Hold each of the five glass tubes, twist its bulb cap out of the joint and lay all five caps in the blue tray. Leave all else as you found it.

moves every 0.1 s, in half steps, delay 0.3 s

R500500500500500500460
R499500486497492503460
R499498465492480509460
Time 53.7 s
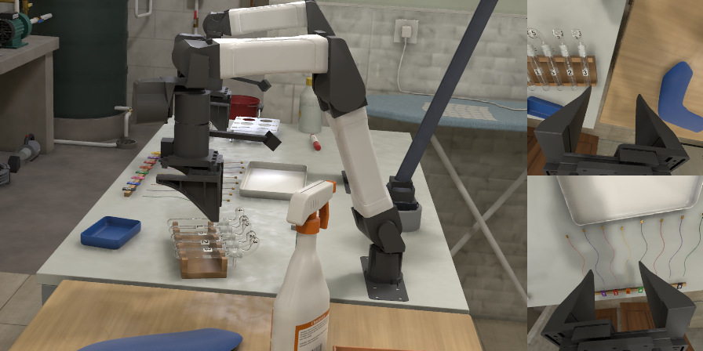C516 R481628770502600499497499400075 L484621594500600501498501400075

R497500434485466514500
R497498402481452518500
R494498378479442521500
R496500364475436523460
R495506356473434522479
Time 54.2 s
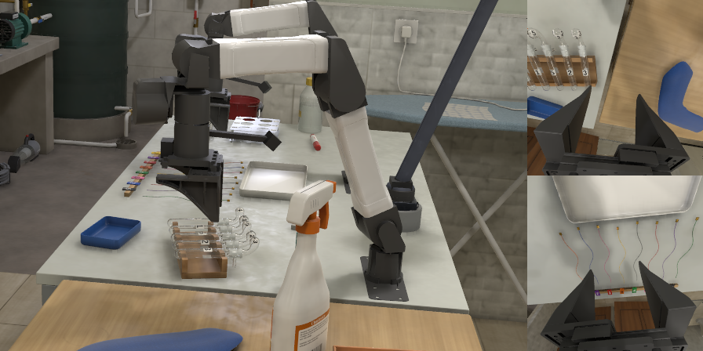C516 R480629763498600494510495401075 L484621594500600501498501400075

R496514351475432520500
R494518344473430522500
R494522342473430522500
R493526343475430520500
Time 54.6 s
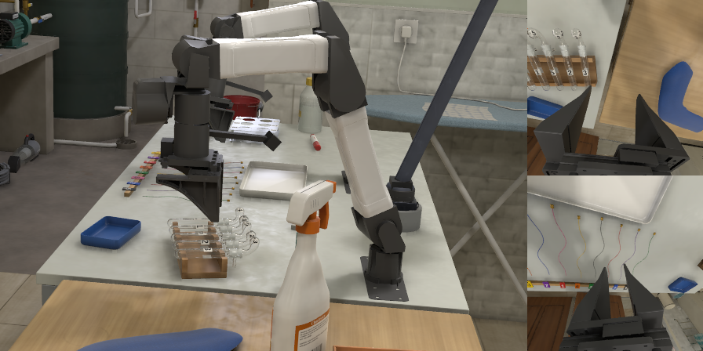C516 R479630741491597478546484412028 L484621594500600501498501400075

R493526346475432520500
R490520343473430522500
R491516339471430525500
R494518339472430526500
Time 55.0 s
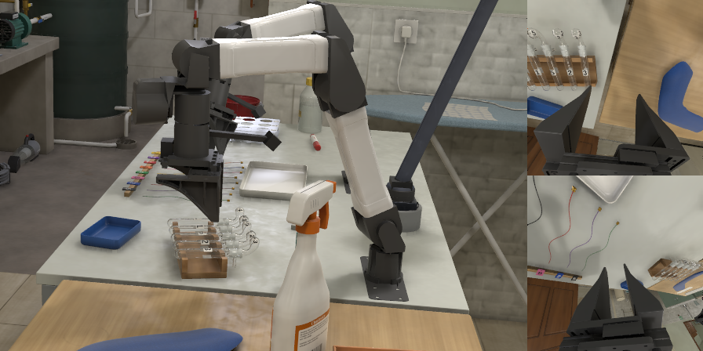C516 R478632715491591460578481441028 L484621594500600501498501400075

R498522343471430525500
R501526355473434522500
R502530372476442519500
R504528398481452516500
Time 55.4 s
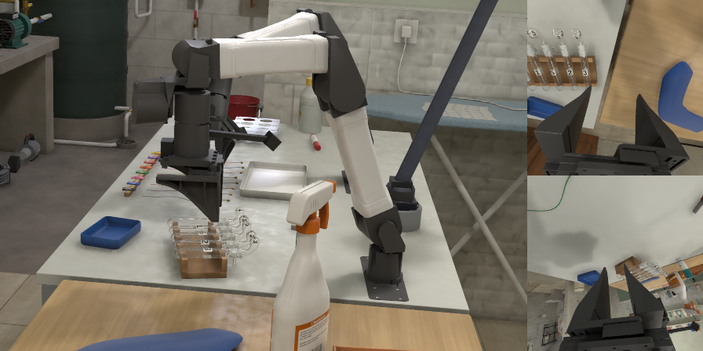C516 R477635690499583444597487479028 L484621594500600501498501400075

R504524425485464514500
R501516450489476509500
R499510470
hold
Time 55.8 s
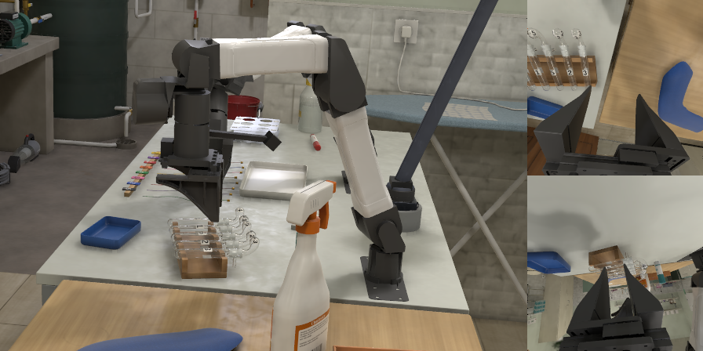C516 R478639670511576436599496512028 L484621594500600501498501400075

hold
R500506487497496500500
R503520484500498494500
R506536478502502489500
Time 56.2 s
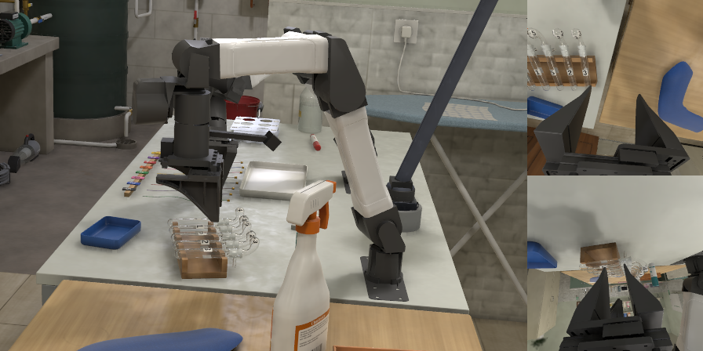C516 R478641667513575435598499518028 L484621594500600501498501400075

R506552468505504488500
R506558460
R503552457503502497500
R500542463502502501479
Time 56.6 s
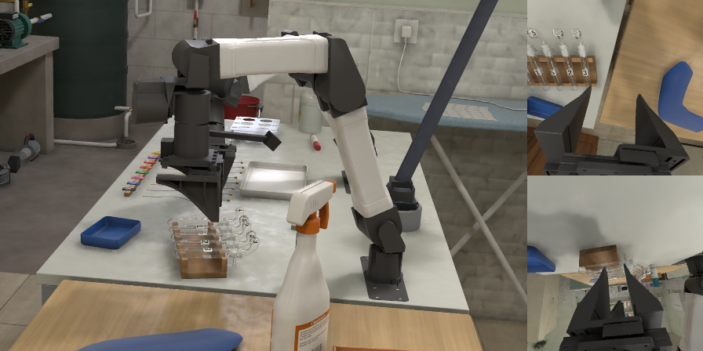C516 R478646664516575436598494517028 L484621594500600501498501400075

R498528475
R499516483
hold
R498512493
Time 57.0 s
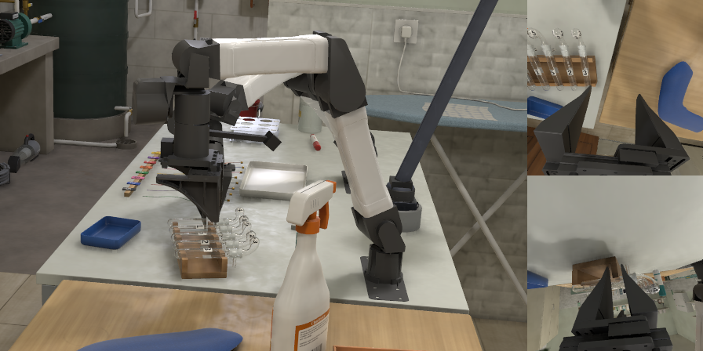C516 R479652660515575436598494516009 L484621594500600501498501400075

R499508510503500500497
R502504531504502498500
R508500558
R515498584505504497500
R515498602
R517496609505506497500
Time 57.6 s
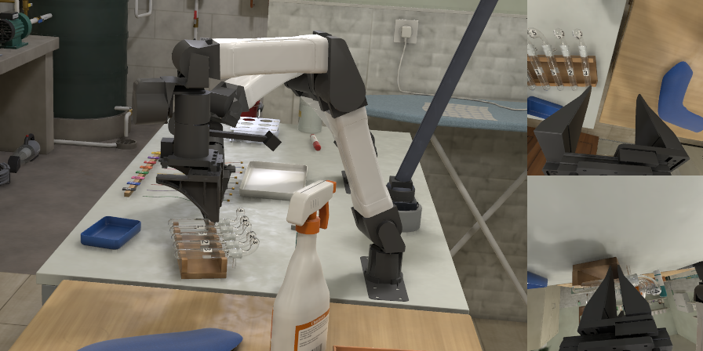C516 R479651662515575436599494516010 L484621594500600501498501400075

R521496616504506495500
R524494622504506495500
R527494619503506497500
R528494611
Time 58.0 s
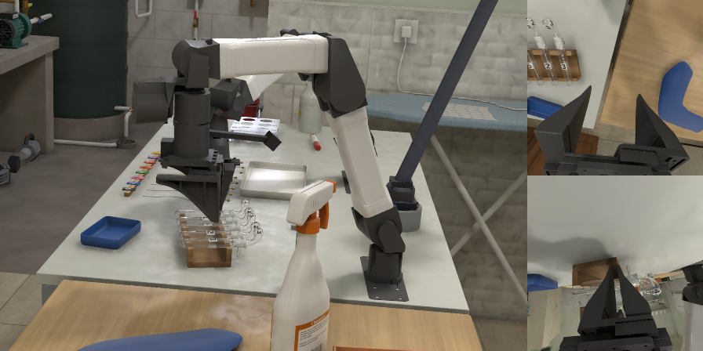C516 R481652678514576436599493514010 L484621594500600501498501400075

R525494596501504496500
R521494579501504496500
R517492554497502497500
R511488530494500500519
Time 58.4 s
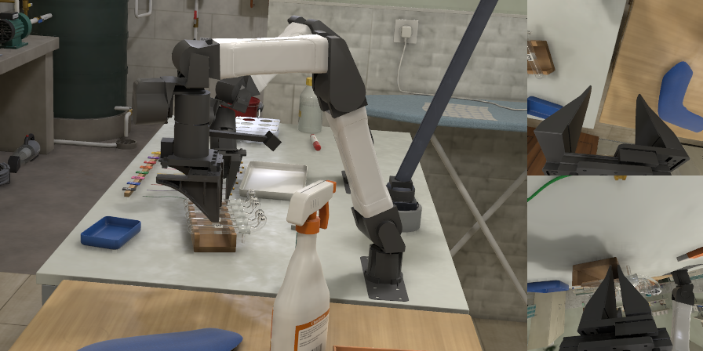C516 R484652695514576436599493512010 L484621594500600501498501400075

R509486513
hold
hold
hold
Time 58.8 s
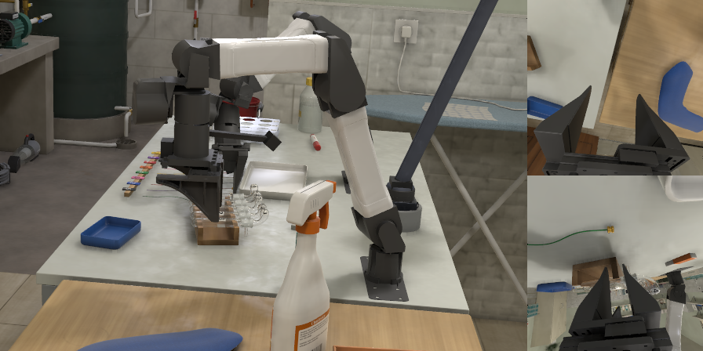C516 R486651702513575435599493512029 L484621594500600501498501400075

hold
R498474517497500500495 L507500525506498505460
R493454526497502500500 L515502553511496512460
R491440513504518490500 L534508583517494517471
R487436484510536479500 L546512606520494520500
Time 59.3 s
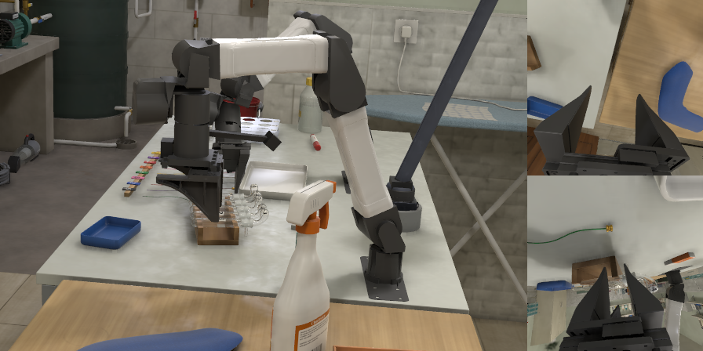C516 R486650703514575435599493512024 L484621595499600503498503400049

R485444456515552471500 L557518621524494521500
R491460434517560465500 L562522630527492521500
R497480418517562459500 L565528636527492521500
R499490412517564456500 L565530636527492521500
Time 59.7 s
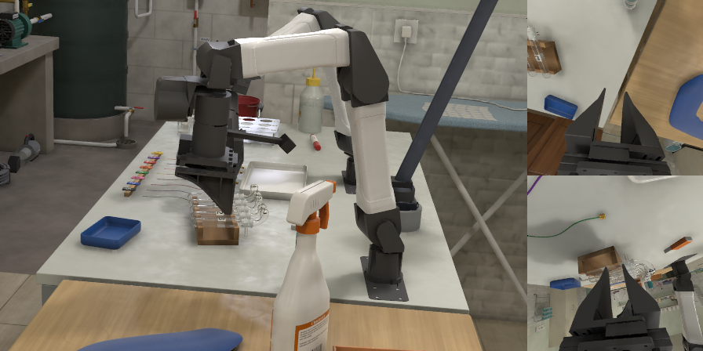C516 R484641702510577436598483495024 L490623610490599512500512401031

R496492410515566458500 L564532634527492521500
R495492408516566461500 L562534630527492521500
R493494407516564461500 L551536618526492519500
R495500408517564459500 L540538601522492517500
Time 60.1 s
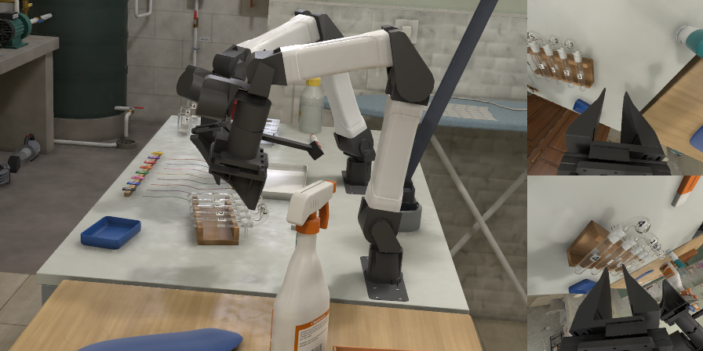C516 R483637688505580440582463457024 L501628633477593527502528404031

R496510410517564459500 L524538573515492513500
R499518415517564459500 L512534547509494511500
R502526425516558463500 L505524525505496507500
R504530437515550468500
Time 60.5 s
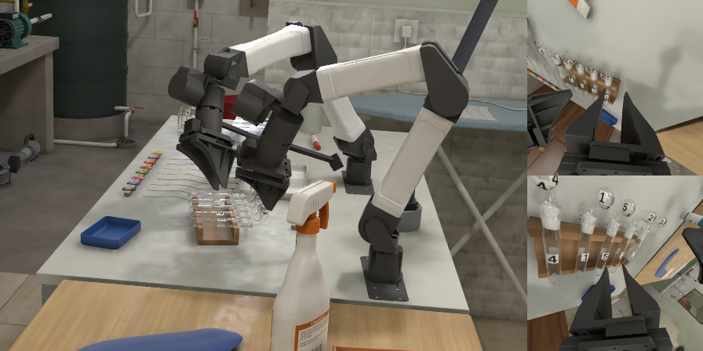C516 R482636672503584446549452428024 L508634651466586537503541409031

R504528453510538477500
R502522467506528484500
R500516482504516490500 L502502501
hold
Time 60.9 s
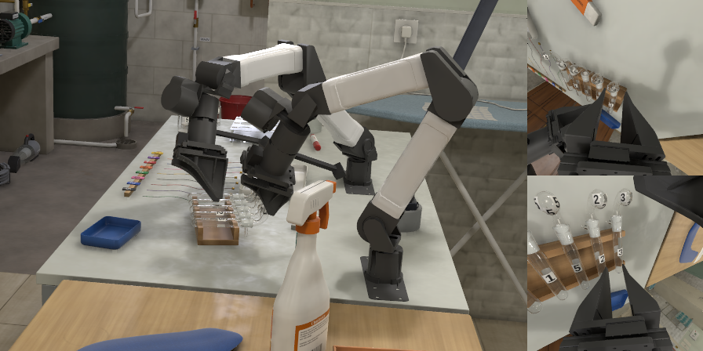C516 R482640662504588452515452413024 L508637654463585539503543410031

hold
hold
R508530497504498495500 L496508507502500501500
R512550495507496492500 L493516515504500501500
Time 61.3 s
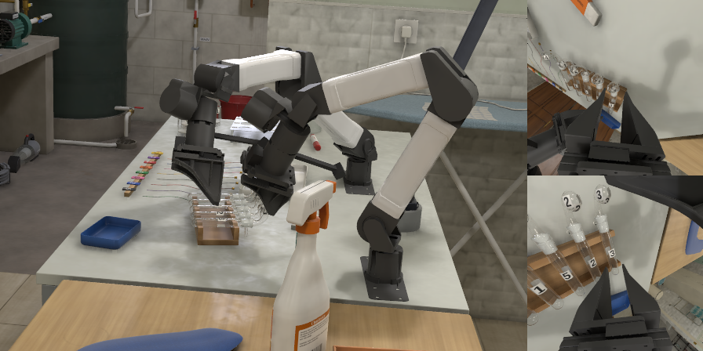C516 R482640659504588452507452413024 L508637654463585539503543410031

R513568491509496489500 L490524515
R512570484507498492500 L490528512501498498500
R506552478 L494530510
R501540477500500503490 L495528509
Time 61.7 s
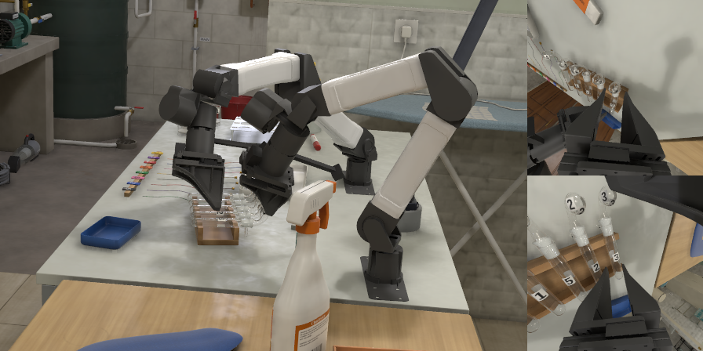C516 R483645659506589454507454412024 L507638656462584540503544410031

R509556489 L496524507
L495518506
hold
L499510504
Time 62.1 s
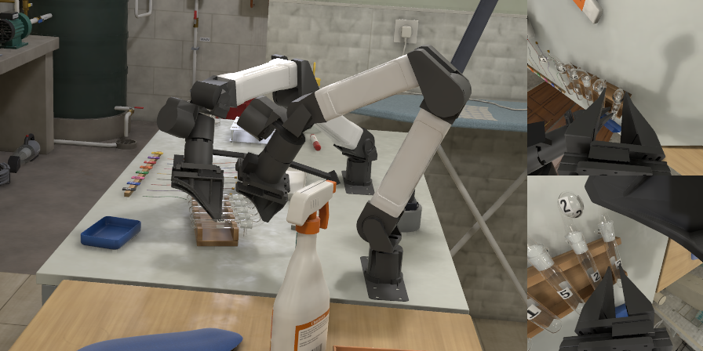C516 R482645655505586450508450414014 L505642657462584540503544410031

hold
L500506503500500500482
L500506503
hold
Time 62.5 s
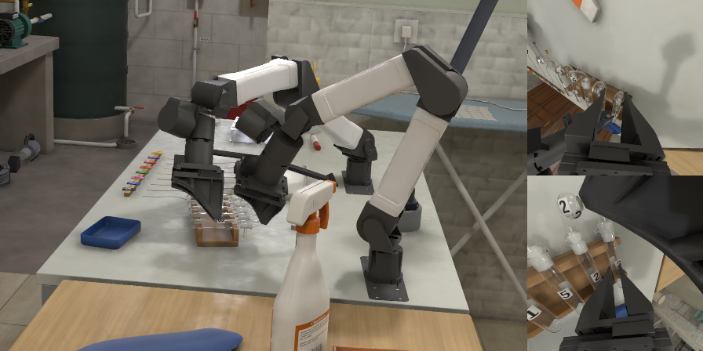C516 R482645655505586450508450414014 L505643657462584540503544410031

hold
R511566509515500495500 L503504505
R503590521522502496500 L515508505505502494500
R498614533530502496500 L530510505510506488500
R492630543537504497500 L546512505523506483500
R488642551540506500500 L560514507537508479500
R484646552541506501500 L572512509547508477500
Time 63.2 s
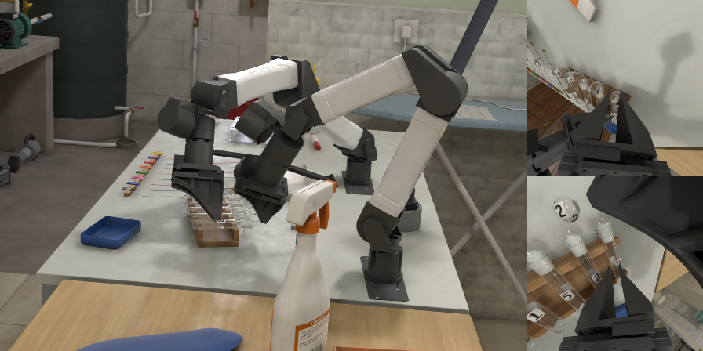C516 R482645655505586450508450414014 L505643657462584539504543410017

R480650554543506503500 L580512511552508471500
R477656557544508501500 L585512515554508468500
R471650555542508507500 L589512519558510466500
R469650555 L592510522563510464500
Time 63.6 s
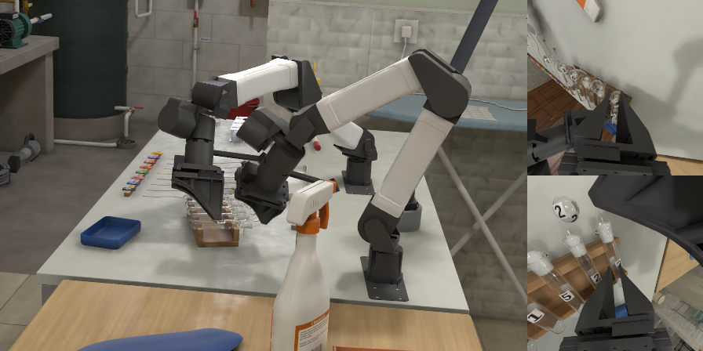C516 R481645655504587450507450414014 L506643656461576553502558418017

R467654556 L593506524558510463500
R467654556542508507500 L594504526535514459500
R463646552 L588506523504514459500
L563504512478512468500
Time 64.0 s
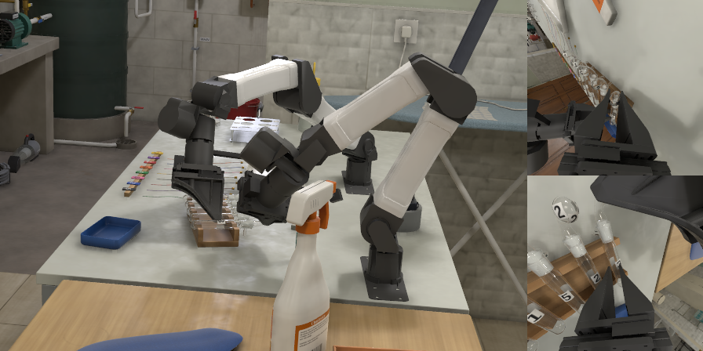C516 R481646655504587450507450414014 L507643656460559570500576435017

R472650560 L534498506462510483500
R477646560543508503500 L501490498456506496500
R483642559 L485488495455504503500
R484642558543506500500 L485492495466502505500
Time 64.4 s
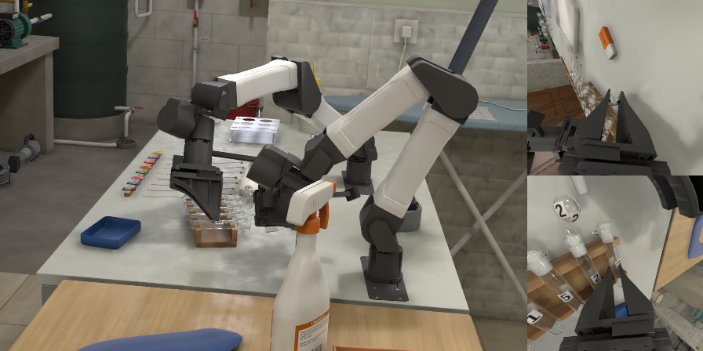C516 R480646654503586449508449414014 L520645659478565573511576436017

hold
L497498500492500501500
R484634558543506503497
R484634558543506503496
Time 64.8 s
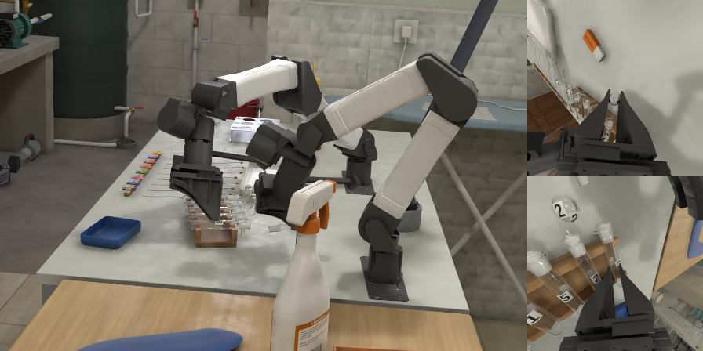C516 R480646654503586449508449415014 L519644658478580556508559420017

R486640562544506501509 L497496500498500499500
R486640562544506501490
R486640562544506501509
hold
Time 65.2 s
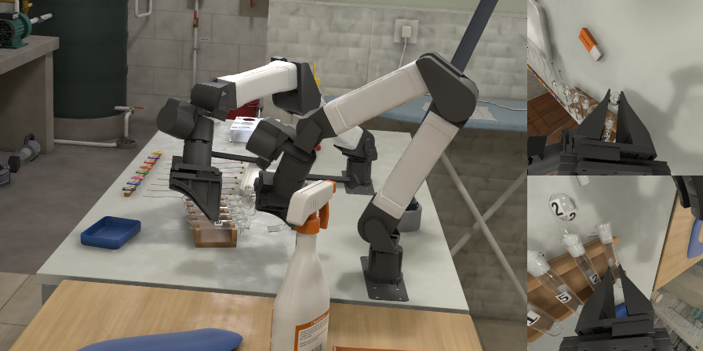C516 R480646653503586448508448415014 L519644658478581555508557419017

hold
R500500500500500500500 L500500500500500500500
hold
hold
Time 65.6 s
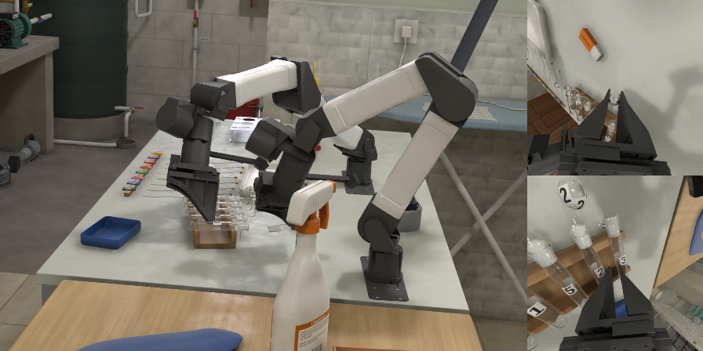C516 R478646654500586449508449414013 L519644658479581555509557418017

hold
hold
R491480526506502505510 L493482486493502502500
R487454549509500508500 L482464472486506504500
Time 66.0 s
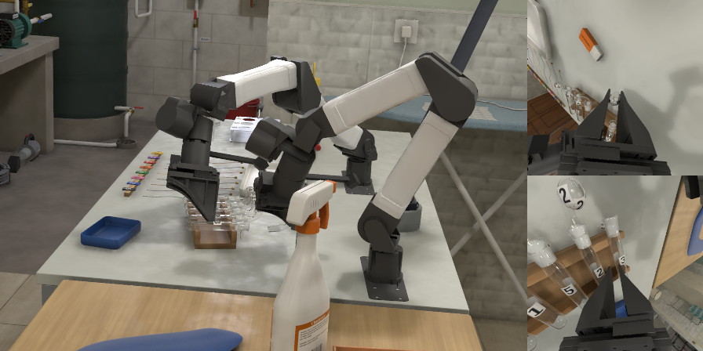C516 R478645653501585447508447415013 L519644658479581555509557419017

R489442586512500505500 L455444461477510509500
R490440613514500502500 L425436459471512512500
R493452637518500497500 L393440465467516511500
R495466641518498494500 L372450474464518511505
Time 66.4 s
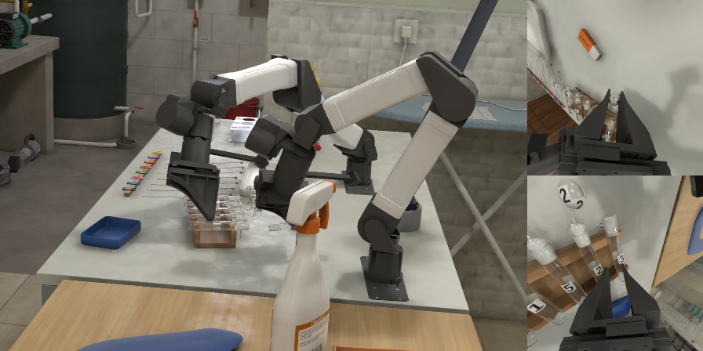C516 R478642657500586449510450414023 L518641655479583551506553416017

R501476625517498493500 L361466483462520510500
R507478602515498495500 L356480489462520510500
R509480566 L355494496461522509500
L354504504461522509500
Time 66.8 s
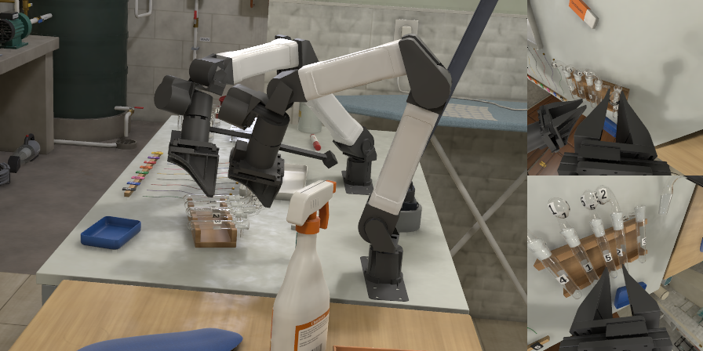C516 R475634680500590457510457410023 L497631650477591535493534406017

L355516509461522509500
L354524514461522509500
L354534522461522509500
L359542529462520507500
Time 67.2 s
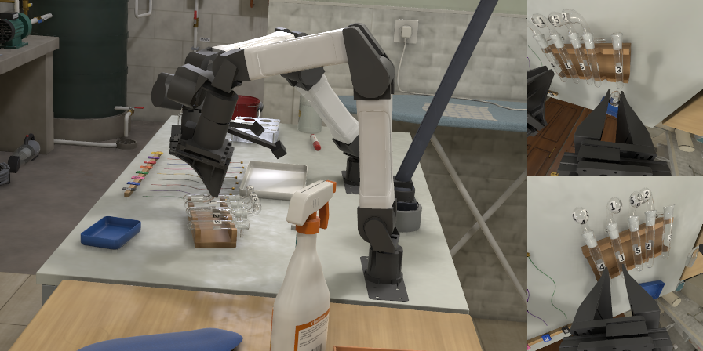C516 R476634687503592461510461409023 L475630649475595519482515403017

L381550534465518507500
L405554537469516505500
L439550534475514502500
L462544528480512501500
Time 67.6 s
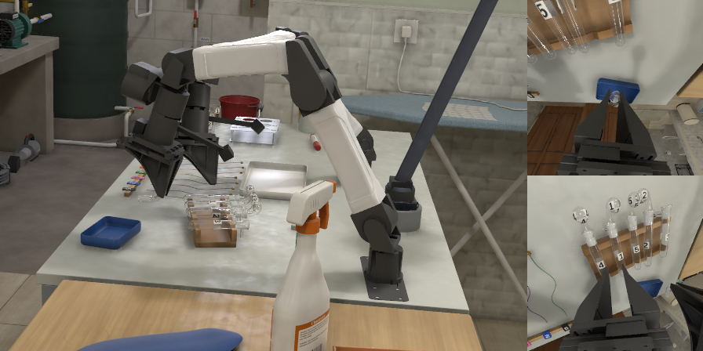C516 R477635688505592462509462408023 L447635653468595500470490405017

L484530518
hold
hold
hold
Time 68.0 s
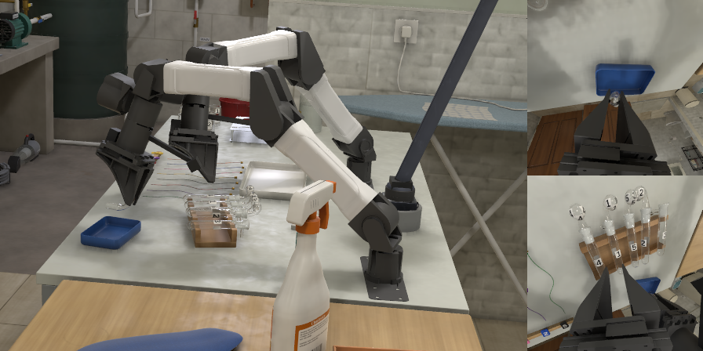C516 R477635688504592462509462408023 L438641658466594492465479409017

L502510501
hold
L503514500495502496500
hold
L503512500
hold
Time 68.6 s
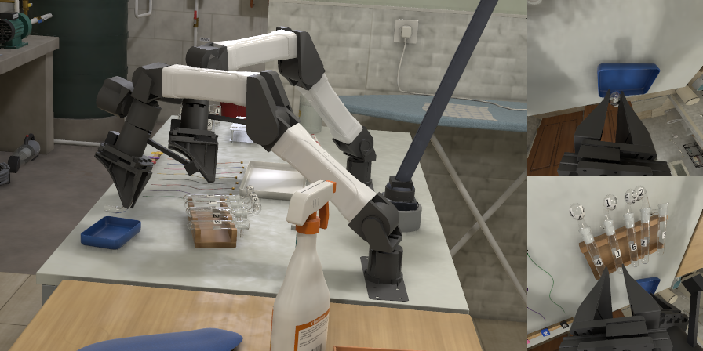C516 R477635688504592462509461408023 L438643658466594491465478409017

hold
R495478503
R496486507499500504500
R496494510500500503500
R498496509502500501500
hold
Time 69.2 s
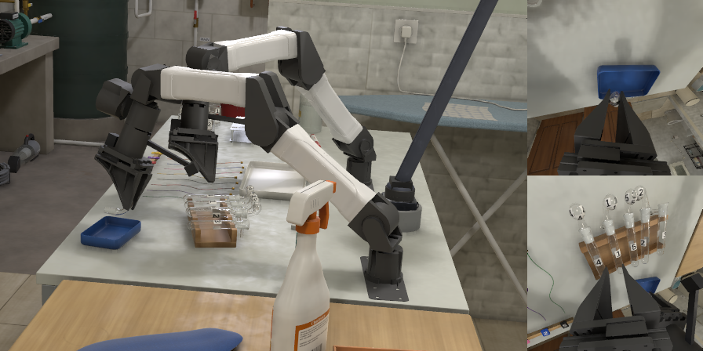C516 R477635688504592462509461408023 L438643658467594490465478409017

hold
L500510503500502500500
L499516504500500503500
L500522506502500504500
L502518504503500505500
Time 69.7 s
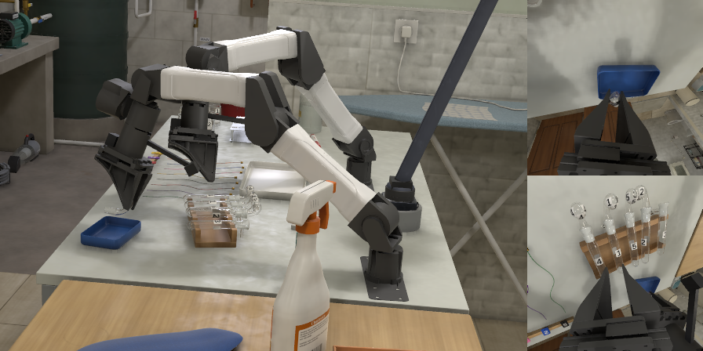C516 R477635688504592462509462408023 L438643658466594491465478409017

L499506504
L496496507503500508510
hold
L498490506503500505500
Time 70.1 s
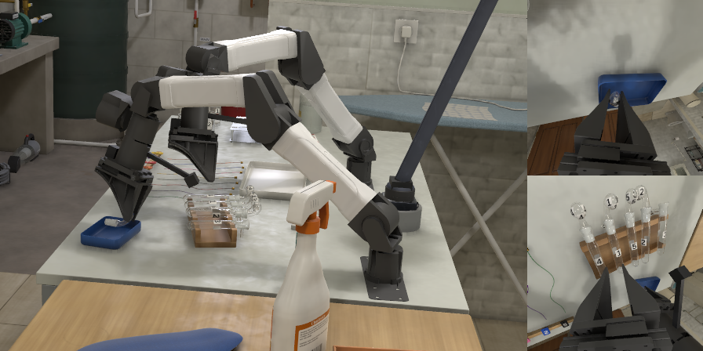C516 R477635688504592462509462408023 L439650658466594491465478409017

hold
hold
hold
hold
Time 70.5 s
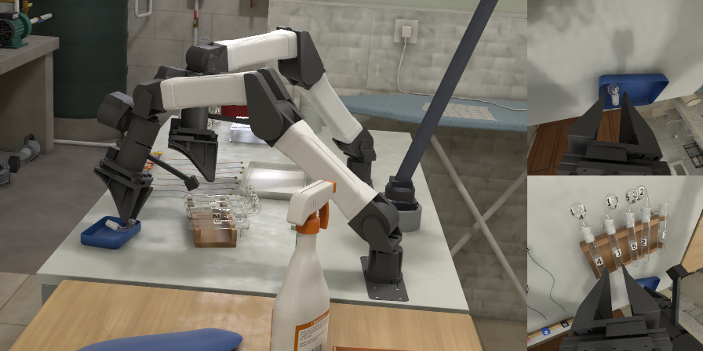C516 R477635688504592462509462408023 L438650659465593491465478409027

R498494509500500503503 L502474504502500501500
R498492509 L510456504503498500500
L533430502514494502500
R499492504 L560416501530488505505
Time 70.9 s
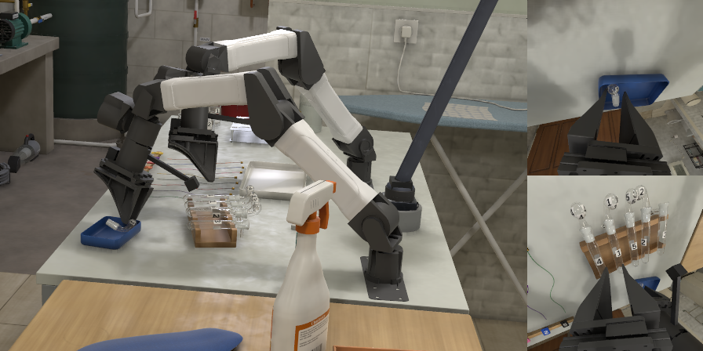C516 R477635688504592462509462408026 L439649658466594491465478409027

R501496493 L599420498543482505500
R504498480502500501500 L625438489549478505500
R504502464 L641460484551478502500
R509508447 L648476485549478498500
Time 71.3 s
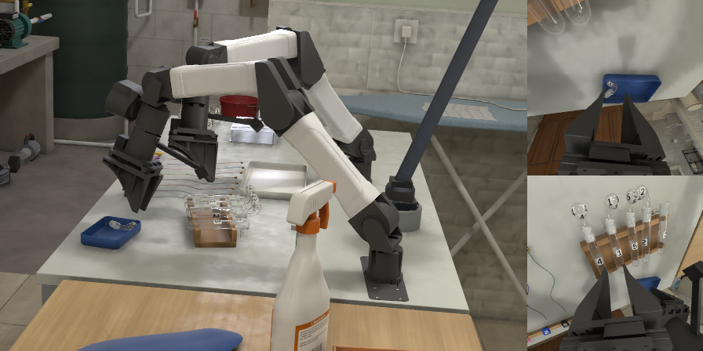C516 R477635688504592462510462408026 L447640659465594501470490405032

R514518438503498500500 L650482492549478498500
R518524439 L647482498549478498500
R516526442 L646486499548478499500
R515524446 L643494499548480499500
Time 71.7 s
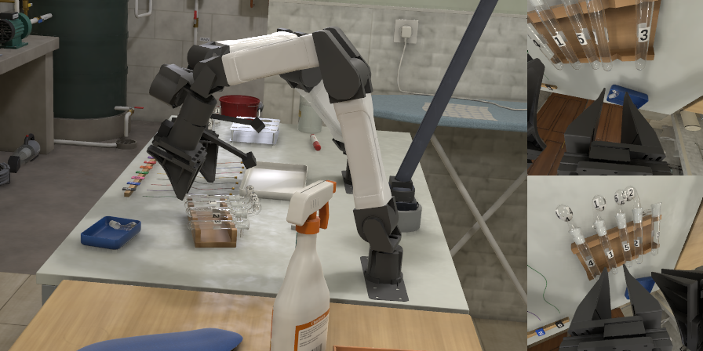C516 R478635681503592462510462408026 L471633657463590524482518403032

R509522450 L633506502545482500500
R505520454500500503500 L615514507541484498500
R502522464 L585520512531488498500
R502524476 L555524516524492497500
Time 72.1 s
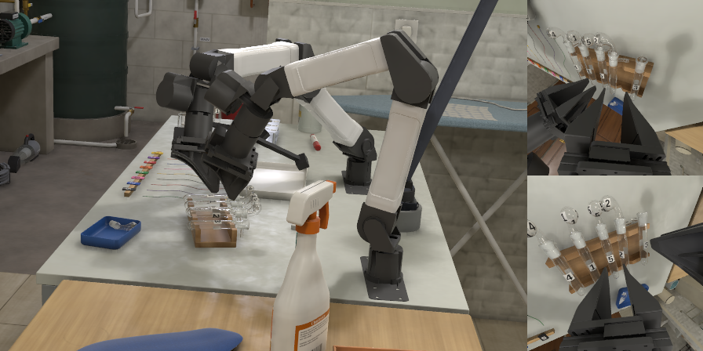C516 R481638672505593463510463408026 L495631657459580543493544411032

R500520484 L528518514514494499500
L515510510508498499500
hold
R506518500
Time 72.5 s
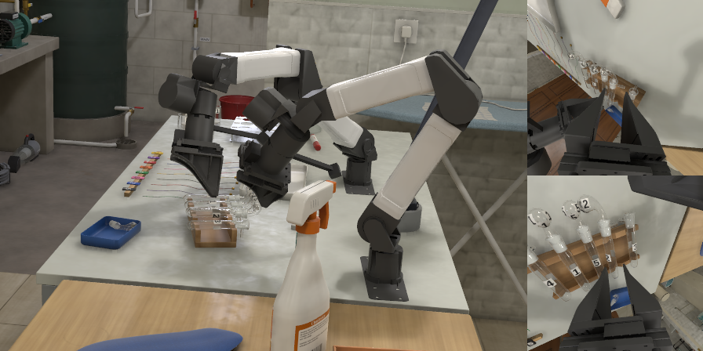C516 R480639667502592461511461408026 L506635659457574552499557418032

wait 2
R500520494503500500500
R496526489502502501500
R492528485499502504500
R493532486
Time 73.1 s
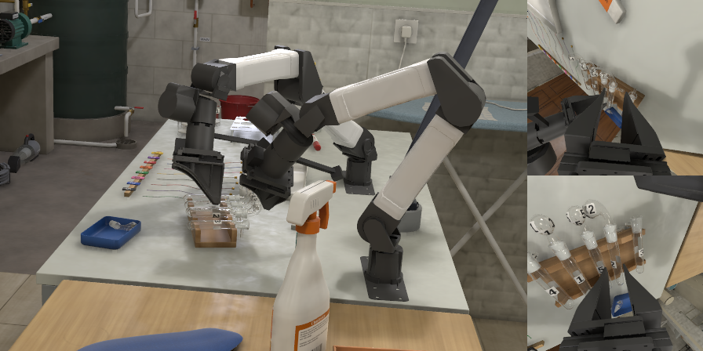C516 R481641667503592462511462408026 L506635659457574552499558418032

R498532493
R500532497504500498500
R497522492
R496520486500500503500
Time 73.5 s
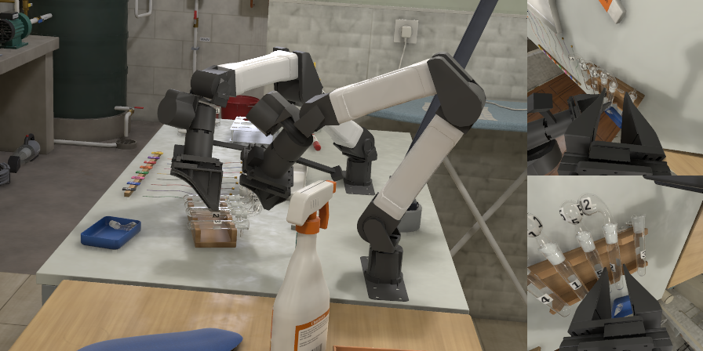C516 R480644665501592461511461409026 L506635659457574552499558418032

R500518482
R503520481500500503500
R503520484
hold
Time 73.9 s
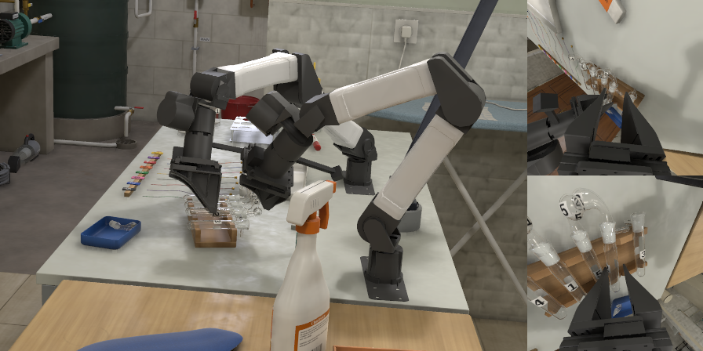C516 R479645664500592461511461409026 L506635659457574552499558418032

hold
hold
R502500494499502502500 L503500503503500500497
R504490493
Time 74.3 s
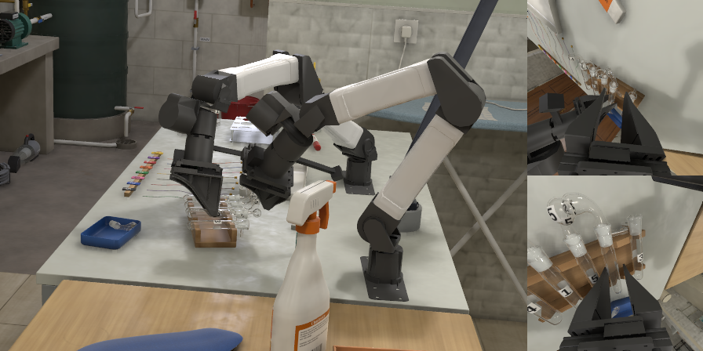C516 R480646663499592461512461409026 L506635659457574552499558418032

R507480492497500503500
R505466488495500506500 L503500503
R503456487493500508500
R502450489492500509500
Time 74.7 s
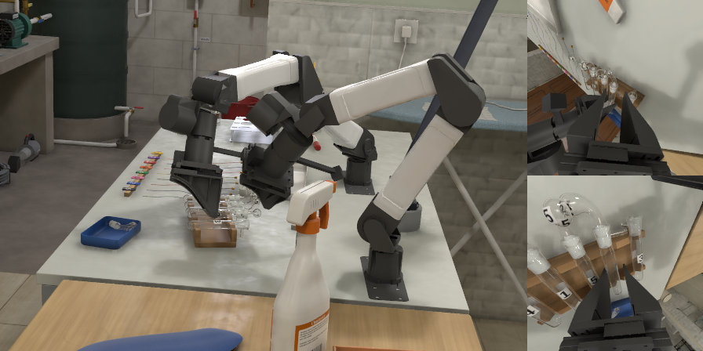C516 R480646662499592460511460409026 L506635659457574552499558418029

R498440499492500509500
R495432509491500508500 L503500503500500500500
R493434526 L499496504493500499500
R489440546 L493490505483498496500
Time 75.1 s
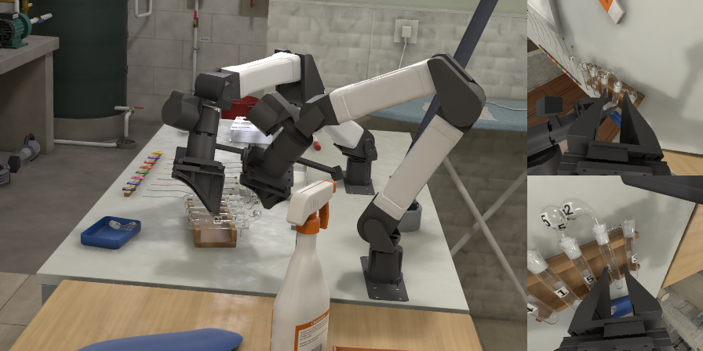C516 R480642662497591458512459410026 L506635659457574552499558418029

R480448581497500500500 L482486511468496491500
R473454611 L470484516458494490500
R473464630 L463488521450492491500
R474472634 L460494521445492490500
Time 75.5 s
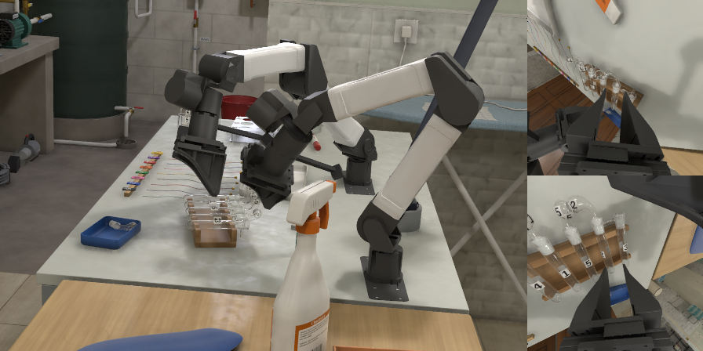C516 R478633667495589455514456411026 L506634660459579545501550414029

R482474637 L460500521442492487500
R486474639 L459504523441492486500
R485476640 L460508521441494486500
R479480640 L462512520441494486500
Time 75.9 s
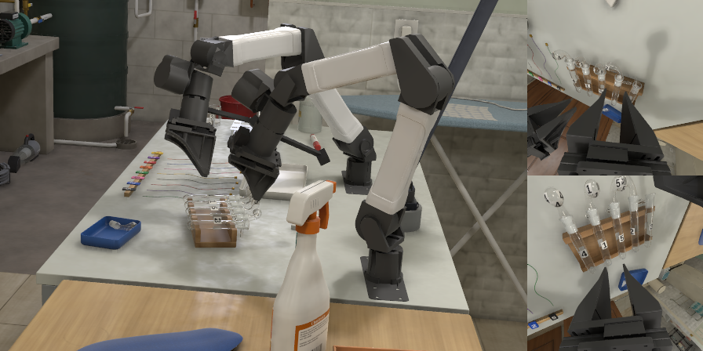C516 R472630689495589455513456411026 L499633663462591517507522403029

R476486641 L464518517439494485500
R475492637 L465522512439494485500
R476494619 L468524509444494486500
R479496595 L472522505451496489500
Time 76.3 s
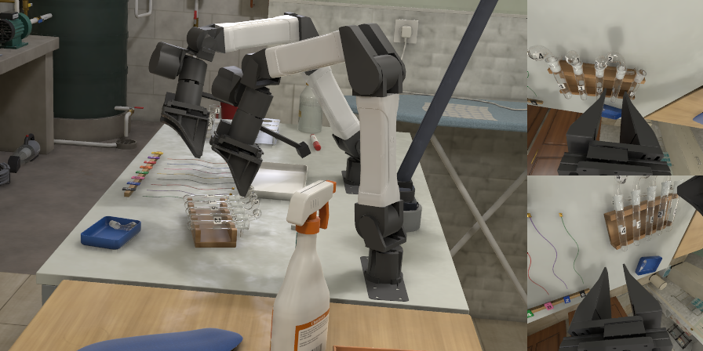C516 R467628712495589455513456411026 L492635666470594484512487402029

R483496559 L480518501463496491500
R488500529 L487516500473498495500
hold
L494508500
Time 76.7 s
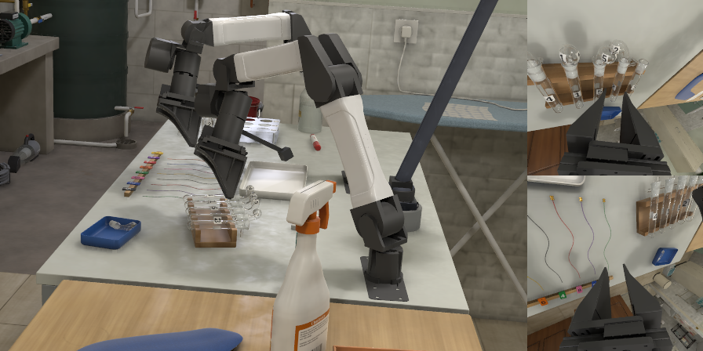C516 R464627729495589455513456411026 L487638667478587457512459410029

hold
hold
R497502500498500499500 L493508486499500502497
R497496500497500500500 L487514473502502501500
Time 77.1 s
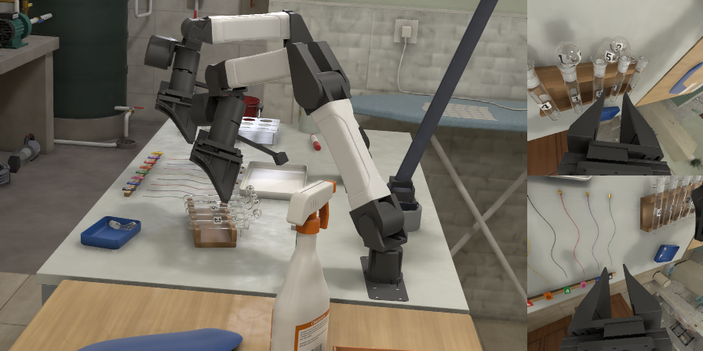C516 R463626731494589455513457411026 L486639667479585452512453412029

L486522464503504503500
R497498500 L486520461
L485516468
L487514475
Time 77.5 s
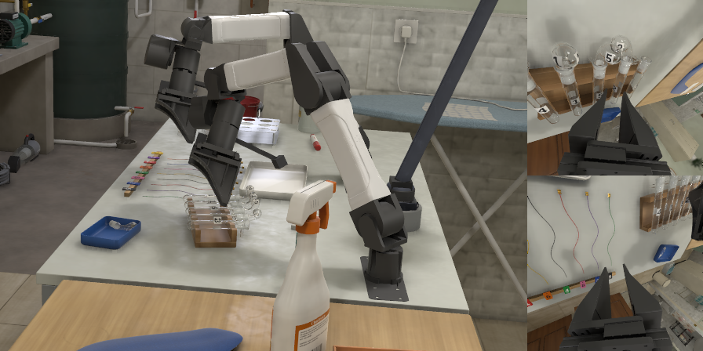C516 R463626731494589455513456411026 L485642664479585452511453412026

L492512482
L493508486500500503488
hold
hold
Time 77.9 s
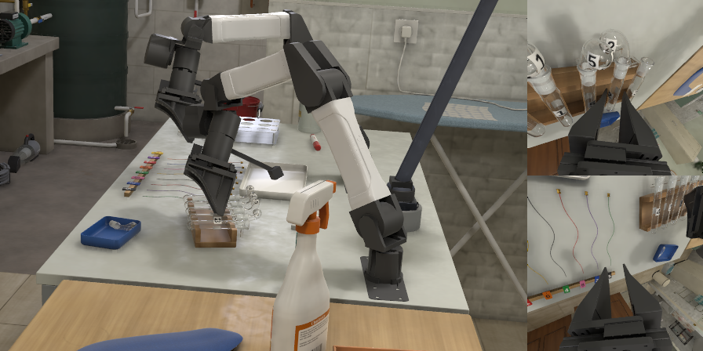C516 R463626730494589455513456411026 L483646660478586453511454412026

hold
L497494492502502501500
L498496493510502504500
L500496494520502504500
L500498497536500507500
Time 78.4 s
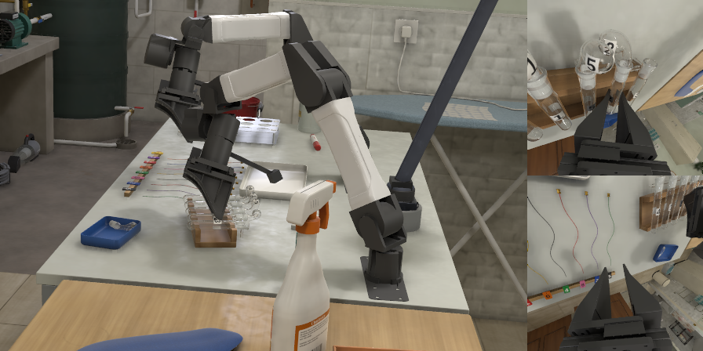C516 R463626730494589455513456411026 L483647660478586454511455411017

L501500498549502508500
L500500500556502509500
L502500501560502510500
L500498503562502511500
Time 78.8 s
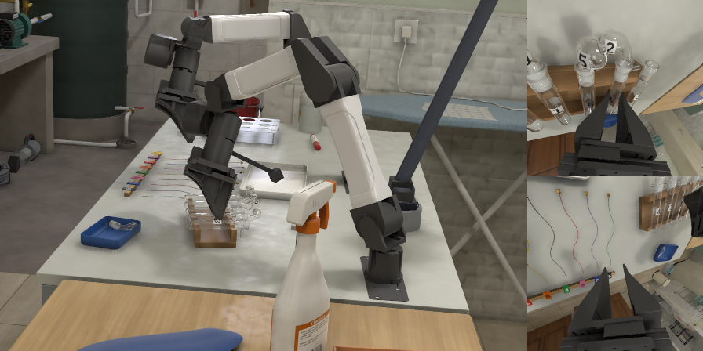C516 R463626730494589455513456411026 L483647660474592470512472405017

L499496502565502511500
L499494502565502511500
L499494502563502512500
L500494503556502511500
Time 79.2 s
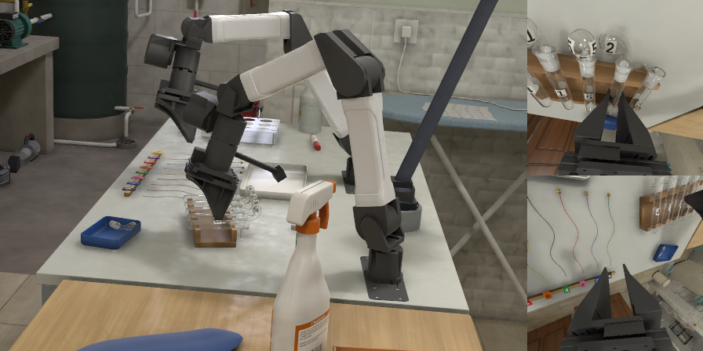C516 R463626730494589455513456411026 L482647661468595504513509401017

L502494501546502511500
L502496501533502508500
L502496501523502507510
L502496501513502503508
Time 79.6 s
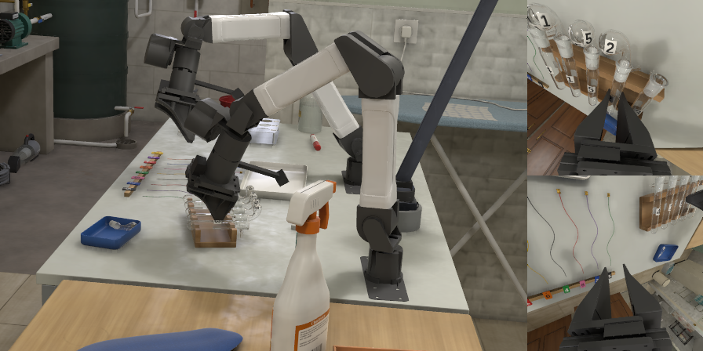C516 R463626730494589455513456411026 L482646661463586535511541410017

L502496501504502501500
L500498500490500499500
L499500502477500496504
L497502503461500493500
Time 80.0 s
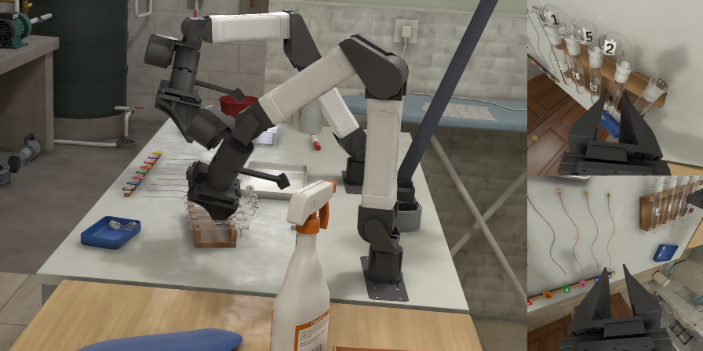C516 R463626730494589455513456411026 L482646662462582543510550414025

L496502507450500491500
L500506503443500490500
L503508497441500489500
L504506495445500490500
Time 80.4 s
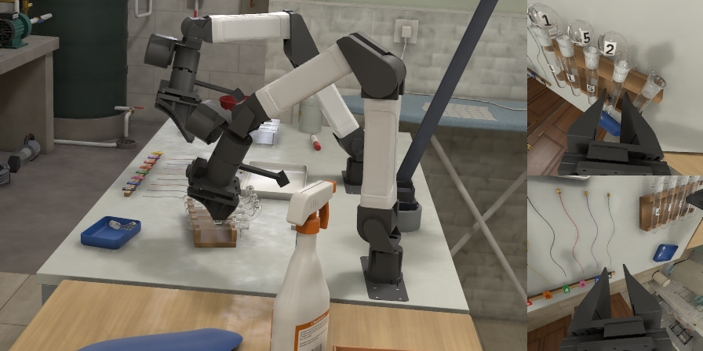C516 R463626730494589455513456411026 L482647662465590527512532406029

L504504495453500491485
L503502500466500494500
L500502500477500496500
hold
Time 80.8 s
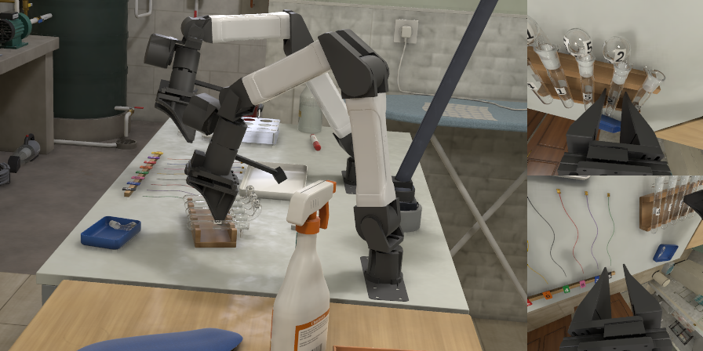C516 R463626730494589455513456411026 L483648661471596497513500401018

L499498502497500500500
L497494500510500504500
L496492502522500506500
L496490505539502510500
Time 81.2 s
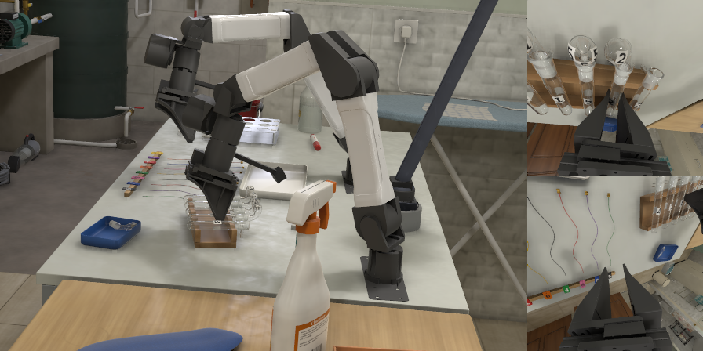C516 R463626730494589455513456411026 L483648660472595488512491401017

L493488505551500512500
L493488505558500513500
R500500497 L493488505558502513500
R503496484501500498500 L499490504555502513500
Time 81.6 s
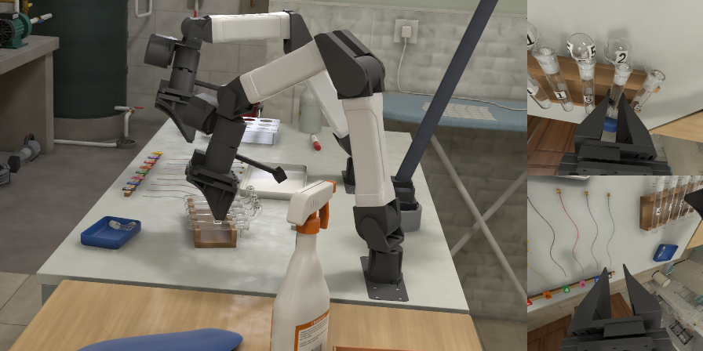C516 R463626731494589455513456411026 L483647661468595508513513402017

R507492464503500497500 L500492503549502511500
R515490434504500495500 L502492501537502509500
R524494405 L500494500526502507510
R530502386504500495500 L500494500515502507508
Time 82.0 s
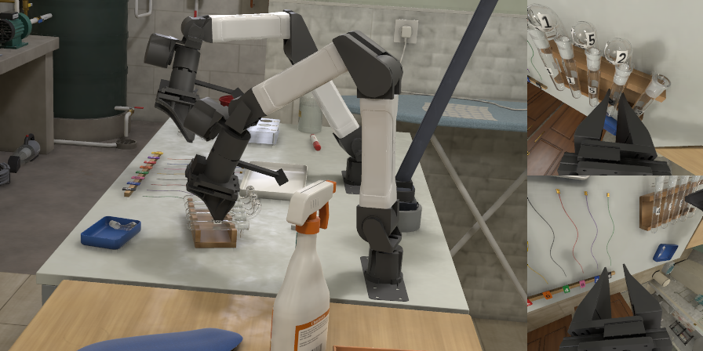C516 R463625729494589455513456411026 L482646661464587534512540409017

R528506379 L498494499
R525514376504500498500 L501490496503502503500
R523520375 L504484493
R523526375 L506472490502500501500
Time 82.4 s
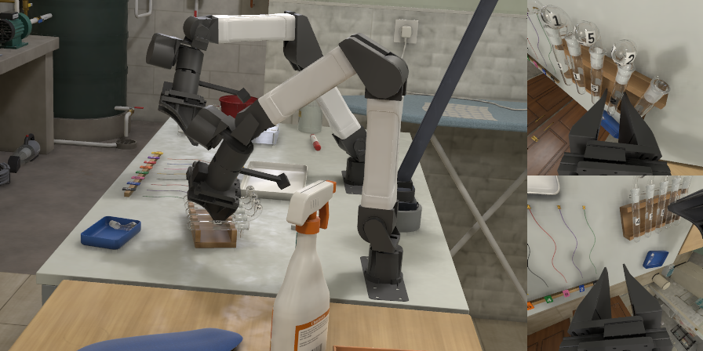C516 R468624712496590457512458410026 L482646662462582543510550414025

R523530372501500498500 L510458488502500501506
R525532373504500498500 L520448486502502504500
R525536376 L536442486505504507500
R526538390 L567446489508506509500
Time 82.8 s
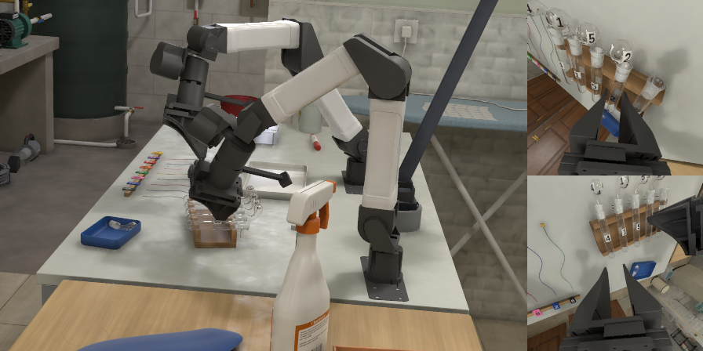C516 R473627691498591458512459410026 L484644660463582543510550414025

R524540407502500501500 L597460494509508511500
R516540429 L608486498508508512500
R509538447 L594506504506506511500
R504536464502500501500 L563520512505506510500
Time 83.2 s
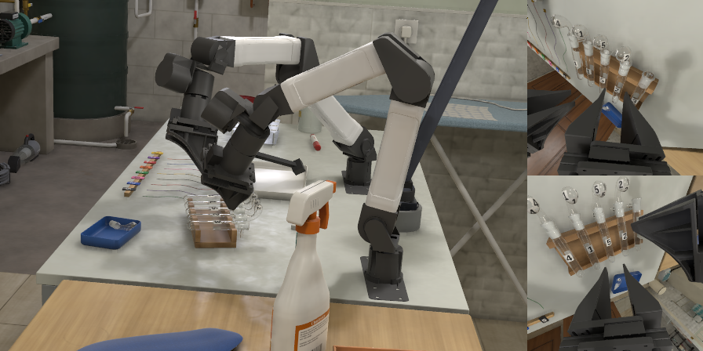C516 R478633673499592460511460409026 L493634658459578547505553416031

R501534477 L532524515505504510500
R499534486 L511518512
R499526492501500498500
hold
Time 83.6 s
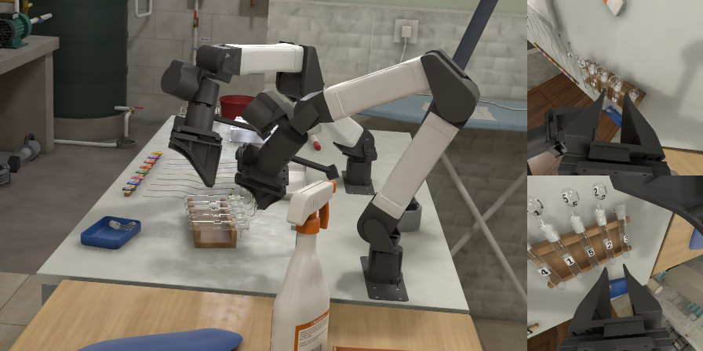C516 R479637667498592460512461409026 L505636660456574551499556417031

hold
R508526494502500494500
R512542489504500490500
R516550485502500489500
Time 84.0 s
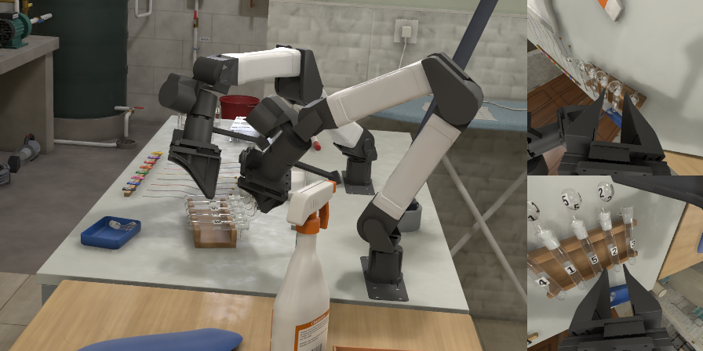C516 R478638665497591459512459409026 L505637660455573552498557418031

R514544481501500490500
R510536482
R509530487501498493500
R502512489
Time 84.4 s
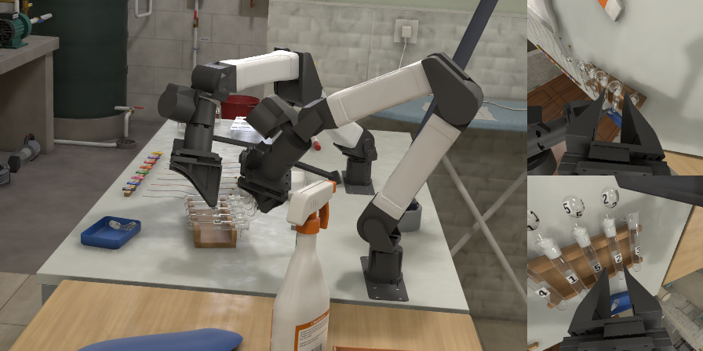C516 R480642664500591460511460409026 L505637660456573552498557418031

R501506490
hold
R505514497500500497500
hold
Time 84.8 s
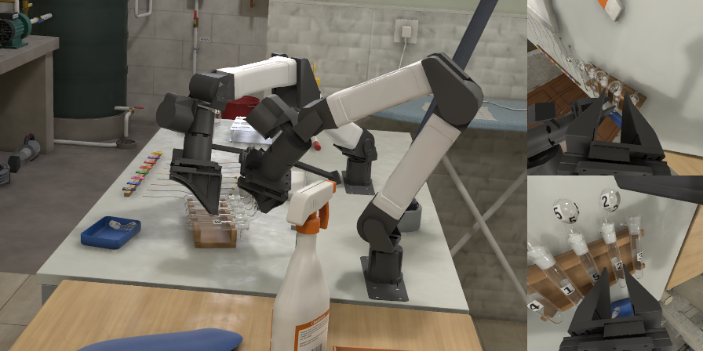C516 R480644663502591459510459409026 L505637660456573552498557418031

hold
hold
R505506497501500498500 L495502506499502502500
R502512494 L489506509497504503500
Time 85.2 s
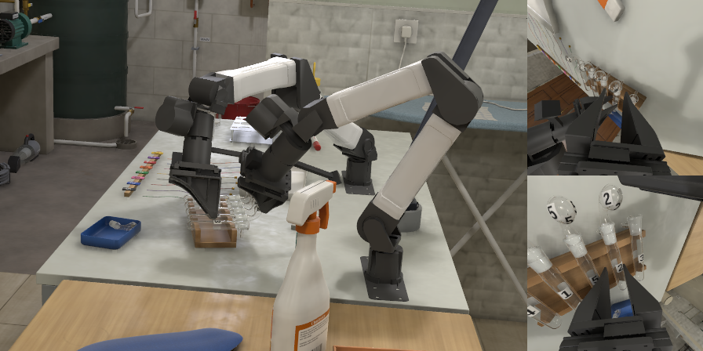C516 R480646662503591459510459409026 L505637660456573552498557418031

R502506494502500501500 L488518511497504500500
R500496494500500506500 L490526512498500499500
R501494493499502507500 L490526512498500499500
R501492493499502507500 L492524512
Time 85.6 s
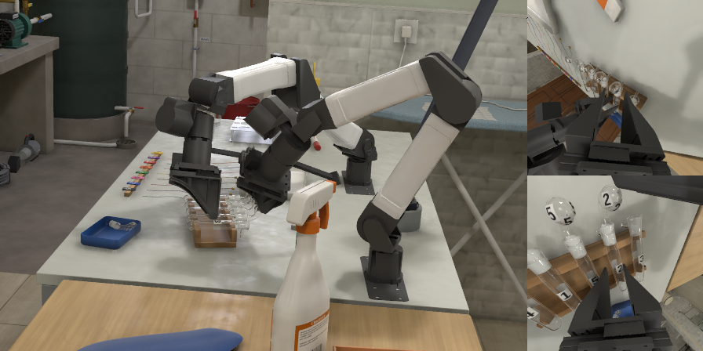C516 R480646662502591459510459409026 L504638661456574552497556417031

R505492497500500506500 L494524510
R509498502 L498520509
L499516504
R512504508504500498500
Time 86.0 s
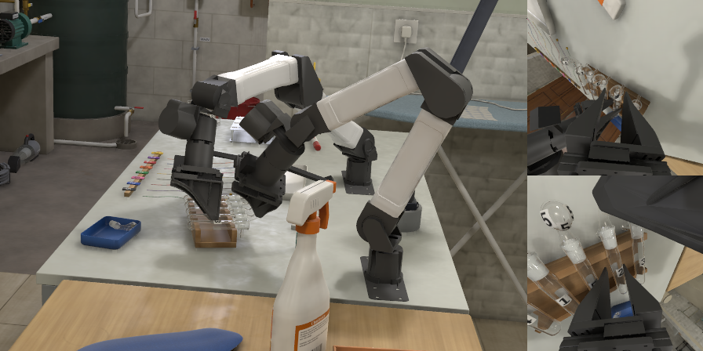C516 R479645660497590457512457410026 L502642664456574552496556417031

hold
hold
hold
hold
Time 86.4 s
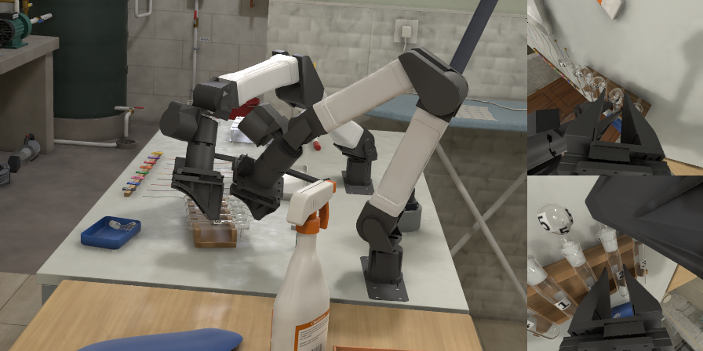C516 R478643659495589454513455412026 L502642664457574552496556417031

hold
hold
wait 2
R500486494499500504486 L503508500
R498486490
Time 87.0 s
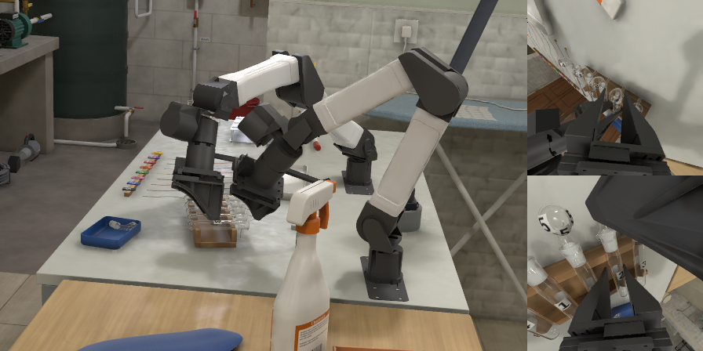C516 R480647661499591458511458410026 L502642664457574552496556417031

L503508500498498499481
hold
R503498497
R504498495500500500494
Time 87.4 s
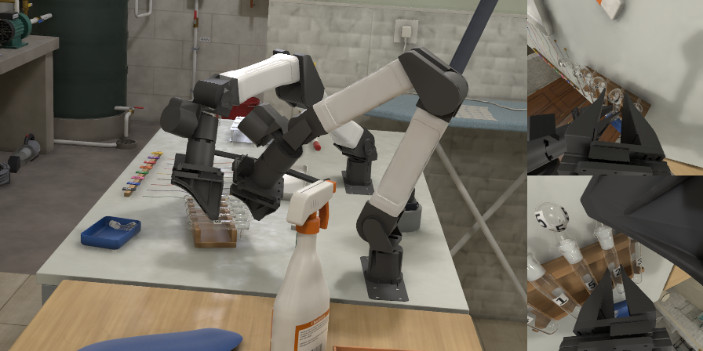C516 R480646660497590457512458410017 L502642664457574551497556417029

R504504498503500500500 L504506501501500498500
R499528507508500499500 L516510503505502494494
R494556519517502499500 L529512504509506489500
R486576525521504500500 L541514504522508487500
R478586529521504503500 L549508505536508486500
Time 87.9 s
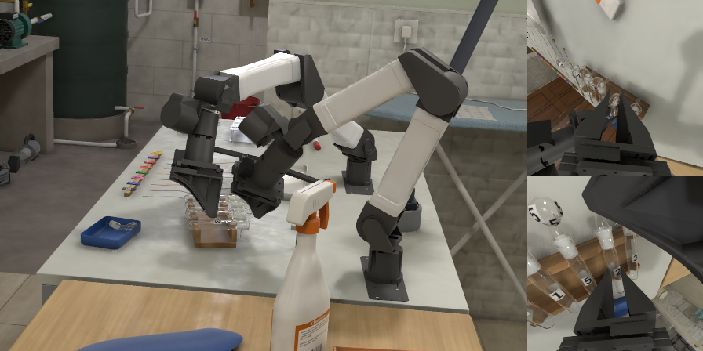C516 R480646661497591458512459410017 L502643664457574551498556417017

R470590532522504506500 L556506506546510484500
R466592534523506507500 L564506508551512481500
R461594535523506510500 L570506510555514479500
R456592536 L576508513558514476500
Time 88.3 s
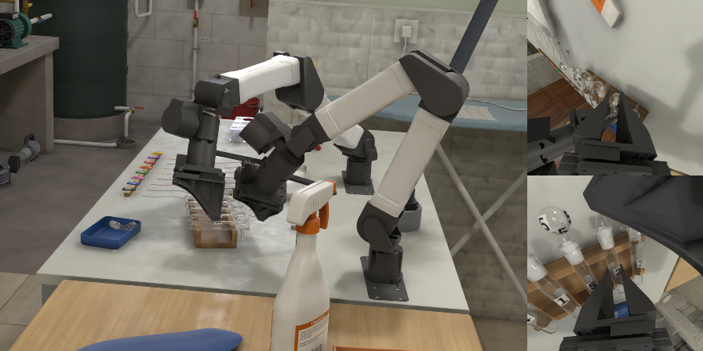C516 R480648661498592461511461409017 L504644664458568560497565424017

R453594536522506511500 L578504514558516476500
R451590535521508513500 L579502515553520475500
R449592535 L568502516528518477500
R455592537 L542500513494512482500
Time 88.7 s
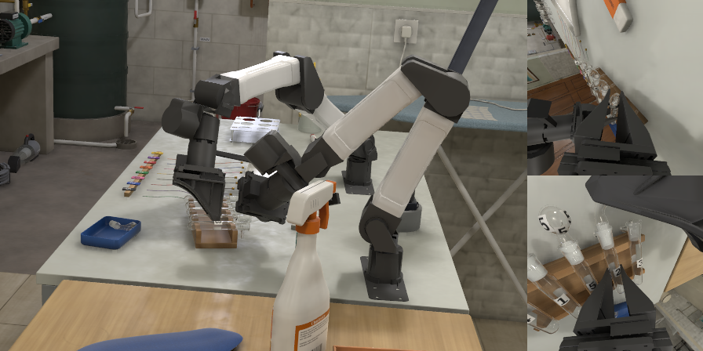C516 R480648661499592461511461408017 L507644663458550576495582443017

L522498508471508488500
R463590540 L510494506457508495500
R467586538525506508500 L495492503453506502500
R471584536523504507500 L486492498454504508500
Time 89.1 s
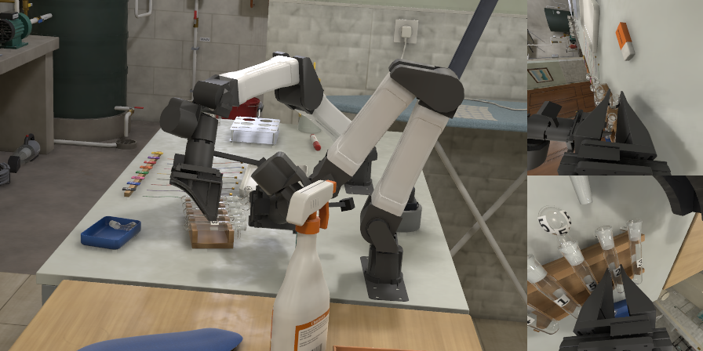C516 R479648661497591459511460409017 L516645665469545584501588453017

R474582536 L487494497465502507500
L491492498
hold
hold
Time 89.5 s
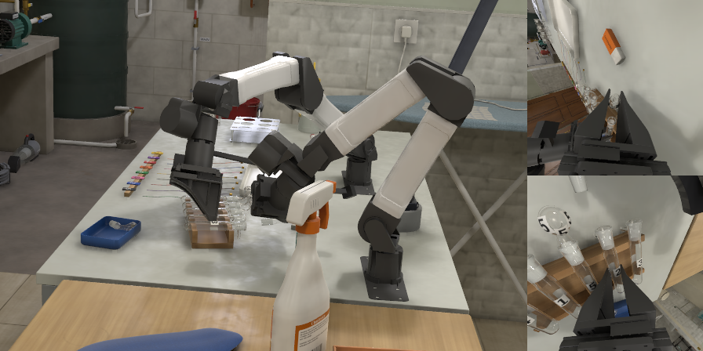C516 R479648660497591459511460409017 L516645666472566570500573432017

hold
R483546517511502502500 L493480483492502506500
R493516502503502500510 L489466461486504507500
R494508498501500498509 L473452437478506507500
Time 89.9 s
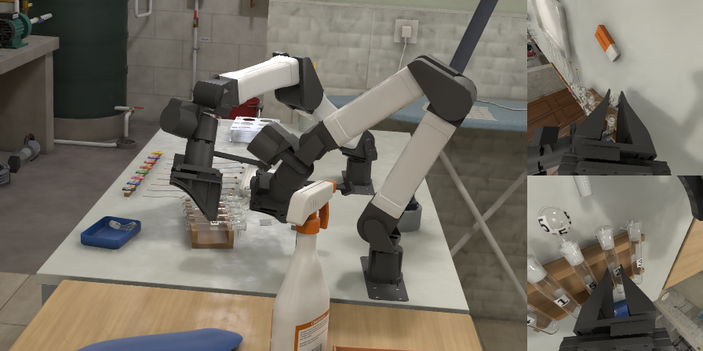C516 R479648661497591459511460409017 L515645665472569567501569428017

R493508499 L451446418469506508500
L424446413464510508500
R490490499 L402452418461512506500
R487482502496500507500 L382460425458512506500
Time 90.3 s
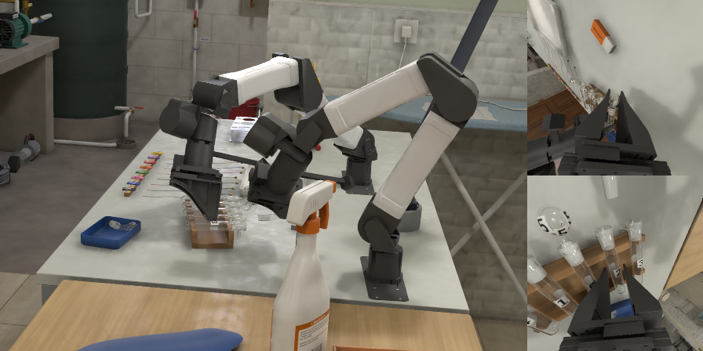C516 R479650661499592460510461409026 L512639657472575559496561421017

R488470505496500507500 L372470437458512506500
R490456512496500505500 L367482452459514507500
R491434516495500506500 L363492466459516507500
R488410524 L361502480458518506500
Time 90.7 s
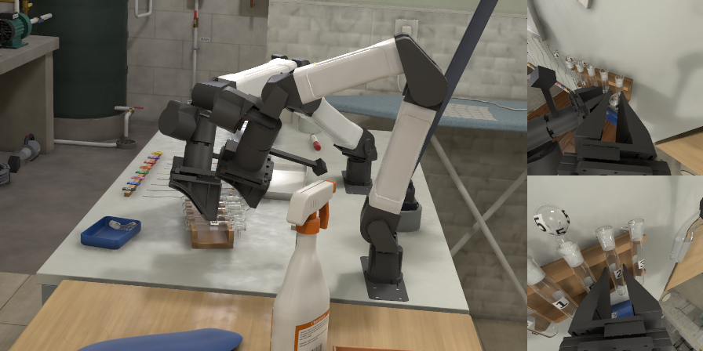C516 R478648660498591459511459409026 L494631644472586542488540409017

R488398535 L361510493458518506500
R486410565496498502500 L364520507459520504500
R484416589498496499500 L368532515458518503500
R480440594498496496500 L376548530458518503500
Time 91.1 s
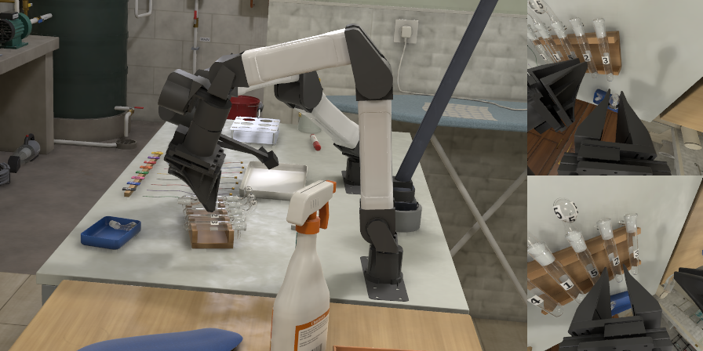C516 R478639666498591460511460409026 L467631640470593521477514404017

R482468582500496497500 L387560545459516502500
R491492556501498496500 L409568559462514501500
L434570564467512501500
R501504514501500496500 L456568554476508503500
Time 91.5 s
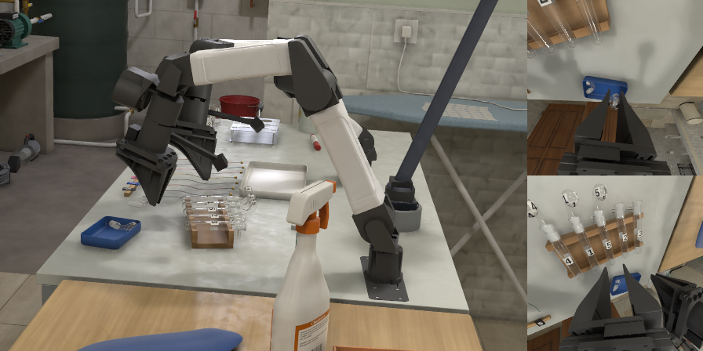C516 R474630680499591459512459409026 L446638645468595502468491406017

L467564538
L480556520492502501500
L484548513497500500510
L489532504497500500508
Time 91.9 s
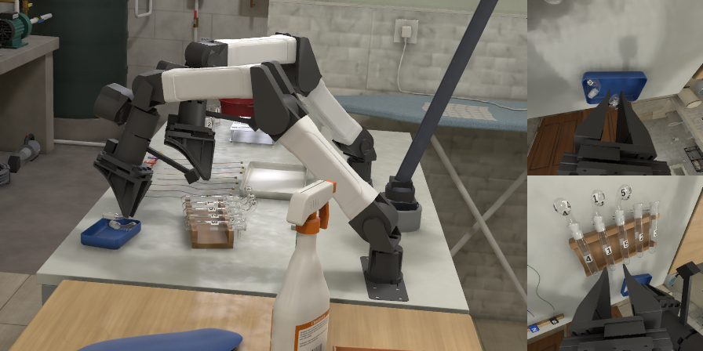C516 R474631682501592460511460409026 L438647652467594492465479409017

L490518505499500502500
hold
hold
hold
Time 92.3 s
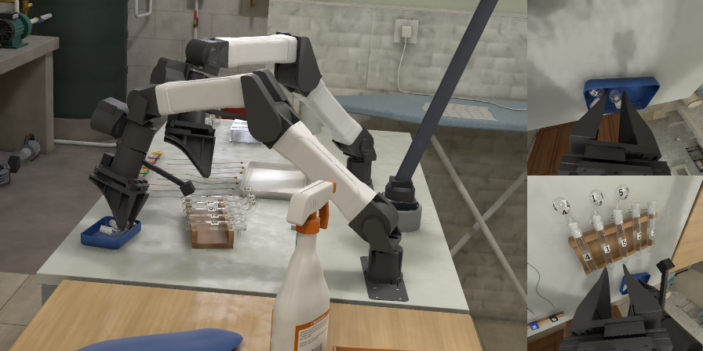C516 R474631682500592460512460409026 L437652653467594491464478409025

hold
hold
hold
hold
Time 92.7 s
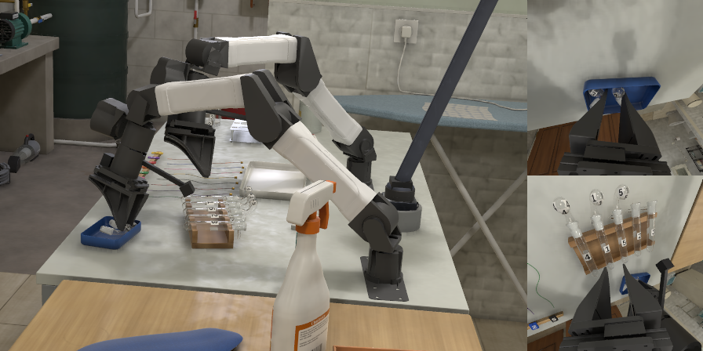C516 R474631682500592460512460409026 L437652653467594491464478409025

hold
hold
R499494502498500499500 L497488503
R497486503497500500500 L503466505500498500500
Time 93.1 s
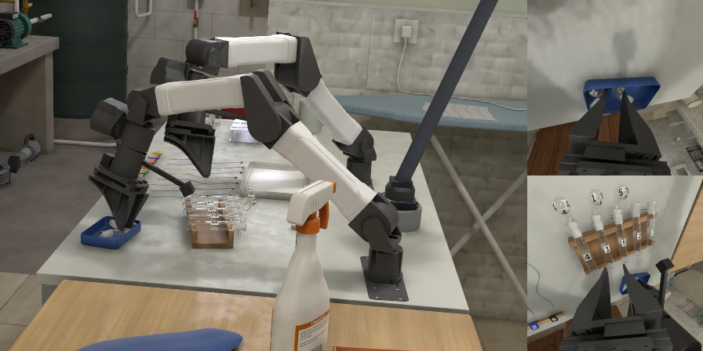C516 R474631682500592460512460409026 L437652653467594491464478409025

R496486502 L528440508513492500500
L559426508529486504507
L602422514541482504500
R496494502 L630426517550480506500
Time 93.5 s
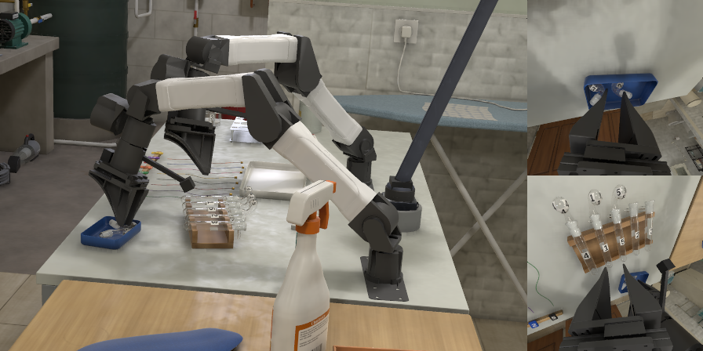C516 R474630682500591460511460409026 L437648654467594492465480408025

L642442522553480506500
R499502502 L647464526553480503500
R500518487500500500500 L648482527550480501500
R504538471503500497500 L645490528548480496500
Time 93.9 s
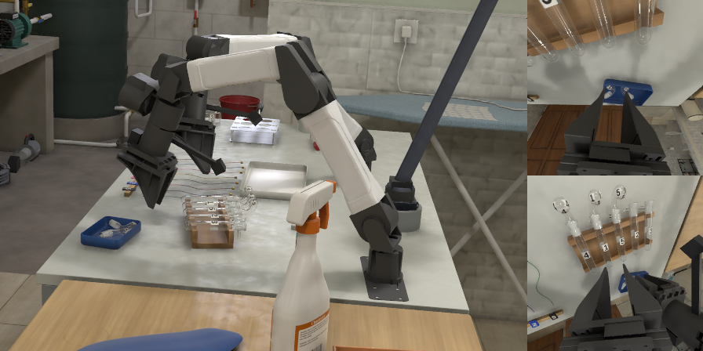C516 R474629682500591459512460409026 L457637657465593513475504403032

R508560460507502495500 L645492530548480496500
R513566448 L644494535549482498500
R512552452503500500500 L632502534547482498500
R510550467 L609512533541484498500
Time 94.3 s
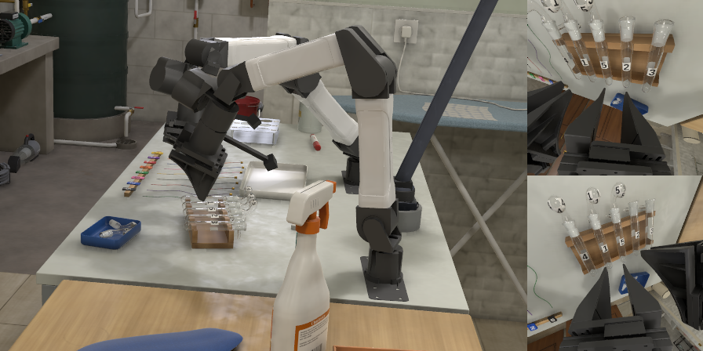C516 R474633679501592461510461409026 L481634662462586534487532406032

R506546484 L577520530533488499500
L549524526524492500500
R501524496 L527518518516496500500
hold
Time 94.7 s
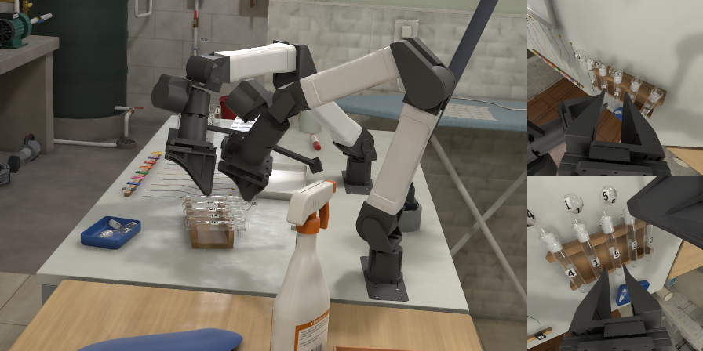C516 R476638673500592460511461409026 L499635668458576550496554416032

hold
hold
R503522487501500498503 L496502510501500498500
R507536480500500497500 L491506513501498498500
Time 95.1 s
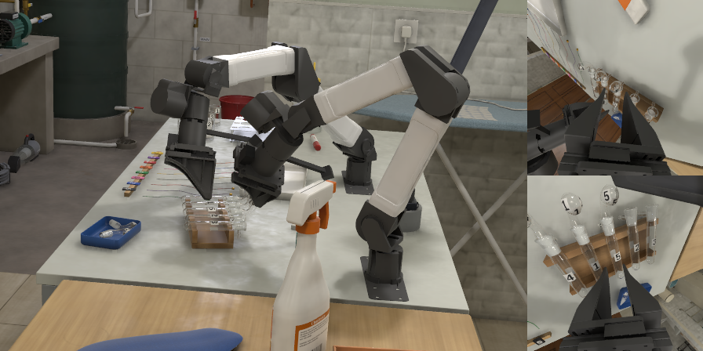C516 R476640673501592461510461408026 L502637669457573553497558419032

R508544475500498497500 L490516515498498496500
R508554478 L490524512497496497500
R510554485 L488524514
R508542491504500495484 L488520514500498500500
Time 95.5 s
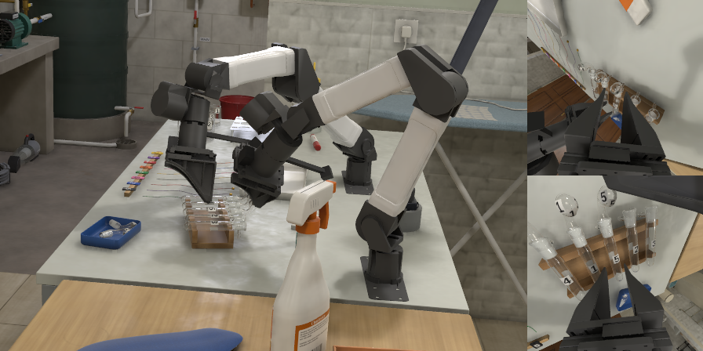C516 R476642671500592460511460409029 L502638670458573553499558419032

L491520511
L496520505
L500516503
R505524494503500497495
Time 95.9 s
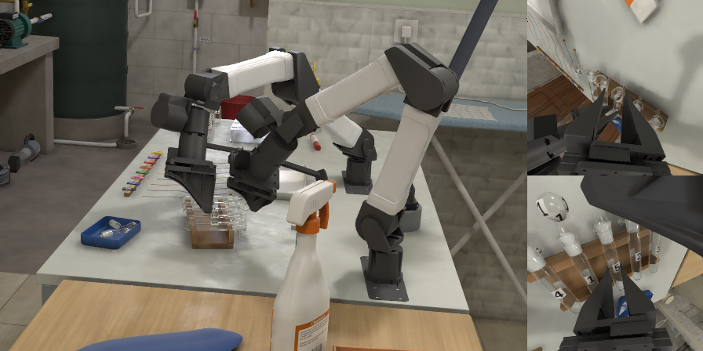C516 R477646669502592461511461409017 L499641673457574552500558418032

hold
L502508501498500499481
hold
hold
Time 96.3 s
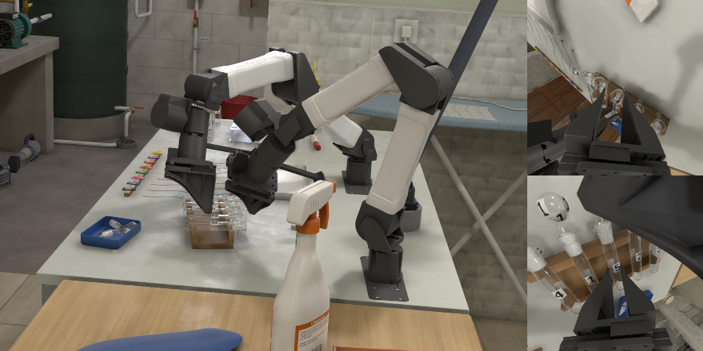C516 R477646669502592461511461409017 L499642673457574552500558418032

hold
R504528495 L503506503501500498500
R499546504510502498500 L514508502502502494493
R493568515514502499500 L527510502508506488500
R486582522520504501500 L541512501520508486504
R481592526521504503500 L554514502534512482500
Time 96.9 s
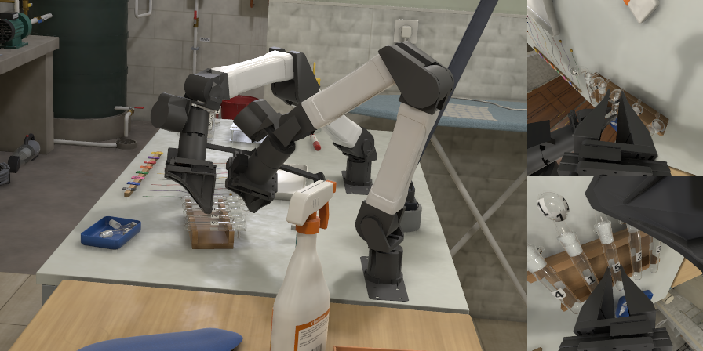C516 R477647670502592461511461408017 L499642672458574552500557418018

R476598527523504504500 L565516504545514478500
R472600529524504505500 L575518504549516477500
R468600528523506507500 L583518508552518474500
R465600528 L590520509552520471500
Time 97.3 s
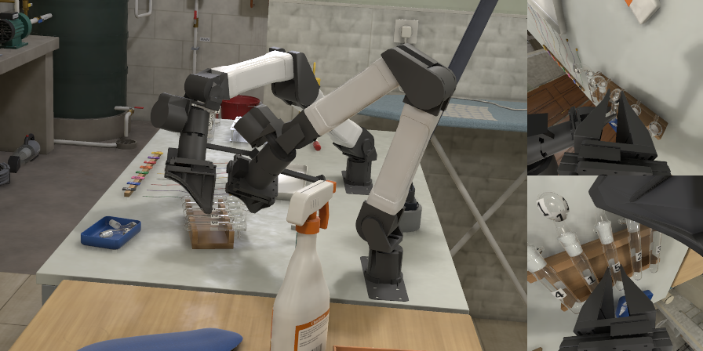C516 R476647670501592462511462408017 L500642672458564564499571429017

R462600528523506510500 L594518510553524469500
R458600527522506511500 L597516513547526470500
L592514516525526468500
L566512512494518474504
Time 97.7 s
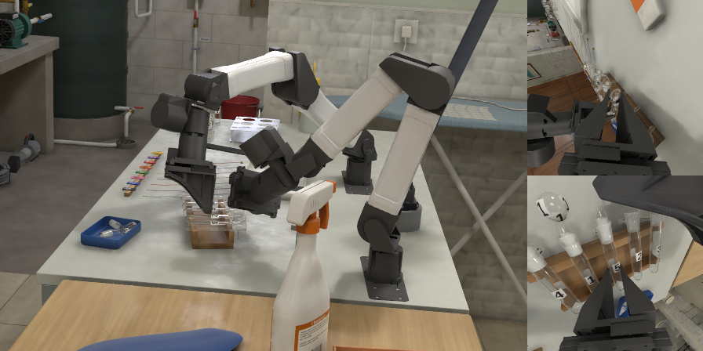C516 R476647670501592462510462408017 L503643671458547578496585447017

L535504509469512484500
R465598531 L515494507458508493500
R470596529523506507500 L493486505455504503500
R475592529523504504500 L483486501455502509500
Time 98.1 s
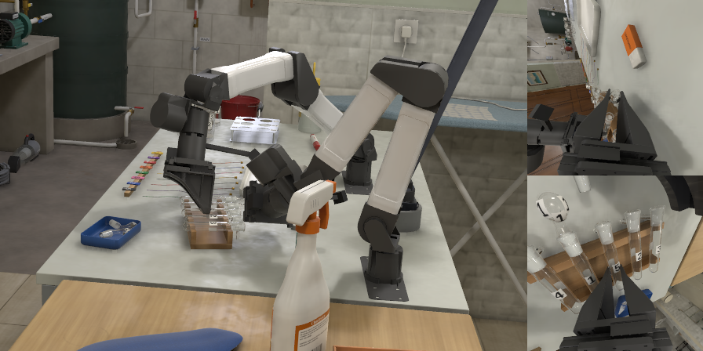C516 R475647670500592461511461408016 L514646673473550583504586449017

R476592527 L484490500467500508500
hold
hold
hold
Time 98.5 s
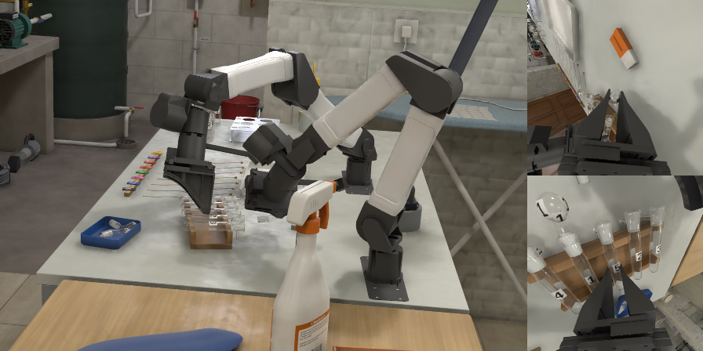C516 R475647670500592461511461408016 L513645673474569568502571429017

R484548515511502502500 L491474489493502505500
R492512506503502500511 L484456476486504507500
R495504503501502498500 L466438457478506507500
R493504505 L445432442471506509500
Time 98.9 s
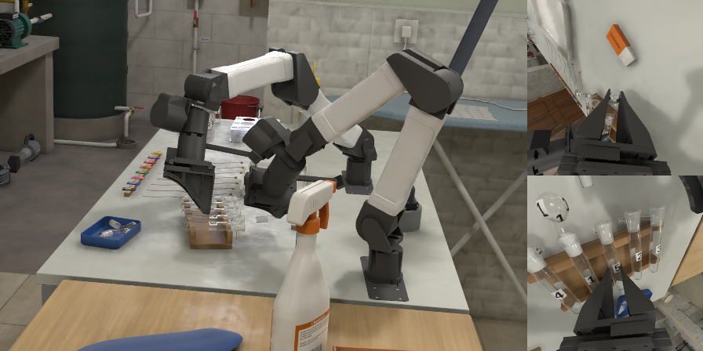C516 R475647670500592461511461409016 L513644672474572565502567426017

L420436434464508508500
L401448431461510506500
R487488502498500506500 L387464429459512504500
R486478504 L379476429459512507500
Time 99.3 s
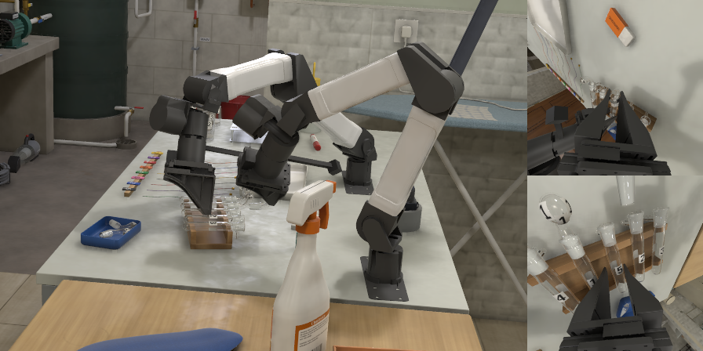C516 R476648670502592462510462408027 L505634665473579555496556417017

R486464507496500507500 L375486434459512507500
R487446509495500509500 L371496439458514506500
R491434516 L371508441459514504500
R496426526496500505500 L370518443459514504500
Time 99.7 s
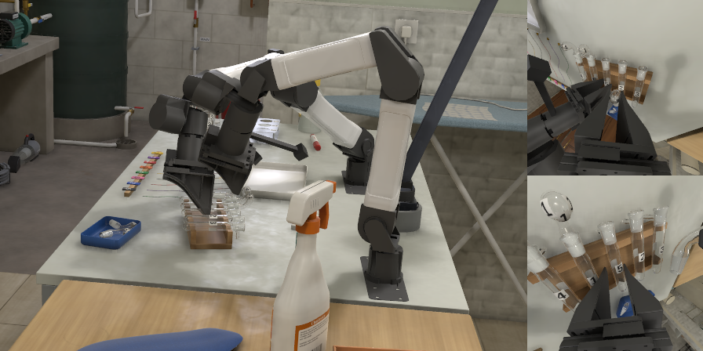C516 R475646670501592461510461408027 L485629654472589537488535407017

R492416540493498505500 L372532450459514504500
R492428559493496502500 L374542460458516503500
R493450566495496496500 L375552471458518503500
R497474561498496493500 L378558482459518504500
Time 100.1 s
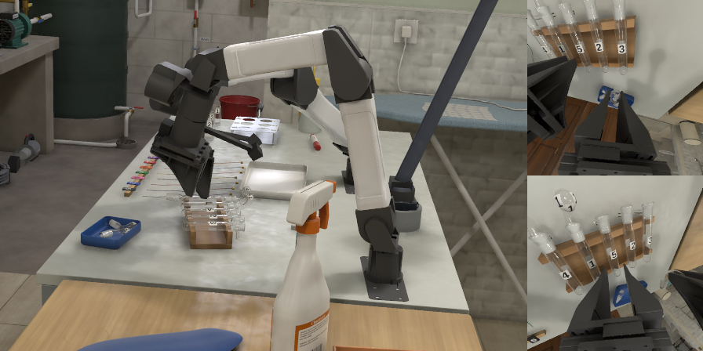C516 R475637674501592460511461409027 L463631645471594518479512403017

R506506545 L397564500462516504500
L418568519466514502500
L444572525476510500500
L462572520484508500500
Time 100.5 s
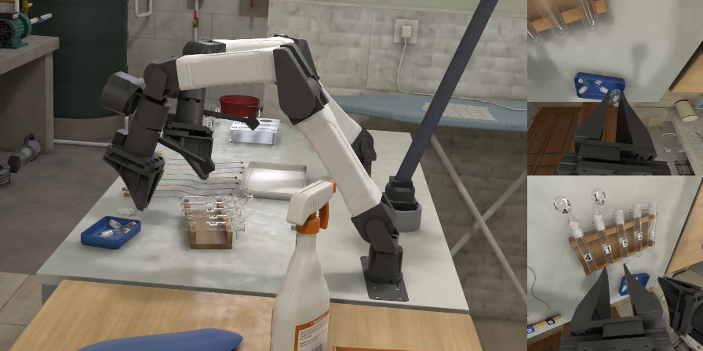C516 R473632683503591459512459410027 L442639641468595499471489405017

L481562510491504498500
L486548504496502499510
L489528504497502500508
hold
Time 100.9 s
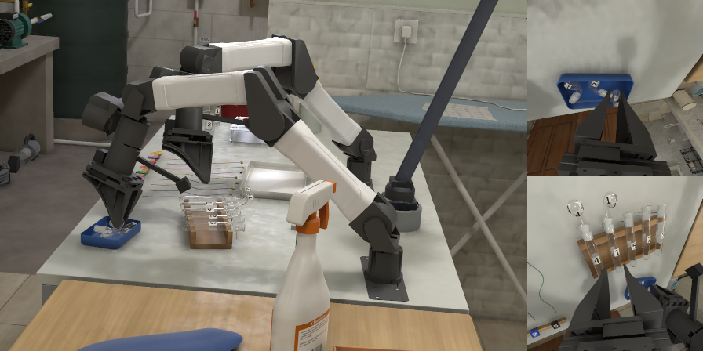C516 R474634685505592461511460409027 L435650644468594490467479408017

hold
hold
hold
hold
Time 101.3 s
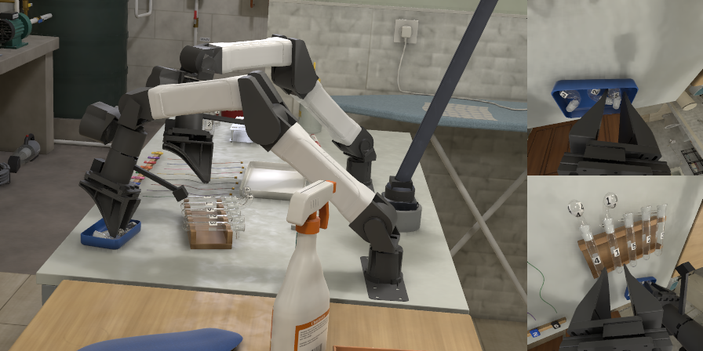C516 R474634685505592461511460409027 L435652644468594489467478408025

R502496501498498499500 L499490504498502499500
R503506500500500497500 L505468510500500497500
R500512497 L531442522511494499500
R498520496 L565430535526486501507
R501526496502500494500 L608428549540482503500
R501522493 L632428558547480506500
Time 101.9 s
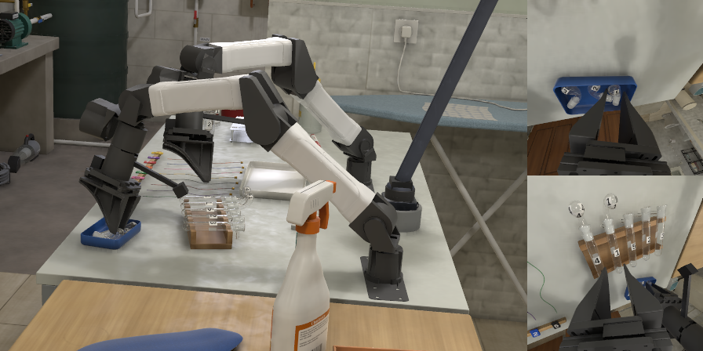C516 R474634684505592460512460409027 L435647645468594491467480408025

R498518490 L642438565549480508500
R499514489 L645456567549478505500
R500514484498500499500 L647474569547478501500
R502516483 L648484567547478498500
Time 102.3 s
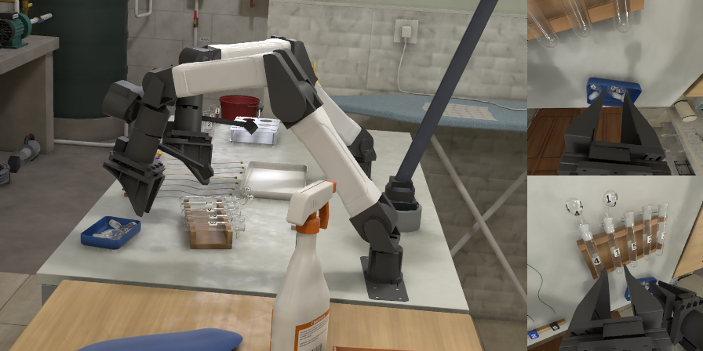C516 R474636684507592461511461409027 L452638653468594507477499403032

R502522486 L647490569548478496500
R500518487 L643492570547478498500
R498512487 L628500569542480497500
R501518490 L608510562537484497500
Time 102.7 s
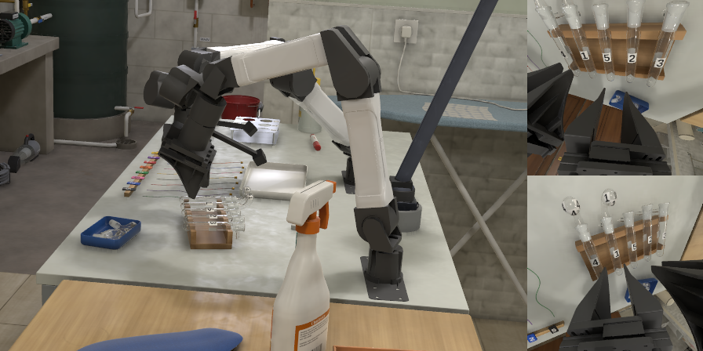C516 R474637683507592461511461409027 L476633664464589528489526404032

R502516491500500497500 L576520550531488498500
L550522537523490498500
L526516525
L512506513507498501500
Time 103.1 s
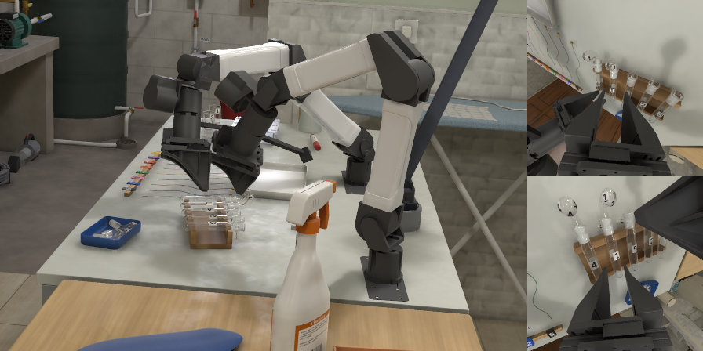C516 R474638682507592461511460409027 L497634677461580546501550413032

hold
hold
R506526487501498496500 L500508503503498500500
R509540484501498493500 L495516503
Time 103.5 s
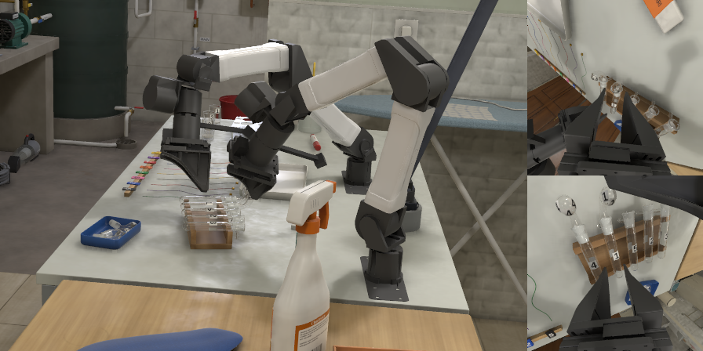C516 R474638682507592461511460409027 L500636679460578549503554416032

R508552478 L493524508501498498500
R507556480 L494528513
R510558482502500494500 L494532510
R512552489504500493485 L495532509
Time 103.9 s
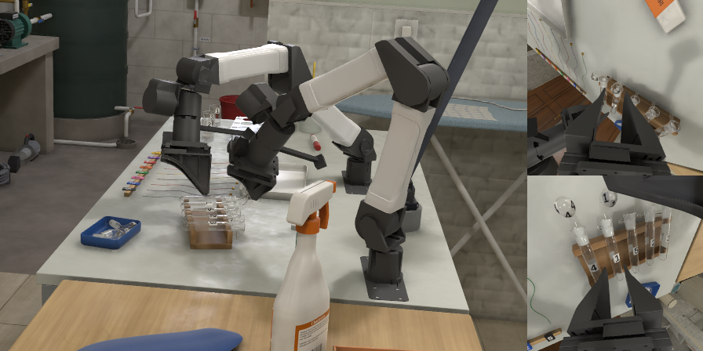C516 R474641680508592461511461409027 L500637680459577549503555417032

R511540494 L495526506
L496520505
hold
hold
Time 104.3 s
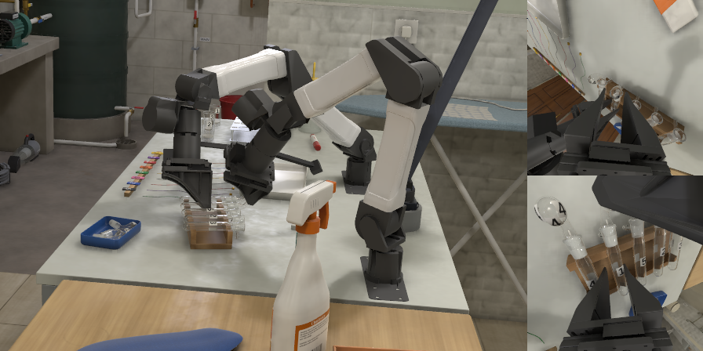C516 R474645677507591459512458410017 L498641681459577549504555417032

R504524501507500495494 L502510501
L502510501498500499481
hold
hold
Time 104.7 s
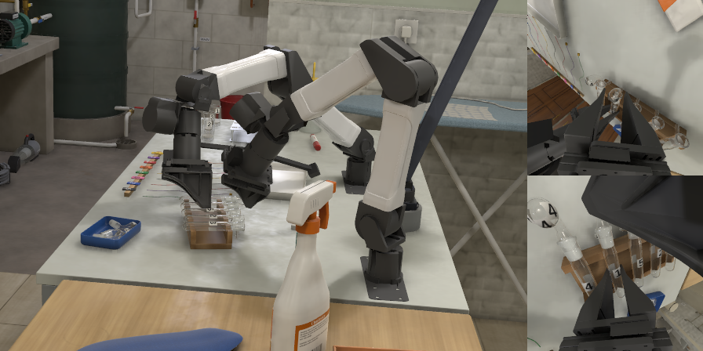C516 R476648678510591461510460409017 L497642682459577549504555417032

hold
R497526503504500501500 L510508501500500494500
R490548512511500502500 L523508498502504491493
R483566520516502503500 L537512497512506486504
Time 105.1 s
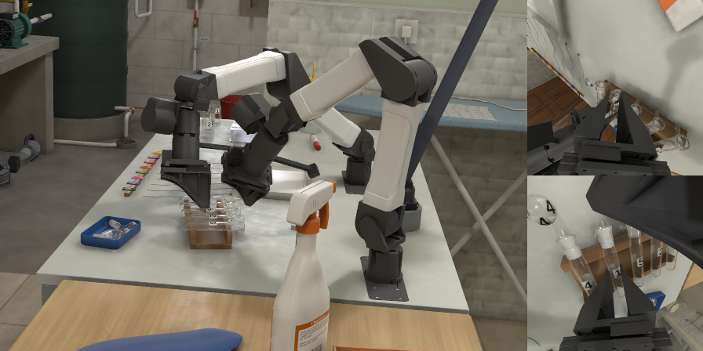C516 R475648678510592461510460409017 L497642682459577549504555417018

R476576522519502506500 L551514496524510484500
R472584523519502509500 L566516497535514480500
R468588525521502510500 L578520496544516477500
R462590525521502513500 L588522499546520474500
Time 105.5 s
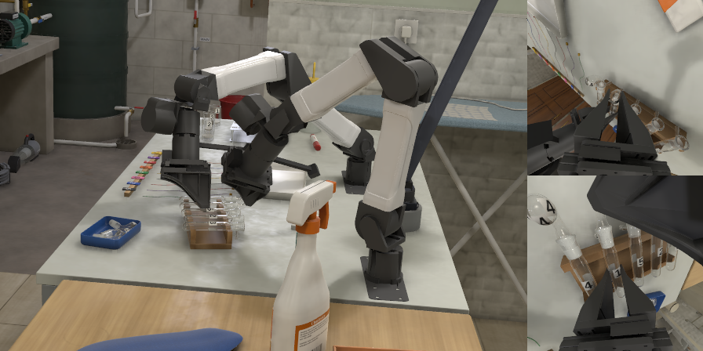C516 R475648679509592462510461408017 L498642681459572555504562422017

R459590526 L595524500546522471500
R454590526519504514500 L599526501546526468500
R451588526520504517500 L604524502546528468500
R449588525 L598522506530528468500
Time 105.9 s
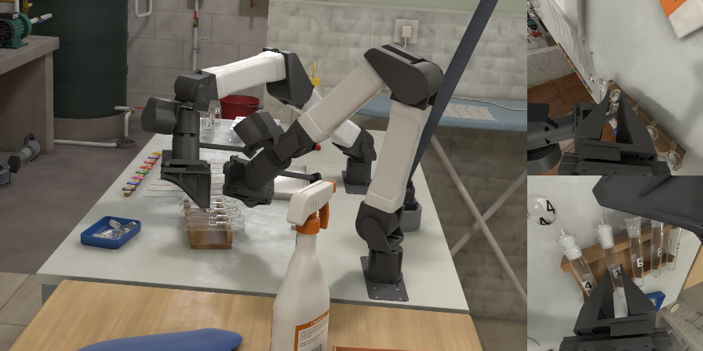C516 R475649679509592462510461408017 L499642681458555572500580439017

R448590526520504517500 L571518506501520474504
L533502508476510485500
L519494509461508493500
R452588525 L499486510456504502500
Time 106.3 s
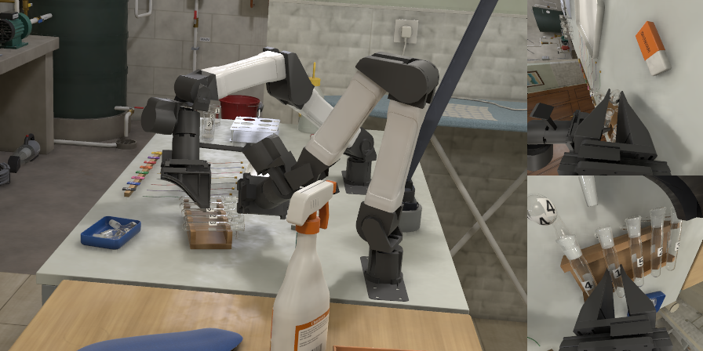C516 R475648678509592462510461408017 L511645681473548583504587451017

R458584524519504514500 L483484507455500506500
R462582523518502513500 L480488501462500507500
hold
L493496502489500504500
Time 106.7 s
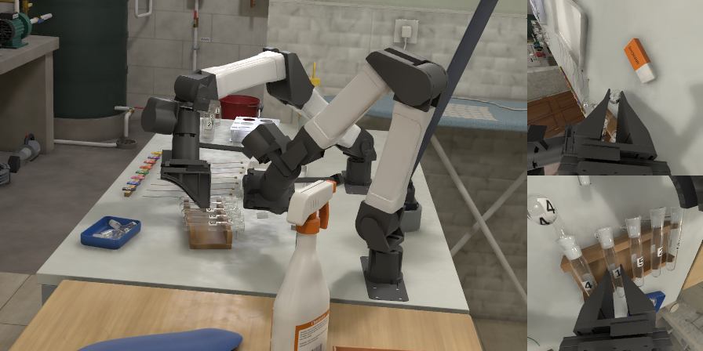C516 R475648678509592462510461408017 L513645682477568569506572431017

L499500502496500502500
hold
hold
R478540510510502506500 L491478489492502503500
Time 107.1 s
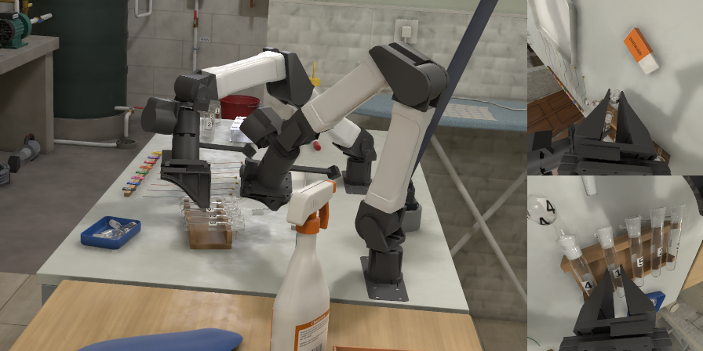C516 R475648679509592462510461408017 L511644682475574563504566425017

R493506502502500501511 L481458473485504508500
R496498499500500500500 L458442453475506510500
L431438436470508511500
L404442425464510511500
R490494499 L387456423460512510500
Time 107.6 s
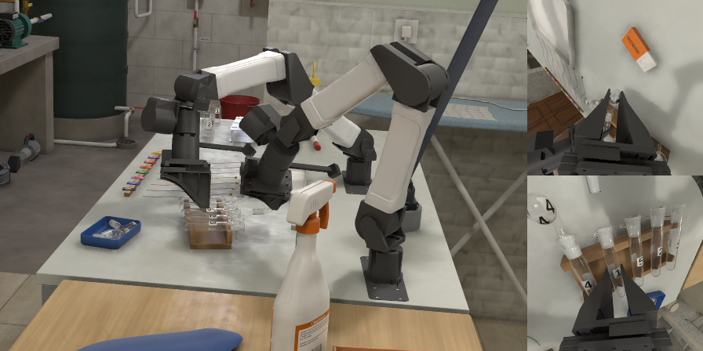C516 R475648678510592462510461408028 L510641680475577559502561421017

R492492503 L377472425457512507500
R490482505499500504500 L373482430455512506500
R489466509498500506500 L369492437454514508500
R488450511496500507500 L365500442455514509500
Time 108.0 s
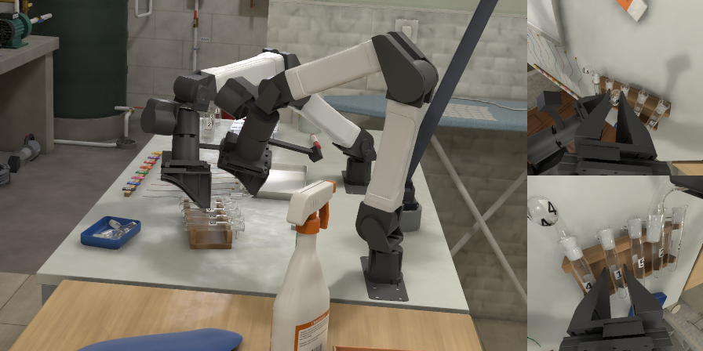C516 R475648678510592462510461408028 L494632668473586543493543410017

R490432518495500509500 L366516447455516506500
R488416524492500512500 L367530452455516506500
R485412545 L368546466454518505500
R482420564 L373556482455518506500
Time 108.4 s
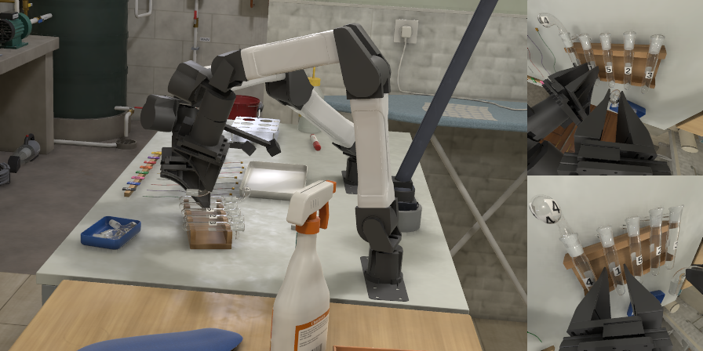C516 R475645680511592462510461408028 L472630658471593522484518403017

R485448572496498505500 L388566504459516504500
R495484570501498496500 L411572521463514503500
R504504548 L438572531472512502500
R506502526 L460566528482510503500
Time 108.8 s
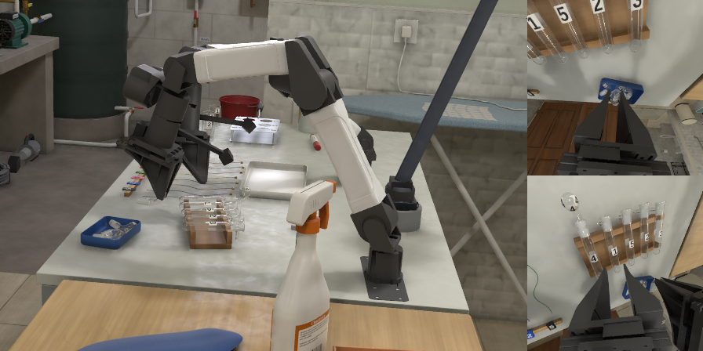C516 R472632687505591459512459410028 L449637653467594501475492404017

L478558516
L485546505496502499510
L489530504499502502508
R506494505 L493526508
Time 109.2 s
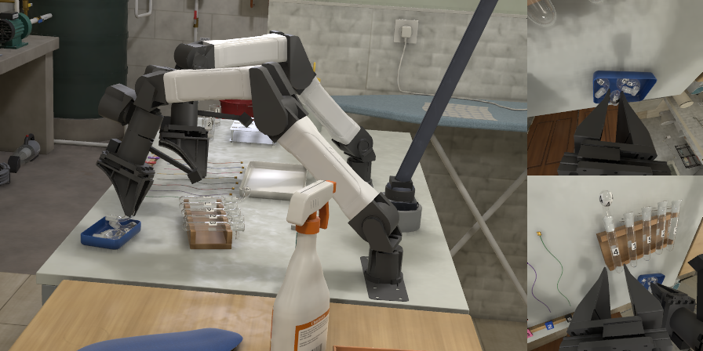C516 R471632694505591459513459410028 L439649657465593489469478407017

L498528506500502497500
hold
L503524503
hold
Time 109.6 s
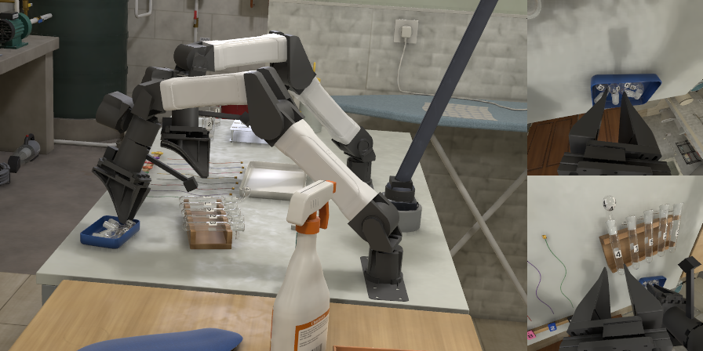C516 R472633695508592461511460409028 L437650657463592489470477408025

hold
R499498502498500499503 L500492506
R500506500500500497500 L504466511500500500500
R500516497 L524438524510494501500
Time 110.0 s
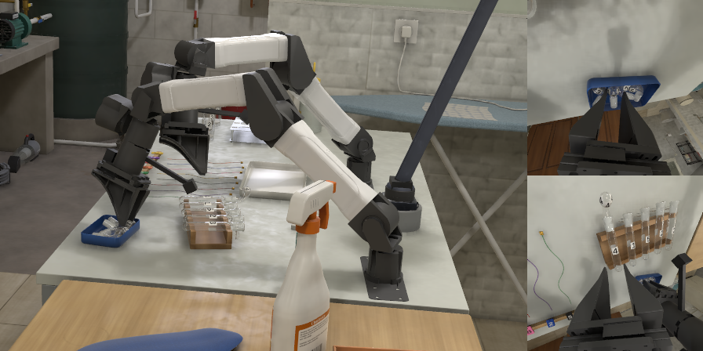C516 R472633695508592461512460409028 L437651657464592488470476408025

R500526494500500494500 L555428537523488501506
R500530494 L594426547537482500500
R501528493501500493500 L624430552543480500500
R499522492500500494500 L639444554543478500500
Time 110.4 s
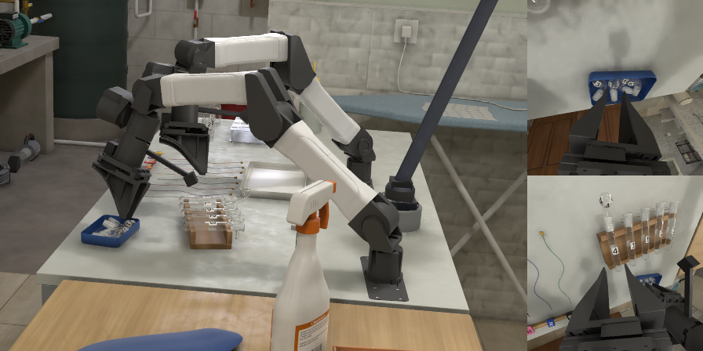C516 R472633694508592461512460409031 L439645659464593490471479407025

R501520490 L643462555541476498500
R502516489498500496500 L640476558541476496500
R503518487 L635484561541476496500
R505520485498500496500 L634488563539476494500
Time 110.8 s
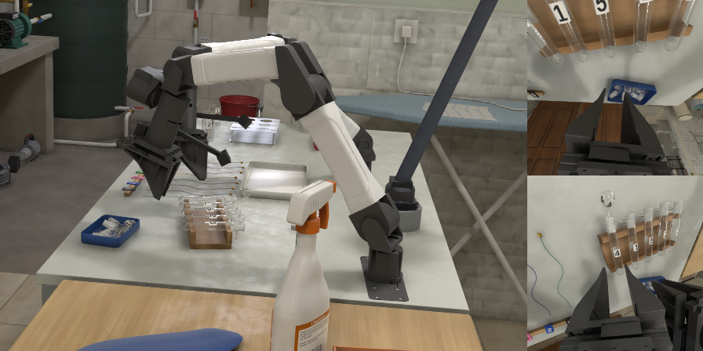C516 R472637694511592461511460409031 L458635667465593507483501402031

R505518485498500496500 L631492563539476494500
R506522487 L621498559536478494500
R506522490500500494500 L603506555534482495500
R505520491 L574516543527486497500
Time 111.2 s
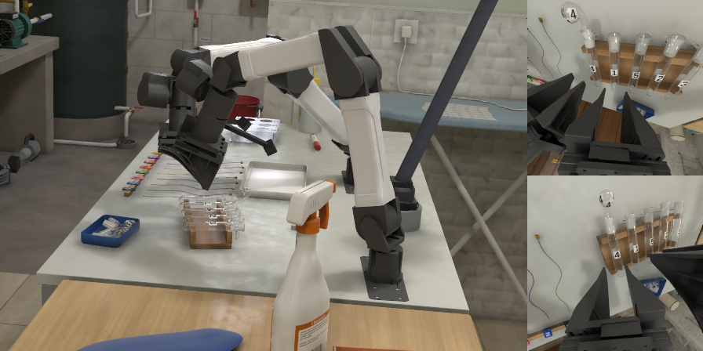C516 R472637692511591460511459409031 L481633678465591524497524403031

R505520494 L546520532520490499500
R505520494 L526516519
L514506512508498499500
hold
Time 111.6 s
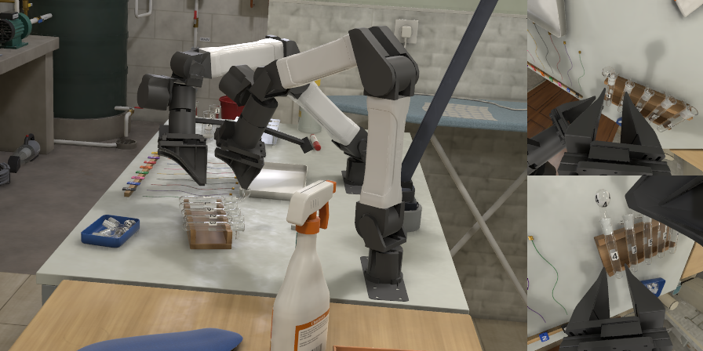C516 R472638692511591460510459409031 L497634686465586536508541409031

hold
R506514502489496488500 L501498511491498498500
R506516511479494479500 L497498519480496493500
R507514517470492474500 L493500526471494491500
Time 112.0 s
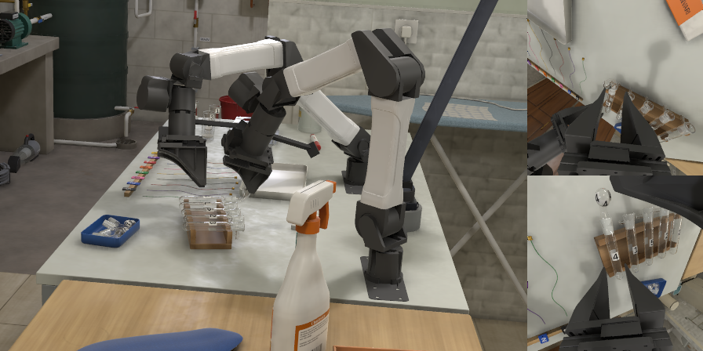C516 R472639692511591460510459409031 L498636688464585538510544411031

R503512521467494474500 L492502528470494492500
R505522510473498479500 L494508522474494493500
R509538489482498484500 L495516515480496496500
R509550474 L493522508
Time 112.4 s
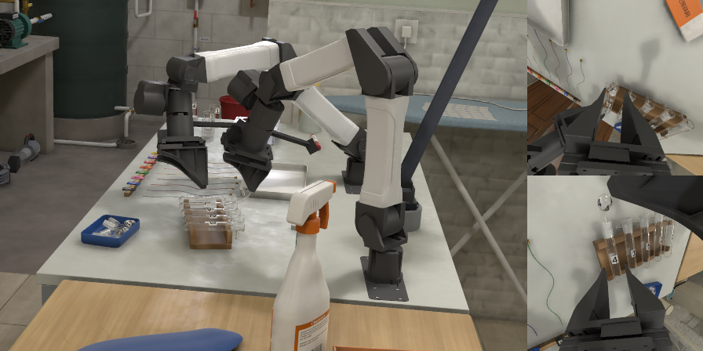C516 R473639693521584450510447416031 L498636690467590527513533407031

R506554471 L492528501
R508546470 L489528501
R509538471500500497482 L487532500
R510530479 L491532495
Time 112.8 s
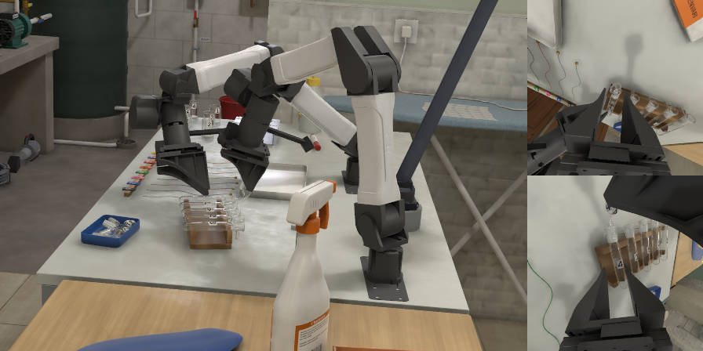C516 R474644691527577442506438422031 L497639692469593517516523404031

L494530492
L493520496
R508530497505498497494
hold
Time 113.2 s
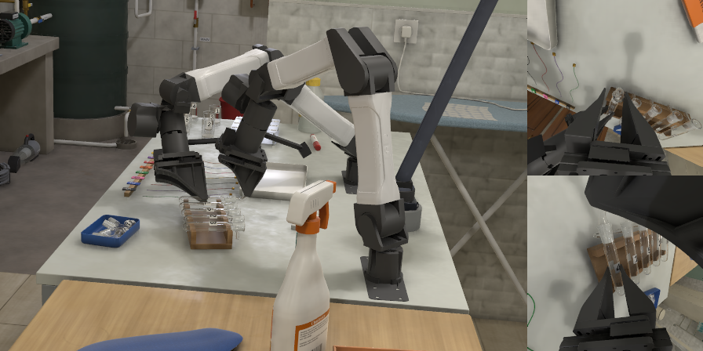C516 R474646687526575440506436423017 L496642692468593517516523404031

L498512496498500499481
hold
hold
hold
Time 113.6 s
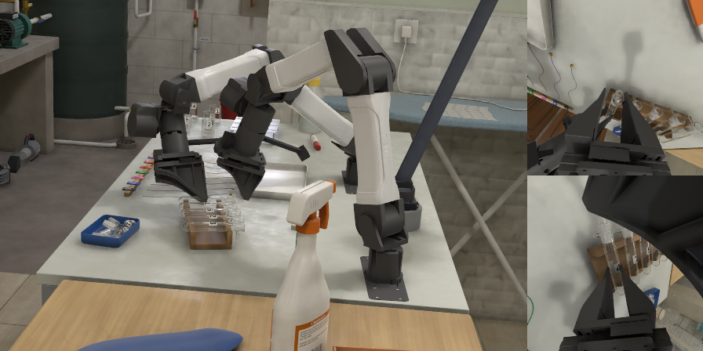C516 R474646687526575440506436423017 L495643692468593517516523404029

R507532498 L498506506
R499554507513498500500 L510504506504504495495
R491576516517498504500 L524502505511506491500
R483592522522498508500 L540500503522508487500
R476604527525498511500 L557502502533512483500
R472608529525498514500 L569504499540514481500
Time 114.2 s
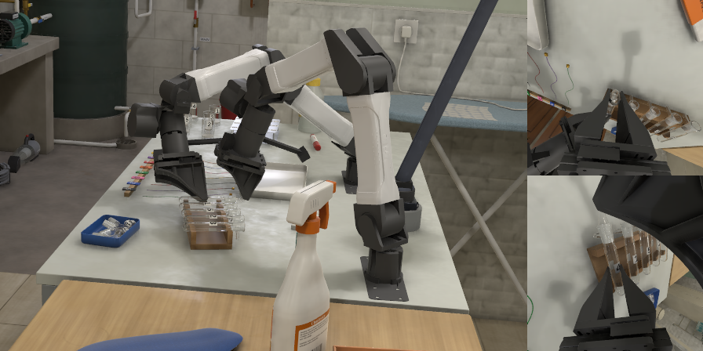C516 R474646688526576440507437423017 L496643691469594516516522404016

R468612528527498515500 L581508498544516477500
R465614528527498518500 L589512498546516474500
R461614527 L598514497545518470500
R459614526526498519500 L602514498544518467500
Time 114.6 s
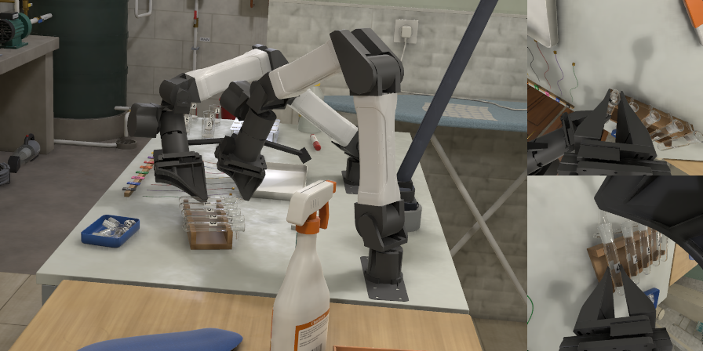C516 R473646688525576440507437423017 L497643691468589533514539409016

R458612524 L606514499539520465500
R457614526526498522500 L596514499515520468500
L561510497486514477500
L533500502466510487500
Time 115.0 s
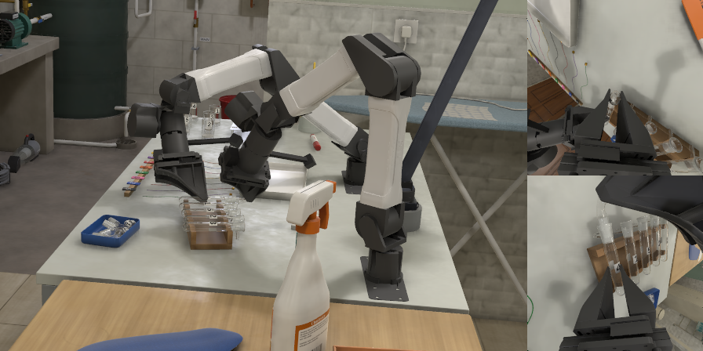C516 R473646688525576440507437423017 L502643692471578556512561422016

L513494506456508493500
R463610524526498519500 L494490510456504502500
R468606522525498517500 L482490508458500506500
R466604524 L485494505469498505500
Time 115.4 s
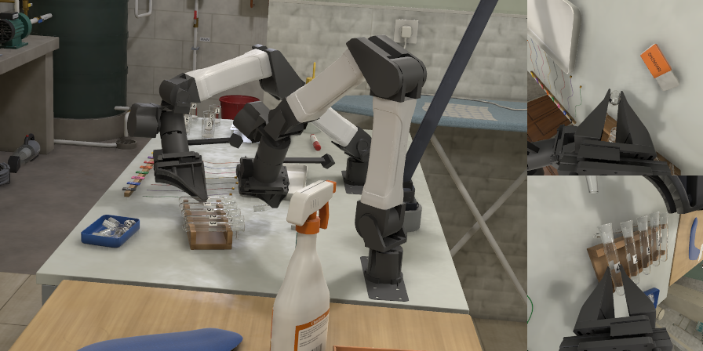C516 R473646688525576440507437423017 L512645691486585551514553416016

hold
L497500503494500500500
hold
hold
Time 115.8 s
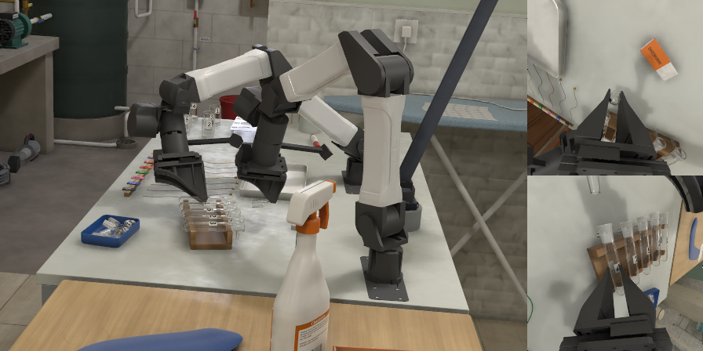C516 R473646687526576440507437423017 L510644692484593532513534407016

R481548513513500509500 L485480495493502502500
R496500505503500503514 L471462485488506505500
R500488500500500503500 L442448469483508507500
R500488500 L413448448479510509500
L387458429475510510500
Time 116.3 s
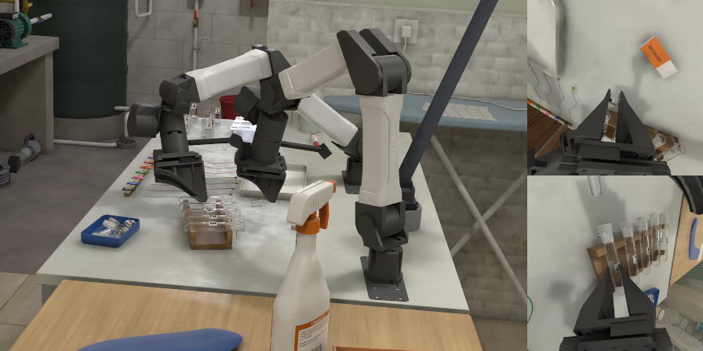C516 R473646688526576440506437423017 L509642691484594529512531406016

R494486500 L372468419472512511500
R492478503499500507500 L369482410471514509500
R488470508498500509500 L367490406472514508500
R490458512 L370500403472514508500
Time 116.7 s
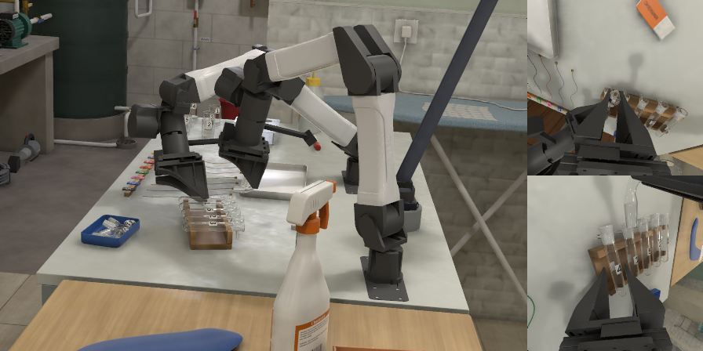C516 R474646688527575440506436423031 L495634683480596519505521402016

R489450519 L370506403472514508500
R488444526497496513500 L370514403469516508500
R488442532494488522500 L371522404471516506500
R494452529491470535500 L373530409471516506500
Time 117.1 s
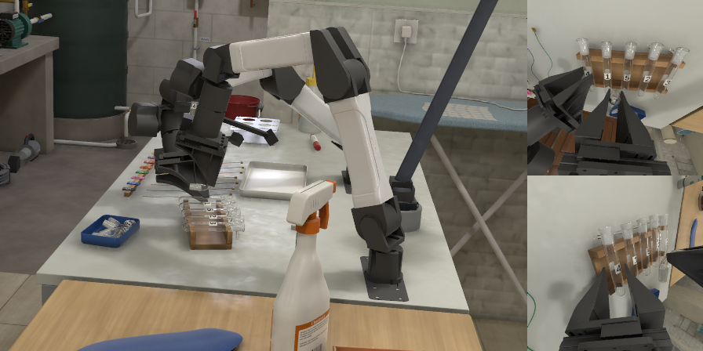C516 R474644689527575440507436423031 L473632668475597506496505400016

R500466521488456545500 L376534414471516506500
R504478520485448551500 L384538423474514506500
R511484520485444554500 L397538435476512506500
R520496520485444551500 L420536452480508504500
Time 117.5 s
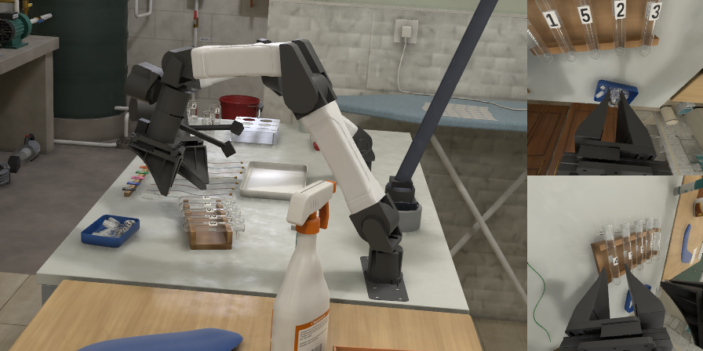C516 R473637693524576440522435427031 L451635653470595493486489402016

R522502517485444551500 L442532469486506504500
R522506517485444551500 L468524483490504502500
R521506515485444551500
R522506514485444551500 L494508489
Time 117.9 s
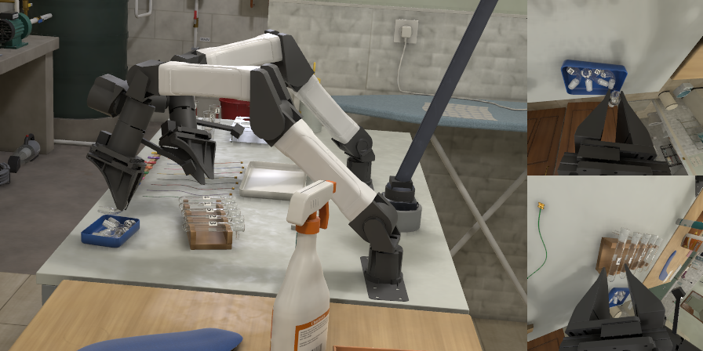C516 R474636696520577439562442447031 L434640644464592484481476405016

R522504514484444552500
R519504511481444552500
R518506507481444552500
R513506503482450545500
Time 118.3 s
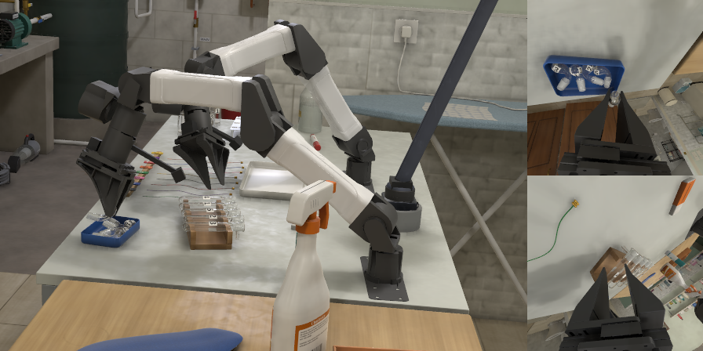C516 R477639699518576438589460476031 L431642643463591482480474406016

R511506499486460538500
R508500497489474525500
hold
hold
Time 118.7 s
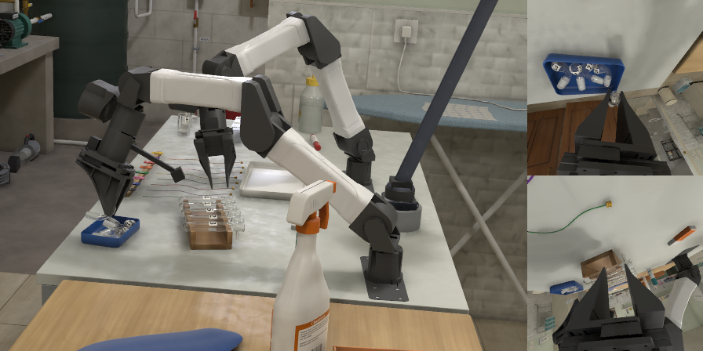C516 R480641701516575436599486508031 L431642643463591482480474406016

R501488493496496505500
R498484490
L499508492
L501514490497500500500
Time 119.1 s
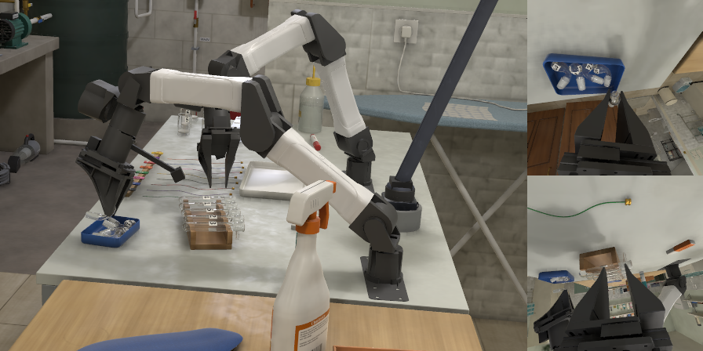C516 R481643701516575436598492516031 L431642643463591482480474406016

L505520488497502500500
L510526488497502500500
L511520491497504503500
L502510494
L500504494498502506510
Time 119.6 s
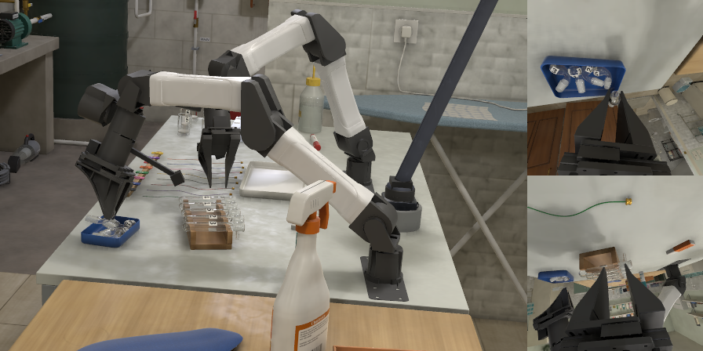C516 R481643701516575436598492516031 L432645643464591482479473406016

L498498496499502504509
L500492494
hold
hold
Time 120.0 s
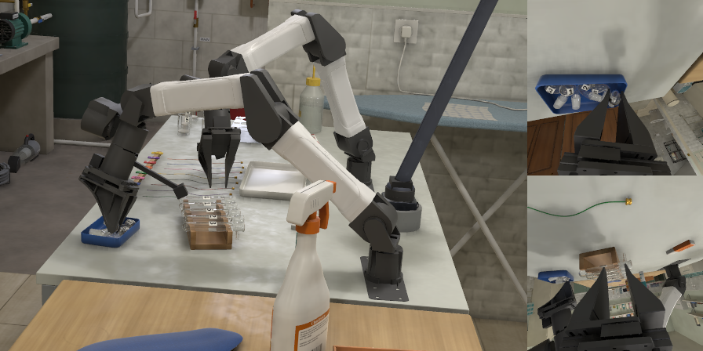C516 R481643701516575436598492516031 L433650642464591481477472407026

hold
R499504483497500503497 L502474501499500502500
R501522474499500502500 L507458501498500499500
R503542466500502500500 L512434486498494499500
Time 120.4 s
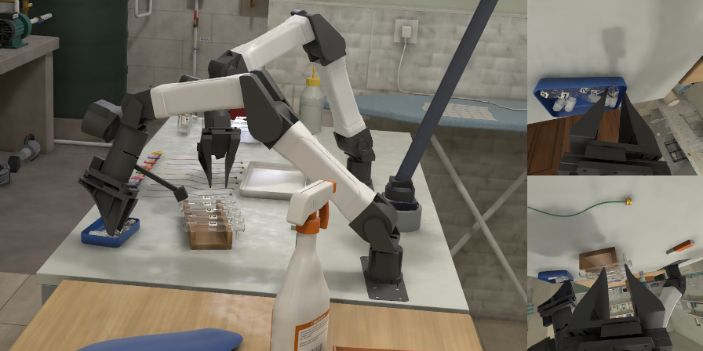C516 R481643701516575436598492516031 L433651642463591481477472407025

R508558467504502495500 L514416472498488499527
R511562472 L525404456500486500500
R511554478505502494479 L535394435499486502500
L540402426500488503500
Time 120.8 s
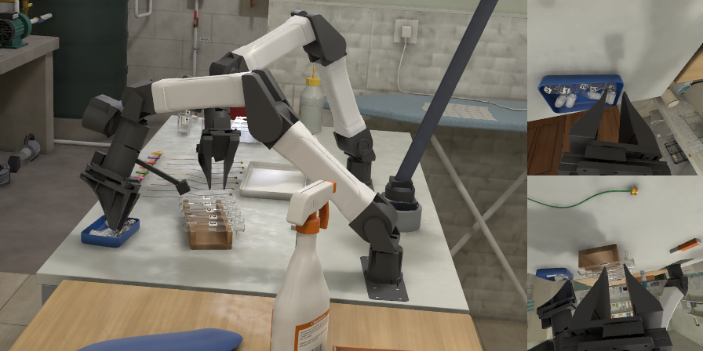C516 R480645697514574434599495515028 L435645641465592480478472407026

R506522490501500498500 L536414434500490506500
R501516477500498500500 L529442454
R498510456497496503497
R494504431493494505500
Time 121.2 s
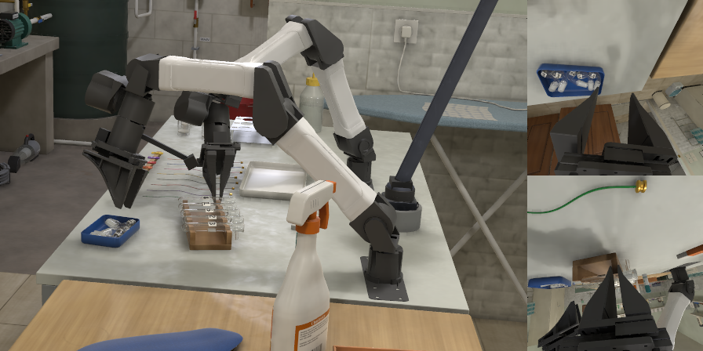C516 R481650694515574435599493514009 L440631632467592478484472405052

R491500410492494506500
R490498396493494505500
R489498387
R490500383497496503500
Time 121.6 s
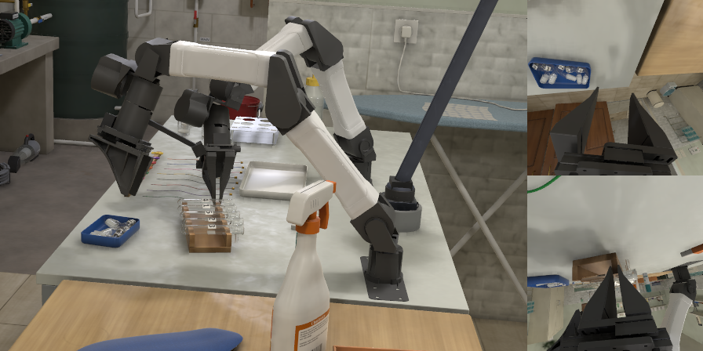C516 R481650685515573433599494516010 L442626628466591477486471405052

R493500386497496503500
R495502398
R498504416499496502500
R499514452507500498500
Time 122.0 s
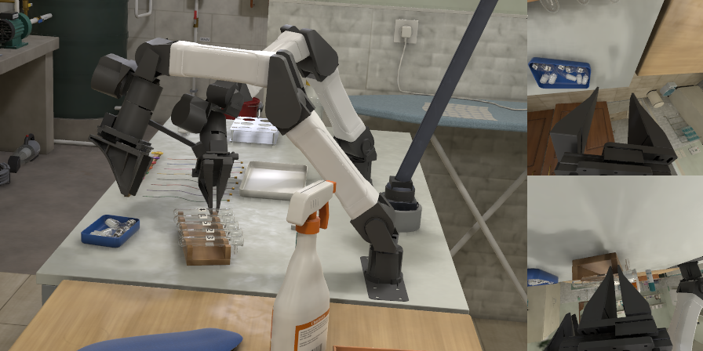C516 R480650670516572433598494517010 L442626628466591477486471405052

R500524484514502493519
R502528504517504493500
hold
hold
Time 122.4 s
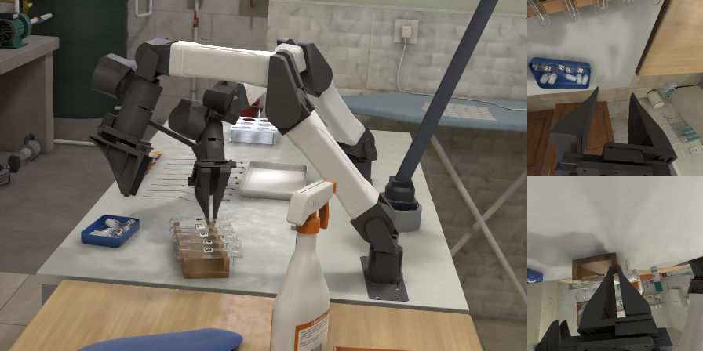C516 R479650659516574434598494517020 L442626628466591477486471405052

R503508500501500498500
R498488506497500500500
R491464516495498503500
R489432531490496505500
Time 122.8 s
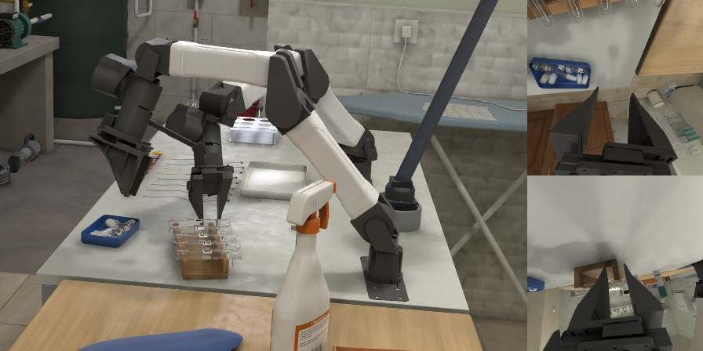C516 R479652660517576437598491516029 L442626628466591477486471405052

R482402551490498505524
R481384565
R482384569
R489394559496500505500
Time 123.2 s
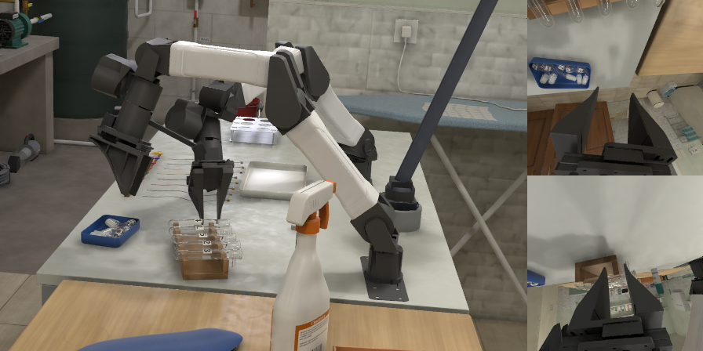C516 R477645664517574435598493518033 L442626628466591477486471405052

R495408546
R501434527
R500456513
hold
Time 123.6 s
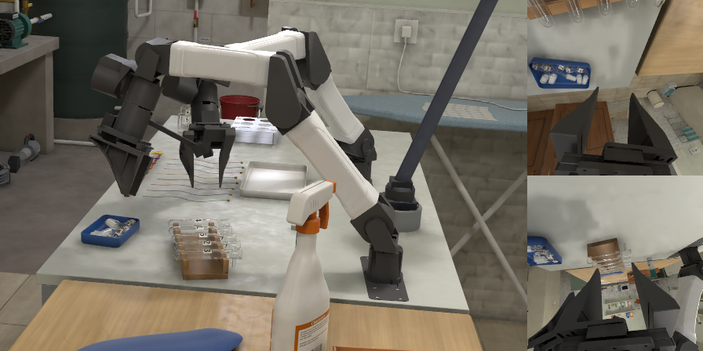C516 R475631675516574435598494517053 L442626628466591477486471405052

hold
hold
hold
hold
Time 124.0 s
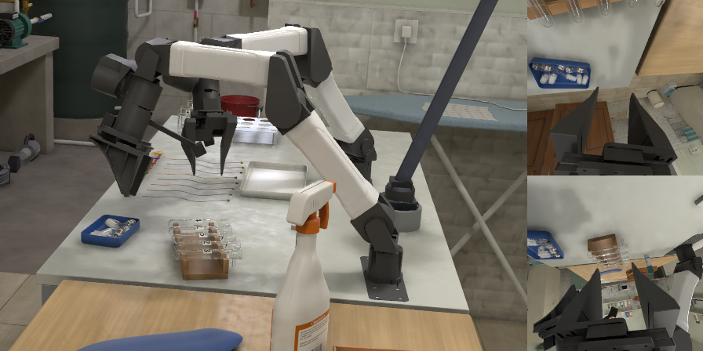C516 R475628676517574435598493518053 L442626628466591477486471405052

hold
hold
hold
hold
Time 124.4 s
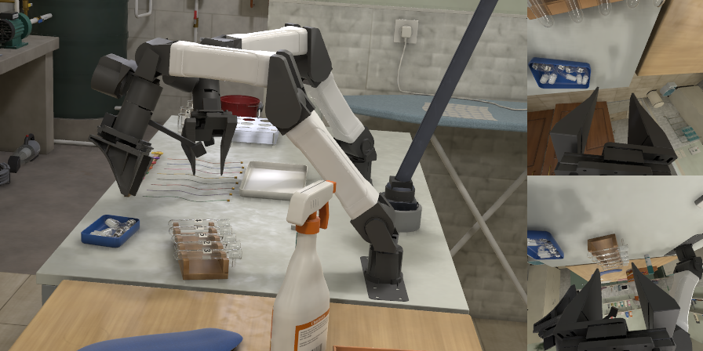C516 R475628676517574435598493518053 L442626628466591477486471405052

hold
hold
hold
hold
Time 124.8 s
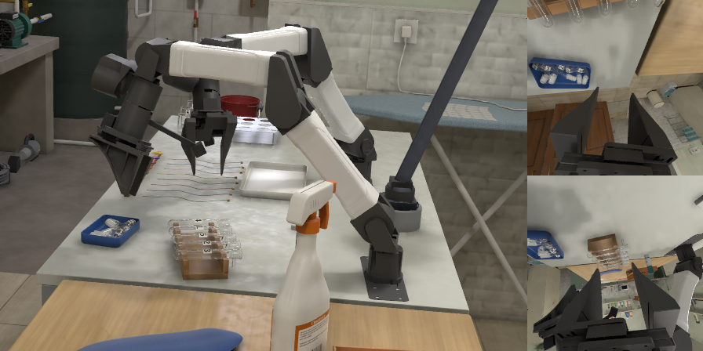C516 R475628676517574435598493518053 L442626628466591477486471405052

done
